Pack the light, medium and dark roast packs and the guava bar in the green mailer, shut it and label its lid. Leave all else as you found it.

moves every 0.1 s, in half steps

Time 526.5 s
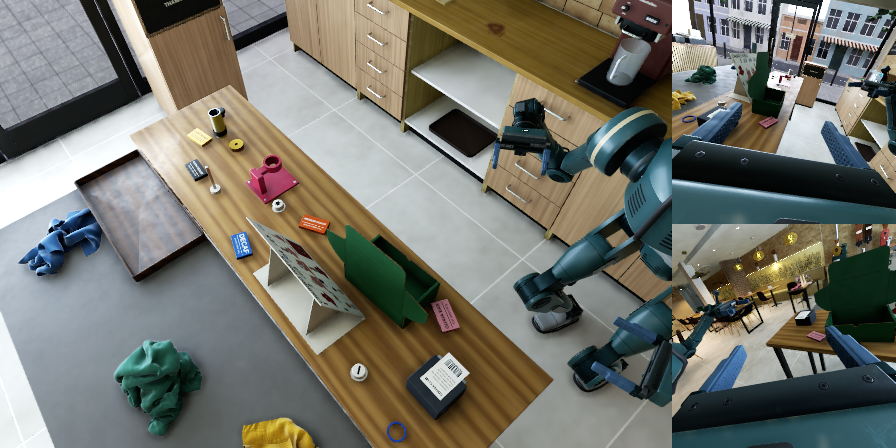C555 R610735455469507405406509532110e673792507 L626736337422508563563503578110e734769302

hold
R491504495504504498500
R479510488507508496500
R463516478514516493500
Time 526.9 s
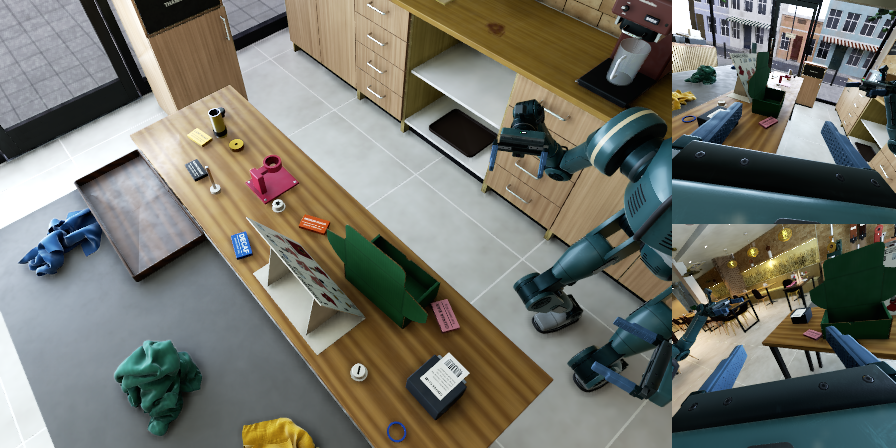C555 R607737454465511407407509536110e672792508 L626736337422508563563503578110e734769302

R447522470520522490500
R439526468522526489500
R437526468522526487500
R438526470522526487500
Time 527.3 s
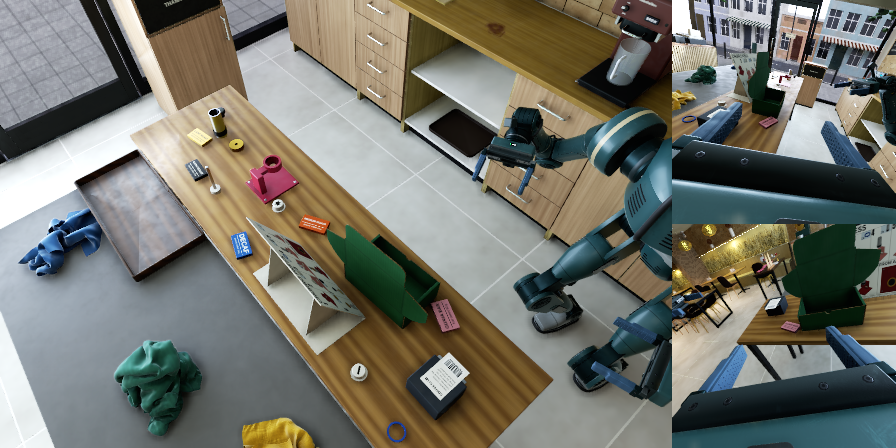C555 R594742447451530418417510554110e663785516 L626736337422508563563503578110e734769302

R438526470523528488500
R439526468523528488500
R440524469522526487500e411448510
R440526469522526487500e408450494
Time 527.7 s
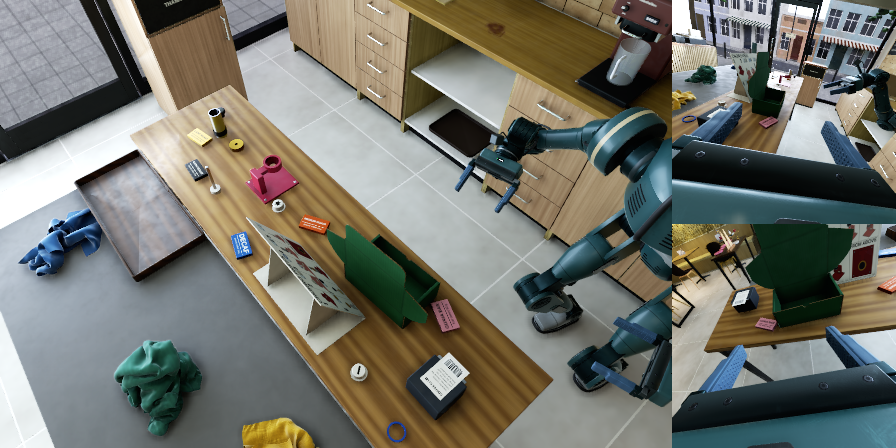C555 R581748440440547436430506571110e647775521 L626736337422508563563503578110e734769302

R440526469523526488500e407454479
R447522475520524490500
R460516482516520492500
R477508489511512495500
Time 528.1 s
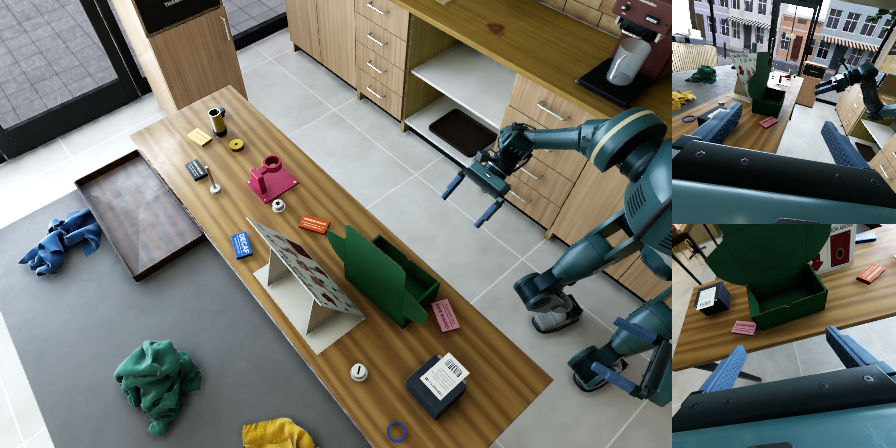C555 R570752435434560454443500582110e630767515 L626736337422508563563503578110e734769302

R491502495
hold
hold
hold
L498500496498498501500
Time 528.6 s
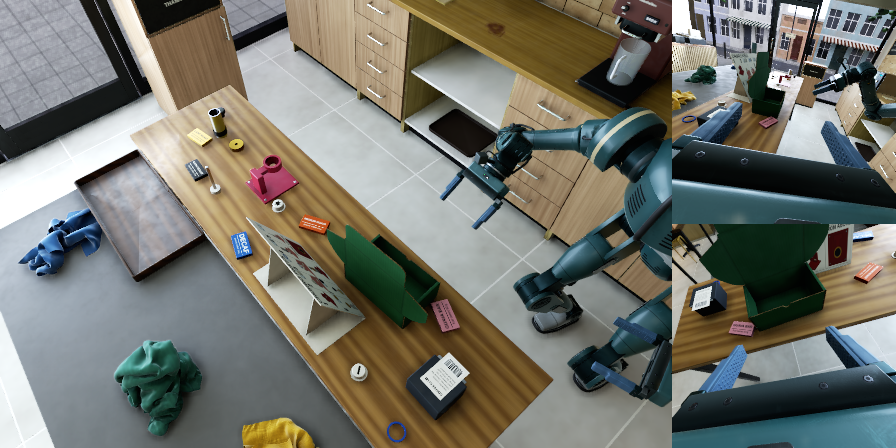C555 R570752435434560455443500582110e628767514 L626736337422508563563503578110e734769302

L494500492494496505500
L487498487489494510500
L480496478483490515500e496494497
L476496470476486519500e499490494
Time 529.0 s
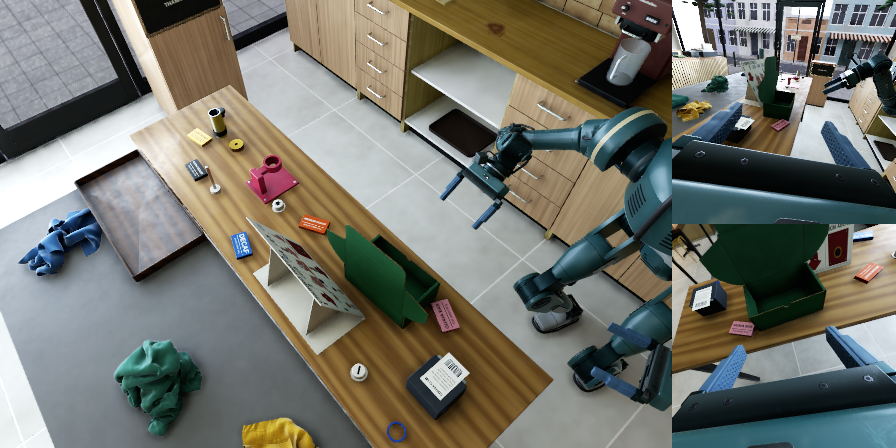C555 R570752435434560455443500582110e628767514 L623736334418507557557517580110e733769302

L472494462469482522500e496492493
L467488456462478528500e495494494
L466484450457476530500e492490493
L465480444450474534500e494490492
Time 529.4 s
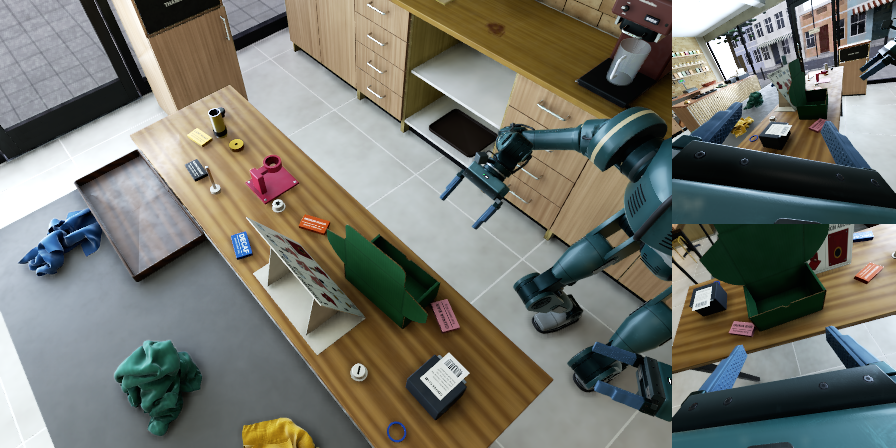C555 R570752435434560455443500582110e628767514 L615733323409503541537551578110e732767300

L467476438440470536500e494488492
L471468436433468540500e497486490
L474460435427466541500e493486490
L479452435419464540500e490486489
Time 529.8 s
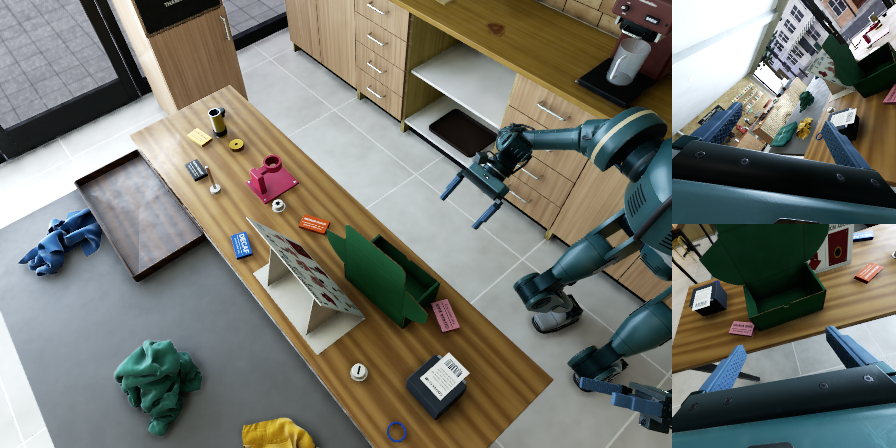C555 R570752435434560455443500582110e628767514 L609725309402490519499591542110e730764298

L486446440411460542500e495484489
L494438447405458543500e493482490
L500434455400458541500e491484491
L506432468393456542500
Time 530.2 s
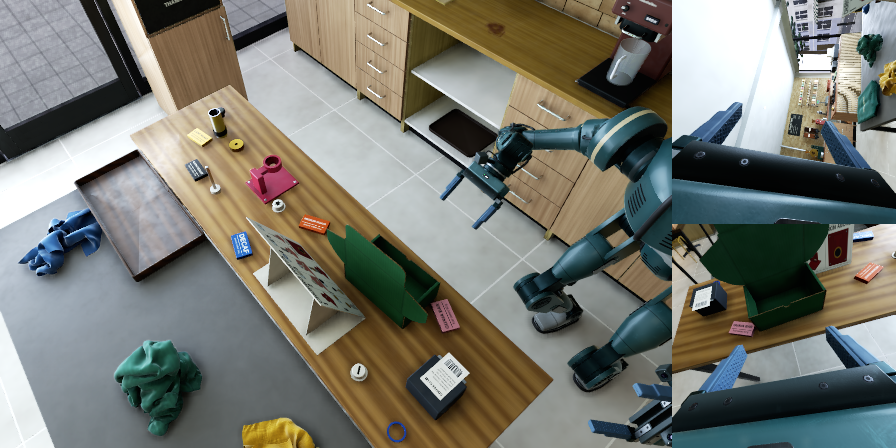C555 R570752435434560455443500582110e628767514 L608711298406467505467588465110e728760296

L513432482390454543500
L519432497388452544500
L525440514384452546500
L529452531383452547500e496482491
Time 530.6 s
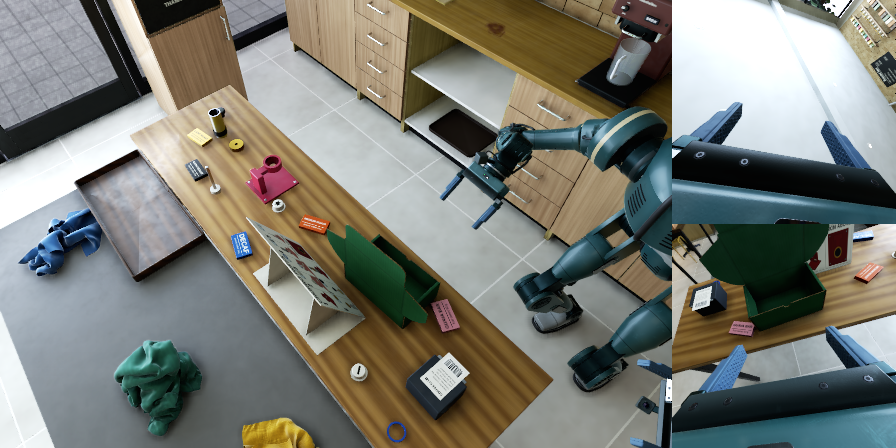C555 R570752435434560455443500582110e628767514 L612698299419443515473514405110e727756294

L528464544382454550500e499478489
L529480555383456551500e496478491
L528502562384460553500e498478492
L528522564384466555500e498478492
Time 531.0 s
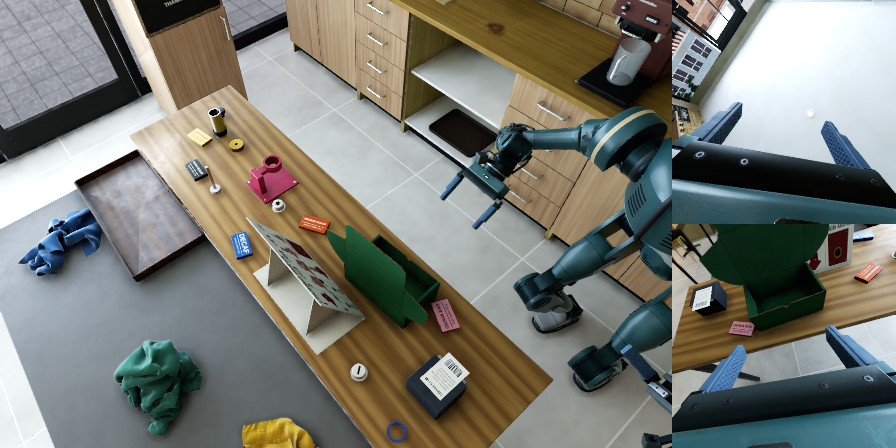C555 R570752435434560455443500582110e628767514 L618695312434441547514429431110e726751292

L527540563386472554500e498478492
L528560556391478554500e501478493
L527576545394488552500e501478493
L526586534398496551500e499480494
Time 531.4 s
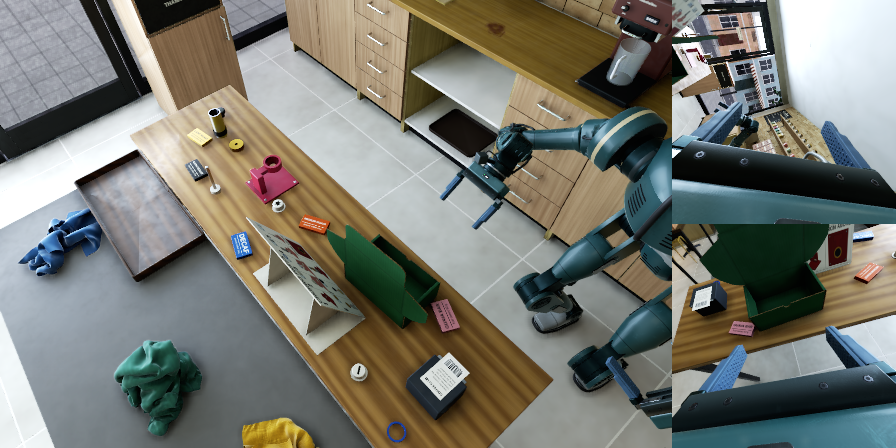C555 R570752435434560455443500582110e628767514 L624709323446469578554416504110e726746290

L528594520402502546500e502482495
L530600507410510543500e502480495
L532600493416516537500
L535596480422520532500
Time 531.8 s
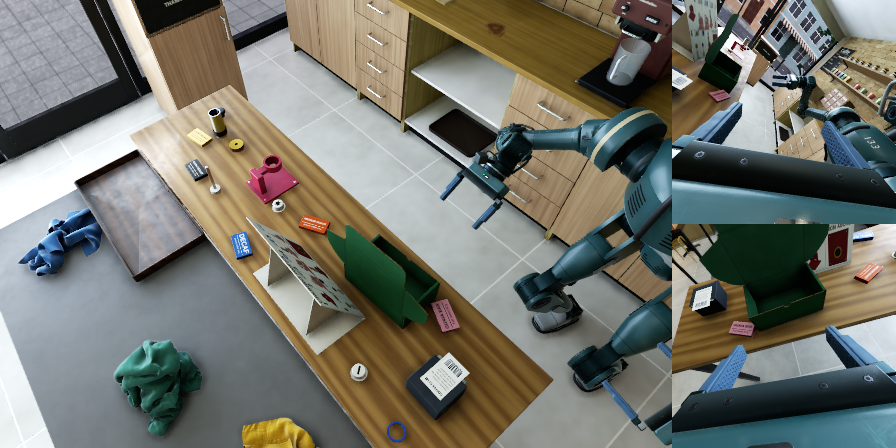C555 R570752435434560455443500582110e628767514 L631731323457512589578455544110e727742289

L538590472430524526500e503484496
L539582465438526519500e503482496
L539572461444526514500e501486497
L538564459452526511500e502492499
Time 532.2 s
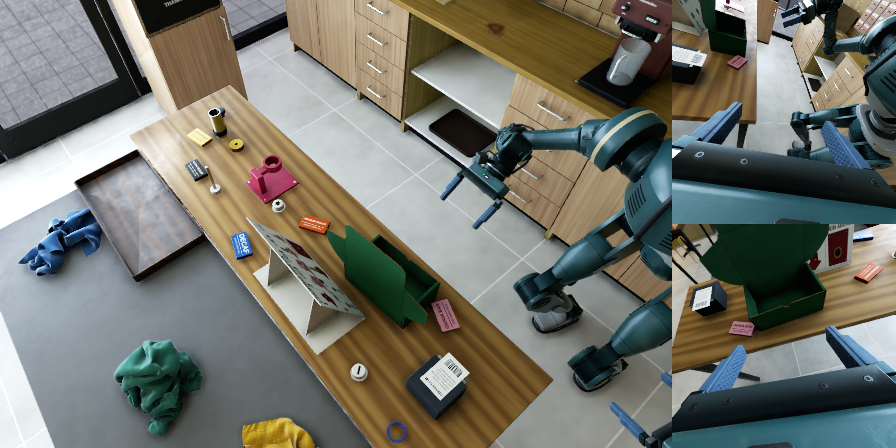C555 R570752435434560455443500582110e628767514 L640748315470546583591487540110e727739288

L538552459460524509500e502494499
L535542463467522505500e504488498
L531534467474520502500
L526526471478518500500
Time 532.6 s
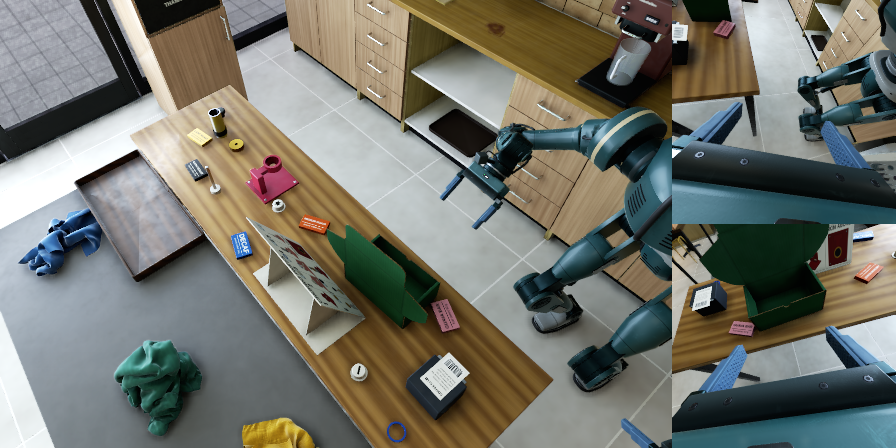C555 R570752435434560455443500582110e628767514 L647757307481564574597499526110e728737288

L521520479484514499500
L515512486488508499500
L509506491494504501500
hold
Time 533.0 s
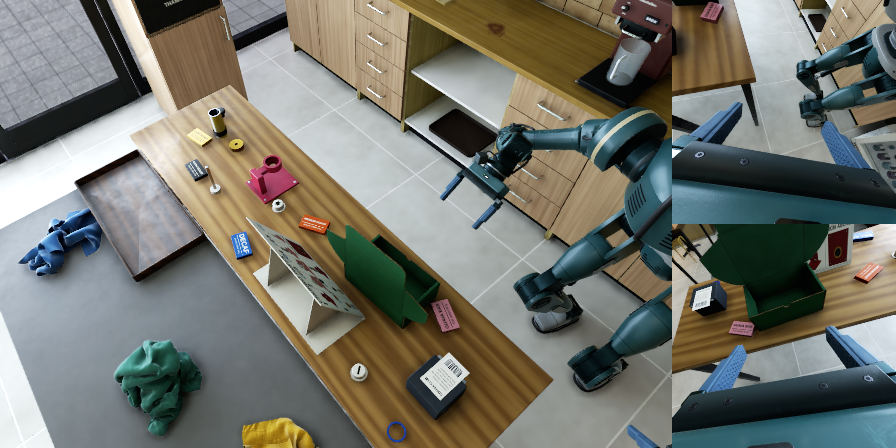C555 R570752435434560455443500582110e628767514 L650759304485570570598500520110e728736288

hold
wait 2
B501498501
B502495501
B504492502
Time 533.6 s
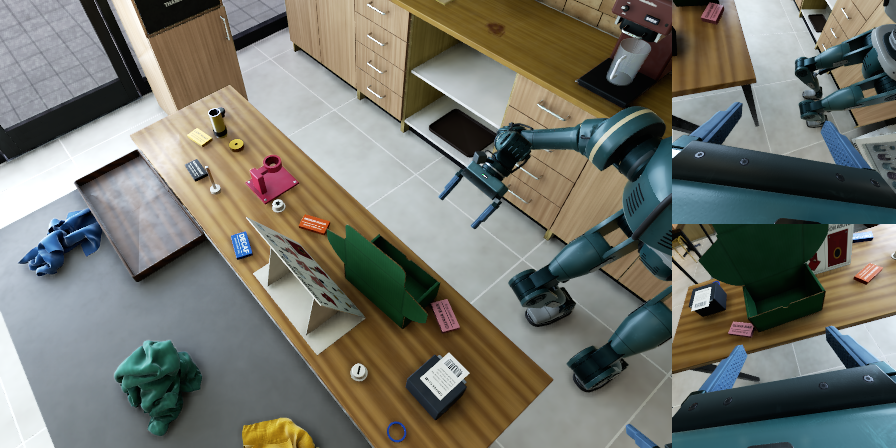C555 R569752435434560455443500582110e627767514 L649759305485569570598500521110e728736289

B505490503
B506488504
B507485504
B508483504
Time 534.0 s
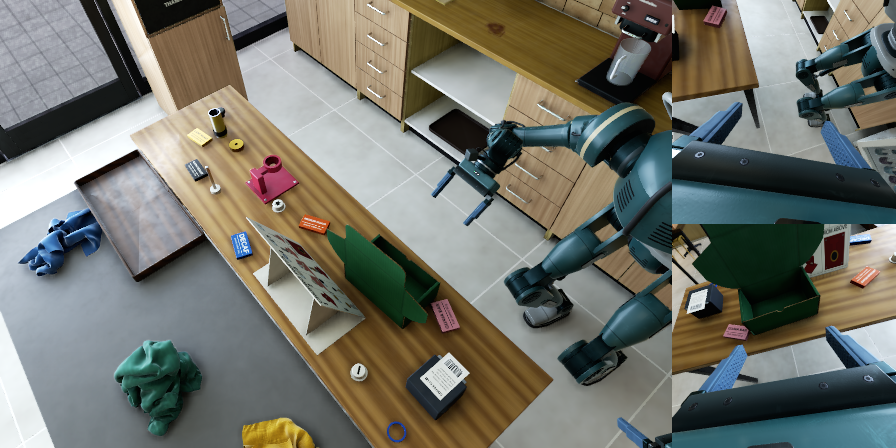C555 R564752438435560454442500582110e621767517 L645759309484569570598500522110e725736293

B509481505
B510478506
B510476507
B511474507
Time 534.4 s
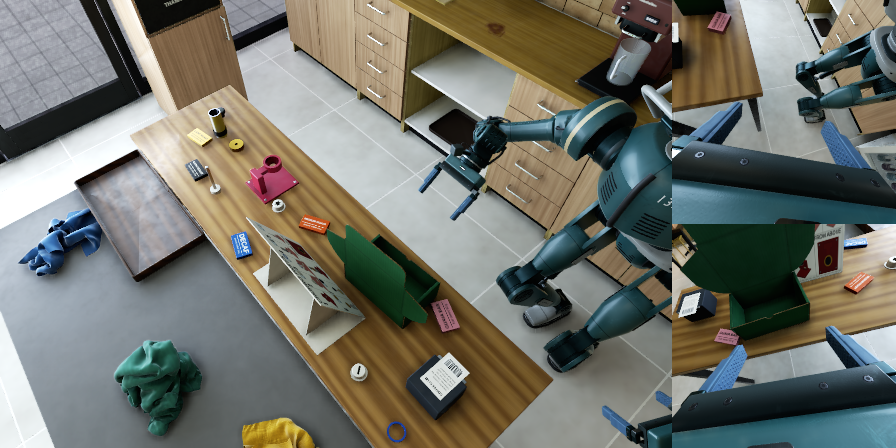C555 R555752443436560453441500580110e612767523 L640759315483569570597500524110e720736300

B513473508
B514471508
B515470508
L500500500 B515468509
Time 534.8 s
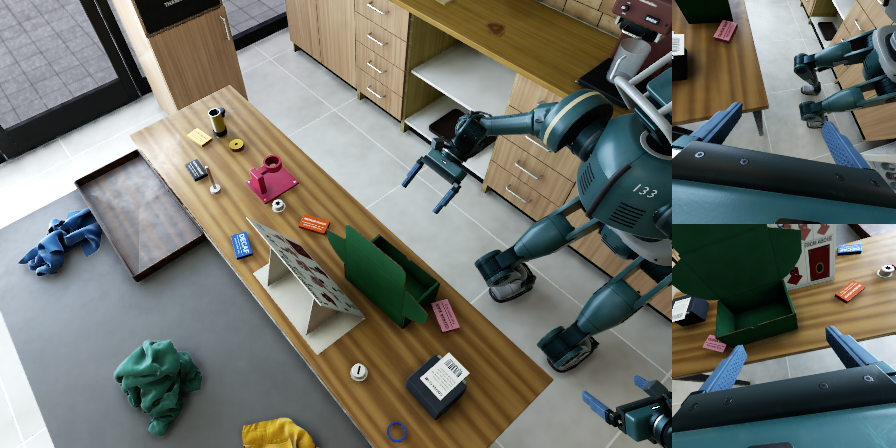C555 R544752448437560451439500579110e599767530 L632759323481569569597500526110e712736310

B516466510
B516465510
B517464510
B517463510
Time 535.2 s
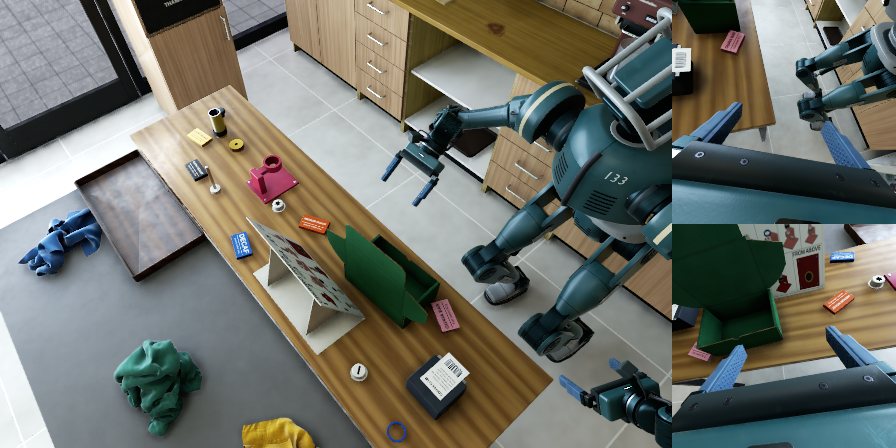C555 R531752455438560449436500577110e583767538 L622759332479569569596500529110e703736321

B518462510
B518462511
B518461511
B518461511
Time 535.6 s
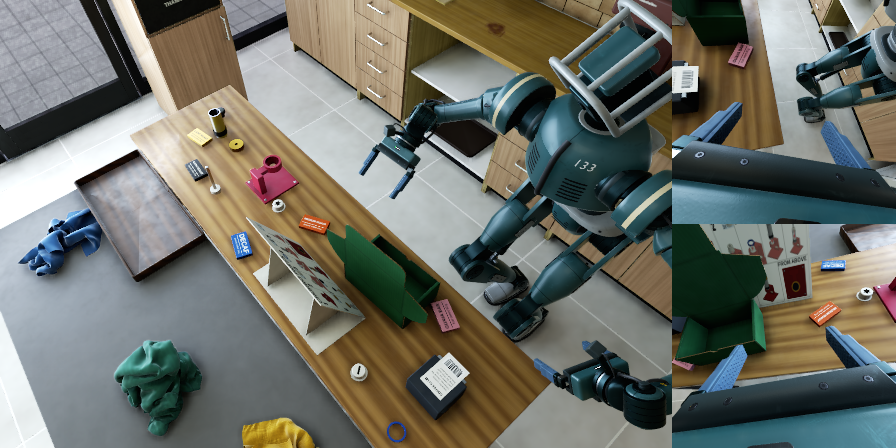C555 R516752461440560447434500575110e566767546 L611759342477569568595500532110e692736334

B519461511
B519461511
B518460511
B518461511
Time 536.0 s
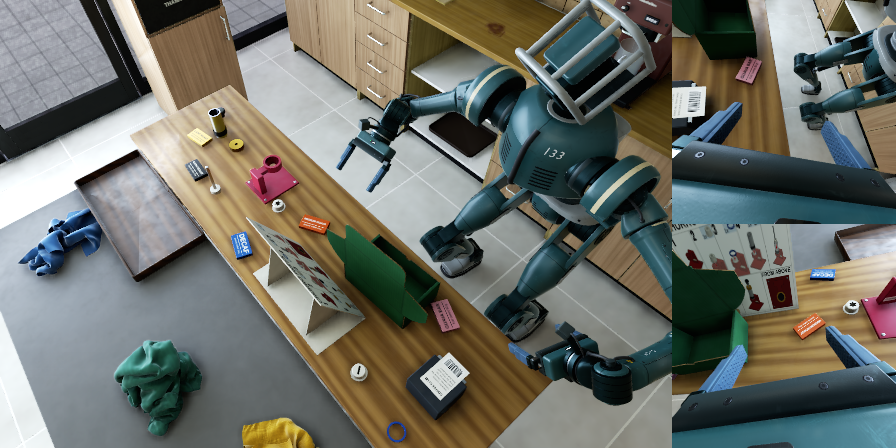C555 R500752468442560445431500573110e547767554 L599759351474569567594500535110e681736346

B518462511
B518462510
B517463510
B517464510
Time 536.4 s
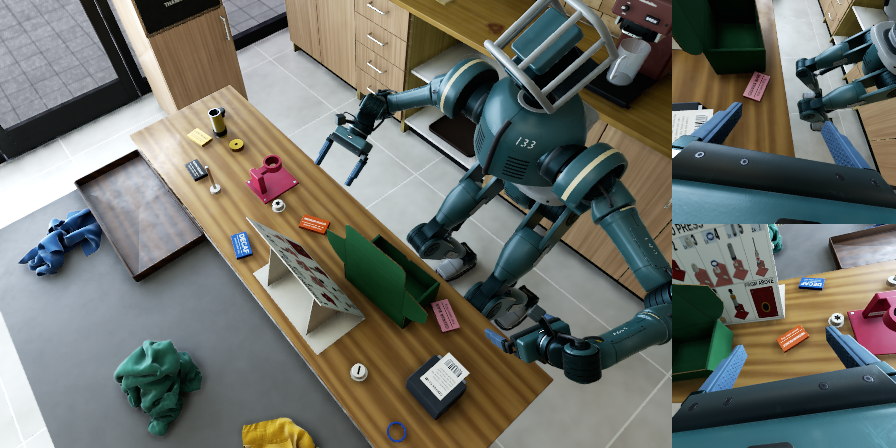C555 R485752473444560443429500570110e529767561 L588759360472569566592500538110e669736357

B517465510
B516466510
B515468509
B514469508
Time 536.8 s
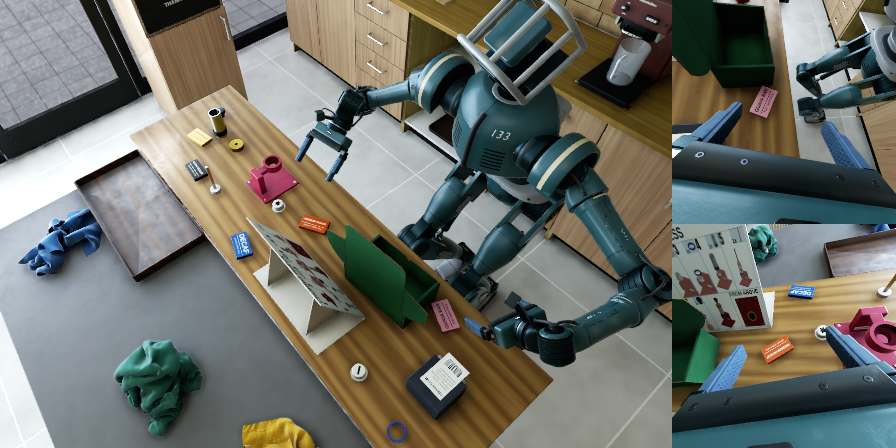C555 R471752478445560442427500568110e513767566 L578759367470569565591500541110e659736367

B514471508
B513473508
B512474507
B511476507
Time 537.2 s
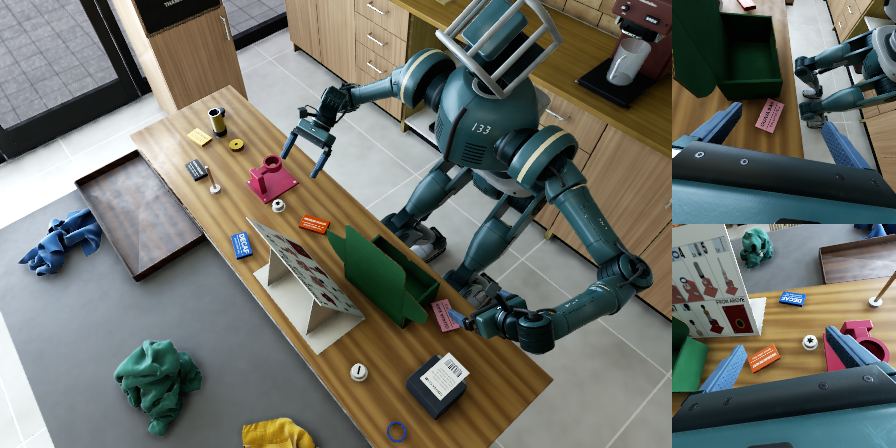C555 R460752481447560440425500566110e499767571 L569759373469569565590500543110e650736375

B510479506
B509481505
B508483505
B507485504
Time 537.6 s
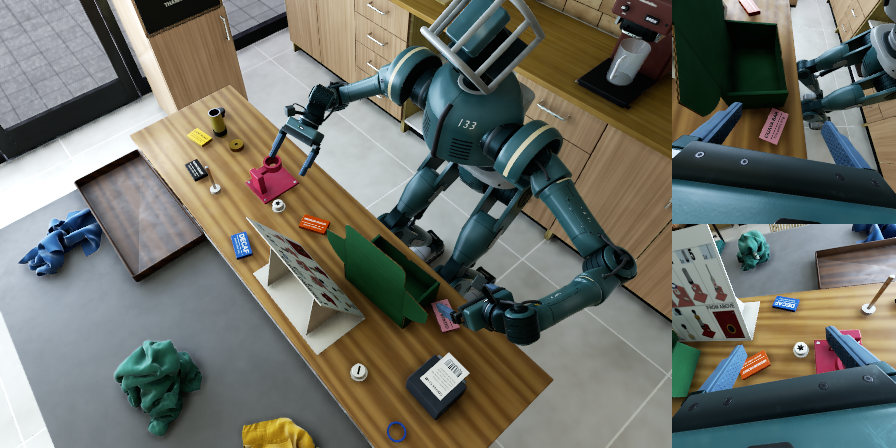C555 R453752483448560440424500565110e490767574 L563759377468569564589500545110e644736381

B505487503
B504490503
B504493503
B503495501
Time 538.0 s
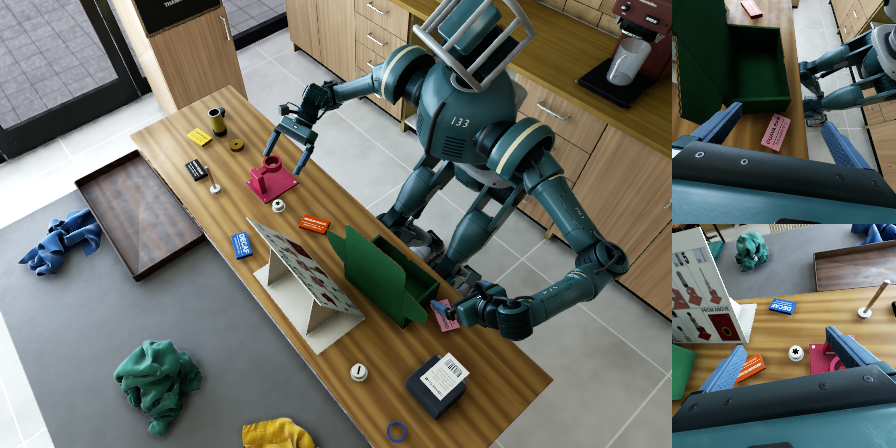C555 R449752484448560439424500565110e485767575 L560759379467569564589500545110e641736384

hold
hold
hold
hold
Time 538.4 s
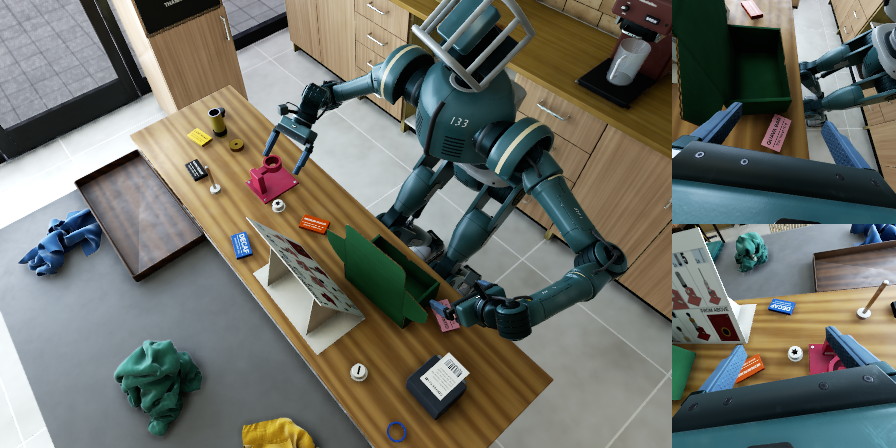C555 R449752484448560439424500565110e484767575 L560759379467569564589500545110e640736384

hold
R512512488504496498500 L503520496495506498463
R525528474509490496500 L503546492489512496500
R537546462513486491500 L503572487483520493500
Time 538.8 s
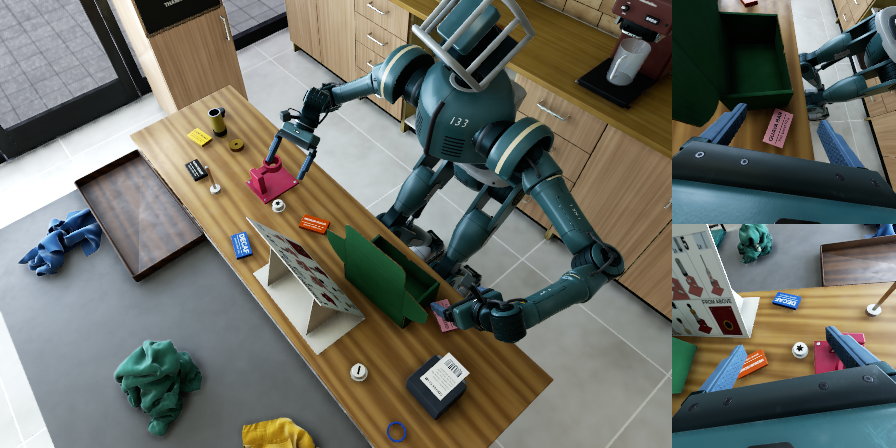C555 R452756480453564440421499561110e483767573 L560766378473574562592501539093e639738384

R546556453519482488500 L505586484479524490500
R552560447521478488500 L506576486483520493500
R555560448519478488500 L505554488487514495500
R555560448519480488500 L502528495492508497500
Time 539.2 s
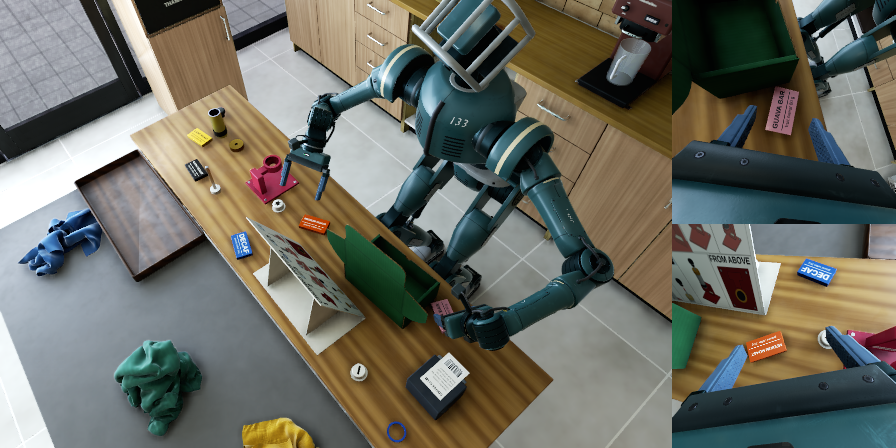C555 R463770469468576444412499548110e482770563 L561780375485582556597500526073e635742383

R551558450519480488500
R540548460515484490500
R529534472510488493500
R515516486
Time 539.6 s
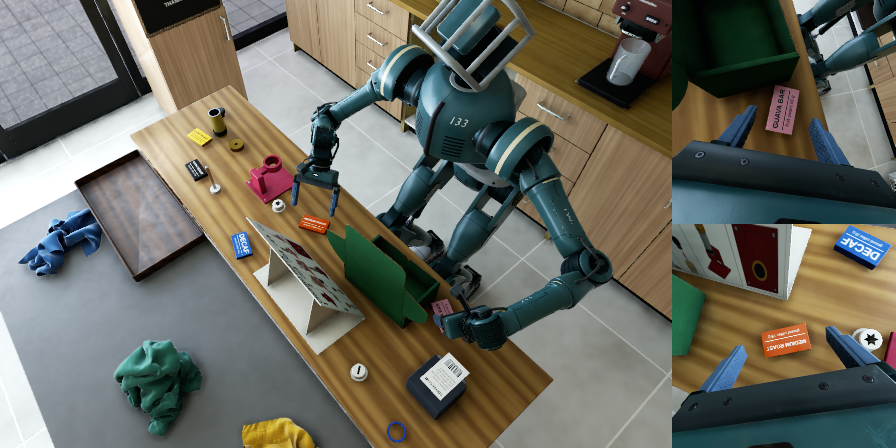C555 R471779461479584449407500538110e482773553 L561781375485582556597500526073e634742383

R505504497502498499500
hold
R500500500
R499502498 L500502500
R496514493 L498512510
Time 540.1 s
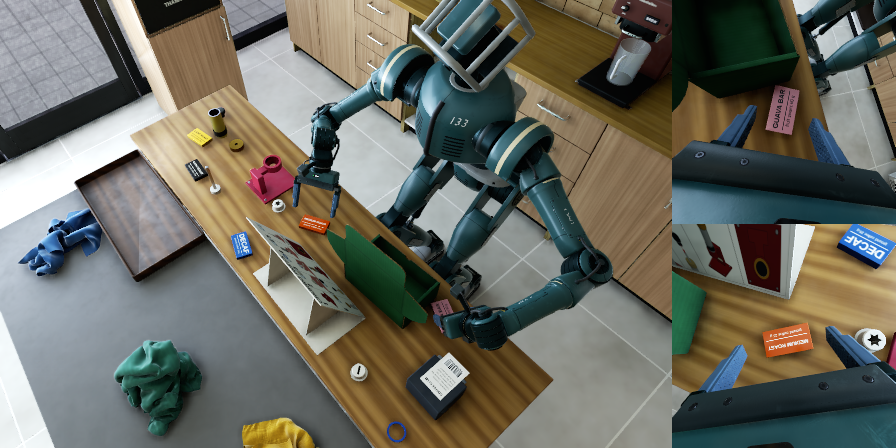C555 R471780461479584450407500538110e482773552 L561781375485582556597500526073e634742383

R496528487 L495524522
R493540481e515518495 L492538533
R491546478 L491546540
R493546481 L490546534
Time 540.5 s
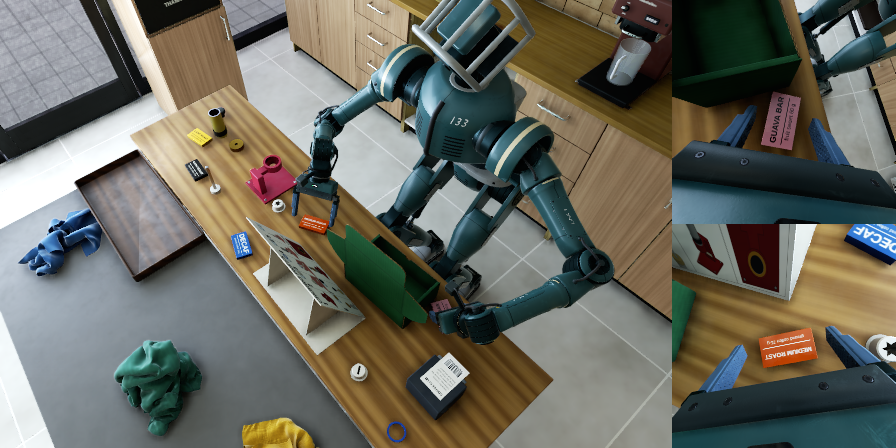C555 R470788457479584450407500538110e484776551 L560789382485582556597500525073e636744384

R496538487 L494540523
R498526492 L495530513
R498518496 L499520507
R499510498 L499510503
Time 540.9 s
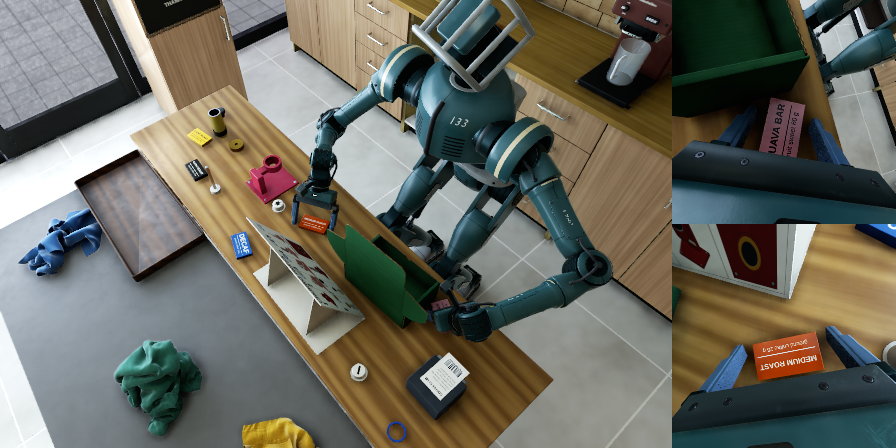C555 R469794455479584450407500538110e486778551 L559795386485582556597500525073e636746385

hold
hold
R499502498499500498472 L500504500500500500472
hold
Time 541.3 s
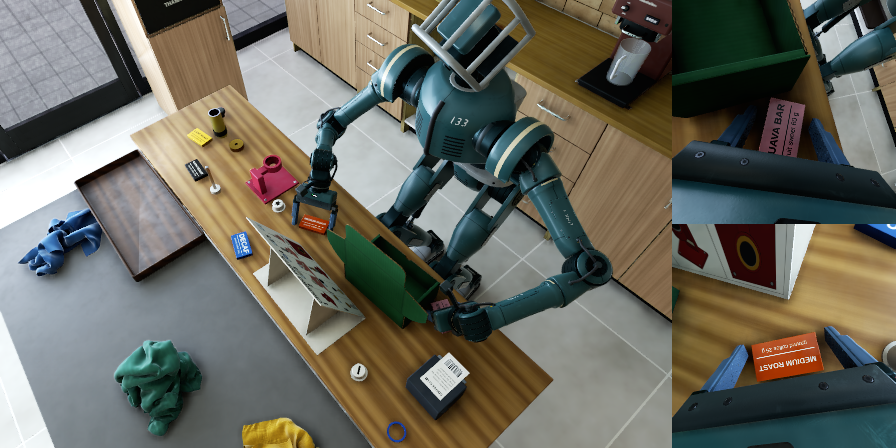C555 R469794455479584450408499538102e486778551 L559795386485582556597500525070e636746385

hold
hold
hold
hold
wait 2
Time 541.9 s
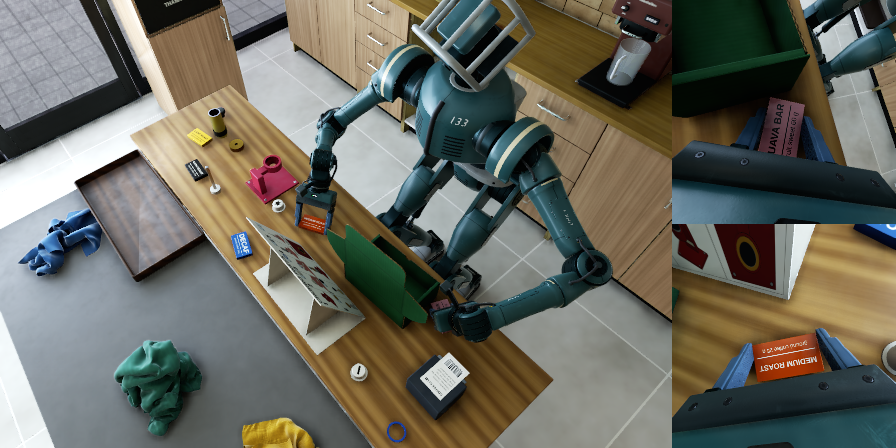C555 R469794455479584449407499538085e486778551 L559795386485582556597500525048e636746385

R509482496501502497500 L498486501503494501500
R519458493501504497500 L498466501505488502500
R524428490500508500500 L503442496507484505500
R532410488500510500500e473470446 L508428489510478506500
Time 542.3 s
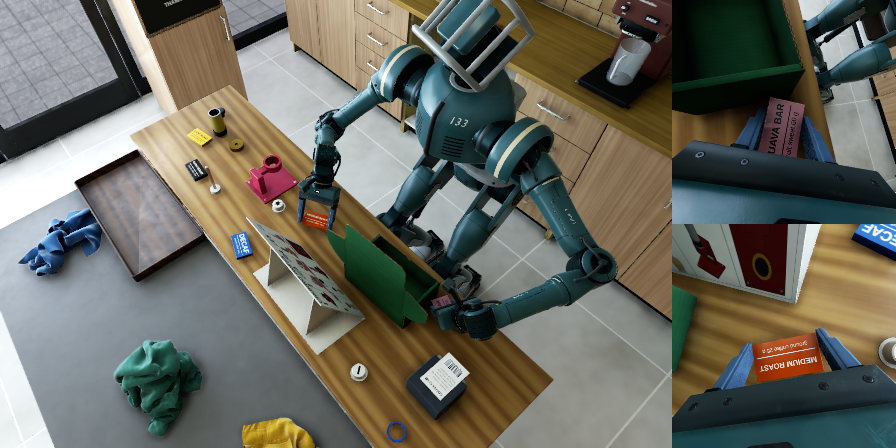C555 R472786453478584451409500541085e484776546 L559789386480579557594501533048e639743385

R541404484500512500500e458444443 L516428483512476505500
R548410480500512500500e453424441 L522434478513476505500
R561424474500512500500e459420435 L522448478512480505500
R573442468500512500500e473422427 L518464482509486505500
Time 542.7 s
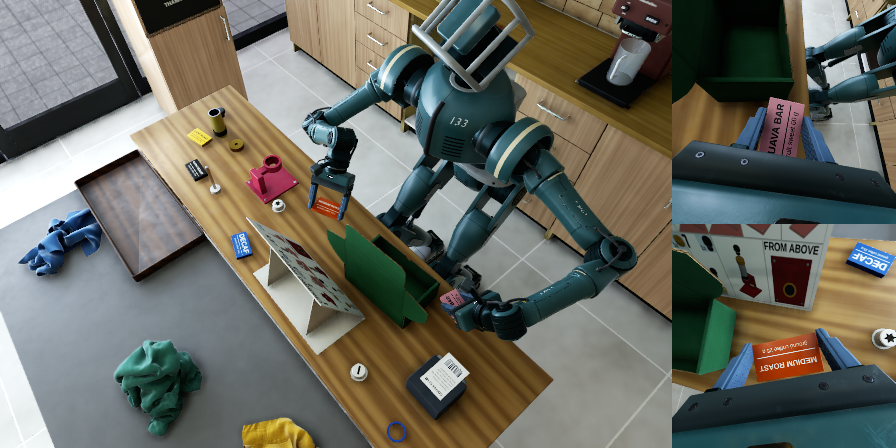C555 R483766449473584452413500549085e475762533 L563775381466573559587500549048e647735387

R581464460502512499500e484426423 L511480490
R586484453502512499500e498430416
R583496443500512500500e510430412
R579498434499510498500e521428412
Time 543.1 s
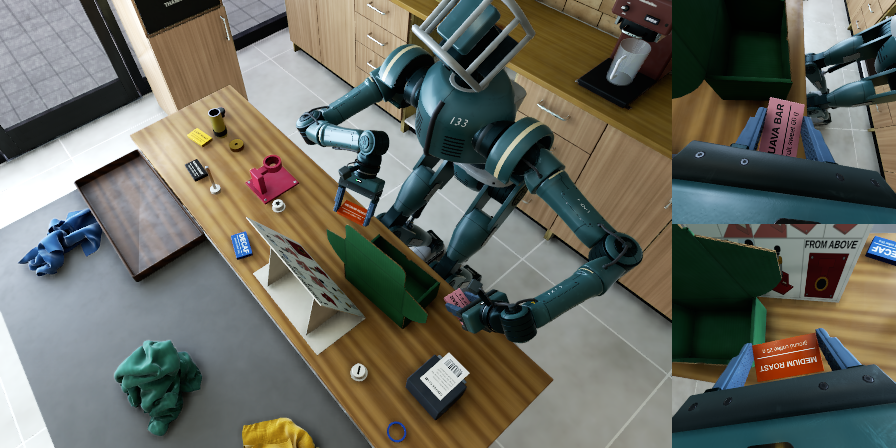C555 R501761438468584456418499557085e474746514 L565772380464572560586500551048e648734387

R566500422499510498500e531424413
R553502413500512500500e541436417
R538506405500512500500
R530514403499510498500
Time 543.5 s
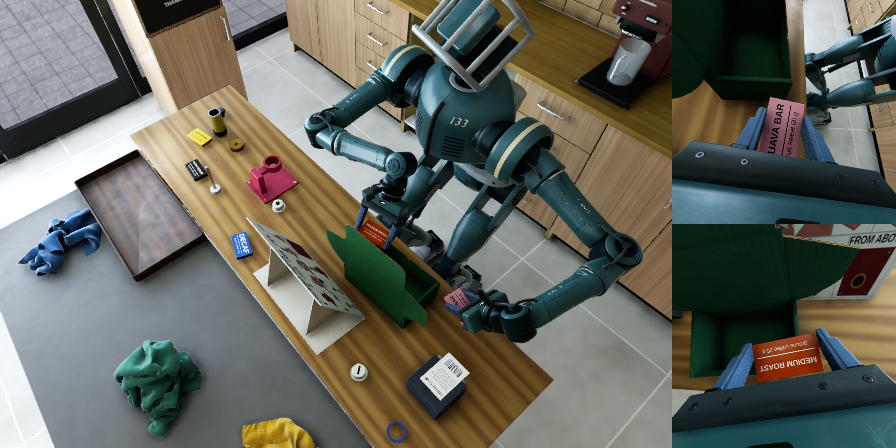C555 R513762419464584459424499565085e483733495 L565772380464572560586500551048e648734387

R524528403499510498500
R517538409499510498500
R511538428499508498500
R504532449497506499500
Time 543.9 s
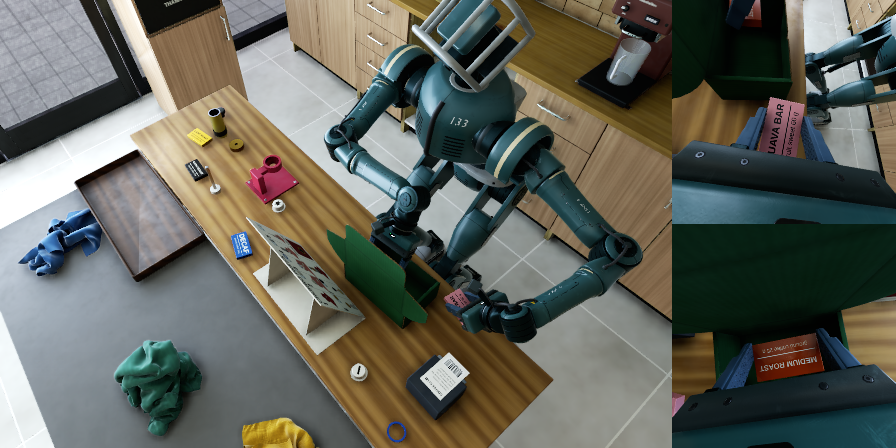C555 R516769400462584462429499571085e497733483 L565772380464572560586500551048e648734387

R500520473
hold
R500500500
hold
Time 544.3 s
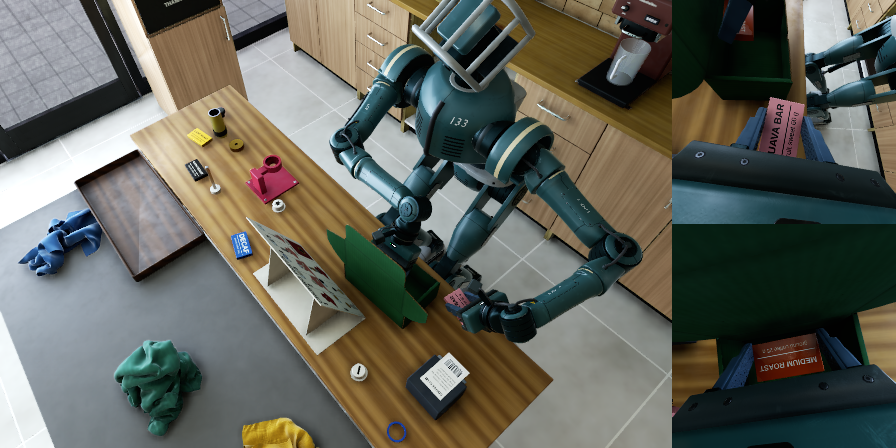C555 R517771397461584462430500571085e499734481 L565772380464572560586500551048e648734387

R500504500
R501520497
R502540495
R503562492
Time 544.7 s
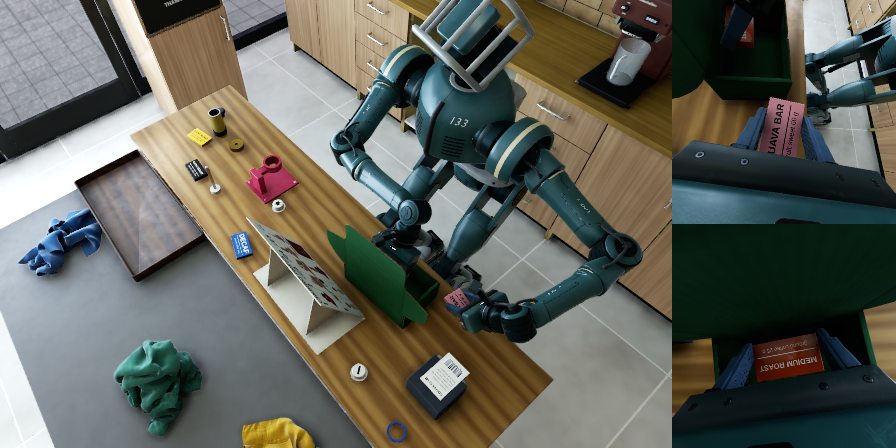C555 R517776396461584462430500571085e500736481 L565772380464572560586500551048e648734387

R502576490
R503572492
R503558496
R502540499
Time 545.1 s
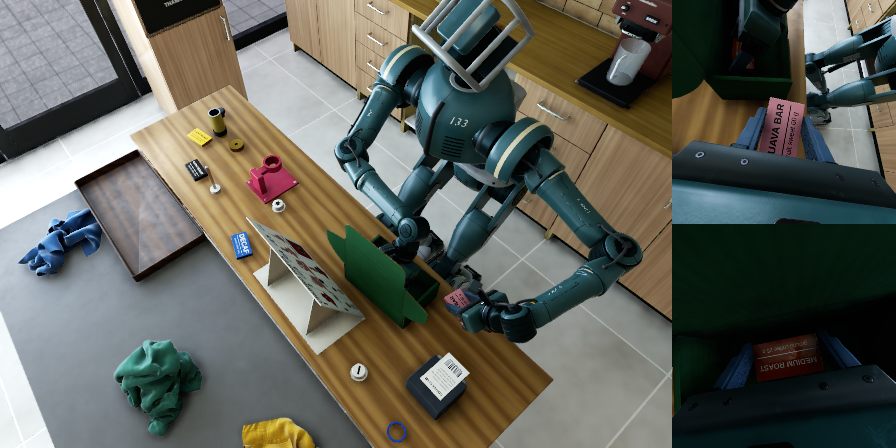C555 R517791395461584462430500571085e503743481 L565772380464572560586500551048e648734387

R500522500
R502508499
R500502500
hold
hold
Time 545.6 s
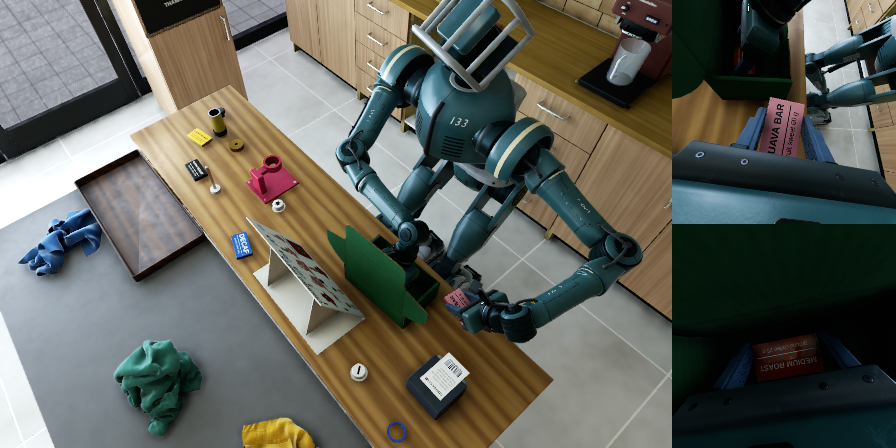C555 R517794395461584462430500571085e503745481 L565772380464572560586500551048e648734387

R500502500500502500515
hold
hold
hold
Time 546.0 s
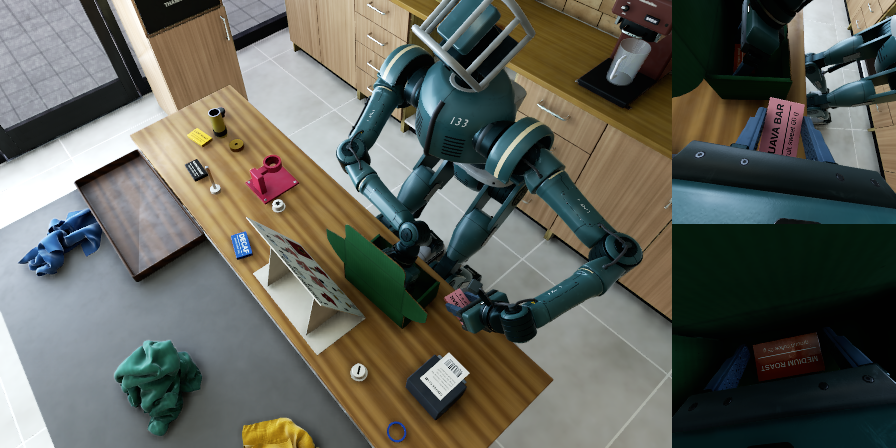C555 R517794395461584462430500572100e503745481 L565772380464572560586500551048e648734387

hold
hold
R498478501 L487492513499492498500
R498452501 L472484529497482499500
R498424501 L459482543497474499500
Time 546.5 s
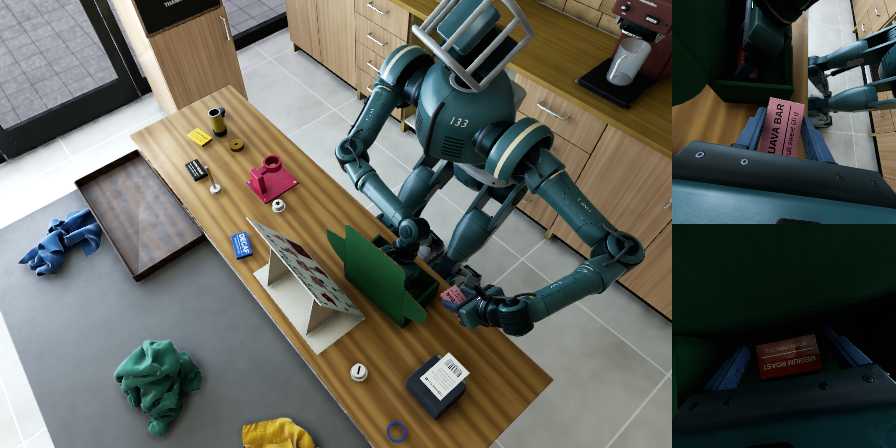C555 R517789395461584462430500572100e503742481 L562770383461573557582500557048e649732388

R495408507 L450486547498468496500
R483410524 L447492546498466496500
R469422545 L450496543498464496500
R455440562 L453500541498464496500
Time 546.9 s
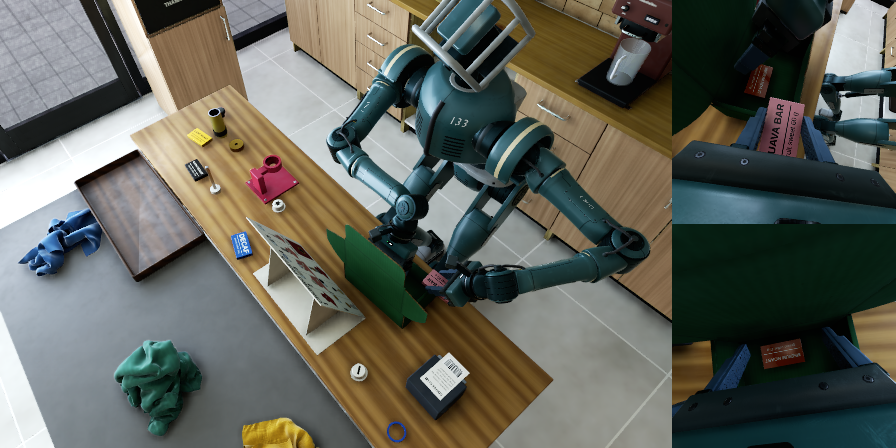C555 R514770400461584462430500572100e496734484 L551768393450575544566499576048e651730388

R447454573 L456502537498464496500
R442464580 L458504532498464496500
R441470583501500502500 L461504528498464496500
R439478584501502502500 L463504520499462498500
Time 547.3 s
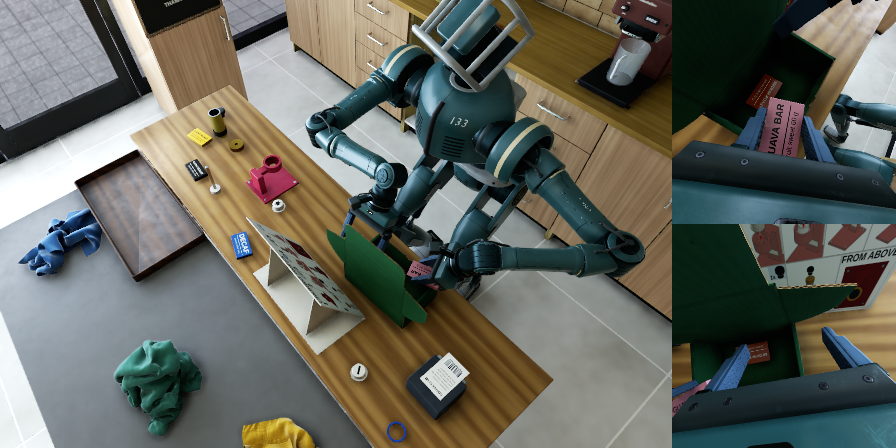C555 R502761417461583461430500572100e481731498 L541769401442576528543500590048e648733387

R438484587499502503500 L468504512499462498500
R436490587499504503500 L471504505501464497500
R435496586499504503500 L472504503500464496500
R437498585 L476504501500464496500
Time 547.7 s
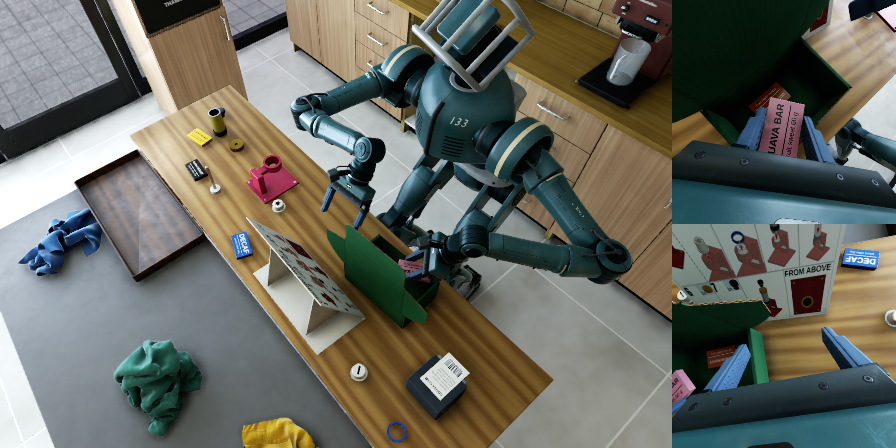C555 R488758436458582461432500573100e470732517 L534770402438578511517499599048e642738385

R437500585498504501500 L479502497499464498500
R437502585499504503500 L479504495499462498500e462518490
R434502584499504503500 L481506494501462497500
R434500582499504503500 L482504491501464497500
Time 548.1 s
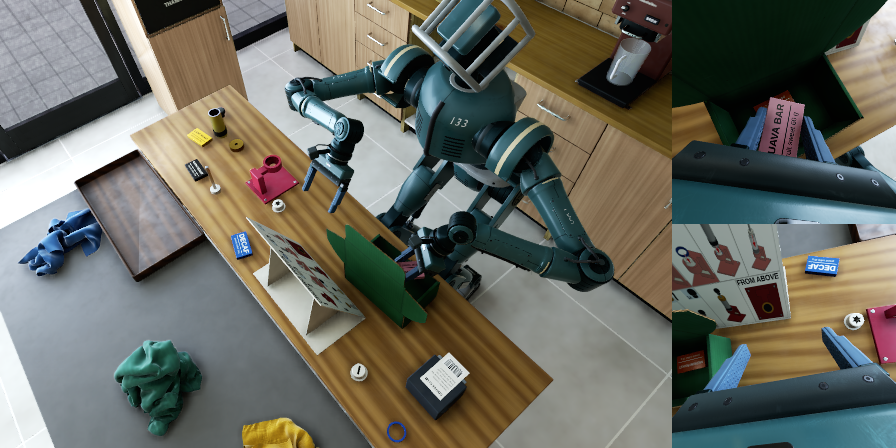C555 R474758456456581461434500575100e465733541 L530770402439579494489499599048e634743383

R433500580497504504500 L482504491500464496500
R429500578497504504500 L482502491500464496500
R426500577499504503500 L482502491501464497500
R424500571499504503500 L485504492501464497500
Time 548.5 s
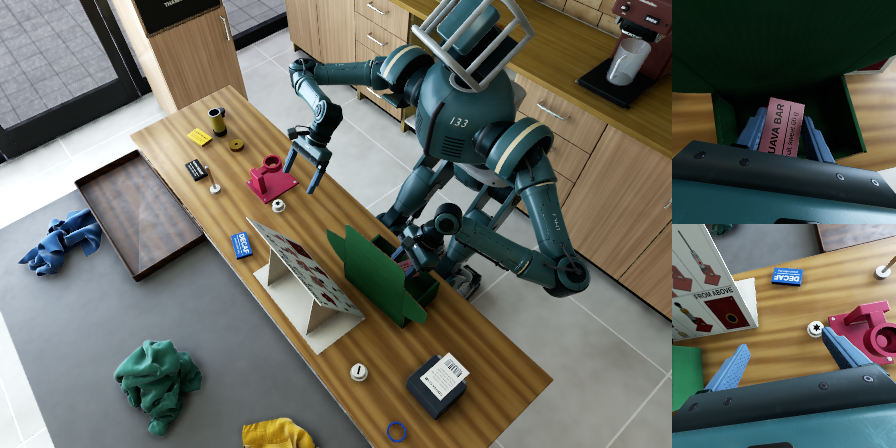C555 R459758473453579461436500576100e467733565 L526771400444580478462499593048e622748382

R420500569499504503500 L485504492501464497500
R417500566497504504500 L484504490499464498500
R416500564 L485504492498466496500
R415500562496504502500 L488504495500472496500
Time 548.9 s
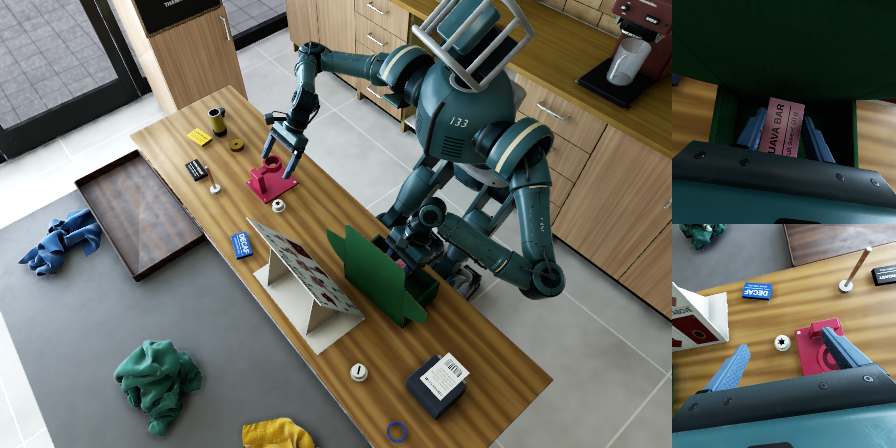C555 R441758488451578461437499578100e474731583 L522772398454581465439500579048e610752383

R413500559496504502500 L491502495501480497500
R413500559497504504500 L495500498500490500500
R412500557
R410502558499504503500 L500500500
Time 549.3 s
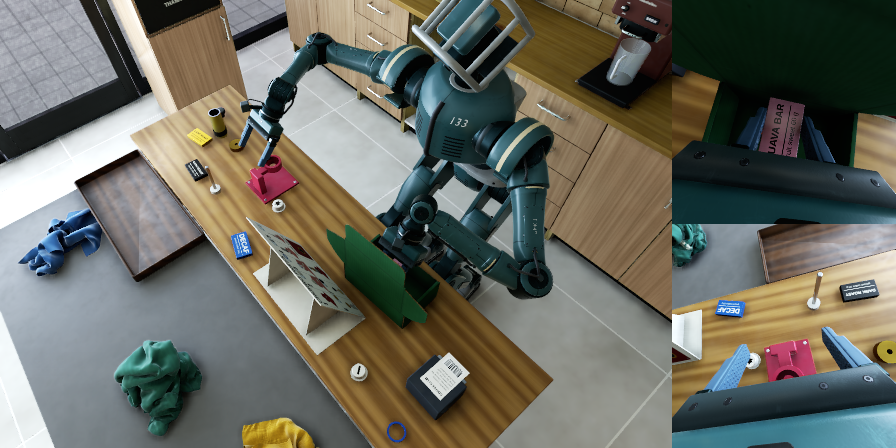C555 R422757502448576461439500580100e479730591 L521772398458582461432500573048e605753384

R410506558497504504500 L500500500500500500500
R411510555497504504500e504490509
R411512555497504504500e499496498
R410514553497504504500e494504492
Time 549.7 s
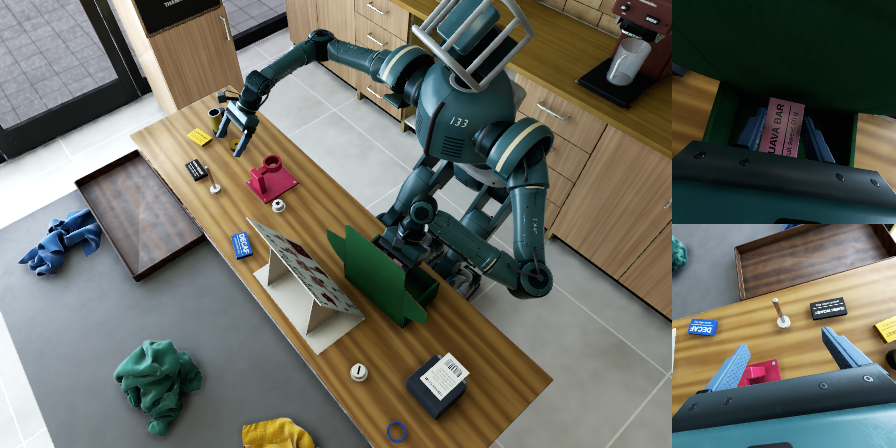C555 R402759515445574461442500581100e480729593 L521772398458582461432500573048e605753384

R411522551497504504500
R410524549497504504500
R414528547497504504500
R429526537
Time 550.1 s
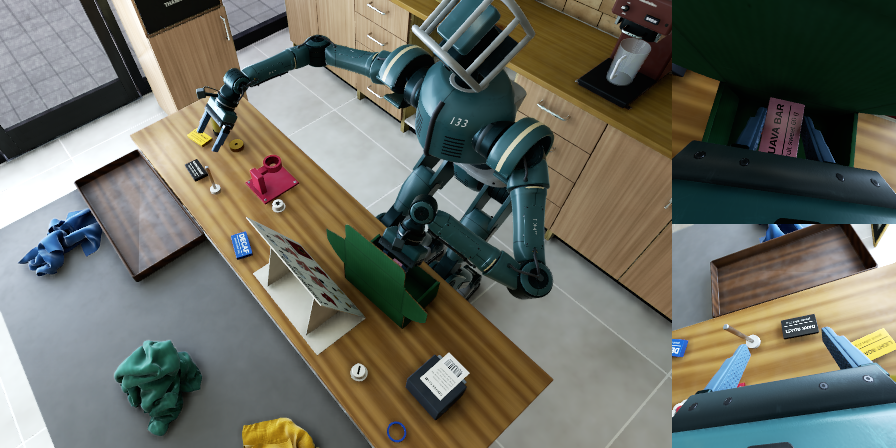C555 R383764526443572461444500583100e477731588 L521772398458582461432500573048e605753384

R453520526499502503500
R477510512
R493502504
hold
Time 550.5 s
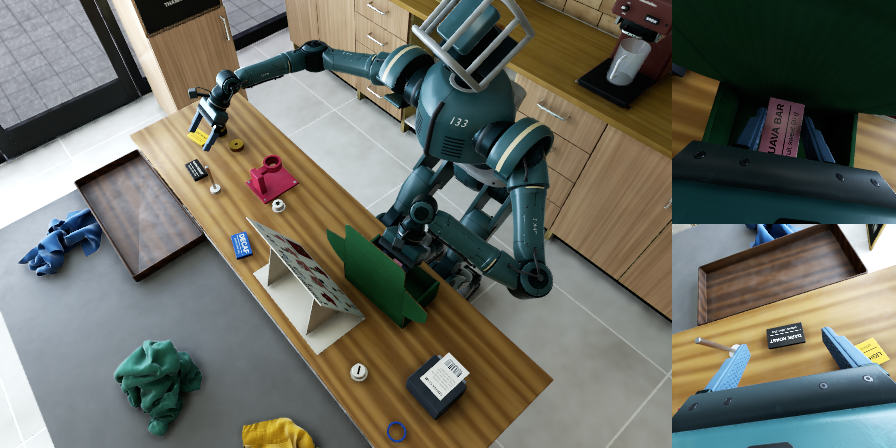C555 R376767530442571461445500583100e475733585 L521772398458582461432500573048e605753384

hold
R495520494500500500510 L496518500
R489542487 L491536500
R482566478500502500500 L487556500
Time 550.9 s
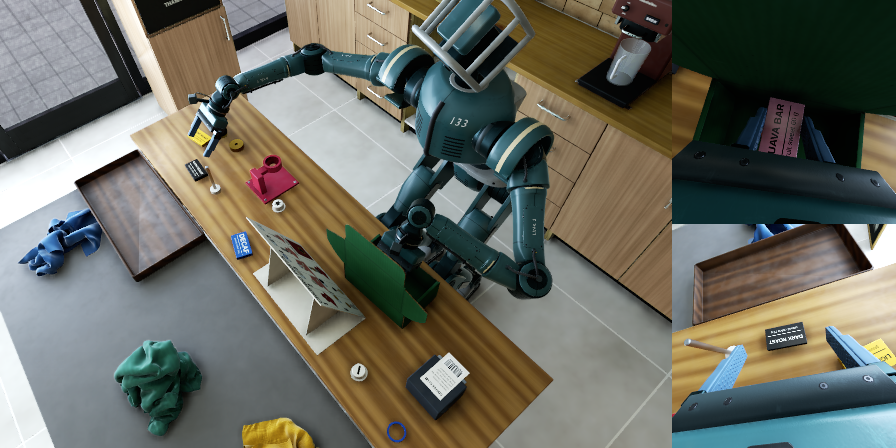C555 R374773528442571461445500583110e474734583 L519778397458582461432500573048e605755384

R475576472 L483566502
R469572469 L487564502
R466562472 L492550502500498500500
R471550478 L496532500
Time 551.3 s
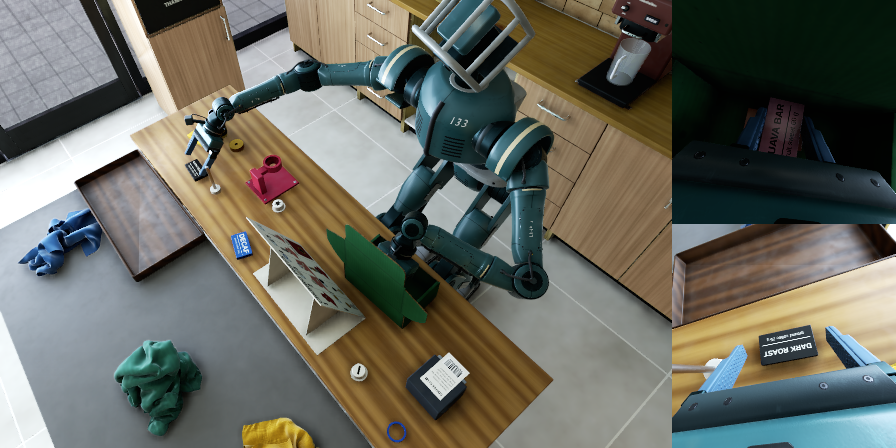C555 R368788522441571462445500584110e470741571 L517790398459582460431500572048e606760387

R477542485 L500518500
R487530491 L500508500
R493520495
R496510497
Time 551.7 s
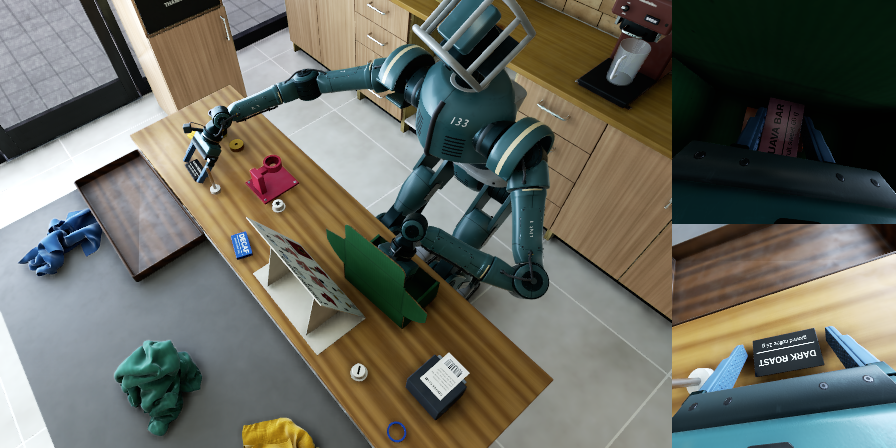C555 R365793521441571462446499584109e469744563 L517791398458581460431500572048e606761387

hold
hold
R499506498
R499502498
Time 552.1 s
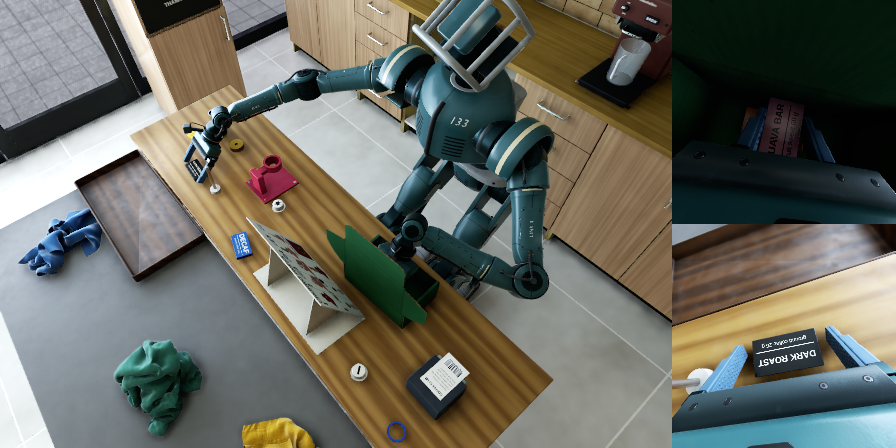C555 R365793521441571463446499584109e469744563 L517791398458581460431500572048e606761387

R499500498
R502496499
hold
hold
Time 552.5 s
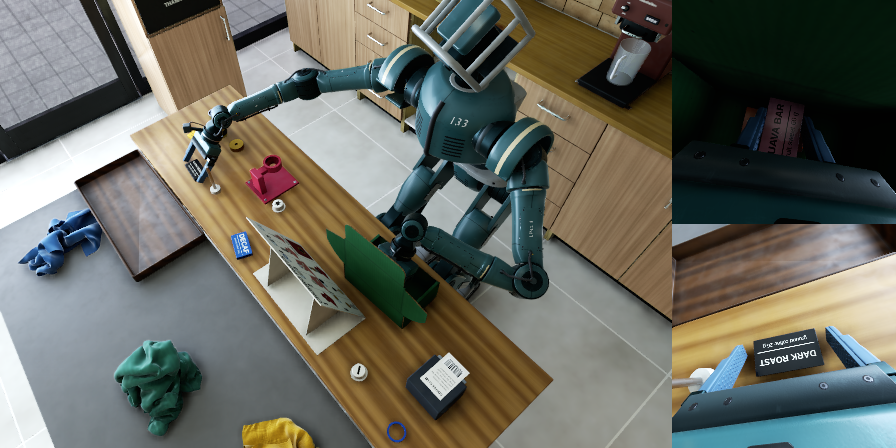C555 R365793520441571462446500584110e469744563 L517791398458581460431500572048e606761387

hold
R500500500499500498472 L502508499501500497514
hold
R499500498500500500500
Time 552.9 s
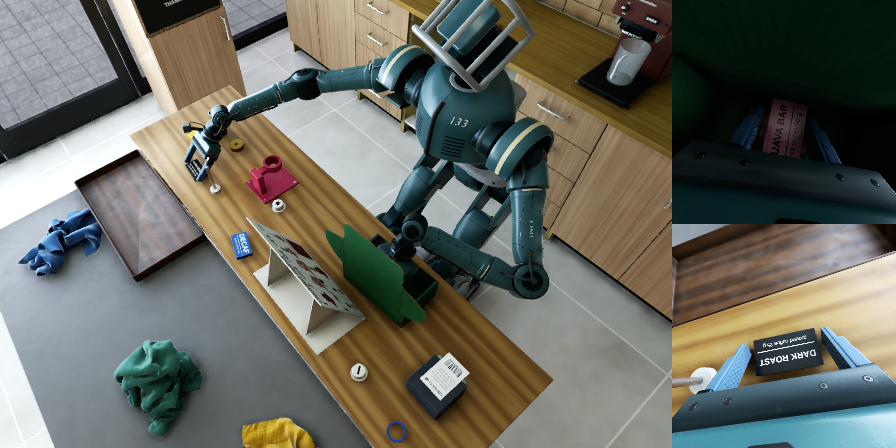C555 R365792521441571462446500584093e469744563 L517791398458581460431500572061e606761387

hold
hold
hold
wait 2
R500478500 L501484502
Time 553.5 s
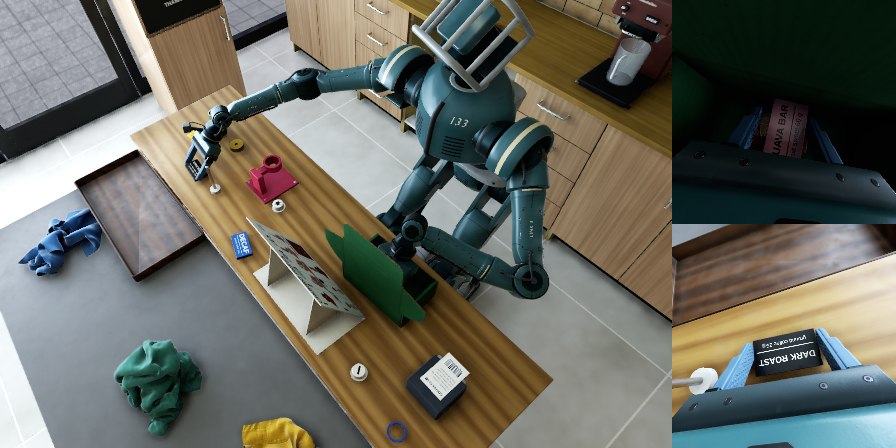C555 R365792520441571462446500584085e469744563 L517791398458581460431500572061e606761387

R500450500 L501458502501502497500
R506422499 L504426498500504500500
R516406496500498500500 L510412497501510502500
R535404494500496500500 L521430492501520502500
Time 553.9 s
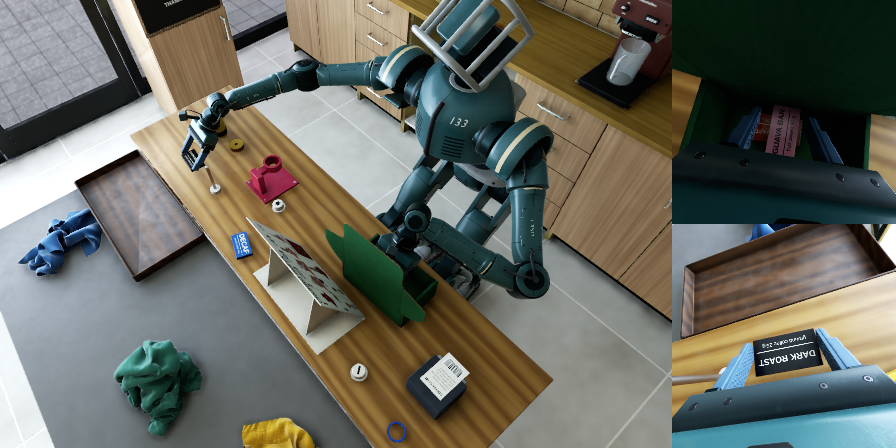C555 R367777520441571461445500584085e469737569 L518777398456582462434499575062e605756385

R553412489500496500500 L530458488499528503500
R568420484500496500500 L534478488500534504500
R575428481500494500500 L535488489503538505500
R581436480500494500500 L534492488501538506500
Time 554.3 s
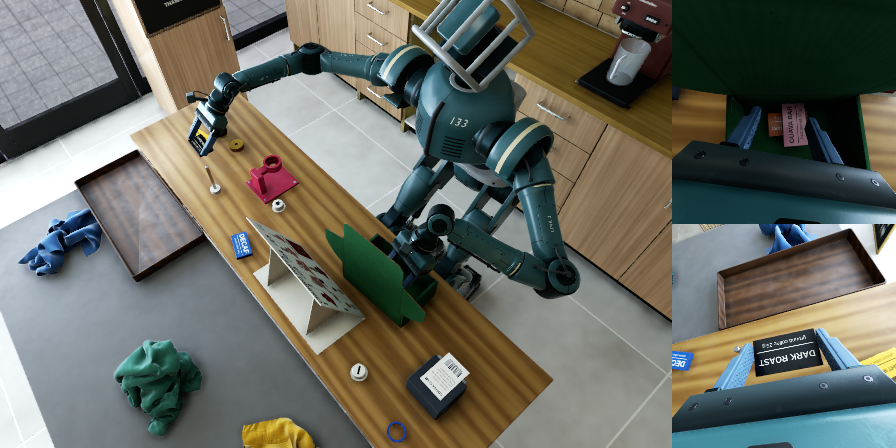C555 R381759517443571460442500582085e473731581 L525771395446580474454498589062e621749382

R587444477500494500500 L534494488500536504500
R592454474500494500500 L535496489502536504500
R596464473 L533496490502538504500
R599476471501494497500 L533494490501538506500
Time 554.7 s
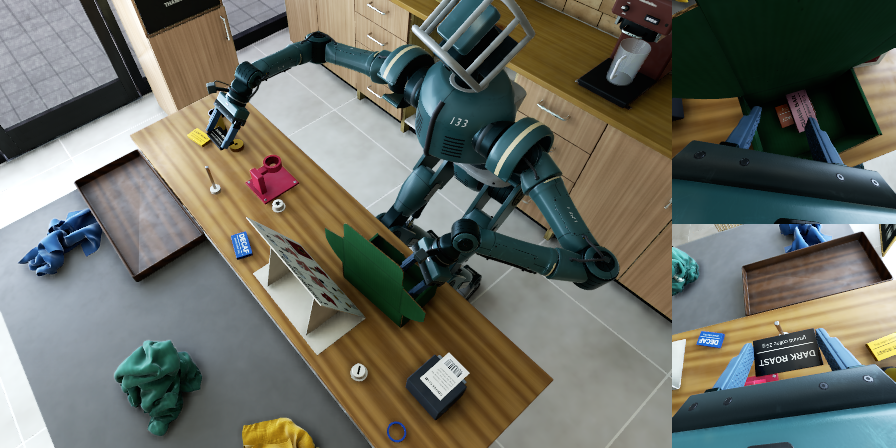C555 R401749511443571458440500580085e478728590 L533770392439579491481496598062e639740384

R601484470 L533494490501538506500
R603492469500496500500 L535494489500536504500
R602498467500494500500 L535494489500536504500
R602502463 L535492489501538506500
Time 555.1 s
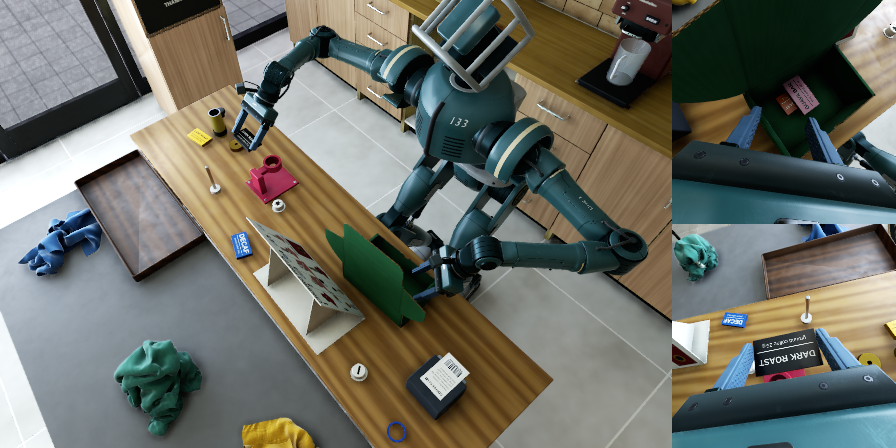C555 R423746504445571456437499577085e481726595 L540768390436576509509496600062e651730388

R600502459499496498500 L536494491501538506500
R595500453500494500500e485496483 L536492491500538504500
R592500448 L536492491500538504500
R589500440499496498500 L538492490501538506500
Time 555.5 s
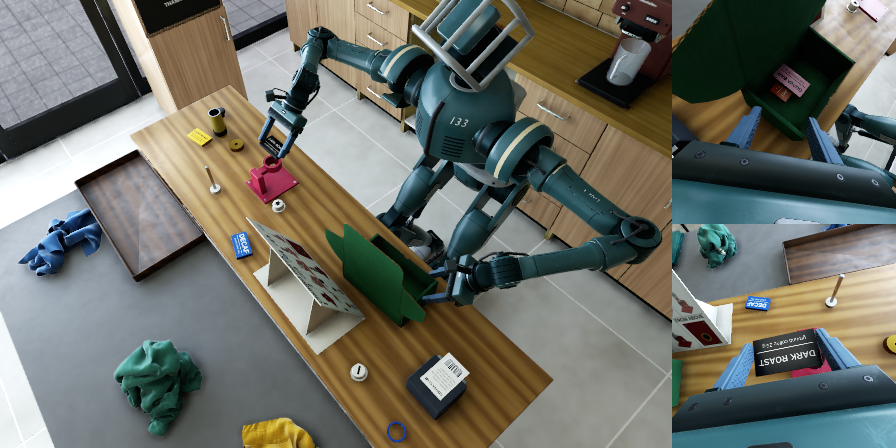C555 R445746493446571454435499576085e479726591 L548767387438574527536497593062e656724391

R584502436499496498500 L539494489501538506500
R580500431500496500500 L539494489500538504500
R576500424500494500500 L541494489500538504500
R572500420e461498390 L541494489501538506500
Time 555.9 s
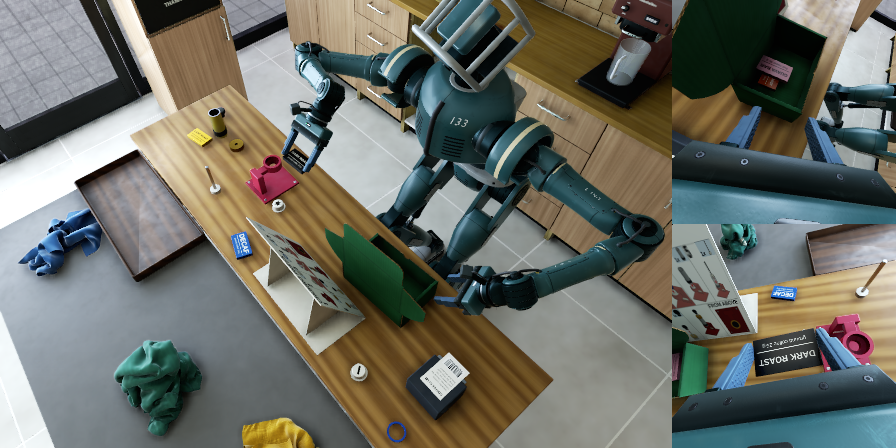C555 R462747478448571452432500573085e469729573 L557765385445571544561498579062e656723391

R569500419502496499500e469496379 L541494489500538504500
R566498418500496500500e480498378 L535496489499530503500
R566500416500496500500 L525496492499520503500
R567500415500494500500 L513498496501512502500
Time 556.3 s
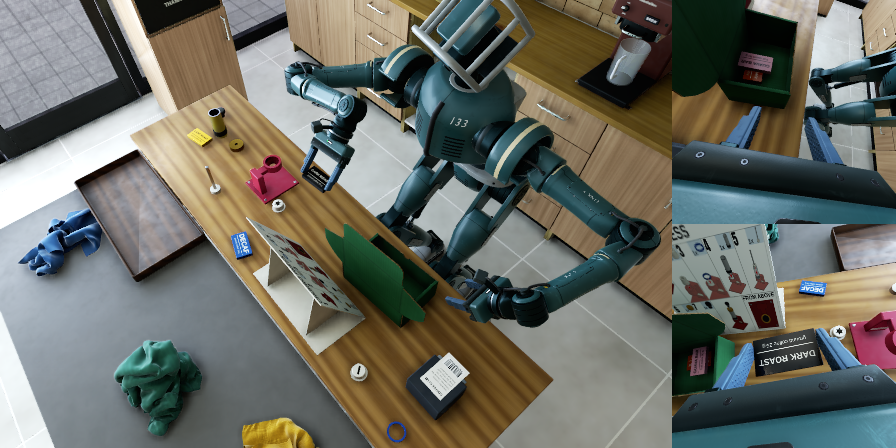C555 R477747459450571451430500572085e464728546 L565764382454570555577500564062e655725390

R567500415
R566504416499496498500 L500500500500500500500
R566508416499494498500
R564516417500494500500
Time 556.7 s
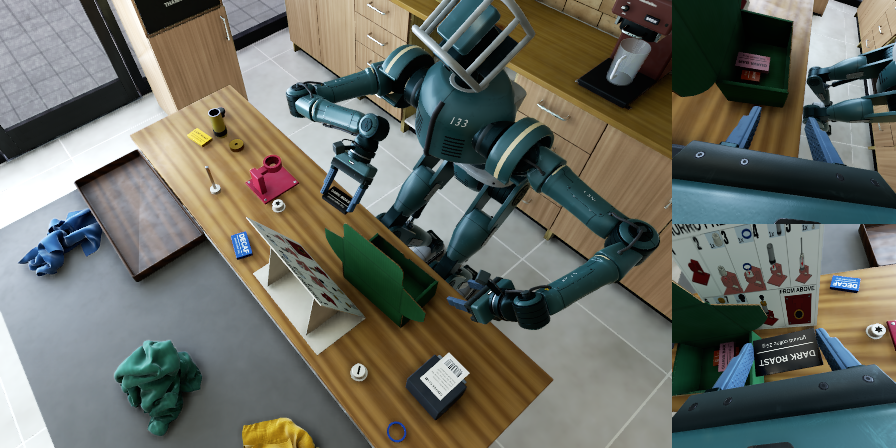C555 R491748441452572450428500569085e468727521 L565764382455569556578500562062e654726390

R564522417
R562528418498496501500
R559534417500494500500
R556542419499494498500
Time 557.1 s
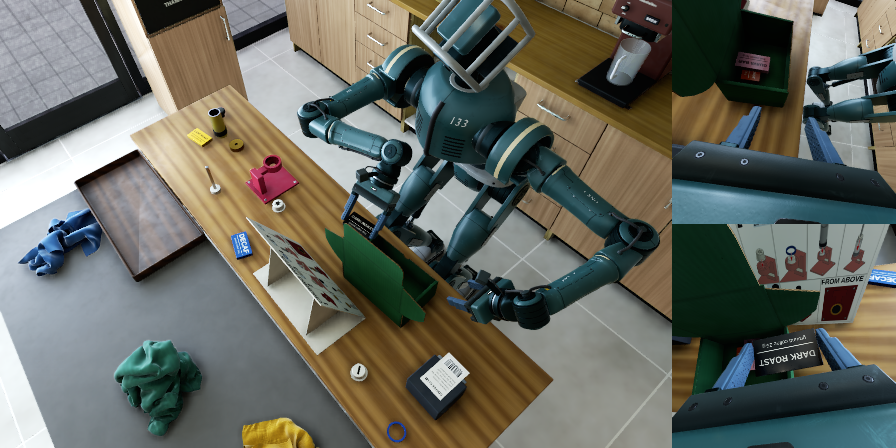C555 R505754422453572448426499567085e478729501 L565764382455569556578500562062e654726390

R554546420
R550552421498496501500
R546554426500494500500
R538546441
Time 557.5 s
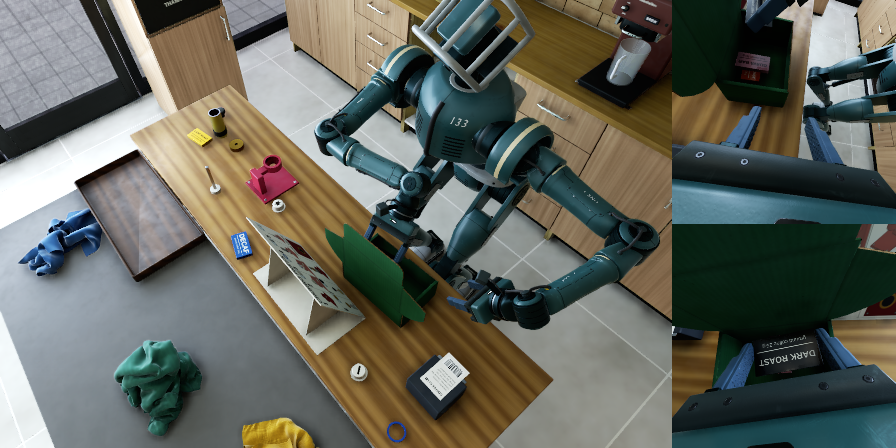C555 R516765404455572447424500565085e490733488 L565764382455569556578500562062e654726390

R526532458
R513518478
hold
hold
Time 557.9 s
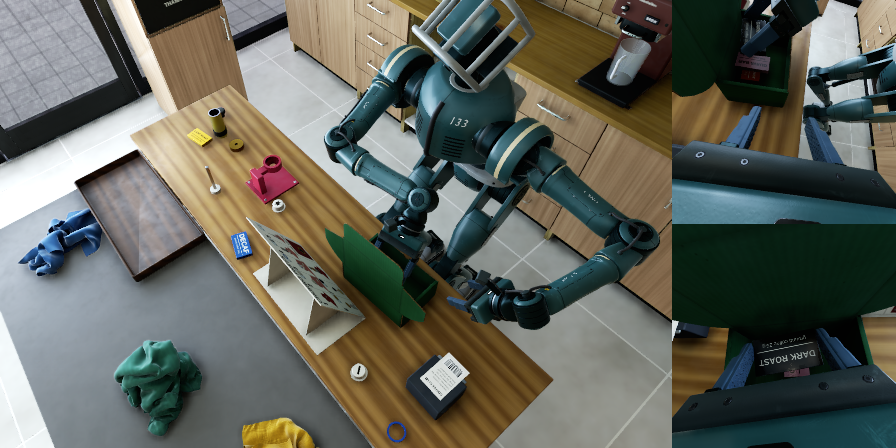C555 R519769399455572447423500564085e495735484 L565764382455569556578500562062e654726390

hold
R499516498
R502532495
R503548492
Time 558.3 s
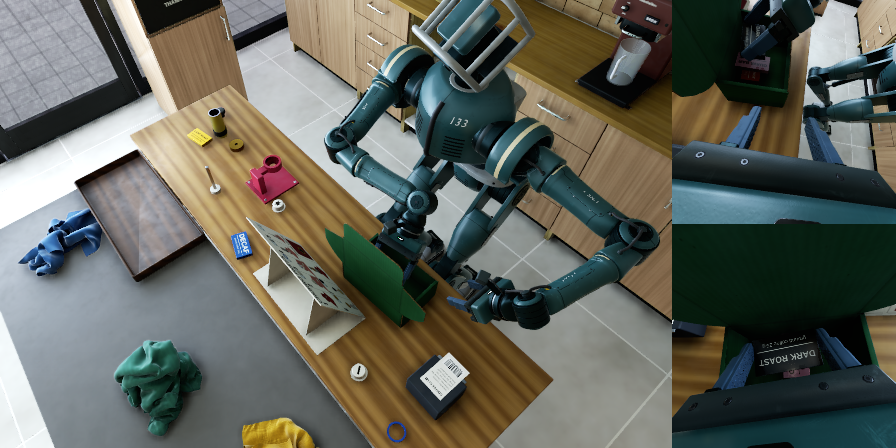C555 R519773398455572447423500564085e496737484 L565764382455569556578500562062e654726390

R504556489
R501552493
R500540496
R502526499
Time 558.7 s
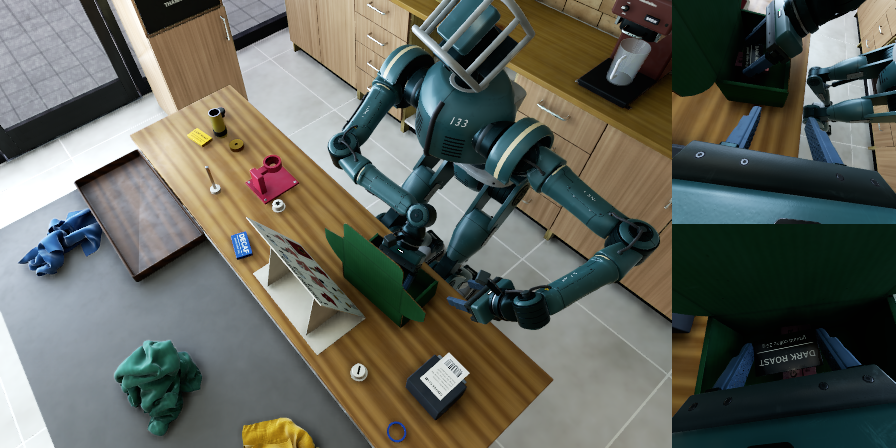C555 R520784397455572446423500564085e498742484 L565764382455569556578500562062e654726390

R502514499
R500508500
hold
hold
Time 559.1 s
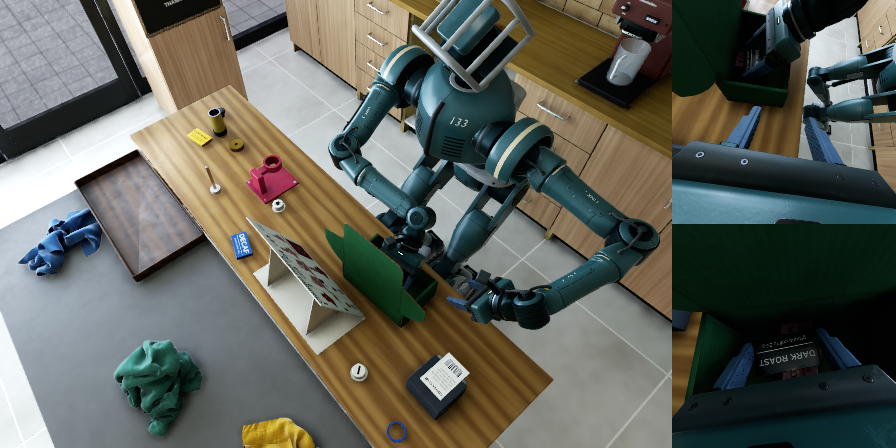C555 R520785396456572447423500564085e498743484 L565764382455569556578500562062e654726390

R500502500
R500502500498500501515
hold
hold
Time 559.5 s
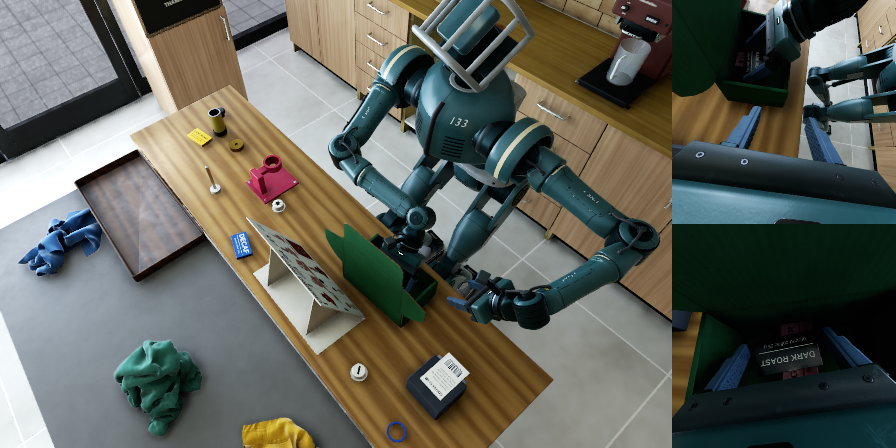C555 R520785396456572446423500564100e498743484 L565764382455569556578500562062e654726390

hold
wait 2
R500478500
R499452503501498502500
R494424510499492503500
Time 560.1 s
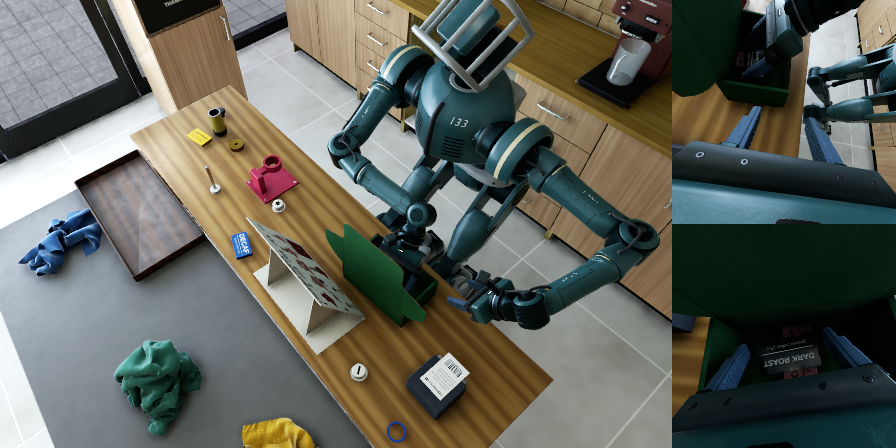C555 R520780397456572446423500564100e497740484 L565764382455569556578500562062e654726390

R489410519498486501500
R479414535500478500500
R472428547500468500500
R464438558500464500500e423470578
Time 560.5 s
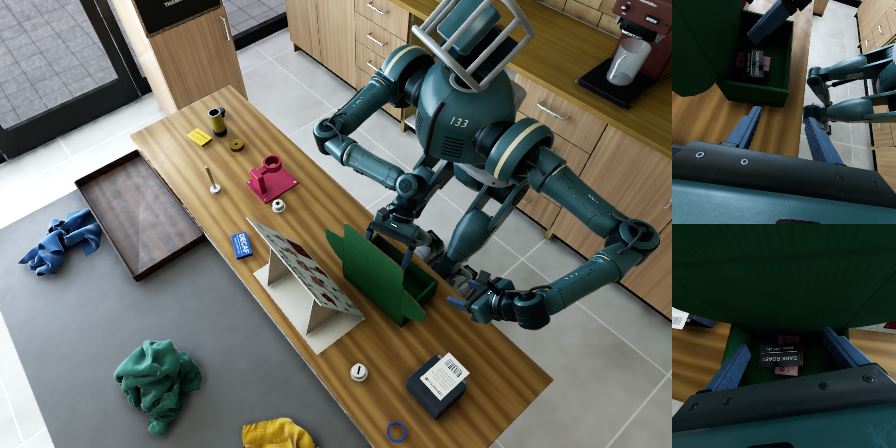C555 R516762404465571439413500550100e486732492 L565764382455569556578500562062e654726390

R460448564500462500500e426478590
R455458571499462498500e431484604
R449470577499464498500
R443480579500464500500
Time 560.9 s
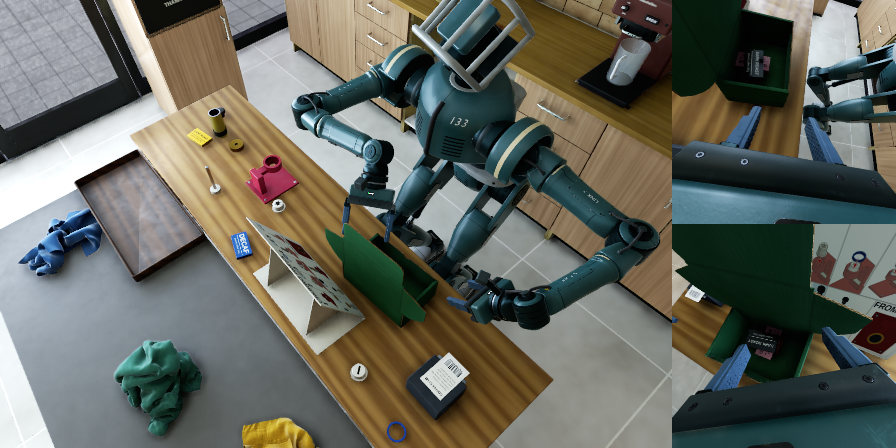C555 R506752420484571431403501524100e470729515 L565764382455569556578500562062e654726390

R440488581500466500500
R436496583500468500500
R436500583500468500500
R433502580500468500500
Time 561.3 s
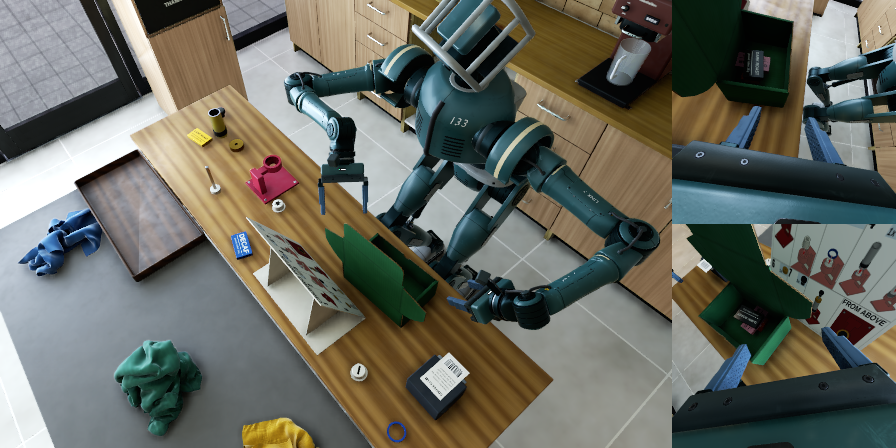C555 R493751438501570429400500498100e464731544 L565764382455569556578500562062e654726390

R428502576500470500500
R425500573499470498500
R423500570499468498500
R420500564500466500500
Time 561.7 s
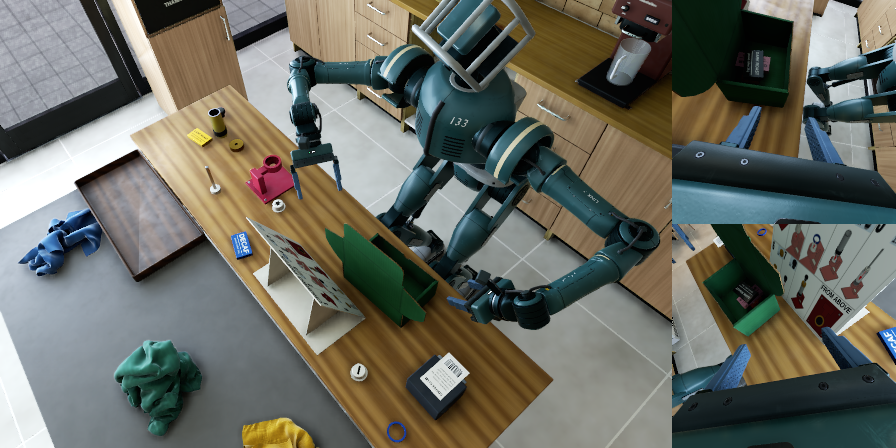C555 R477751455518570431403501476100e467733565 L565764382455569556578500562062e654726390

R417500561500466500500
R415500558498468501500
R411502555498468501500e499496498
R409502552500468500500
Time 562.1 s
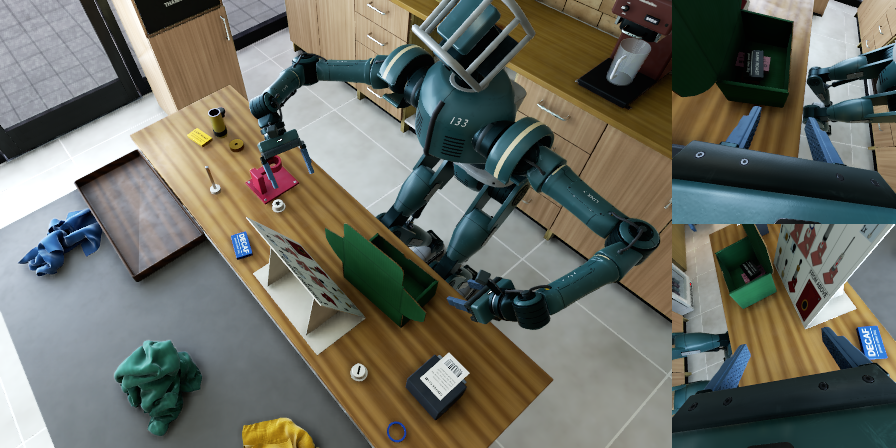C555 R457751468534569437412501453100e468733569 L565764382455569556578500562062e654725390

R409500550501470502500
R406500549501470502500
R408500548498470501500
R427502538498476501500
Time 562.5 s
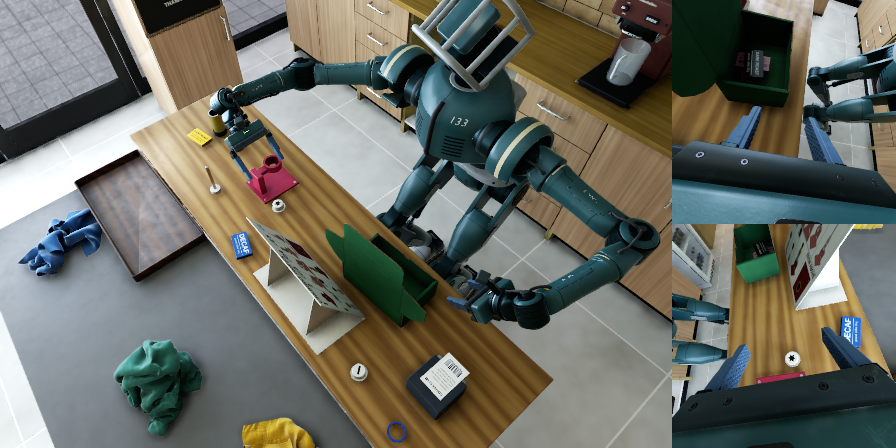C555 R437750480548569445424500434100e465731558 L565764382455569556578500562062e654725390

R449502528501482502500
R473500513
hold
hold
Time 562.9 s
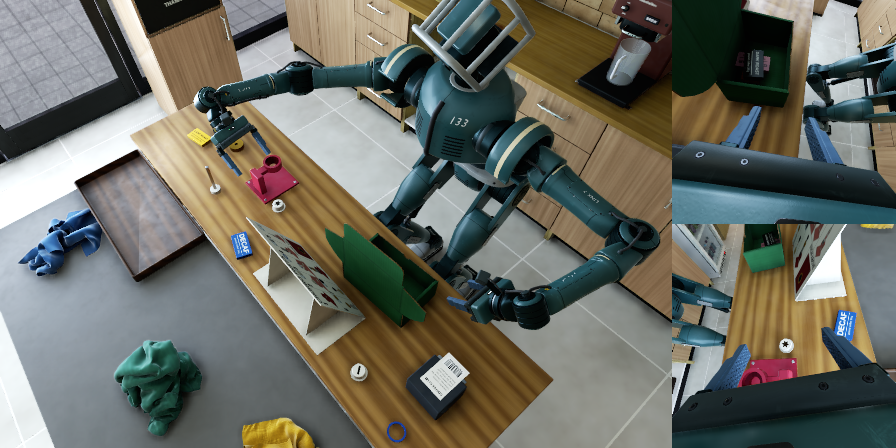C555 R431750484552569449430500429100e464728550 L565764382455569556578500562062e654725390

hold
hold
hold
B500497500
B500494500
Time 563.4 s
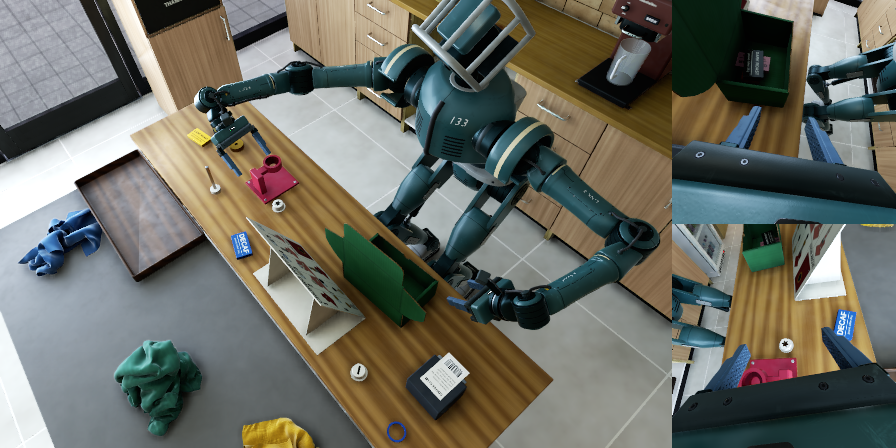C555 R430751484551570450430500429100e464728551 L565764382455569556578500562062e654725391

B500491500
B500488500
B501485500
B501482500
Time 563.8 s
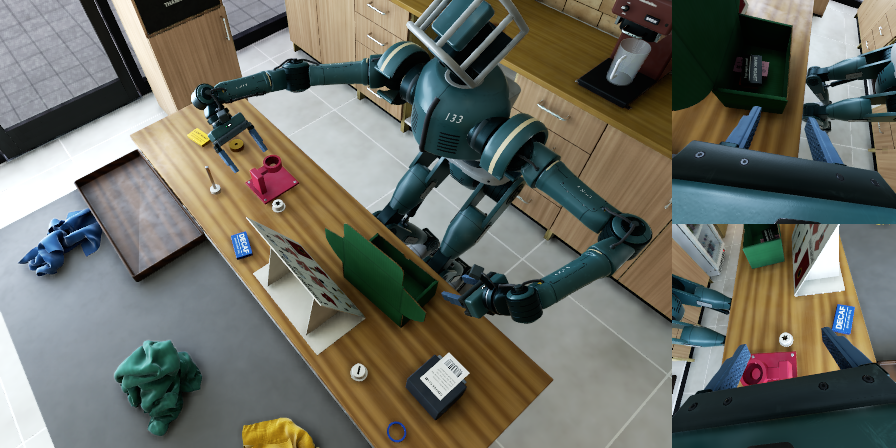C555 R427751488551570450430500429100e461728555 L562764386455569556578500562062e651725395

B501480501
B500477501
B500475500
B501473500
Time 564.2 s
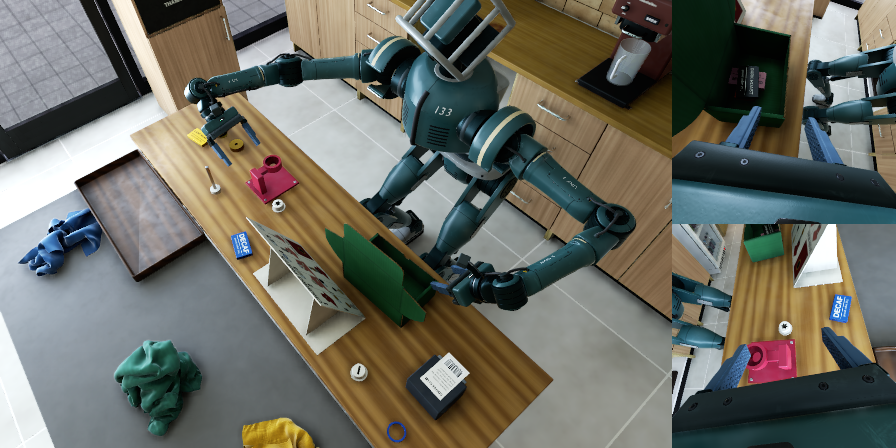C555 R421751495551570450430500429100e455728562 L556764394455569556578500562062e645725402

B501471500
B501468501
B501466501
B501465501
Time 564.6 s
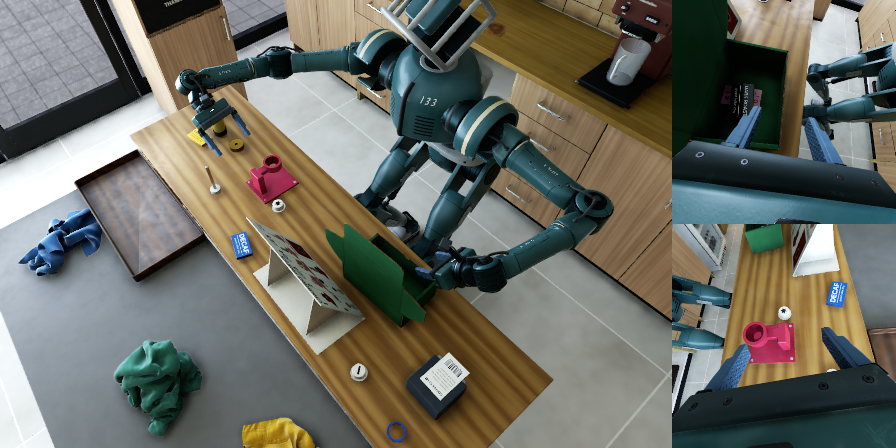C555 R412751506551570450430500428100e446728573 L547764405455569556578500563062e636725413

B501465500
B501464500
B501462500
B501461501
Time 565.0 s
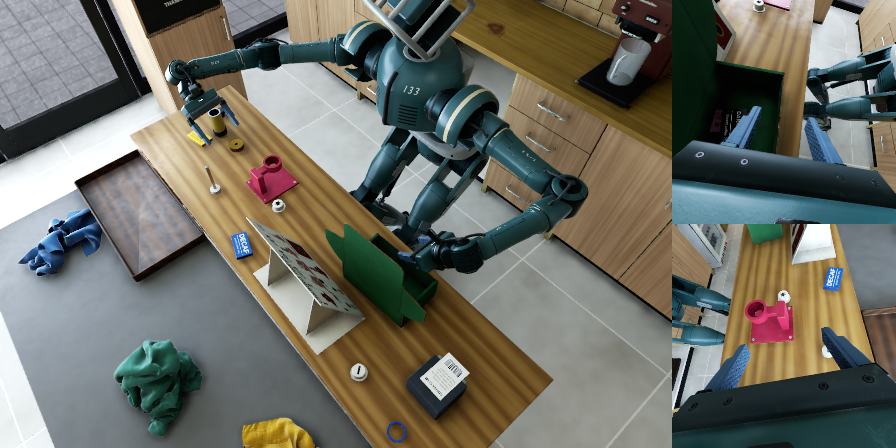C555 R402751518551570450430500428100e435728585 L537764417455569556578500563062e626725426

B501461501
B501461501
B501461500
B501462500
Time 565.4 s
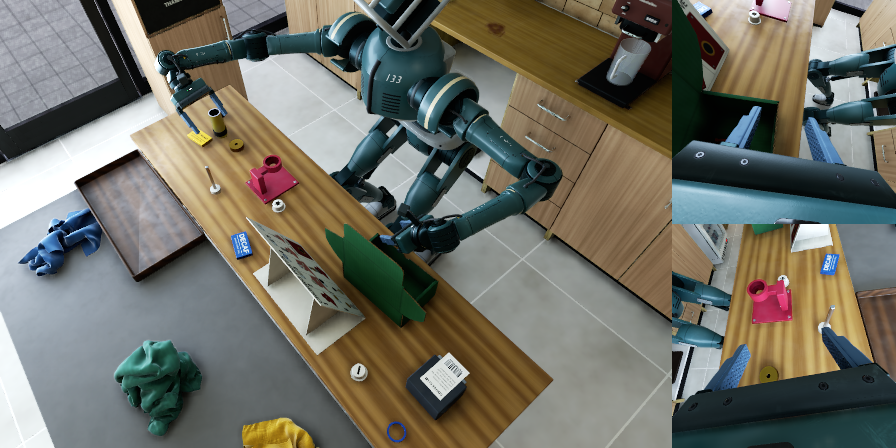C555 R391751531552570450430500428100e424728598 L526764430455569556578500563062e615725439

B501463501
B501463501
B501464500
B501465500
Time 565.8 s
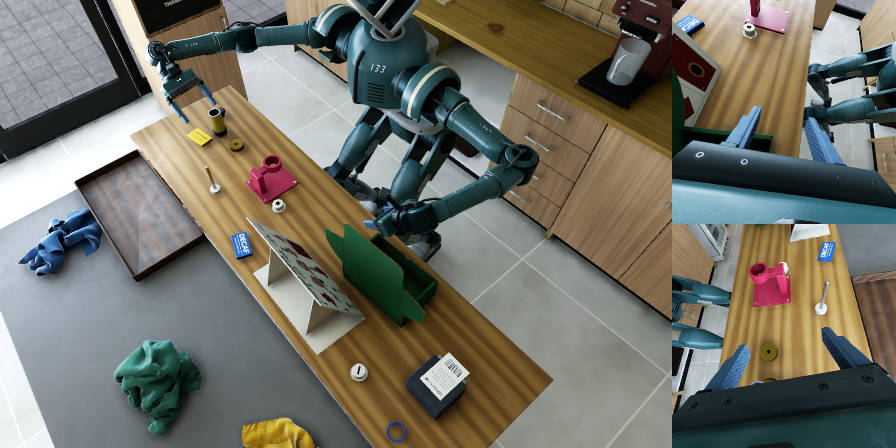C555 R380751544552570450430500428100e414728610 L516764443455569556578500563062e605725452

B501467501
B501469501
B501471500
B501473500
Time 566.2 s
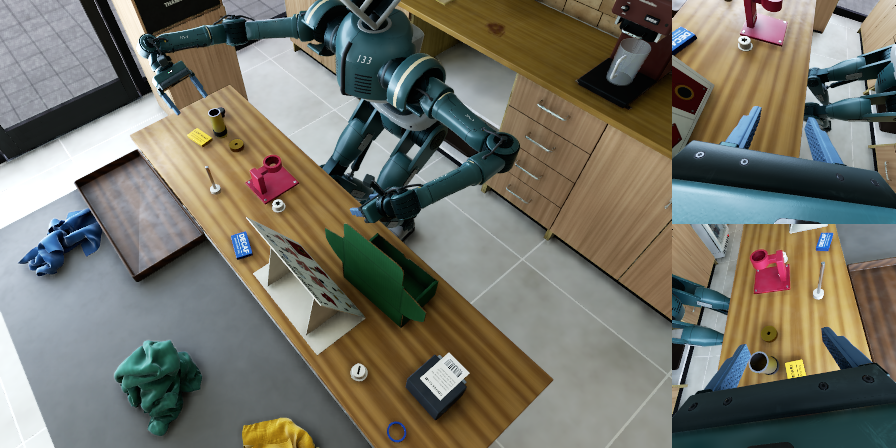C555 R371751554552570450431500428100e405728621 L507764453455569556578500563062e596725463

B500475500
B500477501
B501480501
B501482500
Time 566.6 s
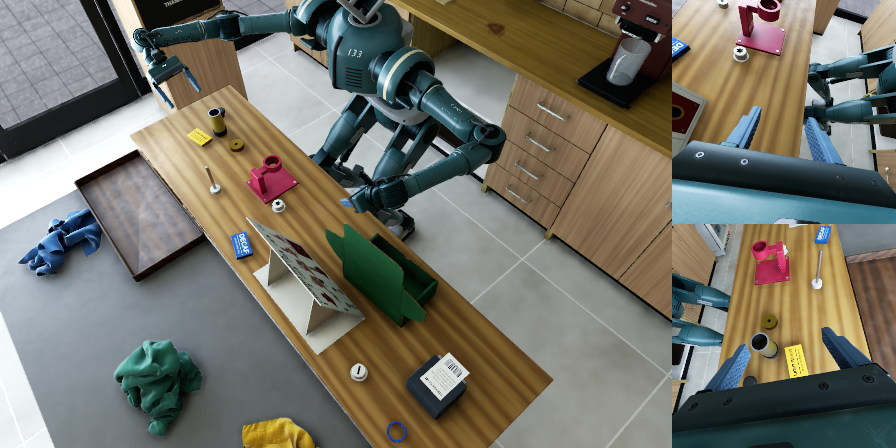C555 R365751562552569450431500428100e398728629 L501764461454569556577500563062e590725471

B500485500
B500488500
B500492500
B500495500
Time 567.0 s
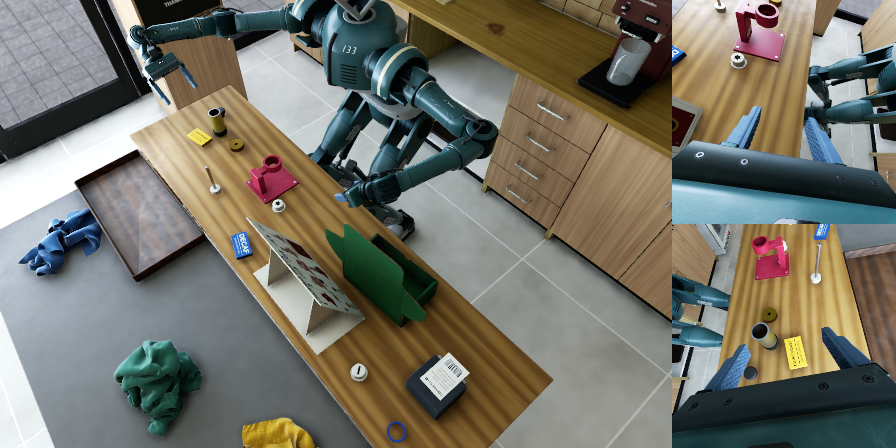C555 R361751566552569450431500428100e394728633 L497764466454569556578500563062e586725475

B500497500
hold
hold
hold
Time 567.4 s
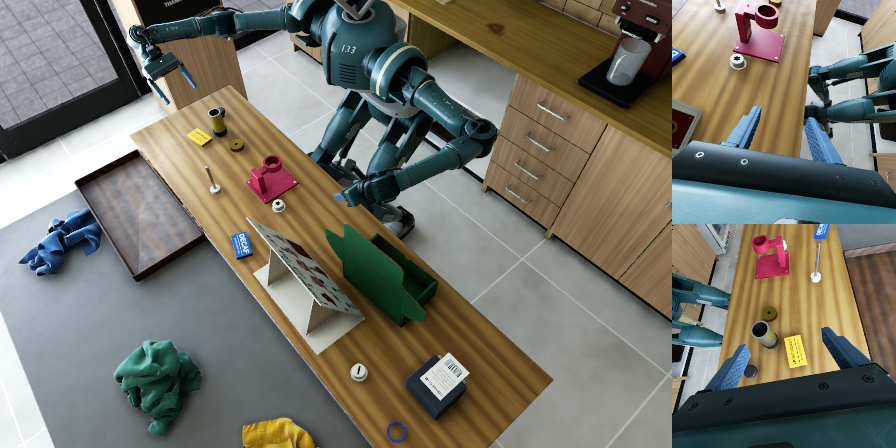C555 R361751566552570450431500428100e394728633 L497764466454569556578500563062e586725475

R498522501500500500473
R496550500501498502500
R493578499
R494594496501498502500
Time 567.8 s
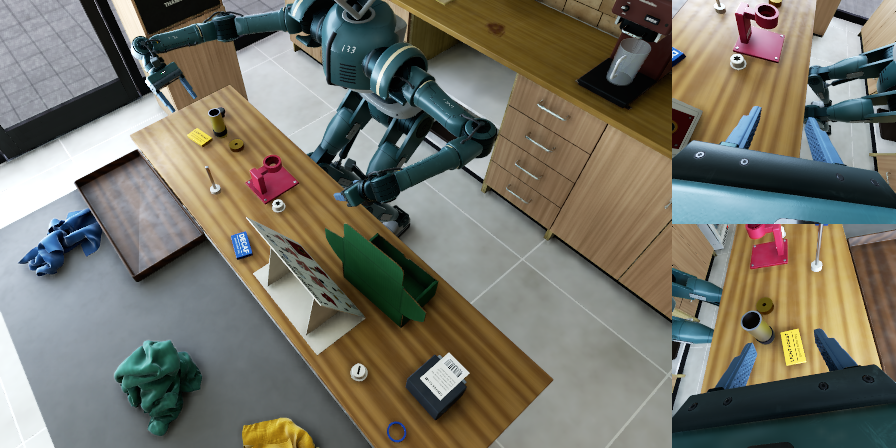C555 R360763566552570451431500427076e394732633 L497764466454569556578500563062e586725475

R497602495504498503500
R502598490
R515586481
R525572474
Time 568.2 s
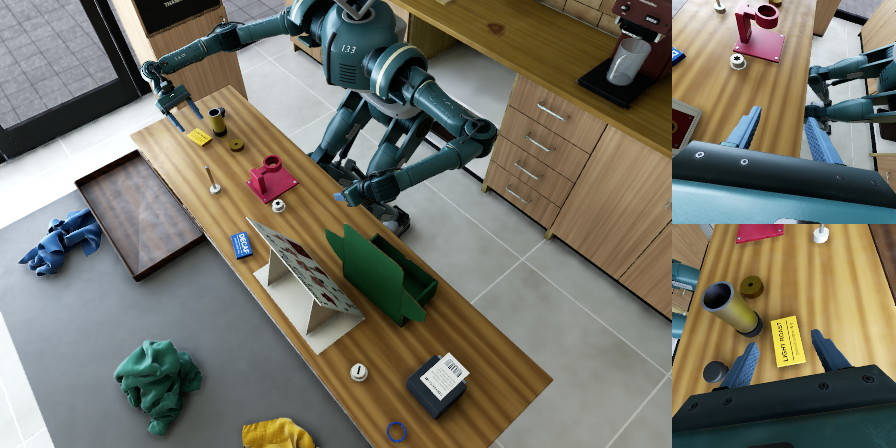C555 R362784563551572453432500426073e396741631 L497764466454569556578500563062e586725475

R526558476
R522546480
R514532488
R508520494
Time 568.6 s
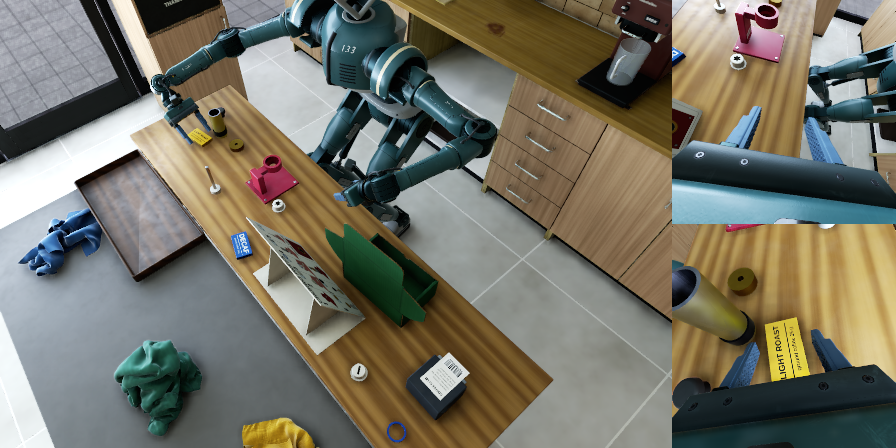C555 R366793560551572453432500427073e397746630 L497764466454569556578500563062e586725475

R503510496
hold
hold
hold
R500498500500498500473
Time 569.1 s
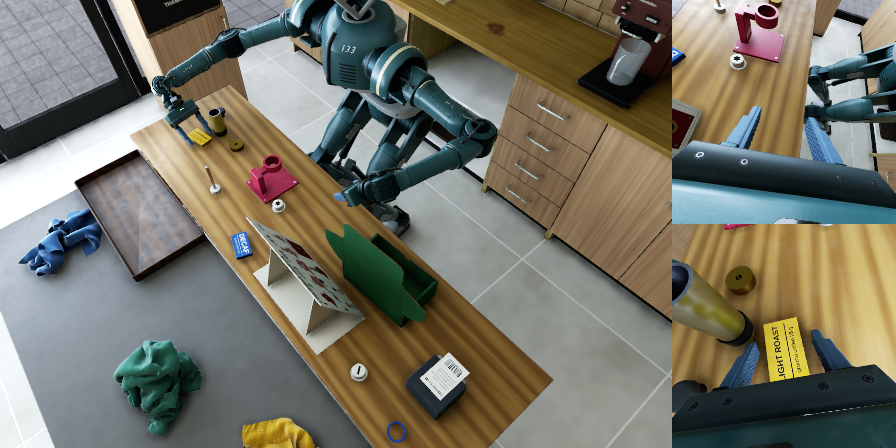C555 R366794559551572453432500426072e397747630 L497764466454569556578500563062e586725475

hold
R500500500
hold
hold
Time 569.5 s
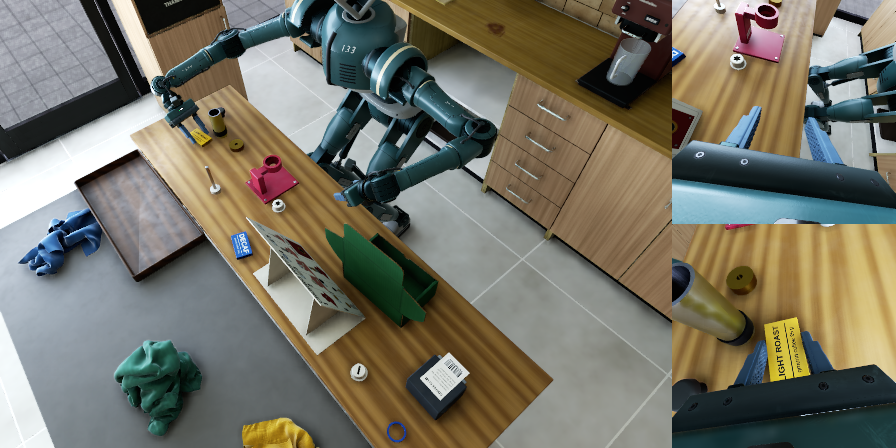C555 R366793559552572453433500426047e397746630 L497764466454569556578500563062e586725475

hold
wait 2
R500478500 L484494508
R500452500500502500500 L466486517
R499426503500504500500 L449478528
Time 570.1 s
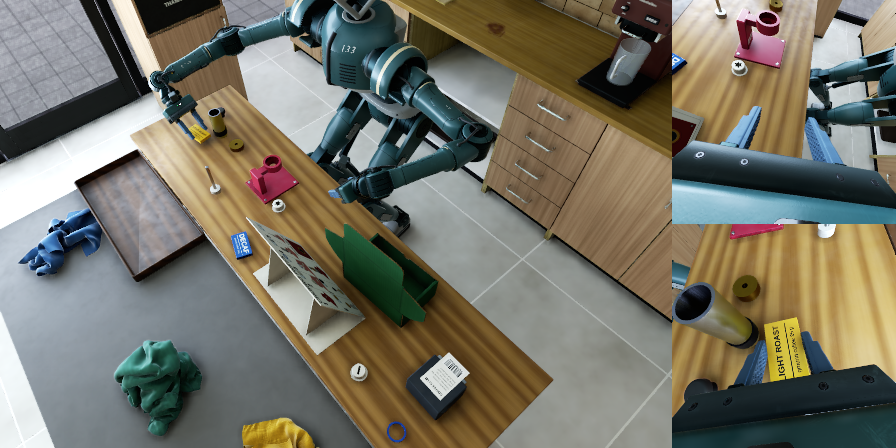C555 R366787559551572453432500427047e397745631 L492762469454569556578500563062e584728474

R500408504500508500500 L435472535500502500500
R501406506500518500500 L429470537
R504414509500526500500 L427468536498502501500
R517426507500532500500 L427468536
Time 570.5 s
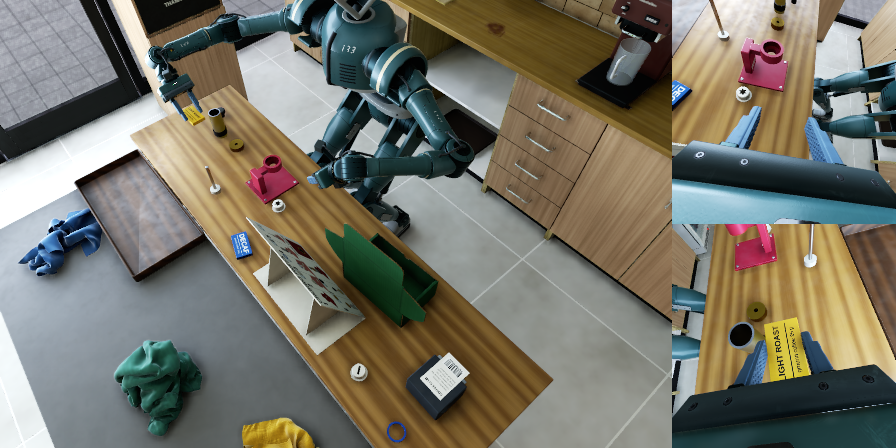C555 R367767561543572446422500438047e396738641 L476755477455569556579501562062e572737469

R533442499497532499500 L427470538
R555464480497530499500 L429470537
R574484461499526498500e510490542 L430470535498500501500
R581496447499524498500e506494521 L443476528e441500489
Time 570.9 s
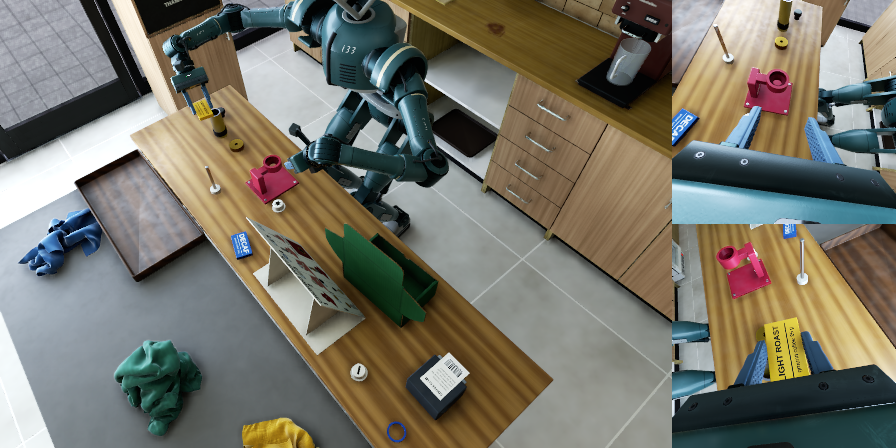C555 R380760555530571437410499457047e398736653 L460749485455570556579501562062e554742465

R579500439499524498500 L459482520
R577500430499524498500 L478490511501500502500
R574500430500522500500
R572498429500522500500
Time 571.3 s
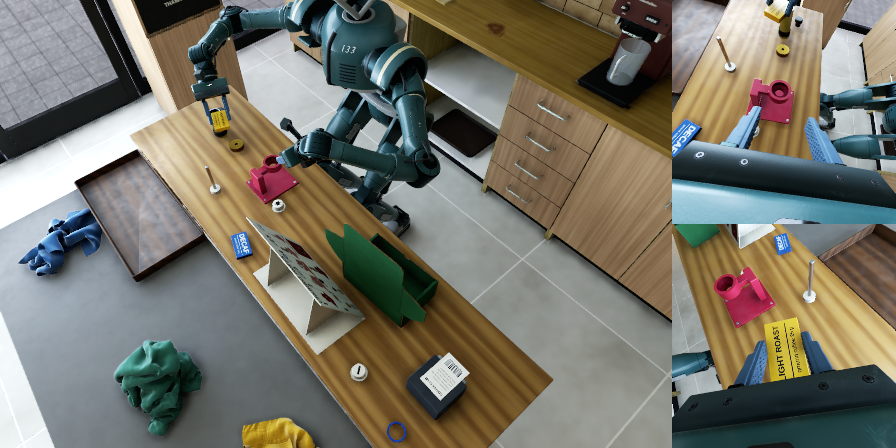C555 R396760539519571432404499473047e398736650 L456747487455569556579501562062e549741464

R570498430499524498500
R569500428499524498500
R569500428498524501500
R570500430498524501500
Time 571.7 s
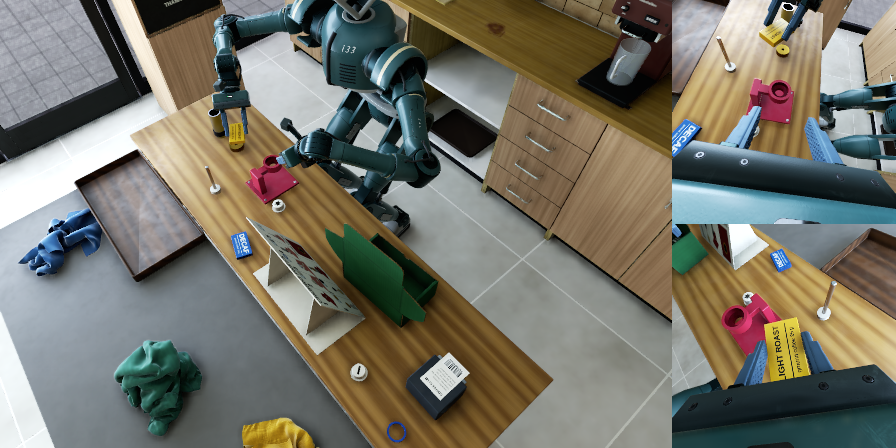C555 R412760523506570429400499490047e395736636 L456747487455569556579502562062e549741464

R567500433499522498500
R555500444499518498500
R539498461500514500500
R519498479 L500500500
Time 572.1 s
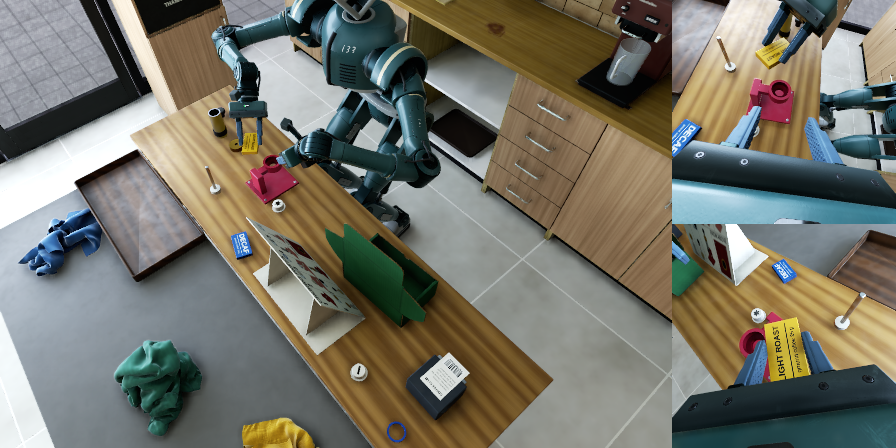C555 R423760512498570428400500502047e396737620 L457747487455569556579502562062e549741464

hold
hold
hold
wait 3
B500502500
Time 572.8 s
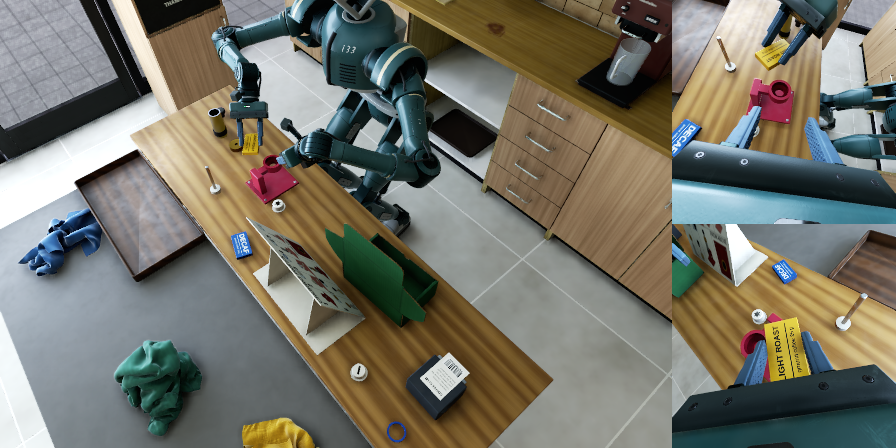C555 R423760512498570428400500502047e396737619 L456747487455569556579502562062e549741464

B499505500
B499508501
B499510501
B499512501
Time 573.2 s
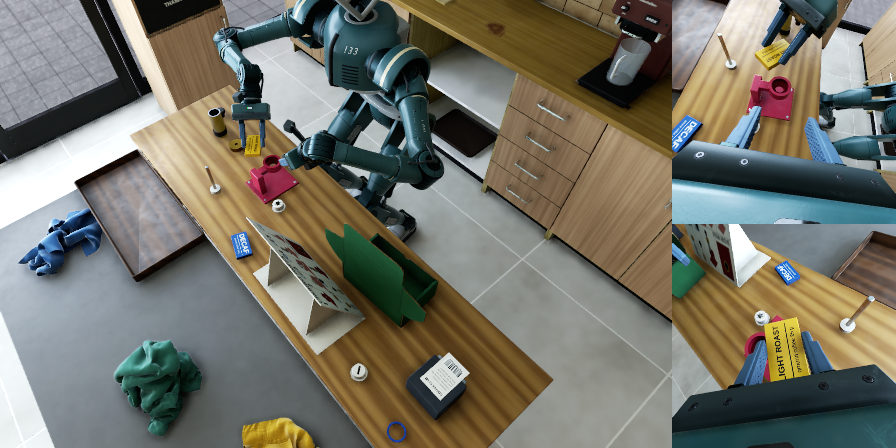C555 R425760510498570428400500502047e398737616 L459747485455569556579502562062e551741462

B499514501
B498516502
B498519502
B498521502
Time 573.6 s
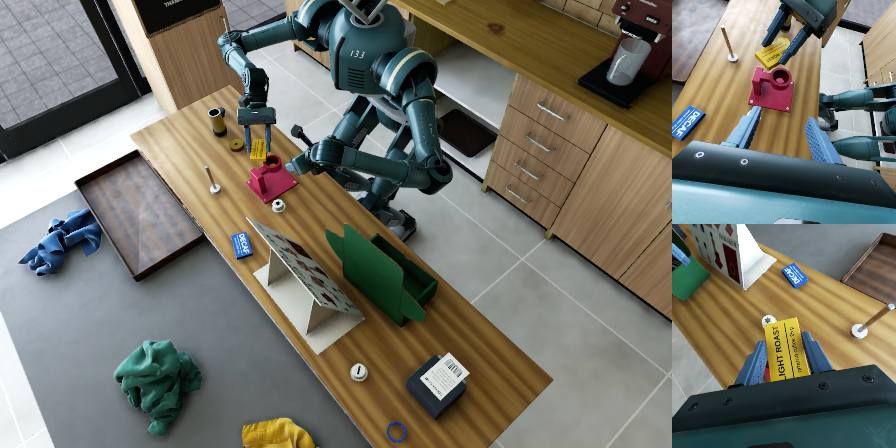C555 R430760504499570428400500502047e403737611 L464747480454569556578502562062e557741457

B498523502
B497525502
B497527502
B497528502
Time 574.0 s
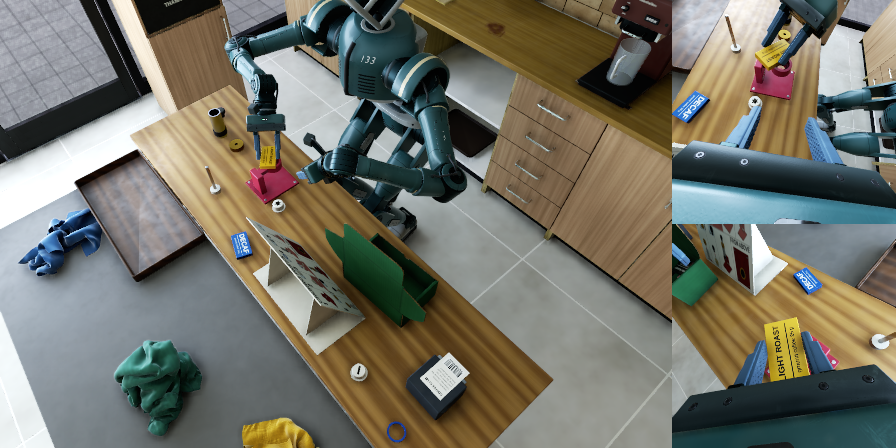C555 R439760496499570428400500501047e410737602 L473747471454569555578502563062e565741450

B497530502
B497531503
B497533503
B496534503
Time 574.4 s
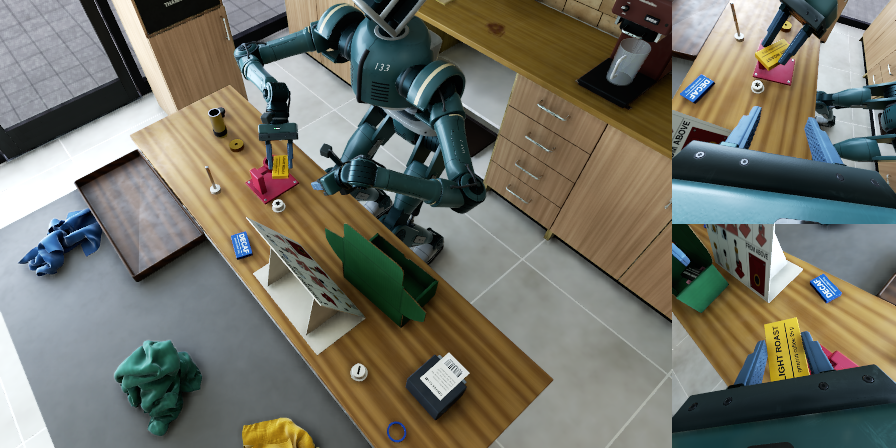C555 R449760485500570428400500500047e420737591 L483747461454569555577502563062e576741440

B496536503
B496537503
B496537503
B496538503
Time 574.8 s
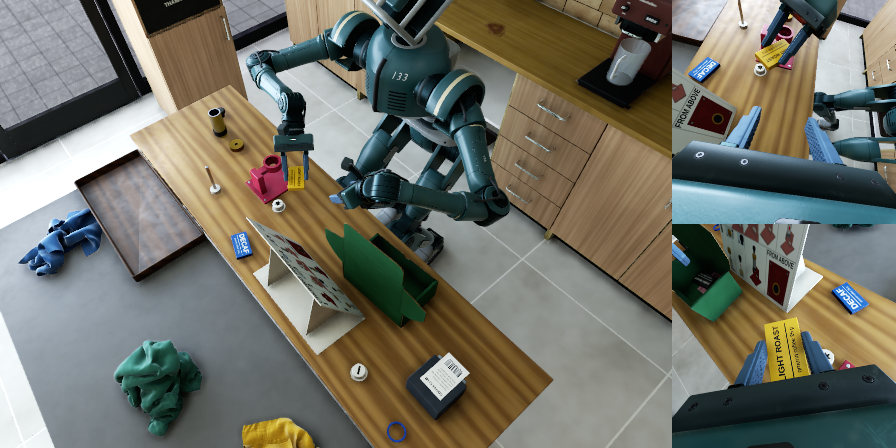C555 R461760473500570428400500499047e431737579 L496747449453569555577502564062e589741429

B496539504
B496539504
B496539503
B496540503
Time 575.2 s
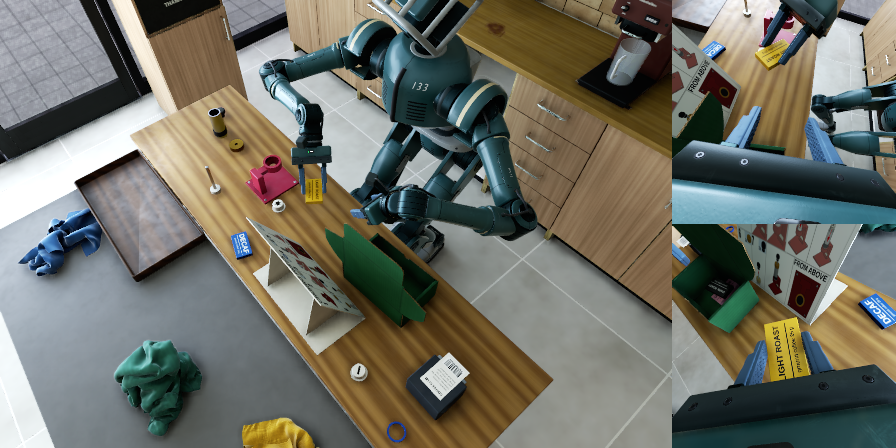C555 R475760460501570428400500498047e444737566 L510747437452569554576502565062e603741418

B496540503
B496539504
B496539504
B496539503
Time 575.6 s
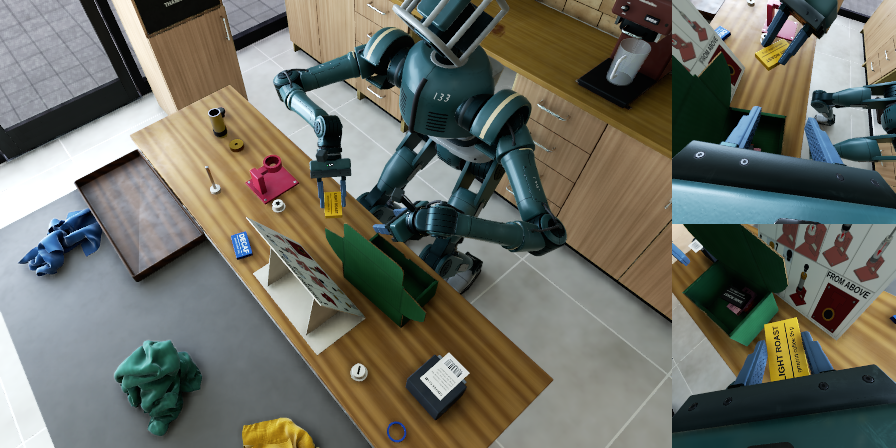C555 R489760447502570428400500497047e456737552 L524747424452569554575502566062e617741406

B496538503
B496537503
B496536503
B496536503
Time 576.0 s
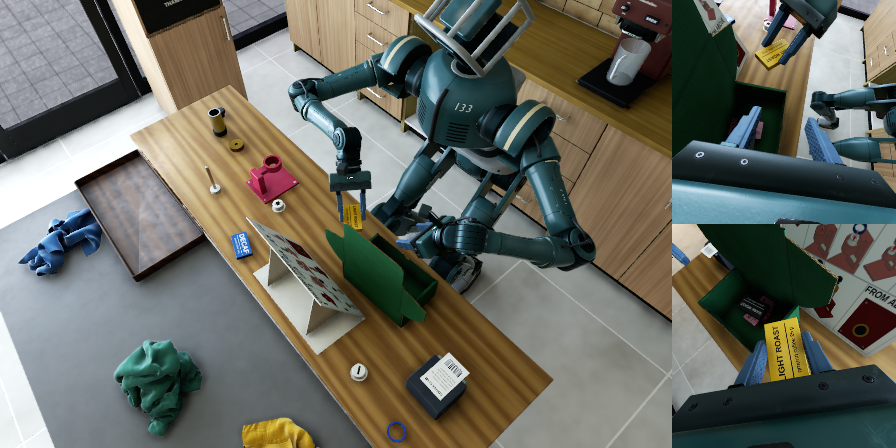C555 R502760435503570428400500496047e468737540 L537747412451569553575502566062e631741395

B496535503
B496533503
B497531503
B497530503
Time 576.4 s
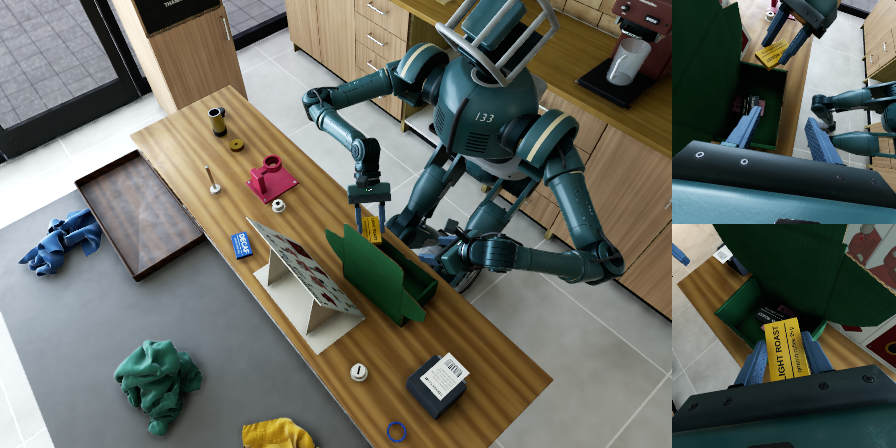C555 R514760424503570428400500495047e479737529 L549747402451569553574502567062e643741386

B497529502
B497527502
B498524502
B498522502
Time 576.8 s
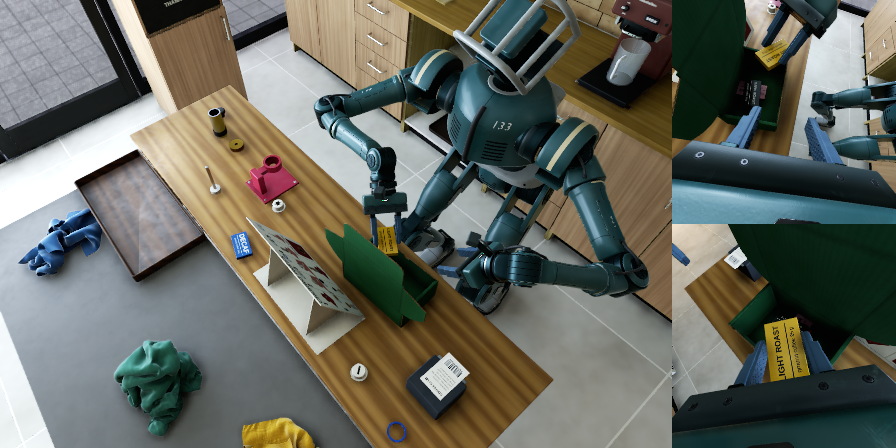C555 R523760415504570429400500495047e488737520 L559747393450569552574502568062e653741378

B498521502
B498519502
B498516501
B498514501
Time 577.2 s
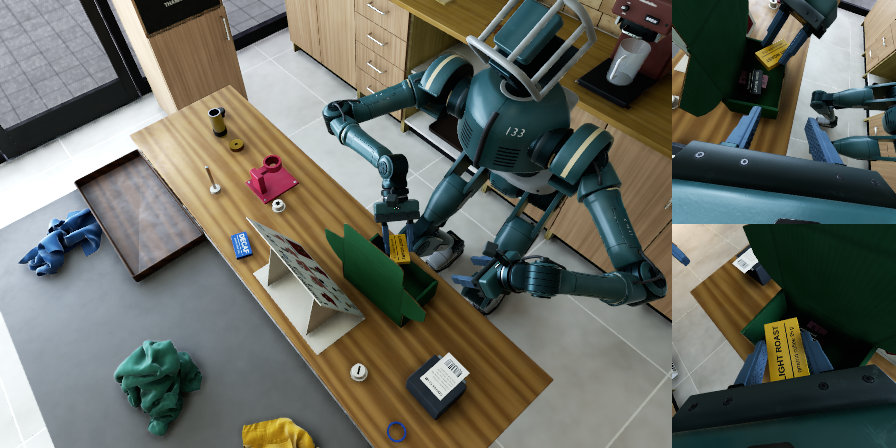C555 R530760409504570429400500494047e494737514 L566747388450569552573502568062e660741373

B499512501
B499509501
B499507501
B500505500
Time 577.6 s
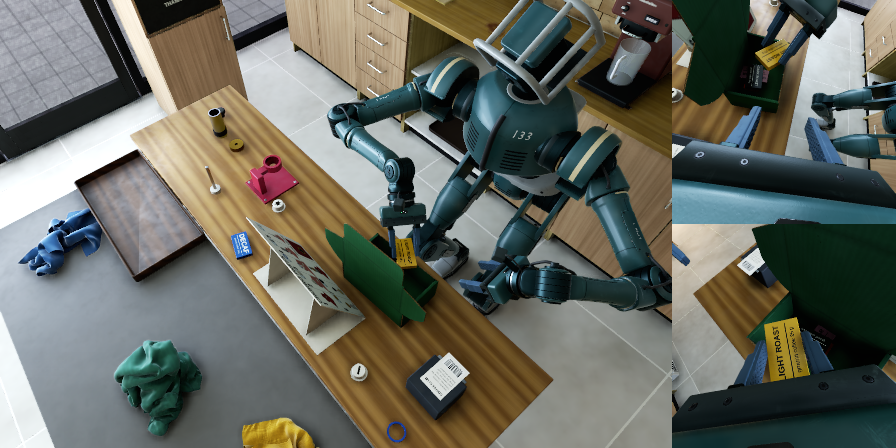C555 R534760406504570429400500494047e498737511 L569747385450569552573502568062e664741370

hold
hold
hold
hold
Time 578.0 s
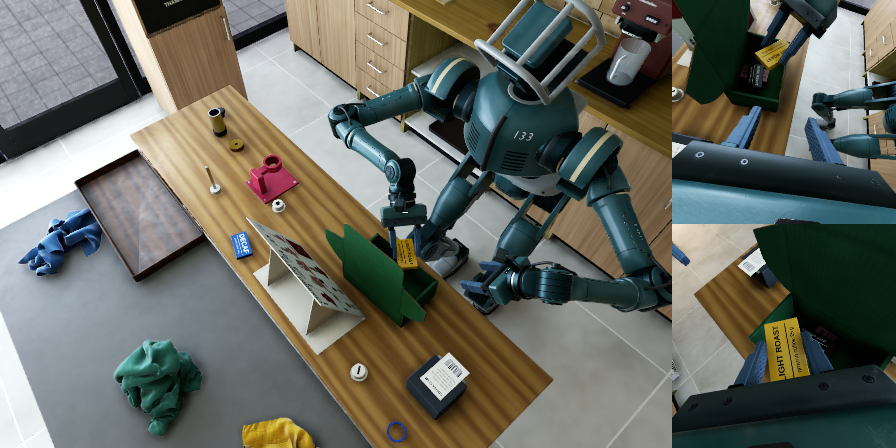C555 R534760406504570429400500494047e498737510 L570747384450569552573502568062e664741369

hold
R487512495
R472528489502500499500
R461546484504502500500
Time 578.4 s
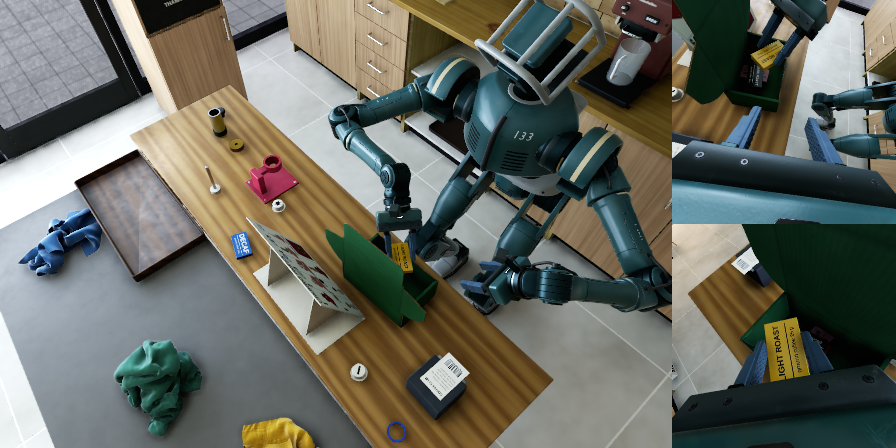C555 R530764405504571429400500494047e498739511 L570747384450569552573502568062e664741369

R459560480
R470566479502500499500
R483564484
R495554489
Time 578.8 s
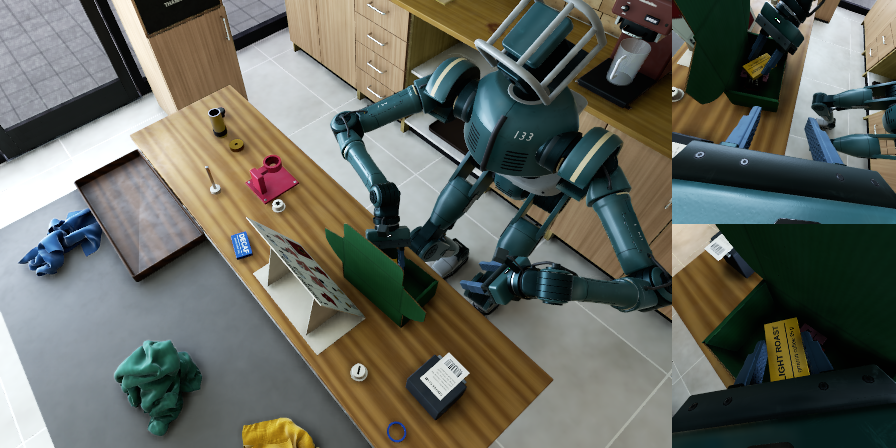C555 R524778401504572431400500494047e500745510 L570747384450569552573502568062e664741369

R499542494
R501526497
R502516499
R500508500
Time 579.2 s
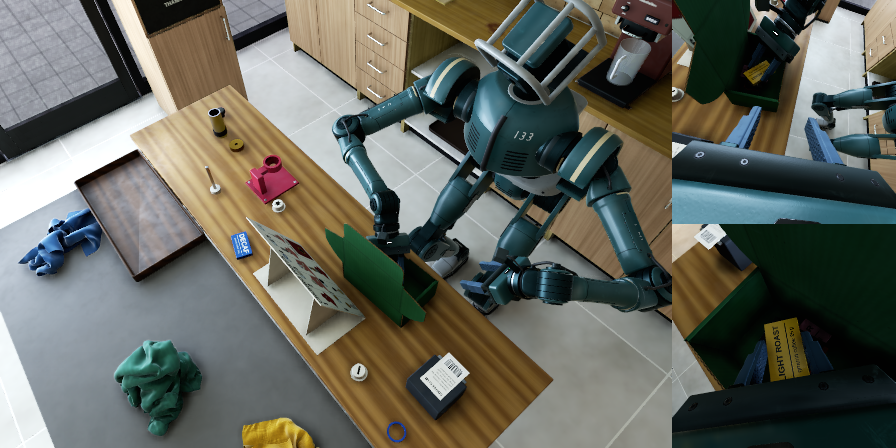C555 R524783400504572430400500494047e501748510 L570747384450569552573502568062e664741369

hold
hold
hold
R500500500500500500514
hold
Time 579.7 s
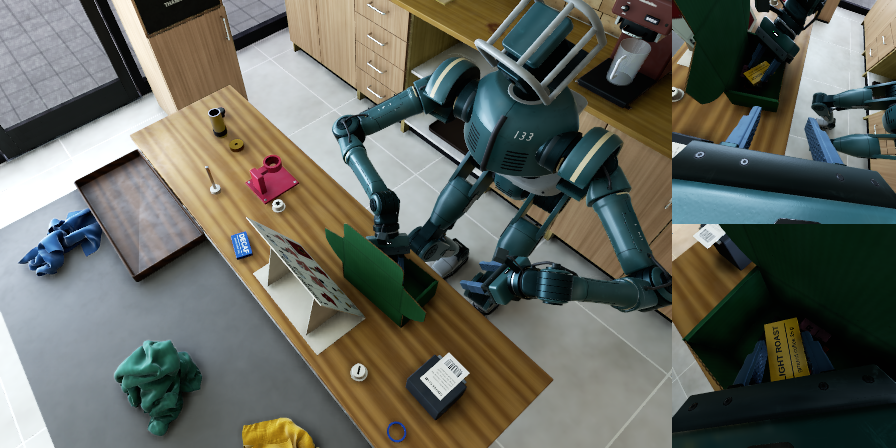C555 R524784400504572430400500494053e501748510 L570747384450569552573502568062e664741369

hold
hold
hold
hold
R498480510503496501500 L488500488496500497500
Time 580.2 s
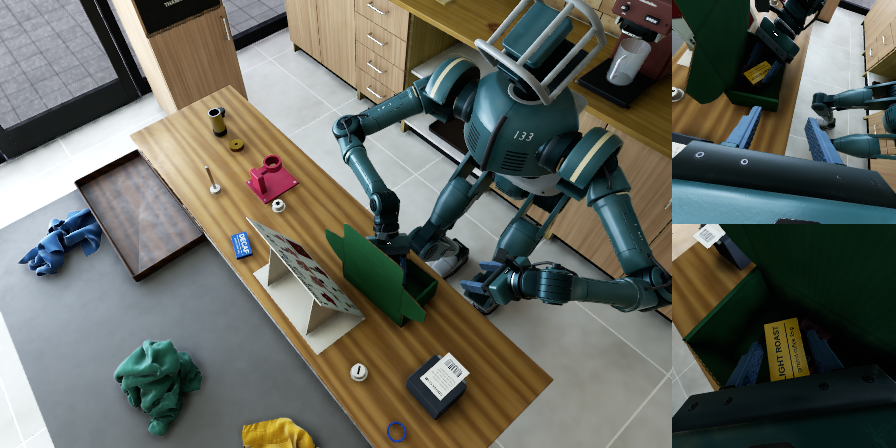C555 R524783400504572431400500494061e501748510 L569747384450570552573502568062e664741369

R494458519504492503500 L471500474496500496500
R488434530504488503500 L454502460492500493500
R487418538505484502500e481448529 L442502451488500490500
R486410543505480502500e483440529 L438502446488500488500
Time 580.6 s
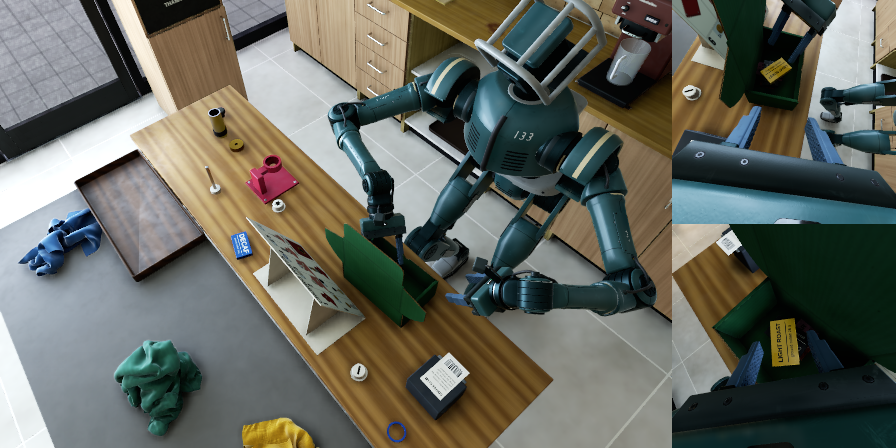C555 R522768407510574434401499484061e498740514 L559747375455576547574501568062e651739368

R483414546505480502500e487450529 L437502444488500490500
R477420552506480504500 L437502444488498490500
R470428562506478504500 L439502445488498490500
R463444570506478504500 L451500455489500492500
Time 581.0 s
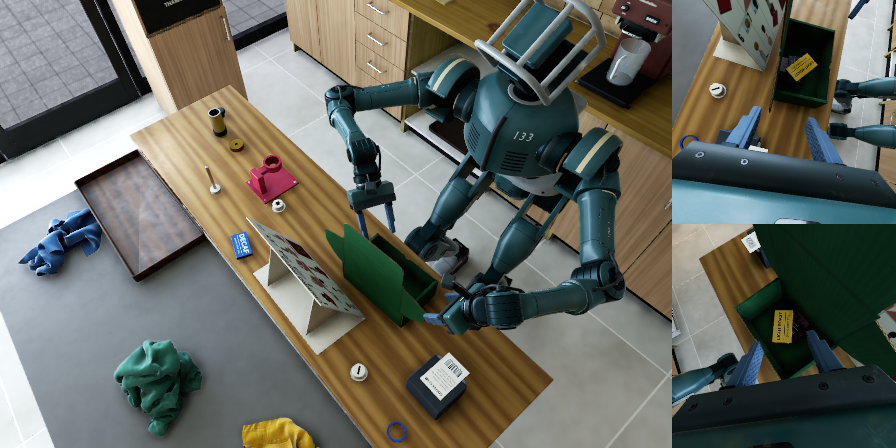C555 R516751420518577439405497468061e495730523 L545748363461583541574501568062e632732369

R455462576506478504500 L464500469490500494500
R443480575507478501500 L483500484
R434492566507478501500 L495502494
R423500538508476503500
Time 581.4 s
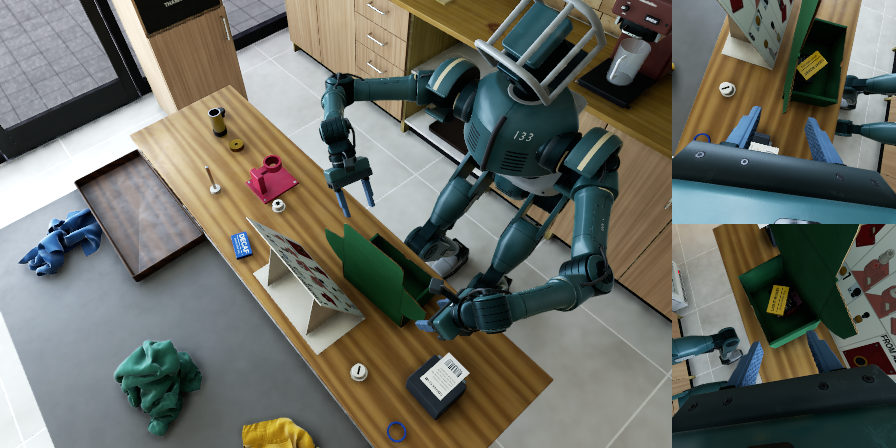C555 R503747436526581447412498453061e495729534 L542748360463585538574501568062e625728371

R412504508509472505500 L500500500
R412504476507474505500
R421502457506478504500
R439502454506482504500
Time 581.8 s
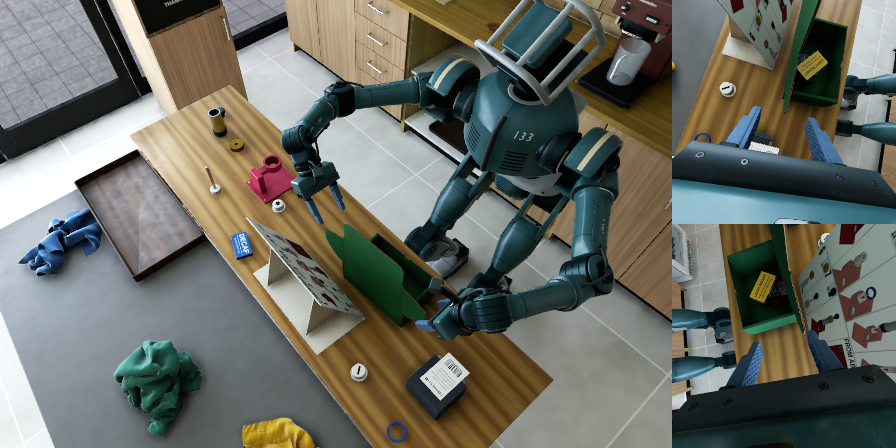C555 R485747431534584457422499437061e495727521 L542748360463585538574502568062e625728371

R458502461504488504500
R480502477
R494500492
hold
hold
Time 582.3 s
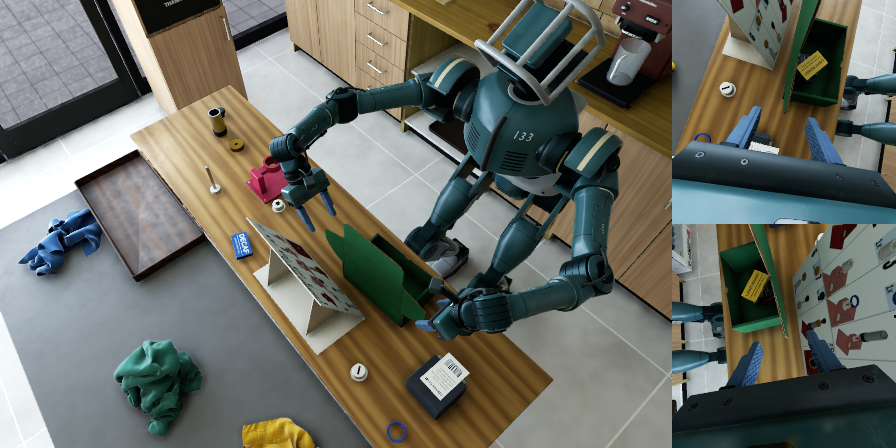C555 R481747427534585459424499435061e496724512 L542748360463585538574502568062e625728371

R501510497500498500465 L496510504502500499464
R503522492501496497500 L494520510
R507530488501496497500 L489528514
R511534486502496499500 L487534515501500497500
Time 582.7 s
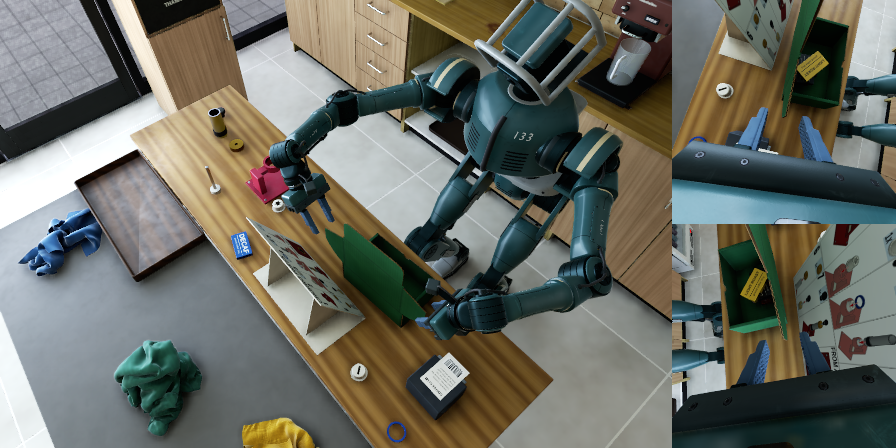C555 R482751425536585460426500433039e497726510 L541752362464585539574501568040e625731371

R513534485 L486536516
R511534486 L487534515
R510526488 L490526512
R509518491 L491518509
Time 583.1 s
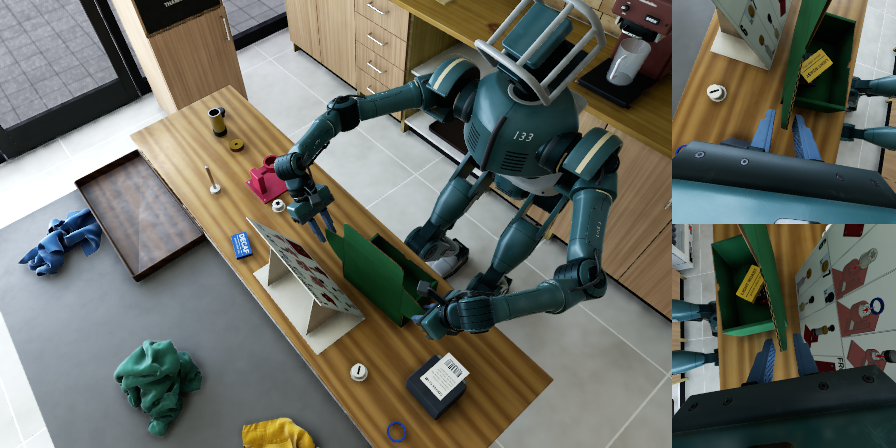C555 R484758422536585461426500432026e497729508 L538759365464585539574500568026e624734372

hold
R502502499
L500500500
hold
R500500500500500500474 L500500500500500500474
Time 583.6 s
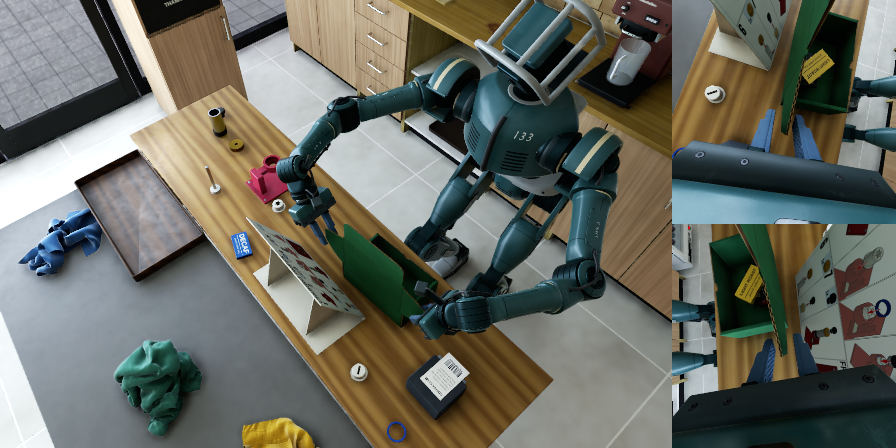C555 R485759422536585461426500432026e497730508 L537760366464585539574500568026e624735372

hold
hold
hold
hold
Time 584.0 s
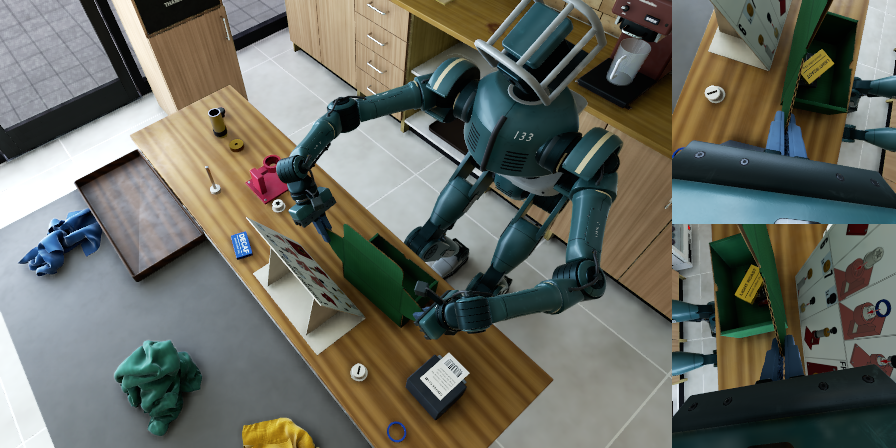C555 R485759422536585461426500432002e497730508 L538760366464585539574500568002e624735372

hold
hold
hold
R501500502500506500500 L501500502501494502500
R504500504498512501500 L504500504501486502500
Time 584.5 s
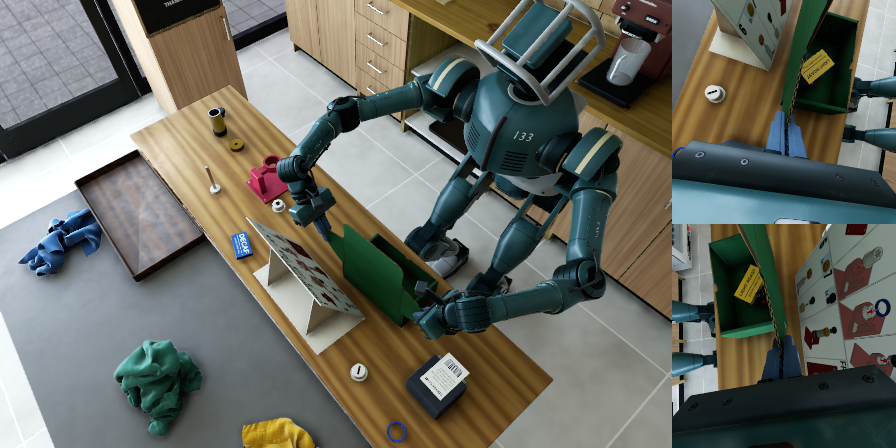C555 R485759422535585460425500434002e497730509 L538760366464585538573500569002e625735372

R510500506498522501500 L506502508499478503500
R513500509498530501500 L511502513499470503500
R516500510498534501500 L512502514499466503500
R518502509498536501500 L511504517499464503500
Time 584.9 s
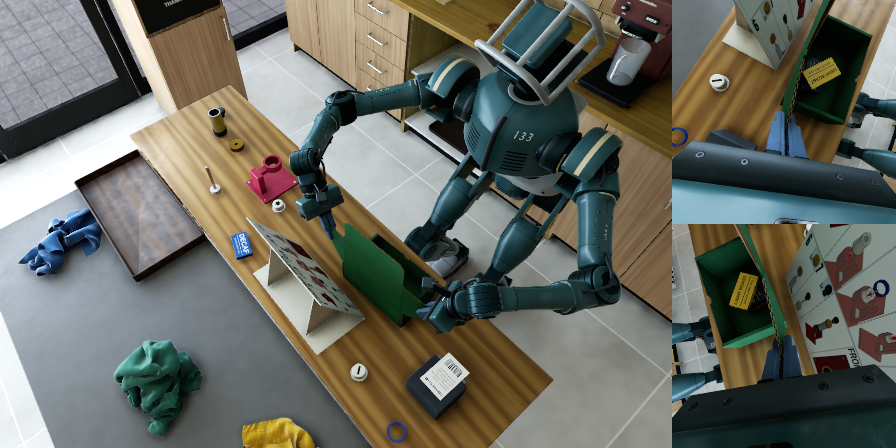C555 R487759424525585453413498450002e496731519 L540760368455585529556502583002e634738370

R518502509498538501500 L509504518499462503500
R518502509498538501500e497492539 L509504518499462503500
R519502506498538501500 L507506519499462503500
R518502505498538501500 L506506517501462502500
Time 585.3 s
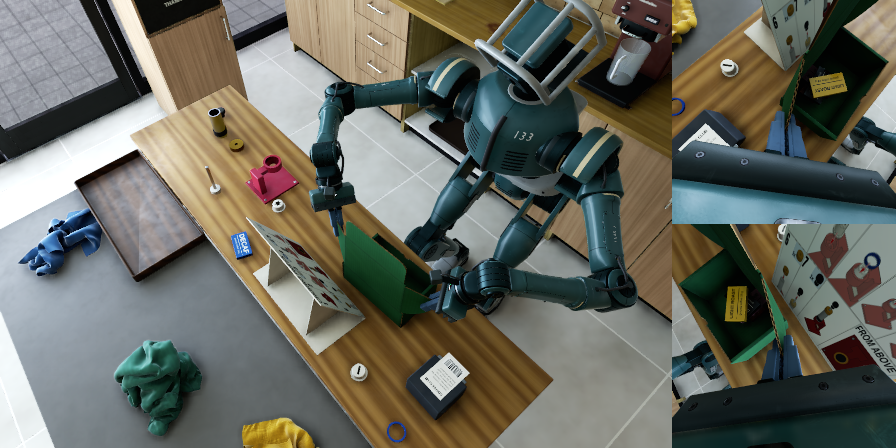C555 R491759425509583445403495477002e495731528 L542760372446583513530505595002e642740369

R517502503498536501500 L504506518501464502500
R517502503498536501500 L503508519499464503500
R519504502497538499500 L503508519499462503500
R518504500497538499500 L500508518501462502500
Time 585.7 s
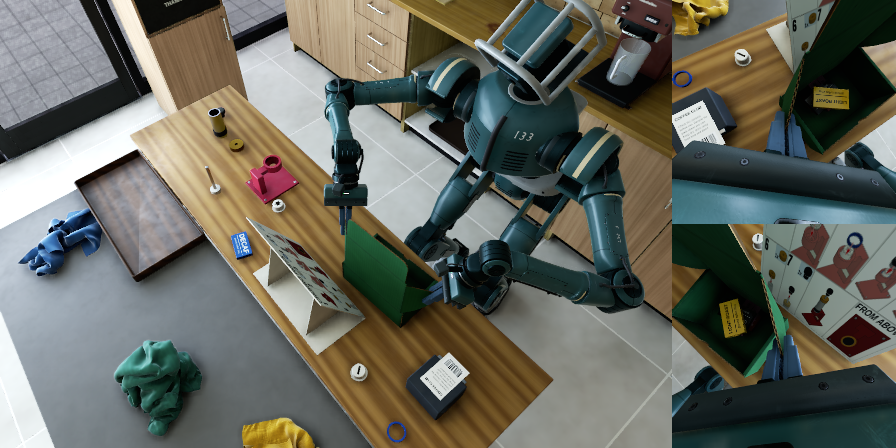C555 R495760426492581442400495505002e495730531 L543760376441581497502506600002e645741368

R517502498497538499500 L499508516501464502500
R516502496497538499500 L499508516501464502500
R518502496497538499500 L497510517501462502500
R518502496497538499500 L497510517501462502500
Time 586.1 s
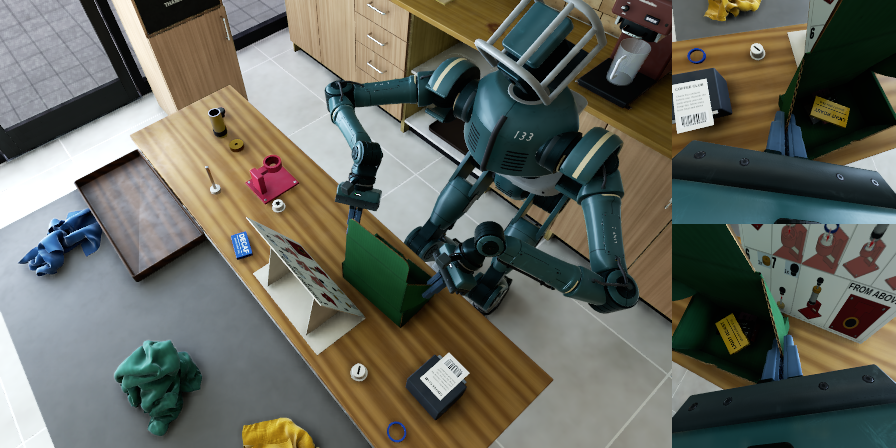C555 R499760425476579444406495534002e495730528 L542761380442579481474504596002e642742369

R515504495497538499500 L495510516501462502500
R514504493496538497500 L494510514501464502500
R514504493496538497500 L494510514502464504500
R514502493496536500500 L494510514502462504500
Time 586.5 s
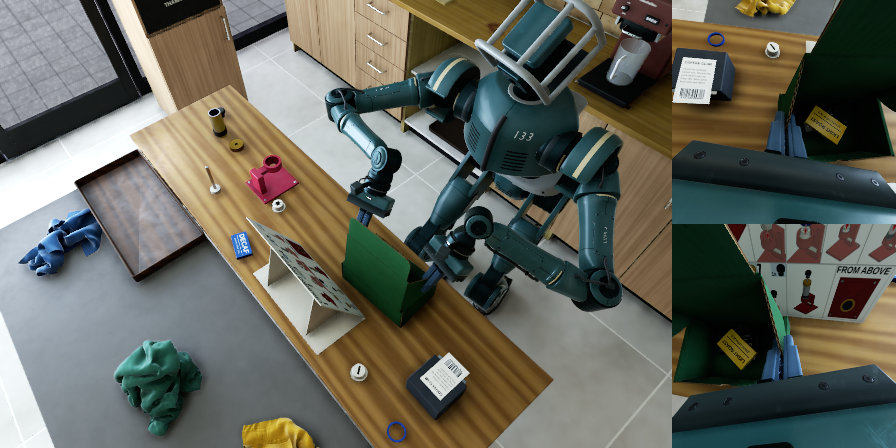C555 R503761424461577449419498559002e496731519 L541761384446577466448502585002e634744371

R515504495492534502500 L494512514499464507500
R515508495488532504500 L495516513495468512500
R515514499485526510500 L500520513490474516500e484512508
R513518505481518516500 L505526511485482519500e500502500
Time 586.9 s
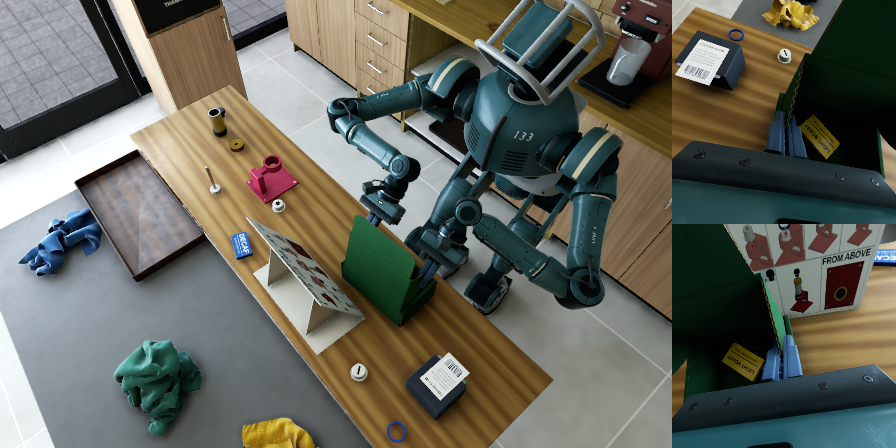C555 R506763423446569452435501576002e497734512 L540763388448569450430498571002e628746373

R512522510478508520500 L509530509479492521500e514492493
R510522511480500523500 L512530505478500520500e521490492
R505518511487496518500e499504512 L509526505482502513500e512464488
R504512504491496513500e496478504 L507522501487502509500e495426485
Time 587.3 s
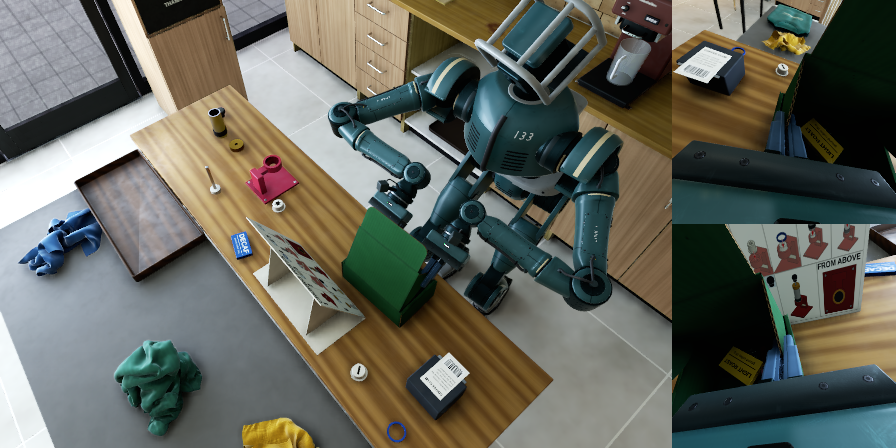C555 R509767425435551444435502576002e497739514 L542767390438551440430497571002e631742371

R511510499493494512500e495428480 L506520504488504508500e480388487
R508512503495494512500e500378464 L508518498489504505500e465366502
R508512503495492509500e514362451 L506518499490504503500e452370520
R501510506497494508500e526374449 L508514494490504503500e451386531
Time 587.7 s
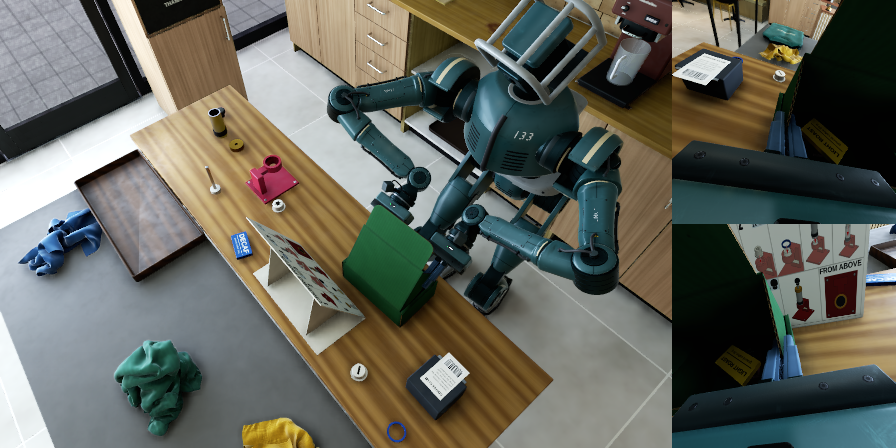C555 R510769426433541438433501574002e498717507 L543770391432541439432498574002e625716371

R496506506500496504500e522422467 L507510492e470430526
R497502504 L505508491498498496500
hold
hold
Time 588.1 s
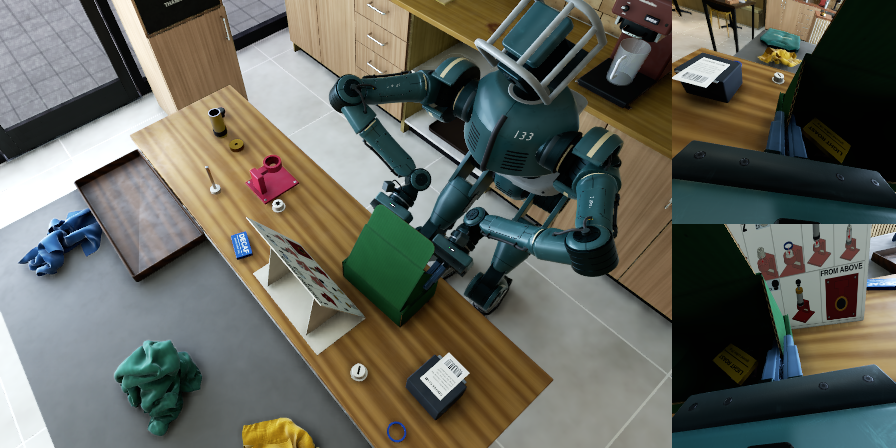C555 R509770426433538436431499572002e501707503 L544770391431538439434500575002e621707374

R498500501502502499517
hold
hold
L502506495
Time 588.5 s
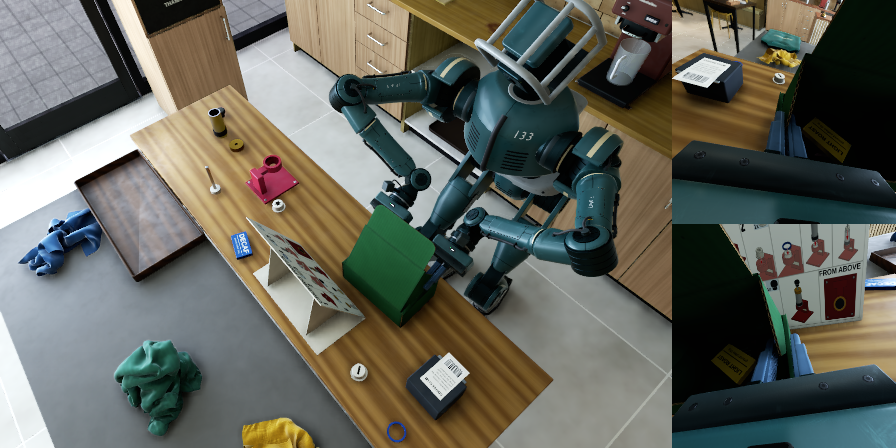C555 R509770427433539437432499573019e501707503 L544770391431538439434500575002e621708374

hold
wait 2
R504500503501500497500
R512500510507500492500
R524498522515500486500
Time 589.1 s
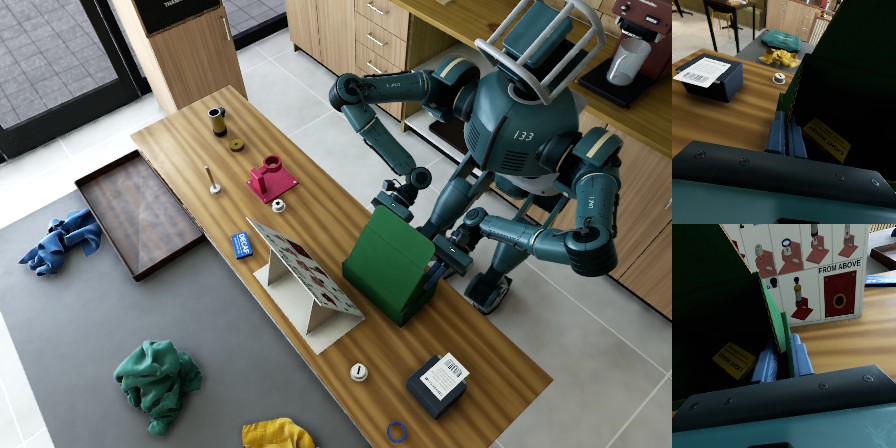C555 R510770428434542438432499573019e501707504 L544770391431538439434500575002e621708374

R532494533521500479500e501468524
R534492541525500474500e503462532
R519484547526498476500e499458556
R489470550527494478500
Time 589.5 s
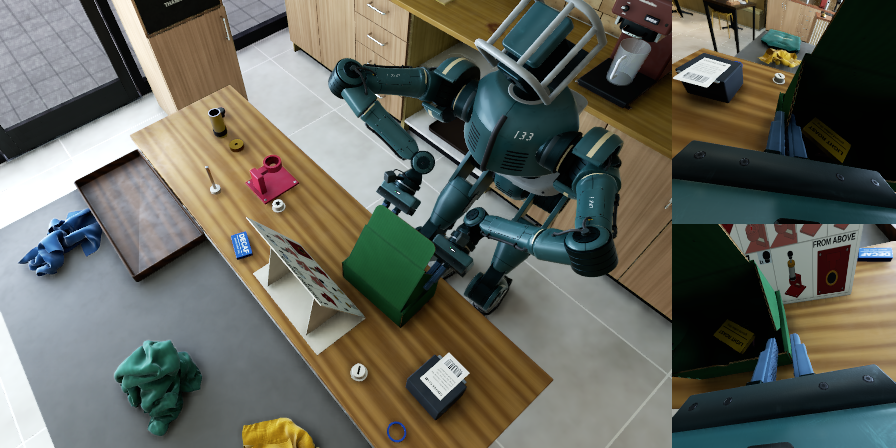C555 R517768436443563447431499572019e501699512 L544770391431538439434500575002e621708374

R471452541527488478500
R466436521524486477500
R462426496522486480500
R458422474521488483500
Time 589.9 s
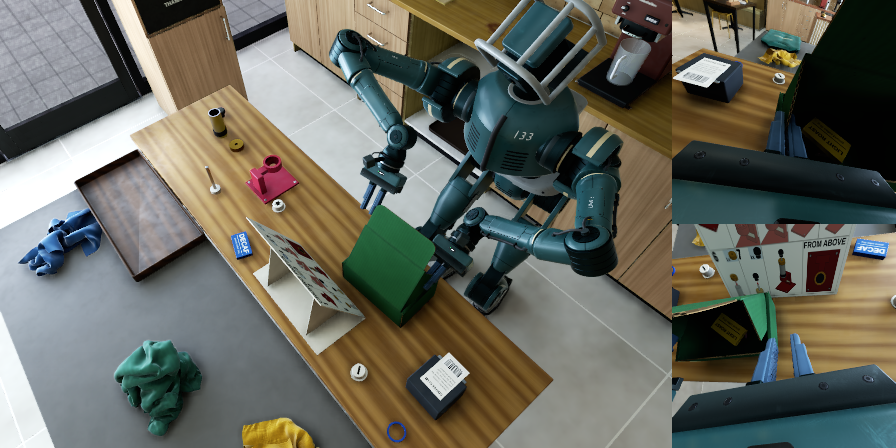C555 R509754441460579454424499565019e502691532 L544770391431538438434500575002e621708374

R460426455517490485500e514470484
R465432444512494488500
R488444435507496492500
R525460429505498497500
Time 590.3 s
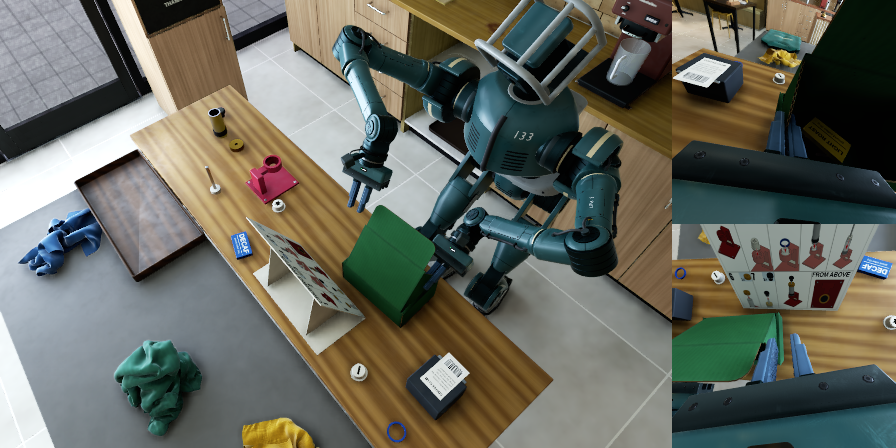C555 R503739430470587460421501561019e505686524 L544770391431538438434500575002e621708374

R557474430504500498500
R574486432
R581494438e538474423
R582498444
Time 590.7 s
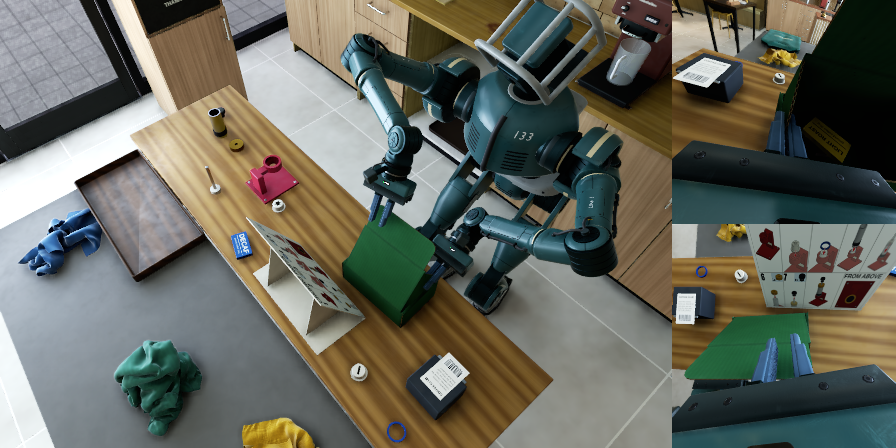C555 R517734415471588462421500561019e512681506 L544770391431538438434500575002e621708374

R573506464498496501500
R560522490500492500500
R544532512500484500500
R531540518500474500500
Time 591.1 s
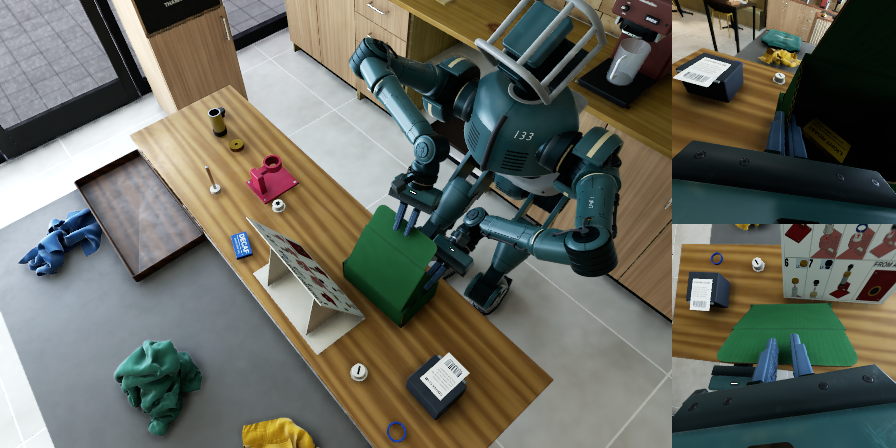C555 R531738411473587460417500556019e515679500 L544771391431538439434500575002e621708374

R521548519502470499500
R514554515502472499500
R506558508502480499500
R498558501
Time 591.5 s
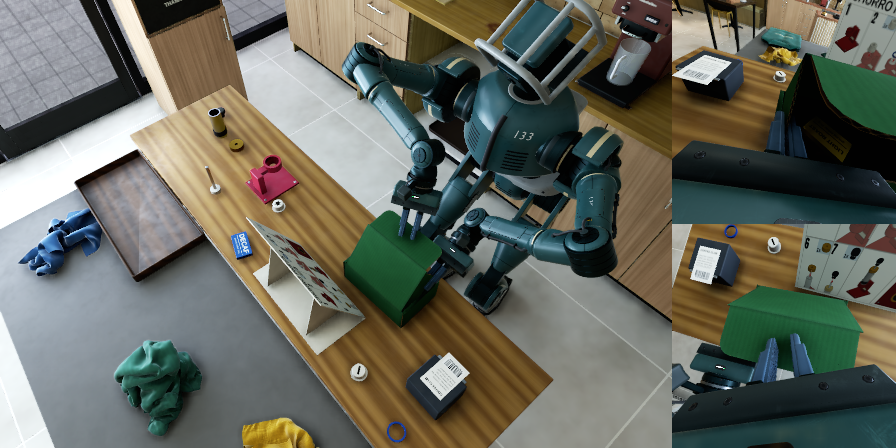C555 R534748413480587455408500539019e511684502 L544771391431538439434500575002e621708374

R491552495e495518489
R488544495e497514490
R492530497
R496516502
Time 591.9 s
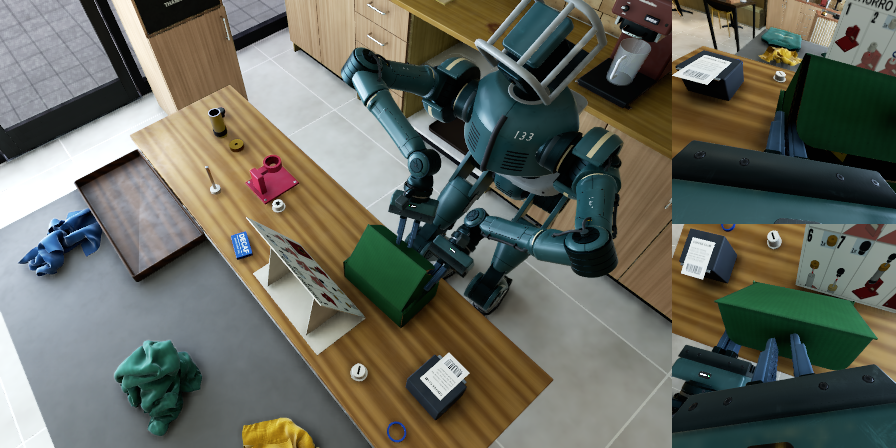C555 R533754412480587454408499538019e510687500 L545772391431538439434500575002e621708374

R504500507
R507478510503500496500
R505466511
R504466507
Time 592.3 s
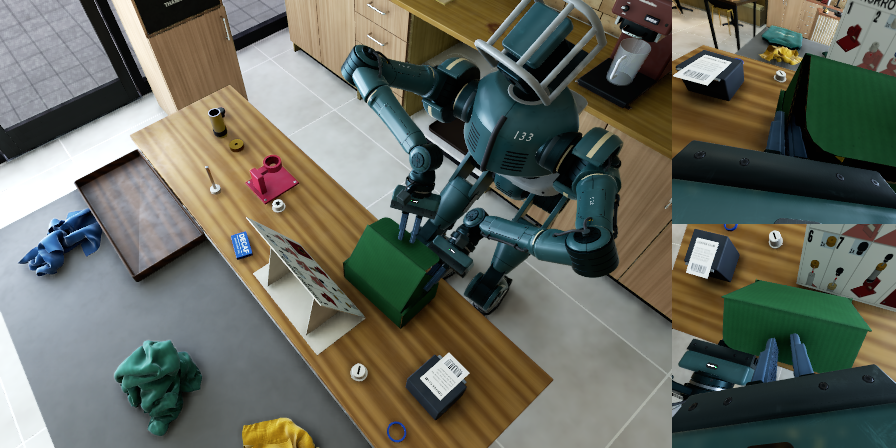C555 R534749413481587455408500538019e510685502 L544771390432540439433500574002e621708374

R501476502
hold
hold
hold
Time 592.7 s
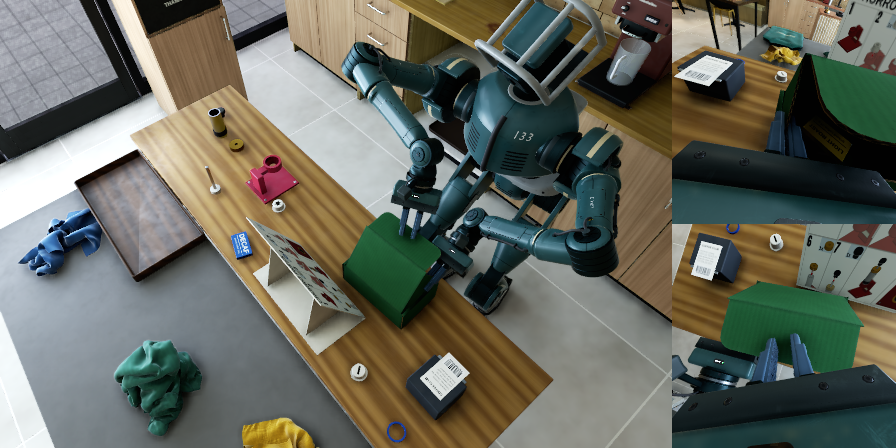C555 R534746414482587455408500538019e511684503 L544771390432540438433500574002e621708374

R498500501500500500481 L500500500498500501540
L500500500498500501540
L500500500498500501540
R500502500 L500500500500500500540
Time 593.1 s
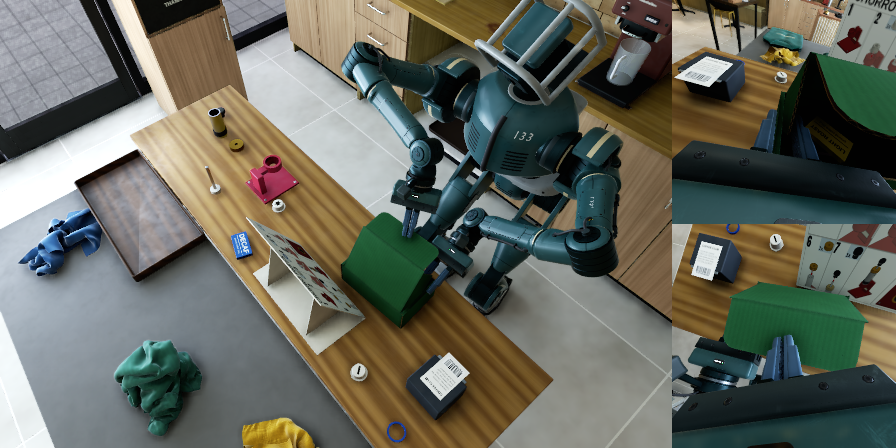C555 R534746414482587455408500538000e511684503 L544771390432539438433501574026e621708374

L500502500500500500534
hold
hold
hold
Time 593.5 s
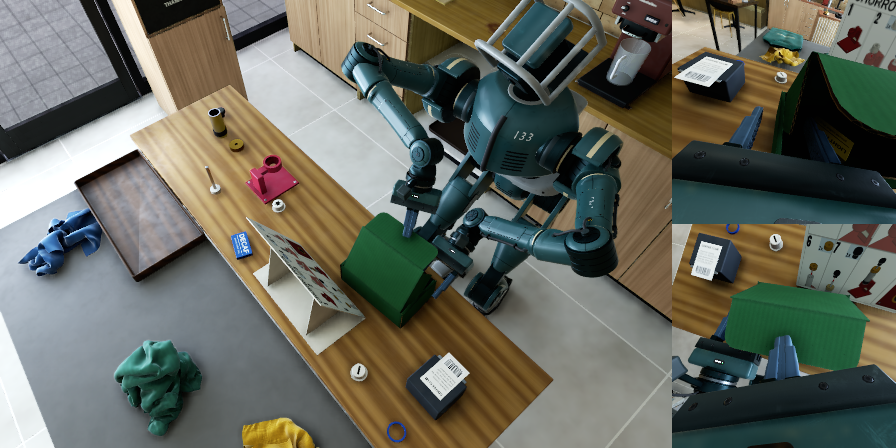C555 R534746414481587455408500538000e511684503 L544771390432539438433501574060e621708374

hold
hold
L503500505502500499500
L510498511504502496500
L523494520509506491500
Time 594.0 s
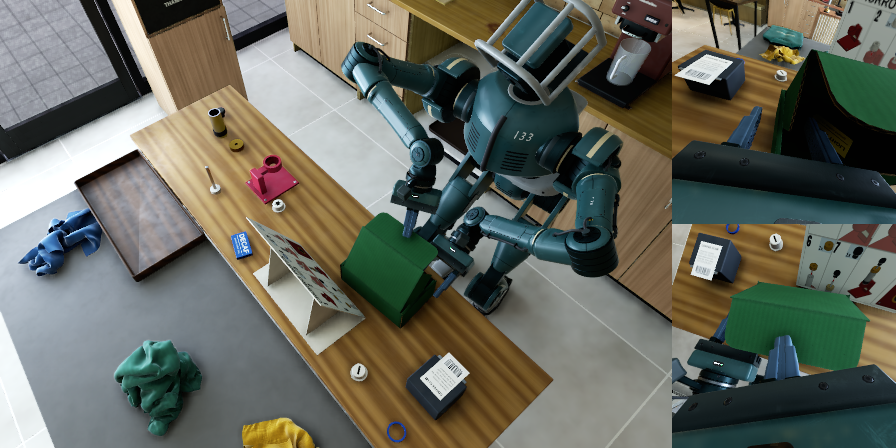C555 R534746414482587455408500538000e511684503 L545771391432541439433500574060e621707374

L538492532513510485500e531470496
L550494524517514480500
L556498497521518479500
L559504471522522480500e645500477
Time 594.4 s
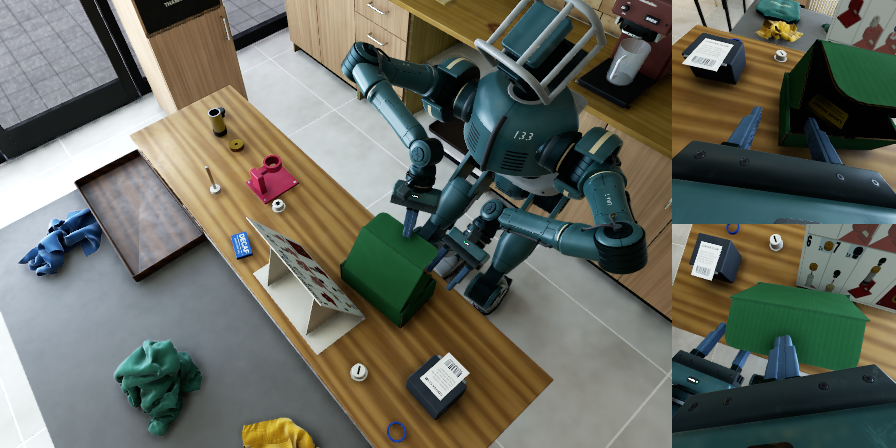C555 R534746414482587455408500538000e511684503 L555770394433557452441500581060e636701371

L556506456522524480500e664524484
L546506448522522478500e643530496
L527502442524520477500e599524507
L498498436522514478500e540508505
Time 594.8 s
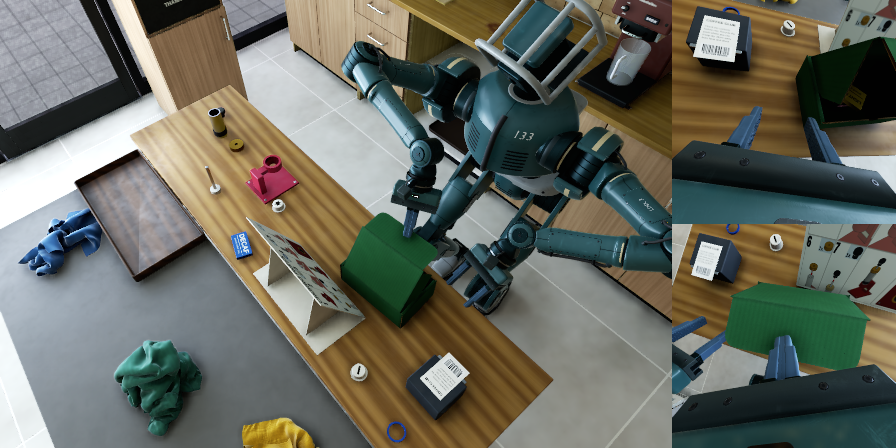C555 R534746414481587455408500538000e511684503 L565770383438574473455494589060e665706370

R500504500 L464494435522504478500e470486499
R500506500498500501500 L438492437523498475500
R503508501495500503500 L426490436521496474500
R505510502495500503500 L422492443521494474500
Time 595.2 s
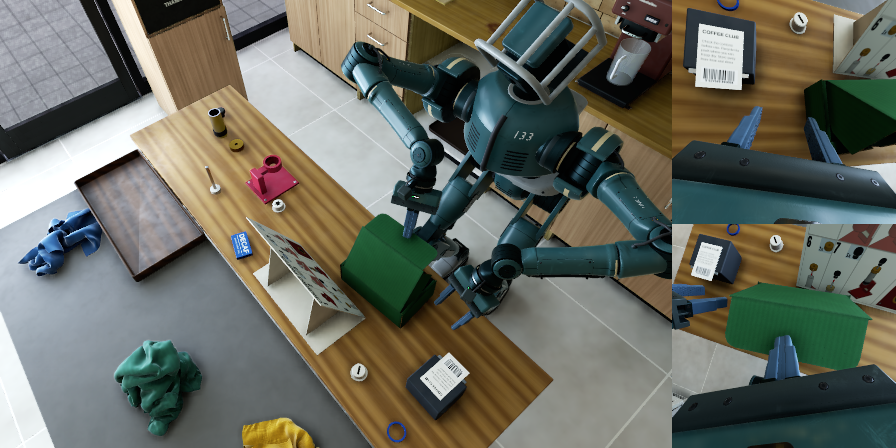C555 R534747414480586453408500538000e511684503 L553769368453587486453488588060e653702369

R505510502494500501500 L416492452522494476500
R504512503494500501500 L409498474519492479500
R504512503496500502500 L403504499515492481500
R504510503496500502500 L406510527513490485500
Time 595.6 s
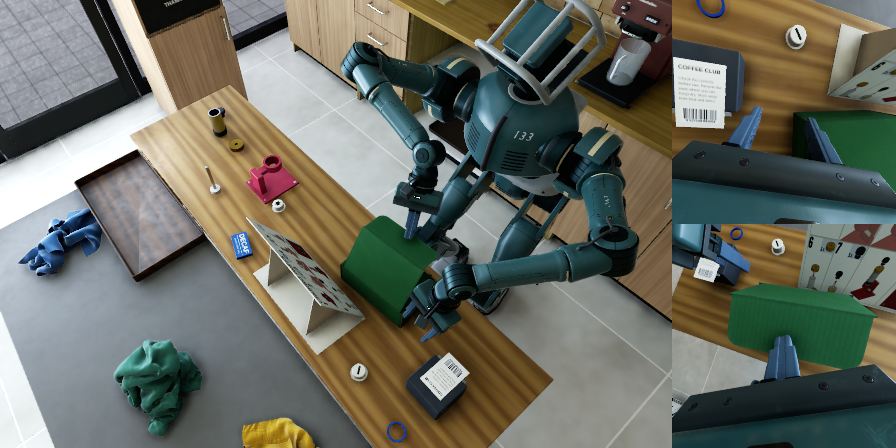C555 R535749414479584450408500538000e510684504 L533769363469595497446485583060e625705373

R505510502495500503500 L413518550511490490500
R504510500494500501500 L420522564505490493500
R504510500494500501500 L425522569504490496500
R504510503495500503500 L432524570503490496500
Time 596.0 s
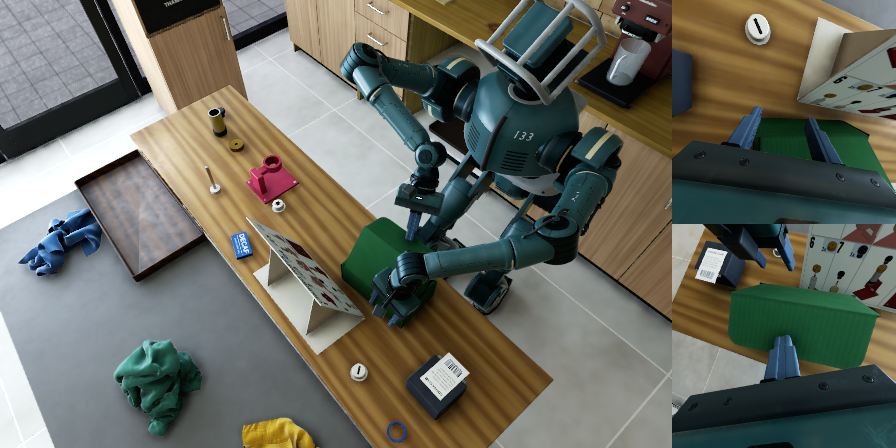C555 R536751414478581446408500538000e510685504 L515773376475597502439483578060e604710384

R504512503495500503500 L440526568503492496500
R504512500495500503500 L458528559
R503512501496500502500e501498497 L484530544502498499500e480506519
R504516500496500502500e500502496 L501528529
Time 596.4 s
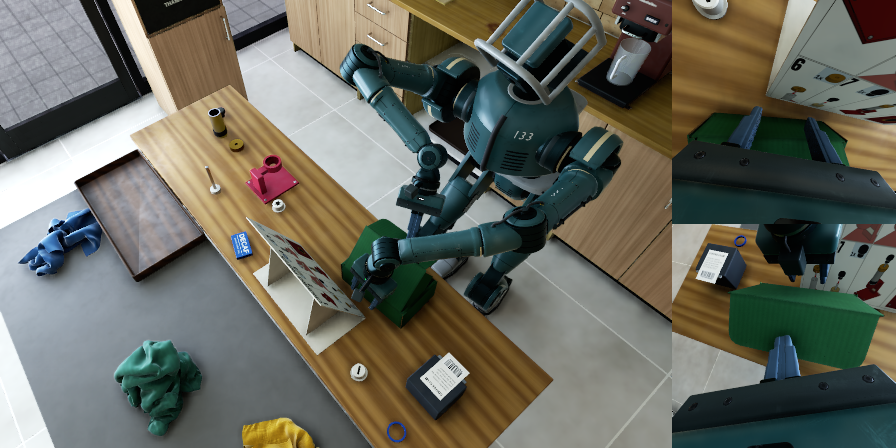C555 R537754415476579444408500538000e510685503 L507779389477597502436483575060e594713393

R501520497494500501500e497510495 L504520518
R496528496 L504514509
R495532494496500502500
R491534491496500502500 L501500502
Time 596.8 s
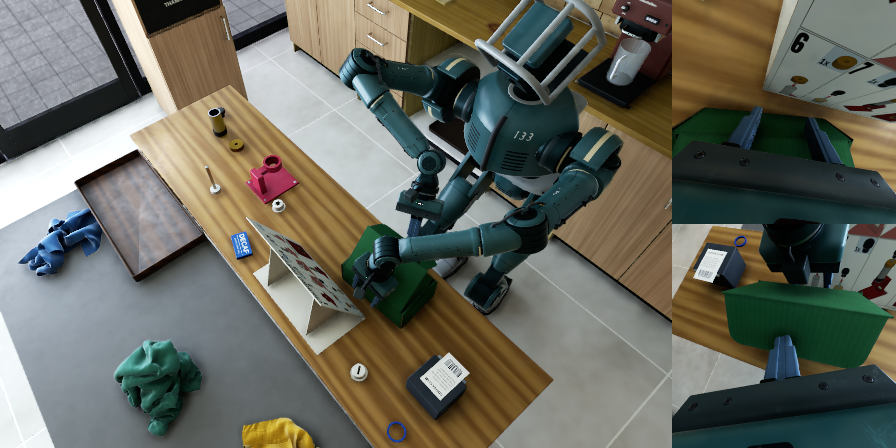C555 R537759414475577441408500538000e509688501 L507782392477597503436483575060e594714392

R488532488495500503500
R485528487 L500500500
R486522489496500502500
R489514492
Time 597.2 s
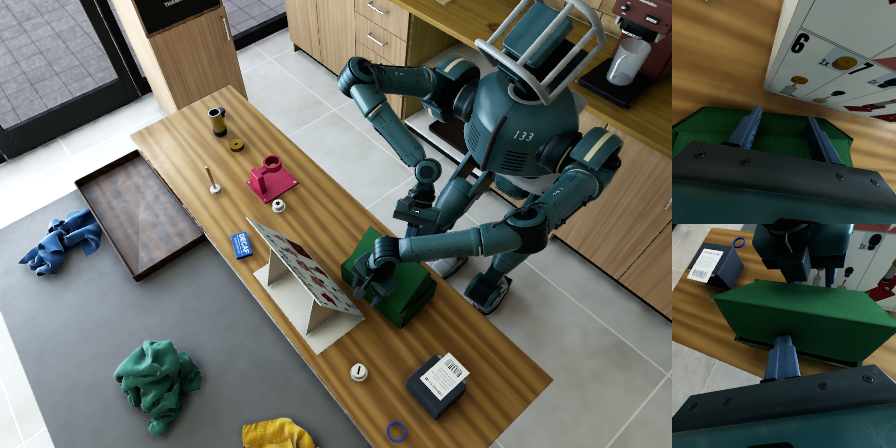C555 R535764412474574438407500538000e507693500 L507782392477597502436483575060e594714392

R493510495
hold
hold
hold
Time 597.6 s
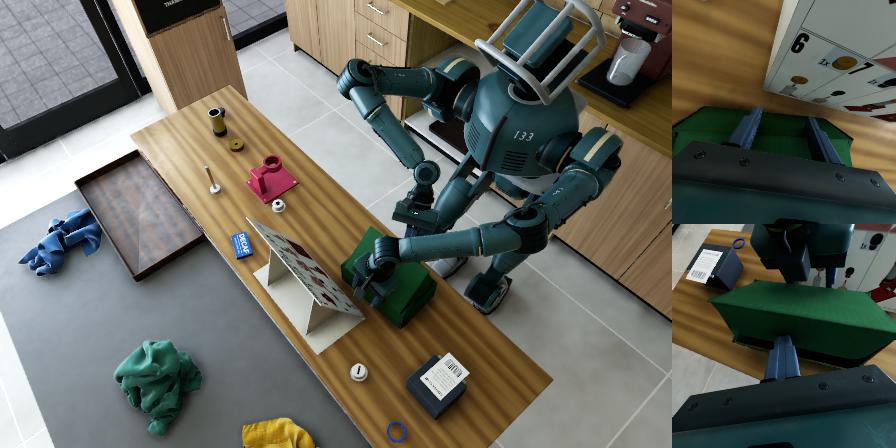C555 R534765412474574438407500538000e507693499 L507782392477597502436483575060e594714392

R497510499
R498520501
R502532504e500514487
R504540504e497520486
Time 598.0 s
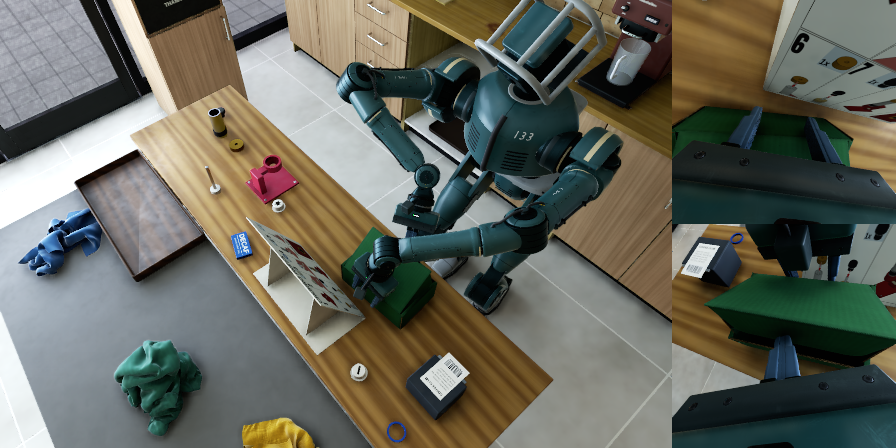C555 R535770412474574438407500538000e507695498 L507782392477597502436483575060e594714392

R503536505e496522488
R501528502e497518490
R498516501e499510494
Re499504498
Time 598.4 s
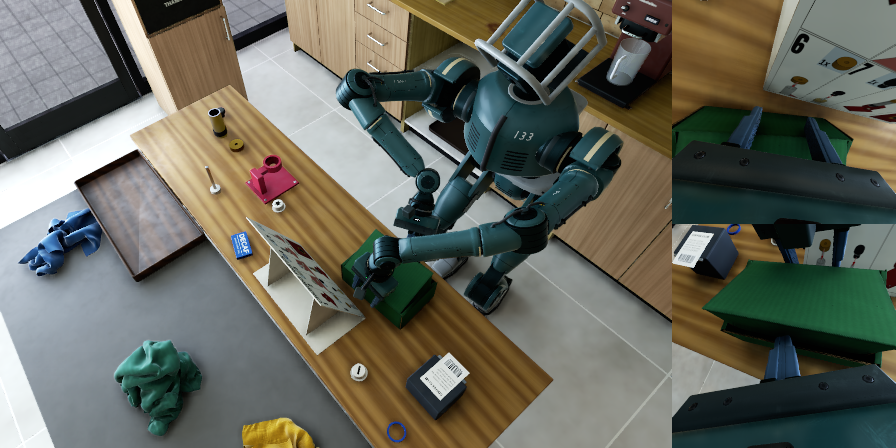C555 R536775413474574438407500538000e506699496 L507782392477597502436483575060e594713392

hold
R495500498500502500500
L501500502500500500476
R502500504
R507498510 L502498499
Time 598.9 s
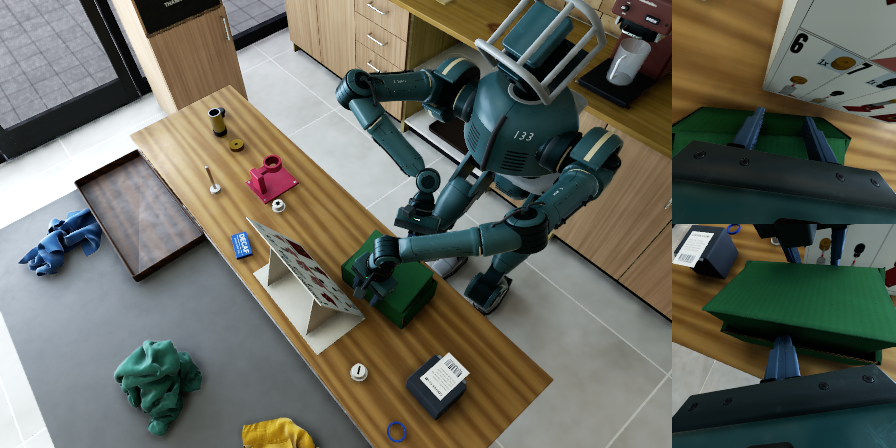C555 R537775414475574438407500538000e506699496 L507782392476597502435483574048e594713392

R512490516 L500482496
R516474519 L501460488497502499500
R512446514e510458520 L515442472493508499500
R502424504500498500500e512444532 L537440453487514500500
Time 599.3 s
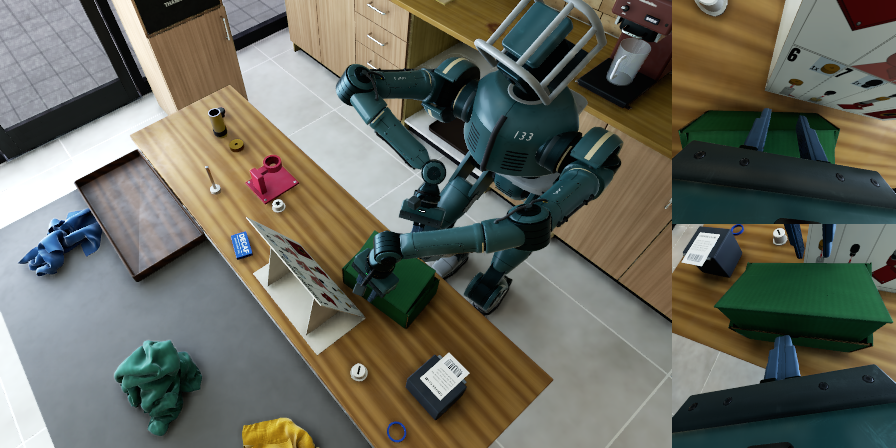C555 R539768417474574438408500538000e507694499 L508775389477597501437485576036e596709391

R479430486500492500500e503460541 L561454438482520500500
R456454470498486501500e493484539 L574468432479524497500
R439486459496480502500e485508532 L577476430477526498500
R434510457496478500500e481524521 L578478432475526499500
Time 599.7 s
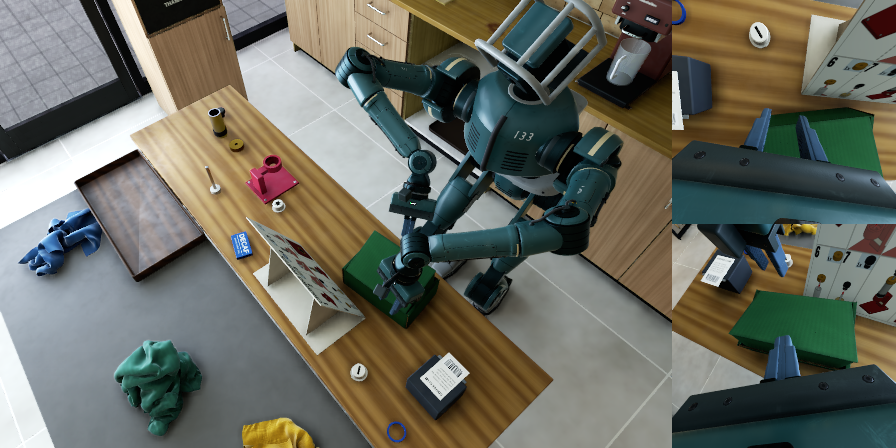C555 R531758412480573434404500529000e506690506 L523766374476597489452498588036e611700382

R453530472497484499500 L574482437477526498500
R479542490498490501500 L566484445477528498500
R500550504498494501500 L558492455474528497500
R510550511 L548500463474526497500
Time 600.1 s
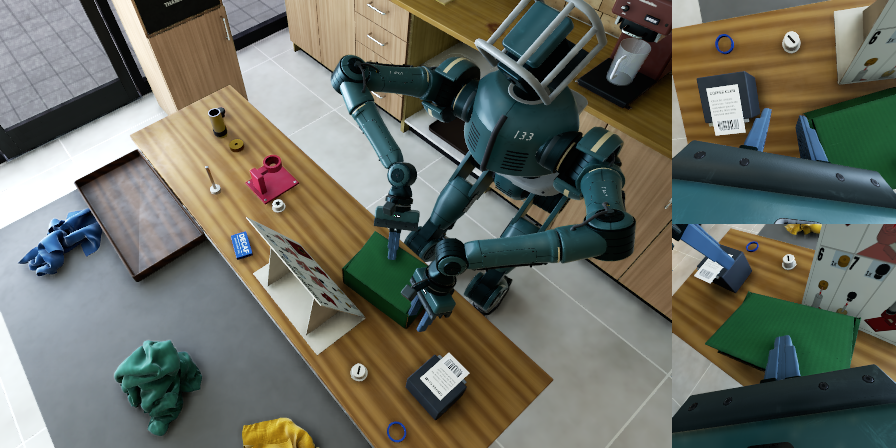C555 R525766409486572432402500520000e502697507 L538763362473593476471516594036e627696376

R512552512 L540504469477526498500
R511544508e495528489 L538506472477526498500
R504530504e498516492 L534506479475526499500
R504520503 L530510480475526499500
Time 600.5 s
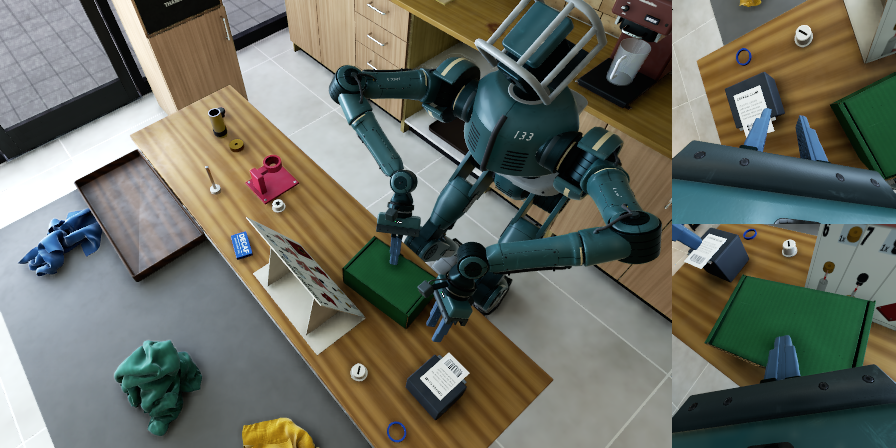C555 R527774410486571431402500520000e501703506 L546764356468588465491534594036e637695373

L527512482475526499500e541514489
R502518504 L525514483476526496500e540520487
L524512486476526496500e542528486
L522510487475526499500e543528488
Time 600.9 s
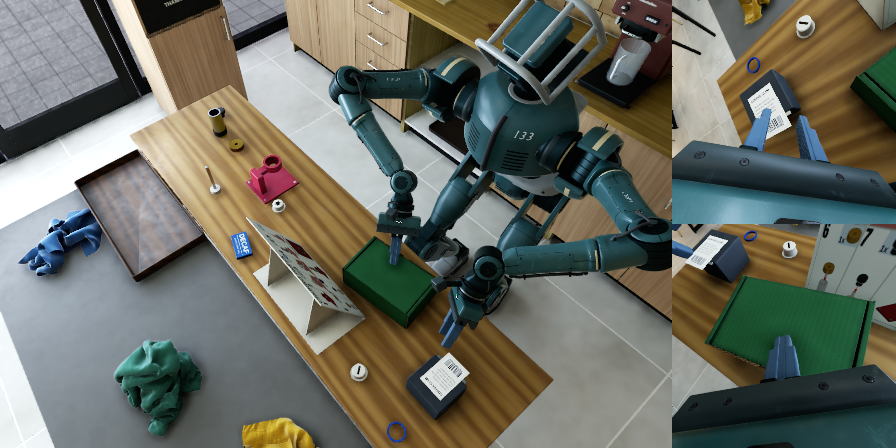C555 R527774410485570430402499520000e501703506 L552766353461581456510551585036e646699371

L522514487475526499500e544528489
L522514487477526498500e545532491
L522514487477526498500e548528494
L523512488475528499500e546526497
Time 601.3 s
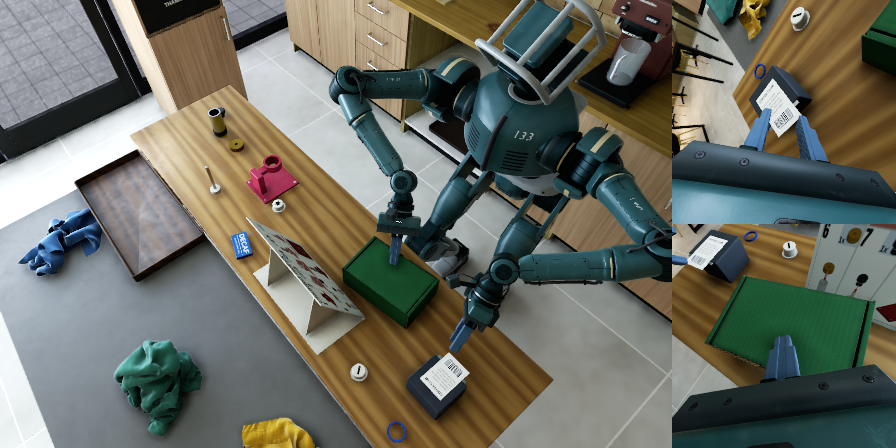C555 R527774410485570430402499520000e501704506 L557768350452572450526566570036e655705369

L522512489475528499500e550534497
L523514488477526498500e551538499
L523514488477526498500e548534503
L522512489477526498500e547534506
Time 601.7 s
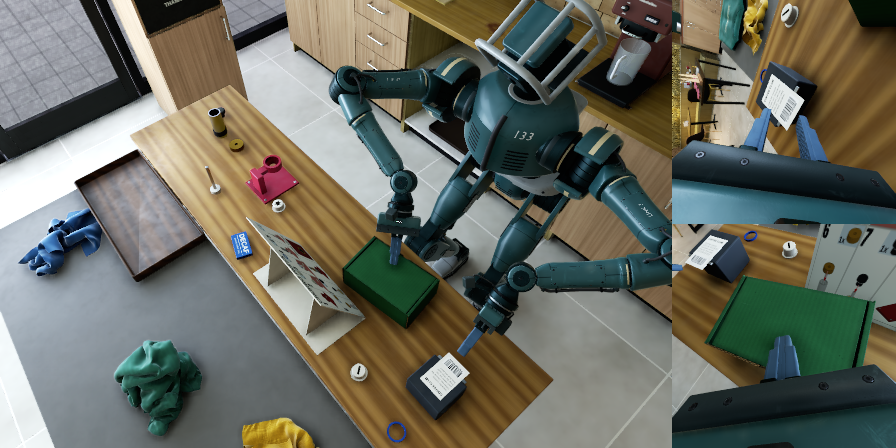C555 R527774410486570430402499520000e501703506 L563771348442563449539577550036e666713369

L518510491479522499500e541528506
L514508493487514500500
L507506496493508499500
hold
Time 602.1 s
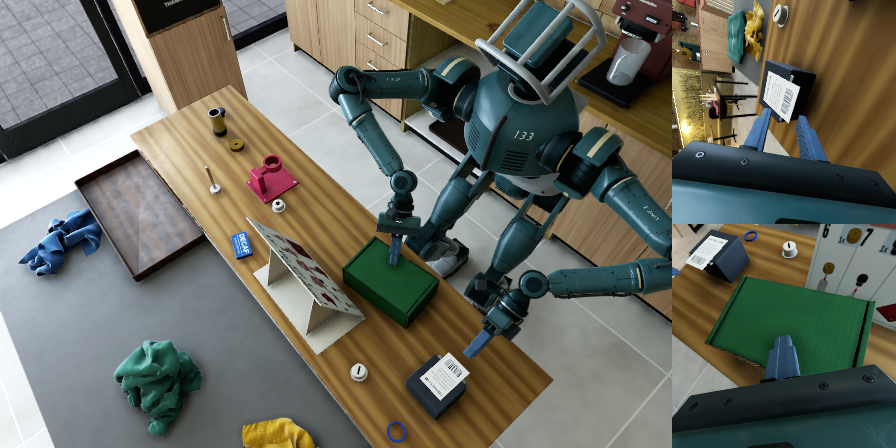C555 R527774410485570430402499520000e501703506 L566773346436557449545582535036e673717370

hold
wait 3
L496500497
hold
hold
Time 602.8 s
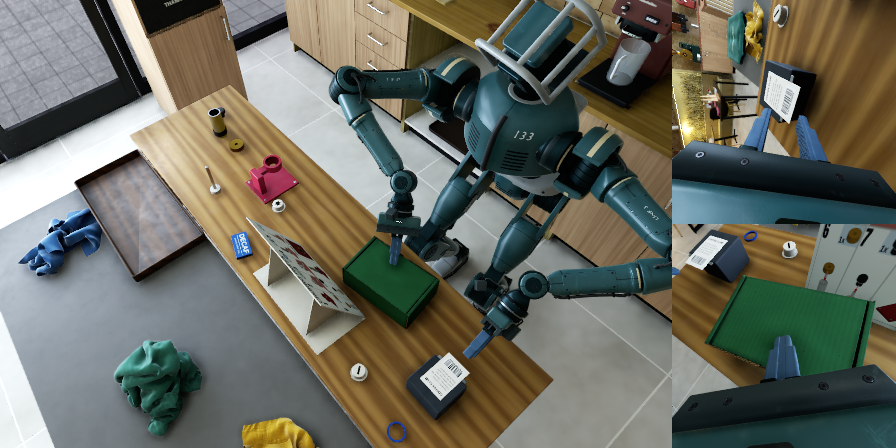C555 R527774410486570430402499520000e501703506 L566772346436557449545582535036e672717370

hold
R499500503 L493510499
R494482505505496497500 L487518500
R472464507502488499500 L479524495
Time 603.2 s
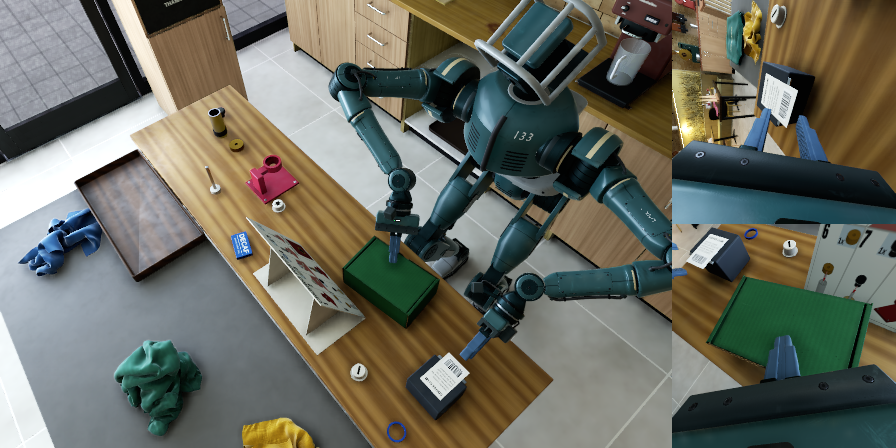C555 R526771411488572431402500517000e501702507 L564775346436558449545582536036e671717369

R452456511500482500500 L474524488
R441468511500476500500e501470551 L474522484
R437482513500474500500e496488546 L478516482
R439490512499474498500e488516544 L485506487
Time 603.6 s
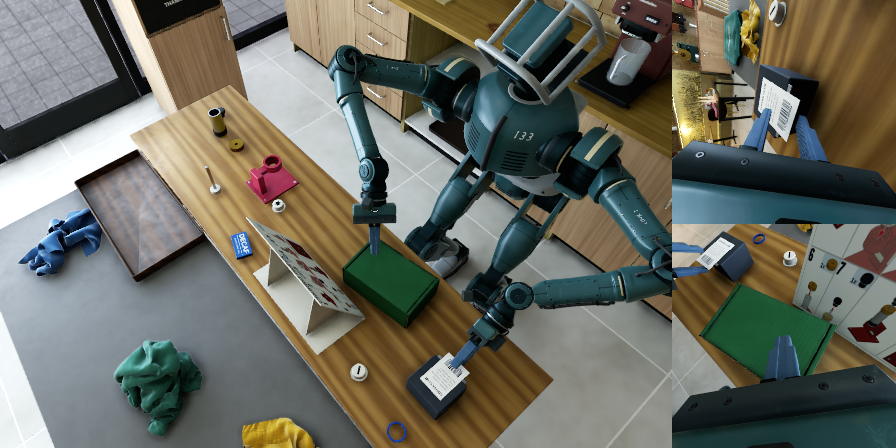C555 R512765414500571430400500500000e501696518 L558779343436558450545582536036e664719368

R443490511497476499500e481544543 L490498494
R447490511497476499500e478564542 L496494496
R456492511498478501500e481568534
R465494511498482501500e488550521 L500498500
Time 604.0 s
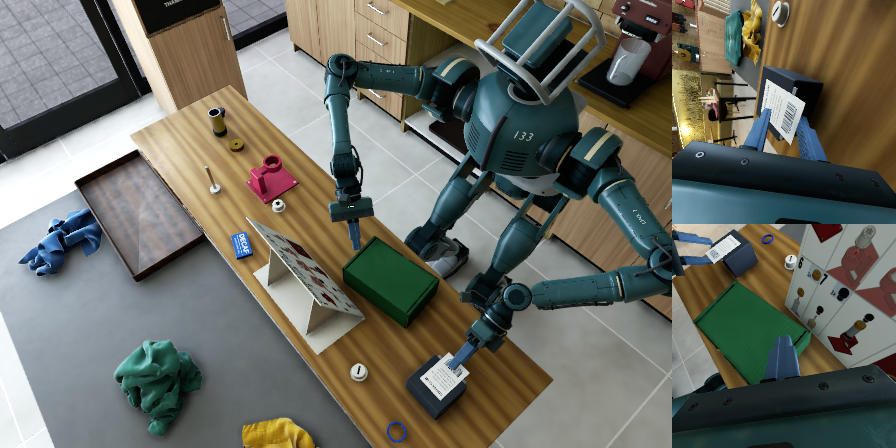C555 R501763416511570430401500484000e497708527 L557778342436558449545582536036e663718367

R480498505500490500500 L500500500
R494500501500496500500
hold
hold
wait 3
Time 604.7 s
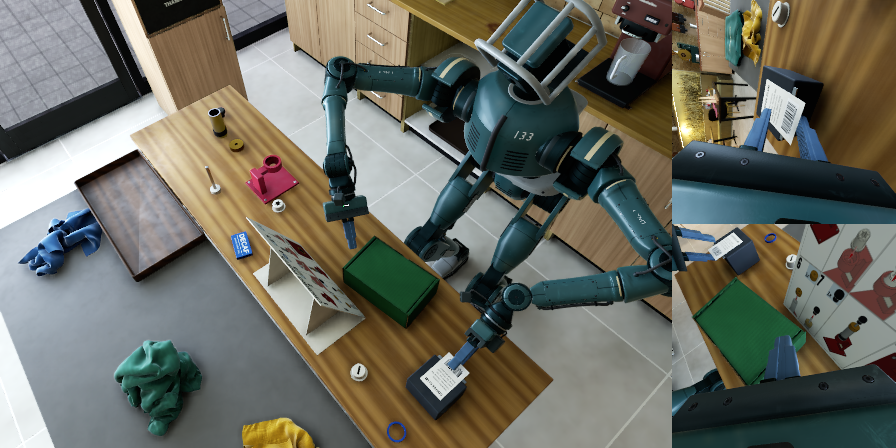C555 R499763417513570430402500481000e496711528 L557778342436558449545582536036e663718367

L503500501
hold
hold
hold
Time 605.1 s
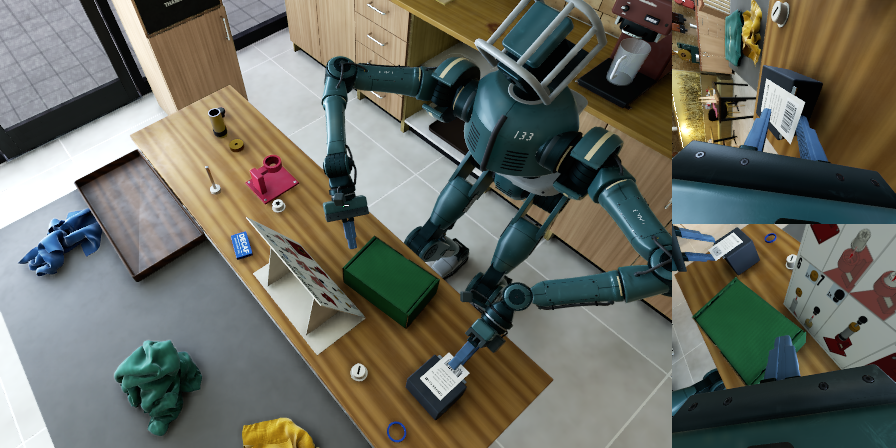C555 R499763417513570430402500481000e496711528 L558778342436558449545582535036e663718368

L500500500500500500464
hold
hold
hold
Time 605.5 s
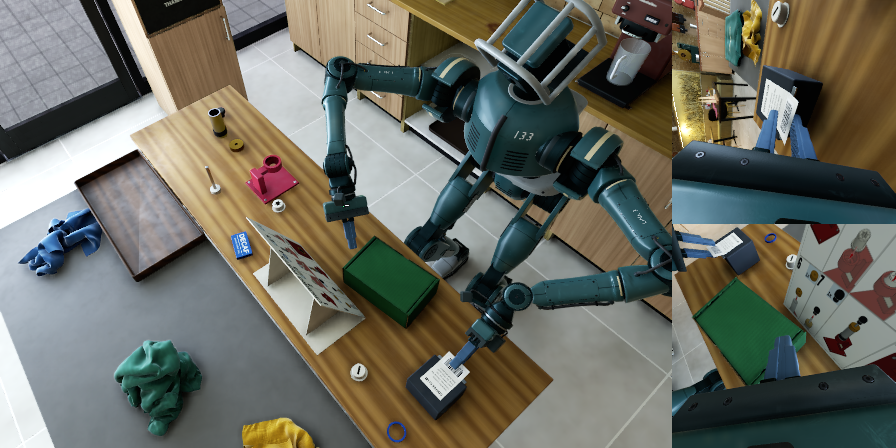C555 R499763417513570430402500481000e496711528 L558778342436558449545582535014e663718368

hold
hold
hold
hold
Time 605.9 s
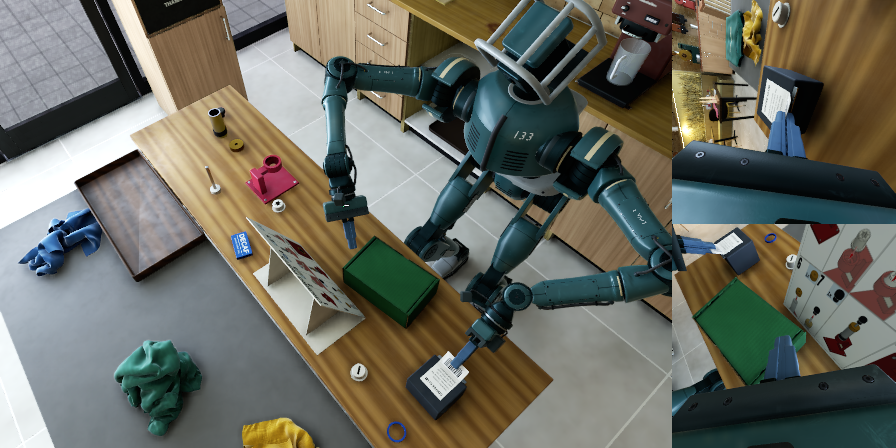C555 R499763417513570430402500481000e496711528 L557778342435557449545582535000e663718368

R500500500500492500500 L497492499
R501500502500484500500 L496476497
R502500504499476498500 L493450495
R504498503497470499500 L491434495e504466504
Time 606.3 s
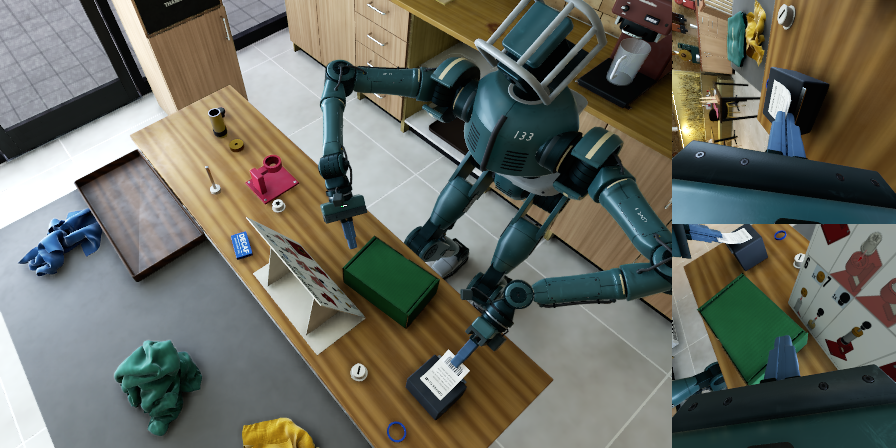C555 R500763417521570432404500471000e495714528 L557773341436558449545582535000e663716368

R504500503497474499500 L492424506502500499500e505460506
R501500502498480501500 L490424521504498498500e499456507
L481442547504496496500
R500500500 L468466571507494492500
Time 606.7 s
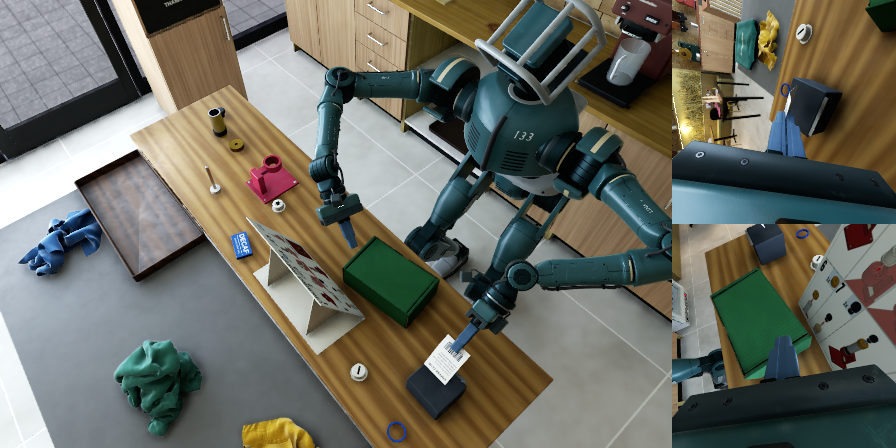C555 R500763417531570435410499457000e495718526 L554757346437560450546580538000e662707369

R500500500499500498500 L461482584507492492500
L459492589507494492500
R498500501500500500500 L460500591507494492500e422468510
R500500500 L460502591505494493500
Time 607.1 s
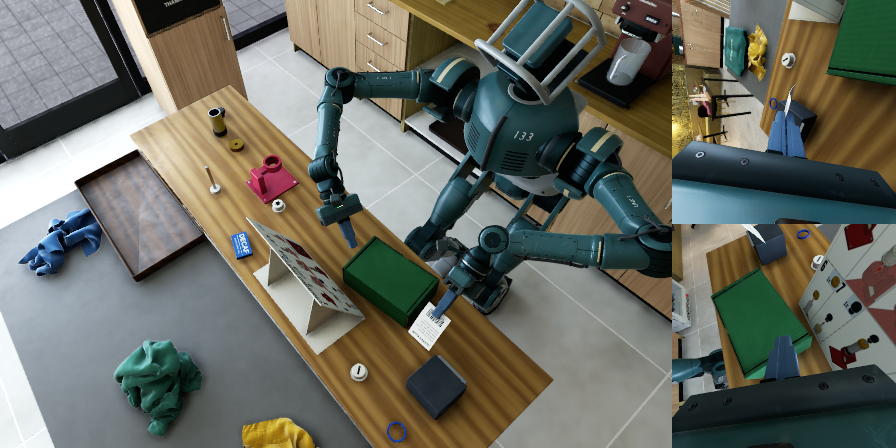C555 R500763418531569435410500457000e495718526 L546755366444566450549575545000e646700370

L459500592505494493500
L459502592507494492500
L458502590507494492500
L458502590506494495500e414482538
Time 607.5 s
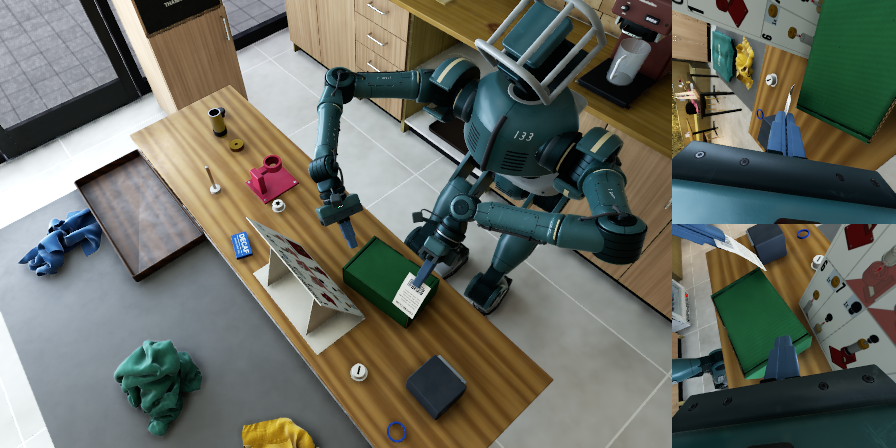C555 R500763417531569435410500457000e495718526 L537755386450572451551570551000e627696376

L460502591506494495500
L461500588505496493500
L468502571506496495500
L477500552
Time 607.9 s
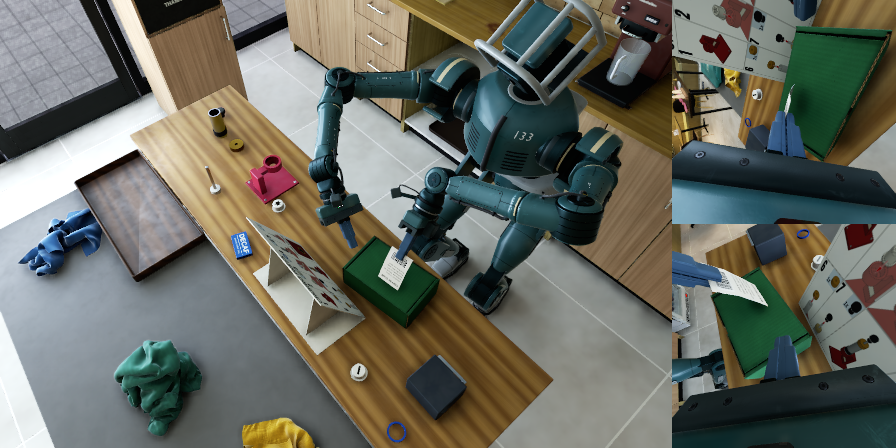C555 R500763418531569435410500457000e495718526 L529756405456576452552565556000e610694385

L488500526502498499500
hold
hold
hold
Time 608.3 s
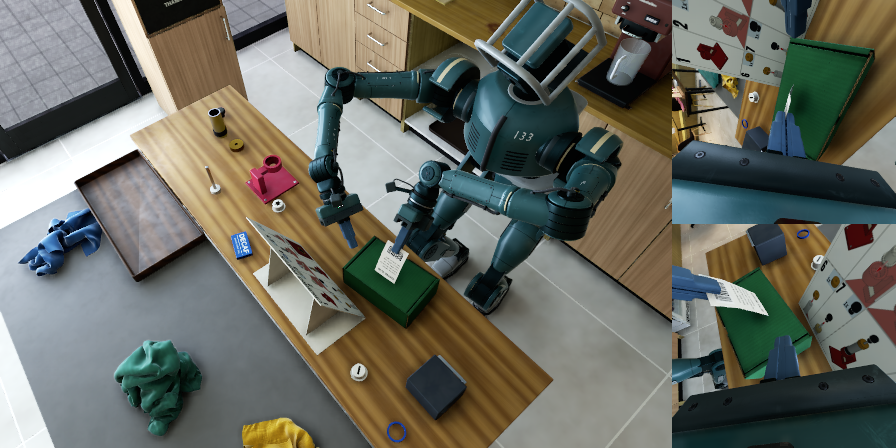C555 R500763417531569435410500457000e495718526 L527756408457577453551564557000e607694387

L497510499
L497524499
L497536499
L501542502
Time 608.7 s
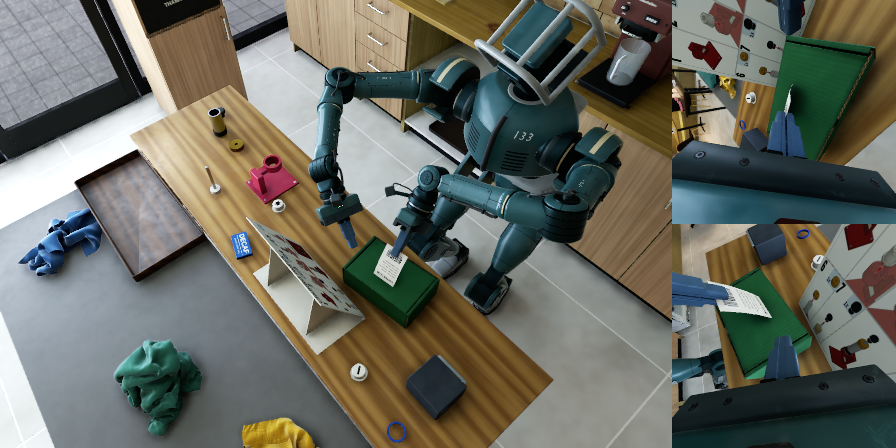C555 R500763418531569435410500457000e495718526 L527760408457577453551564557000e606697387

L502544504
L504542504
L505538506
L505532506
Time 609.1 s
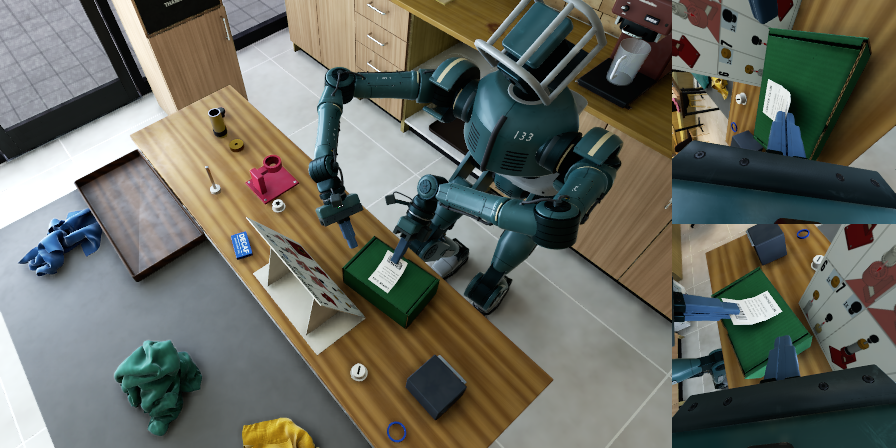C555 R500763418531569435410500457000e495718526 L528770409456577453551564557000e604701387

L504524504
L503516501
hold
L500502500
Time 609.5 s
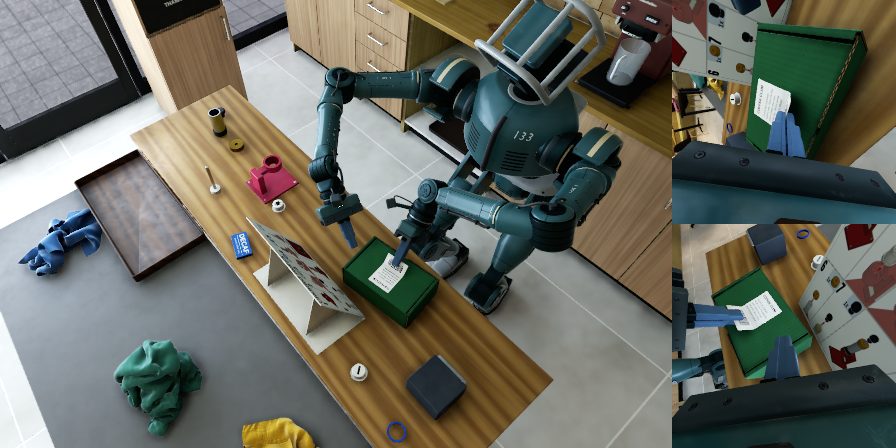C555 R500763418531569435410500457000e495718526 L528773410456577453551564557000e603703387

hold
hold
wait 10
R504502496
R512504488
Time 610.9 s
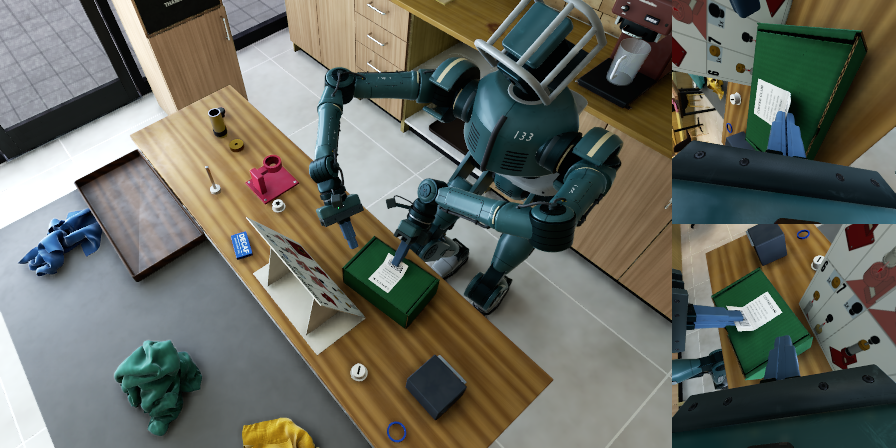C555 R501763417531569435410500457000e495718526 L528773410456577453551564557000e603703387

R529510468
R546518448
R557522436
R560522432e512494429
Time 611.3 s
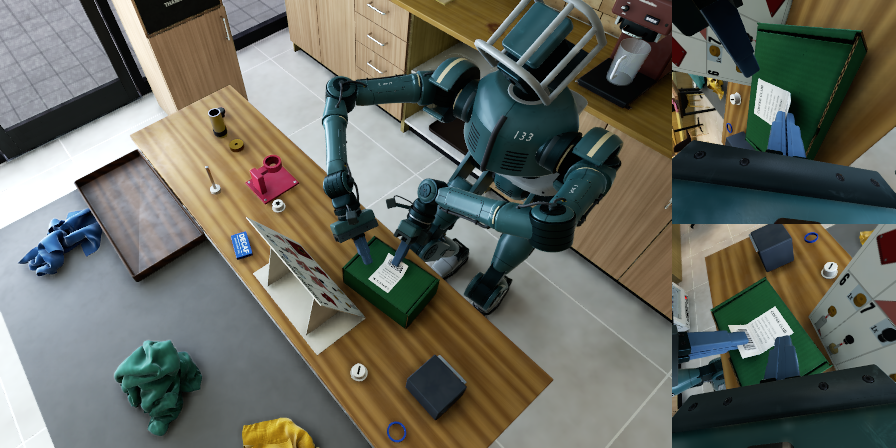C555 R511767405531569435410500456000e496718516 L528773410456577453551564557000e603703387

R553528440 Le499494503
R542530450
R525528470
R510522488
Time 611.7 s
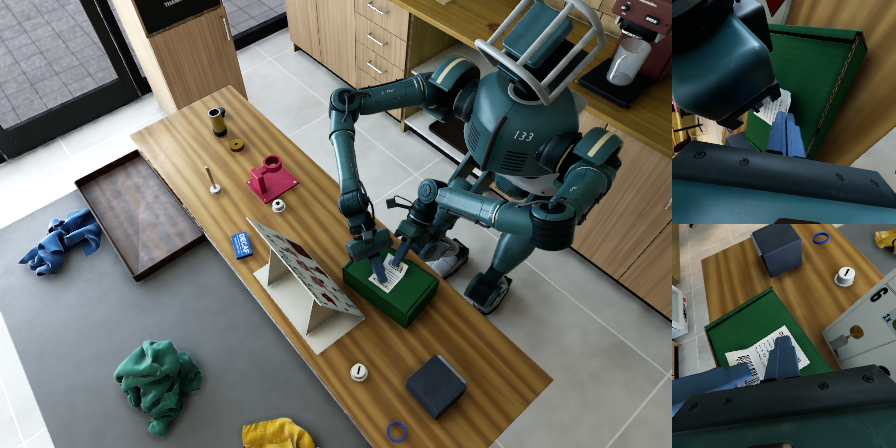C555 R519773396531569435410500457000e498719504 L528773410456577453551564557000e603703387

R502512499
hold
hold
L501500502499500498514
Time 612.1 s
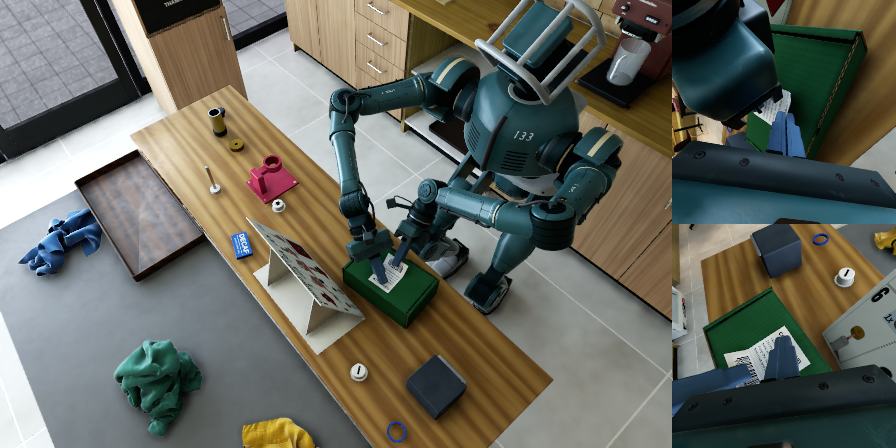C555 R519773395531569434410499457000e499720504 L528774410456577453551564557000e603703387

hold
hold
R501508502 L500498500500500500500
hold
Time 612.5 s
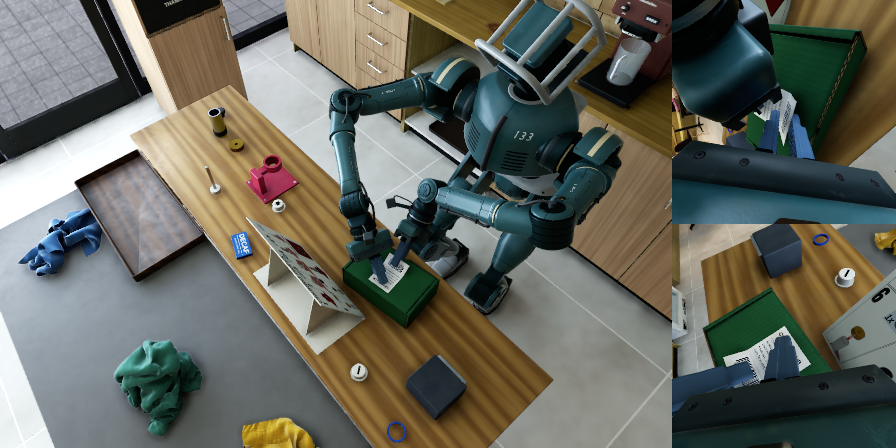C555 R519773395531569434410499457000e499720504 L529773410457577452552564557014e603703387

hold
hold
R499506503 L504492504
L510484511
R499504503 L517472516
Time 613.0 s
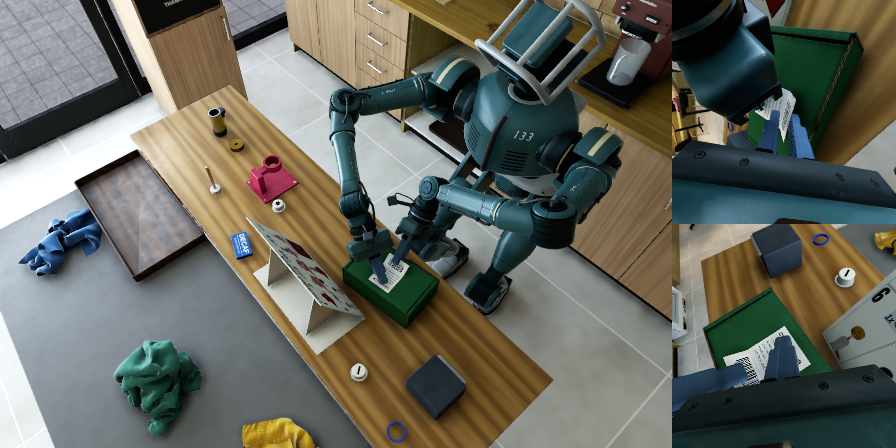C555 R519773395531569434410499457000e499720504 L530771411457577453552564557014e603701387

L522464518
R502500504 L534456510
R506496508 L547450497
R521496525 L560448481
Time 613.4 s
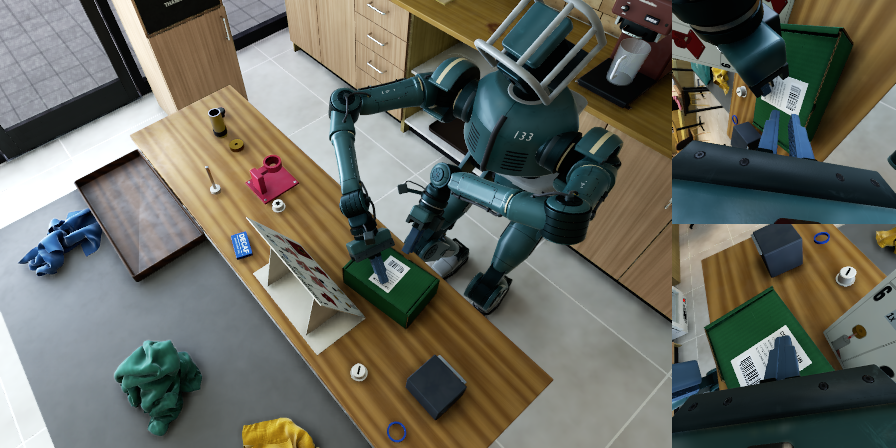C555 R519773396531569435410500457000e498719505 L537762413457577452551564557014e609695385

R530500539 L564450472
R523506529 L555458475
R510506511 L539470480
L520486490e526488494
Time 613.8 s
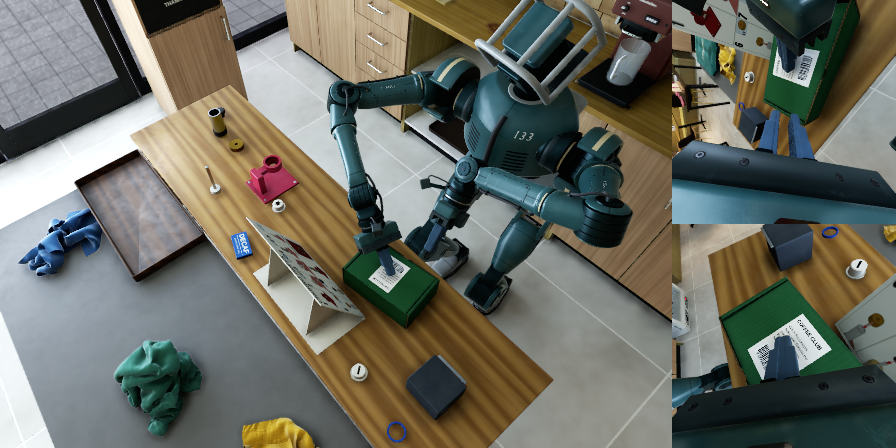C555 R524773402531569435410500457000e497716509 L549753407456576452552564557014e622691380

R501504502502500499500 Le507492501
R502500504
R507496510
R521496525
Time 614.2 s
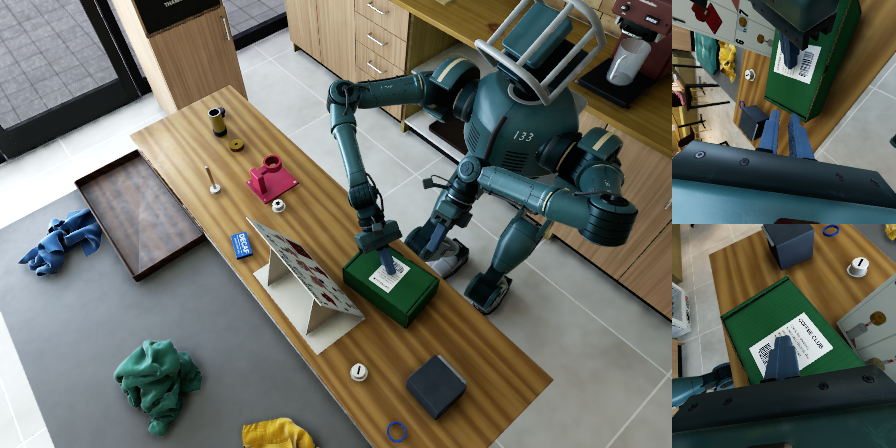C555 R525773403531569435410500457000e497716509 L549752407457577452552564557014e623690380

R531500536
R525506528
R510506511
R501506502
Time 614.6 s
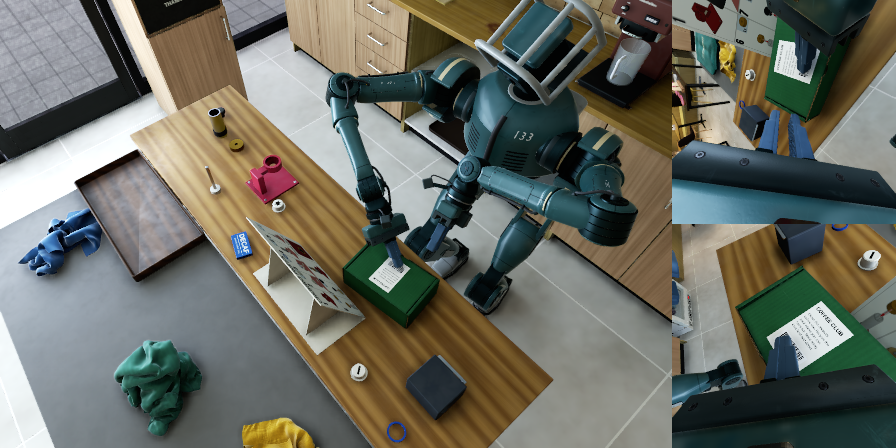C555 R530774408531569435410500457000e497713513 L550752407457577452552564557014e623690380

R500500500
R500486500
R500472500e504476503
R500476500e503480501
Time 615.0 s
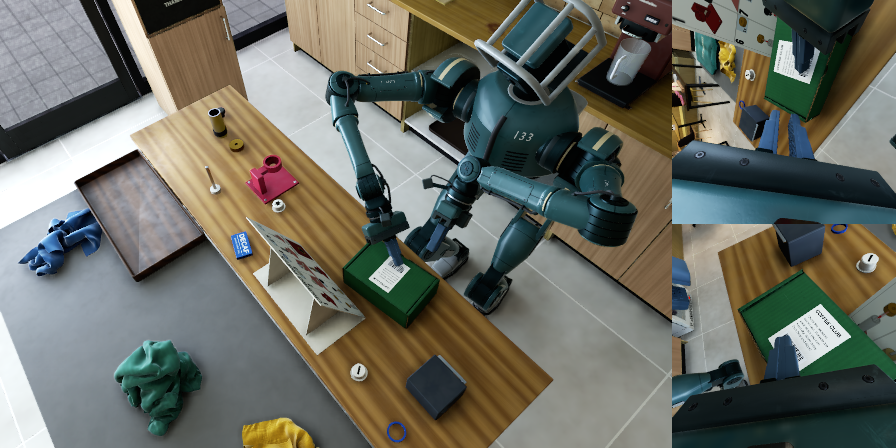C555 R530771408531569435410500457000e497711513 L549752407457577452552564557014e623690380

Re501492502
R500500500
hold
hold
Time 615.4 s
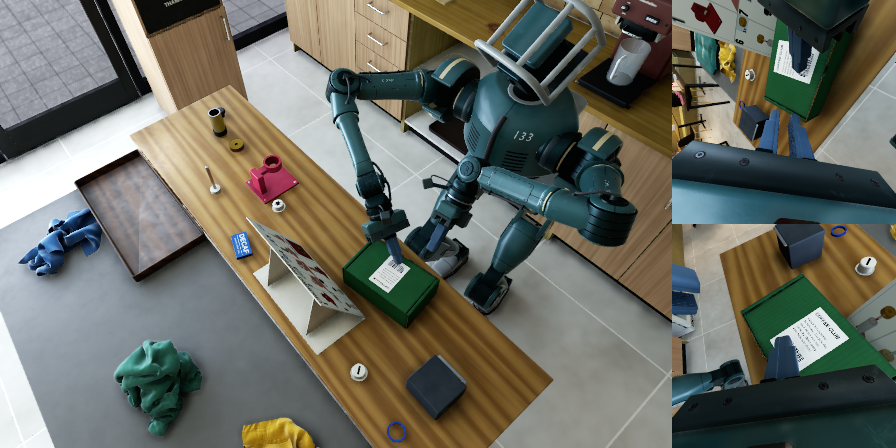C555 R530770408531569435410500457000e498710513 L549752407457577452552564557014e623690380

hold
R494486514500500500540 L500500500500500500540
R487470533500500500540 L500500500500500500540
R481454552501500502540 L500498500500500500540
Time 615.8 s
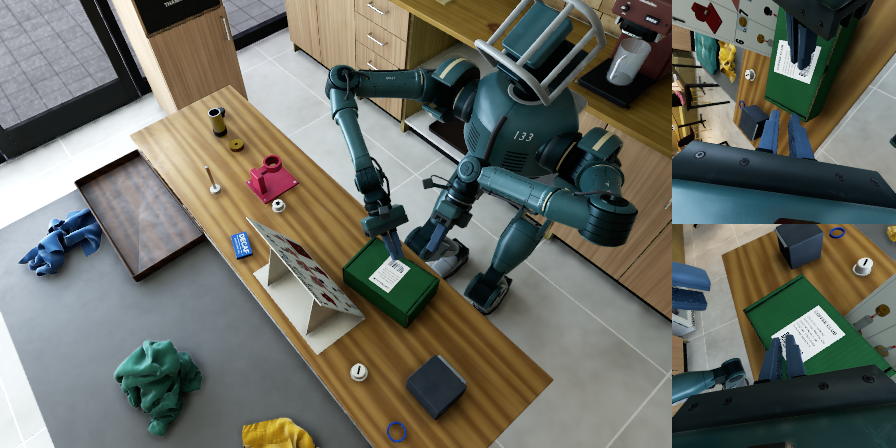C555 R529766411531569435410500457012e497709518 L549752407457577452552564557014e623690380

R477442563501500502540 L500500500500500500540
R476436568500500500540 L500500500500500500540
R477438567500500500540 L500500500500500500540
R481450556 L500500500500500500540
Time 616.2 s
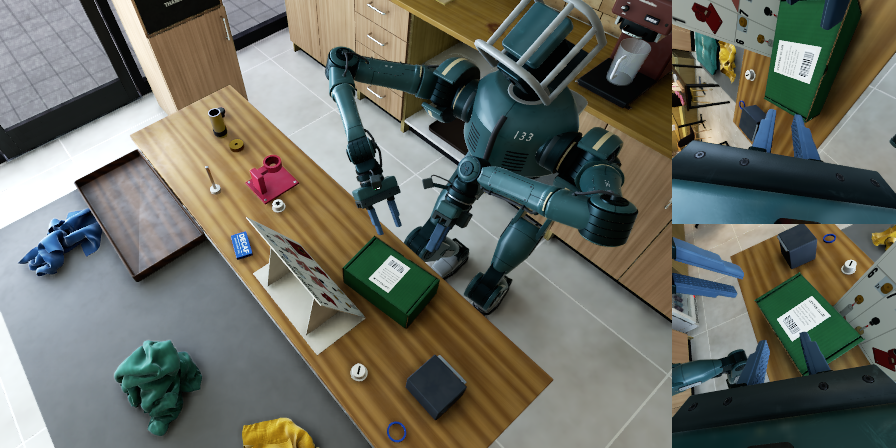C555 R524753426531569435410500457048e497706535 L549752407457577452552564557028e623690380

R486464538 L500500500500500500540
R494482519 L500500500500500500533
hold
R500500500
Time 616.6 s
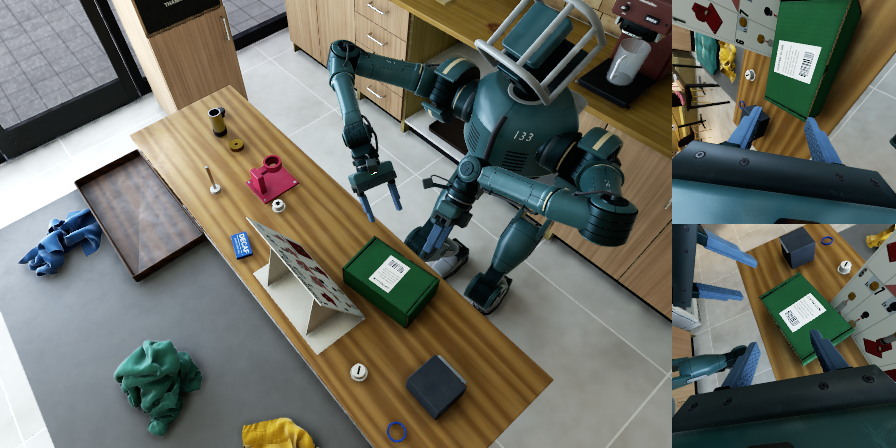C555 R522748431531569435410500457070e498706541 L549752407457577452552564557064e623690380

hold
hold
hold
hold
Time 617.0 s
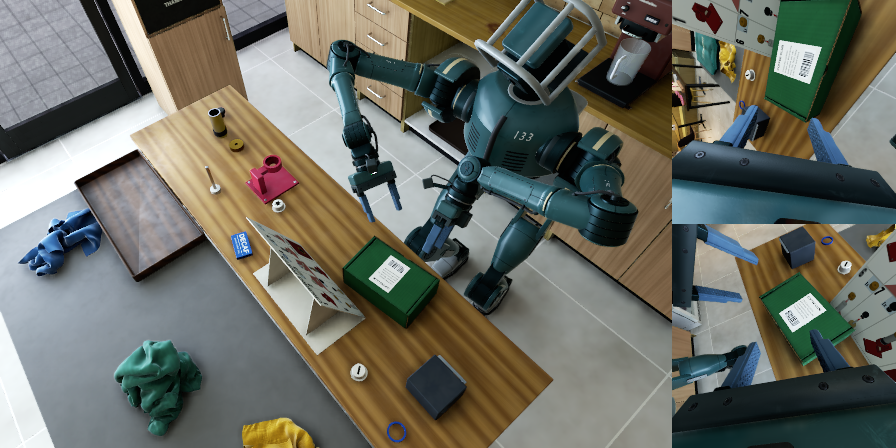C555 R522748431531570435410500457070e498706541 L549752407457577452552564557070e623690380

hold
hold
hold
hold
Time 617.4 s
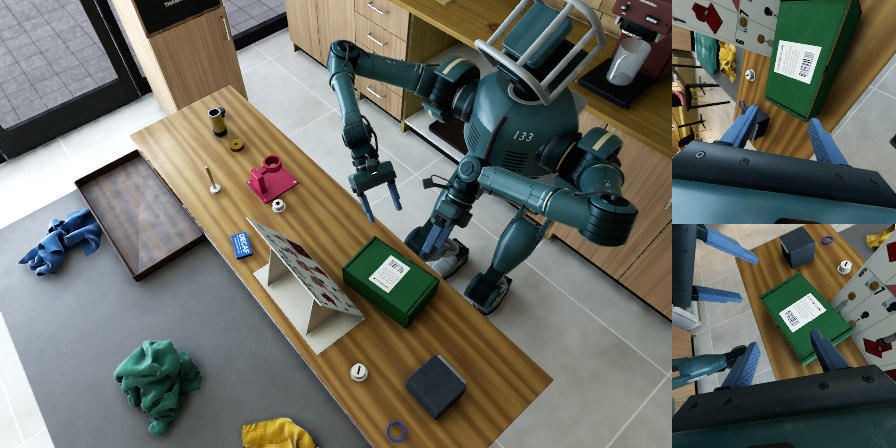C555 R522748431531570435410500457070e498706541 L549752407457577452552564557070e623690380

done
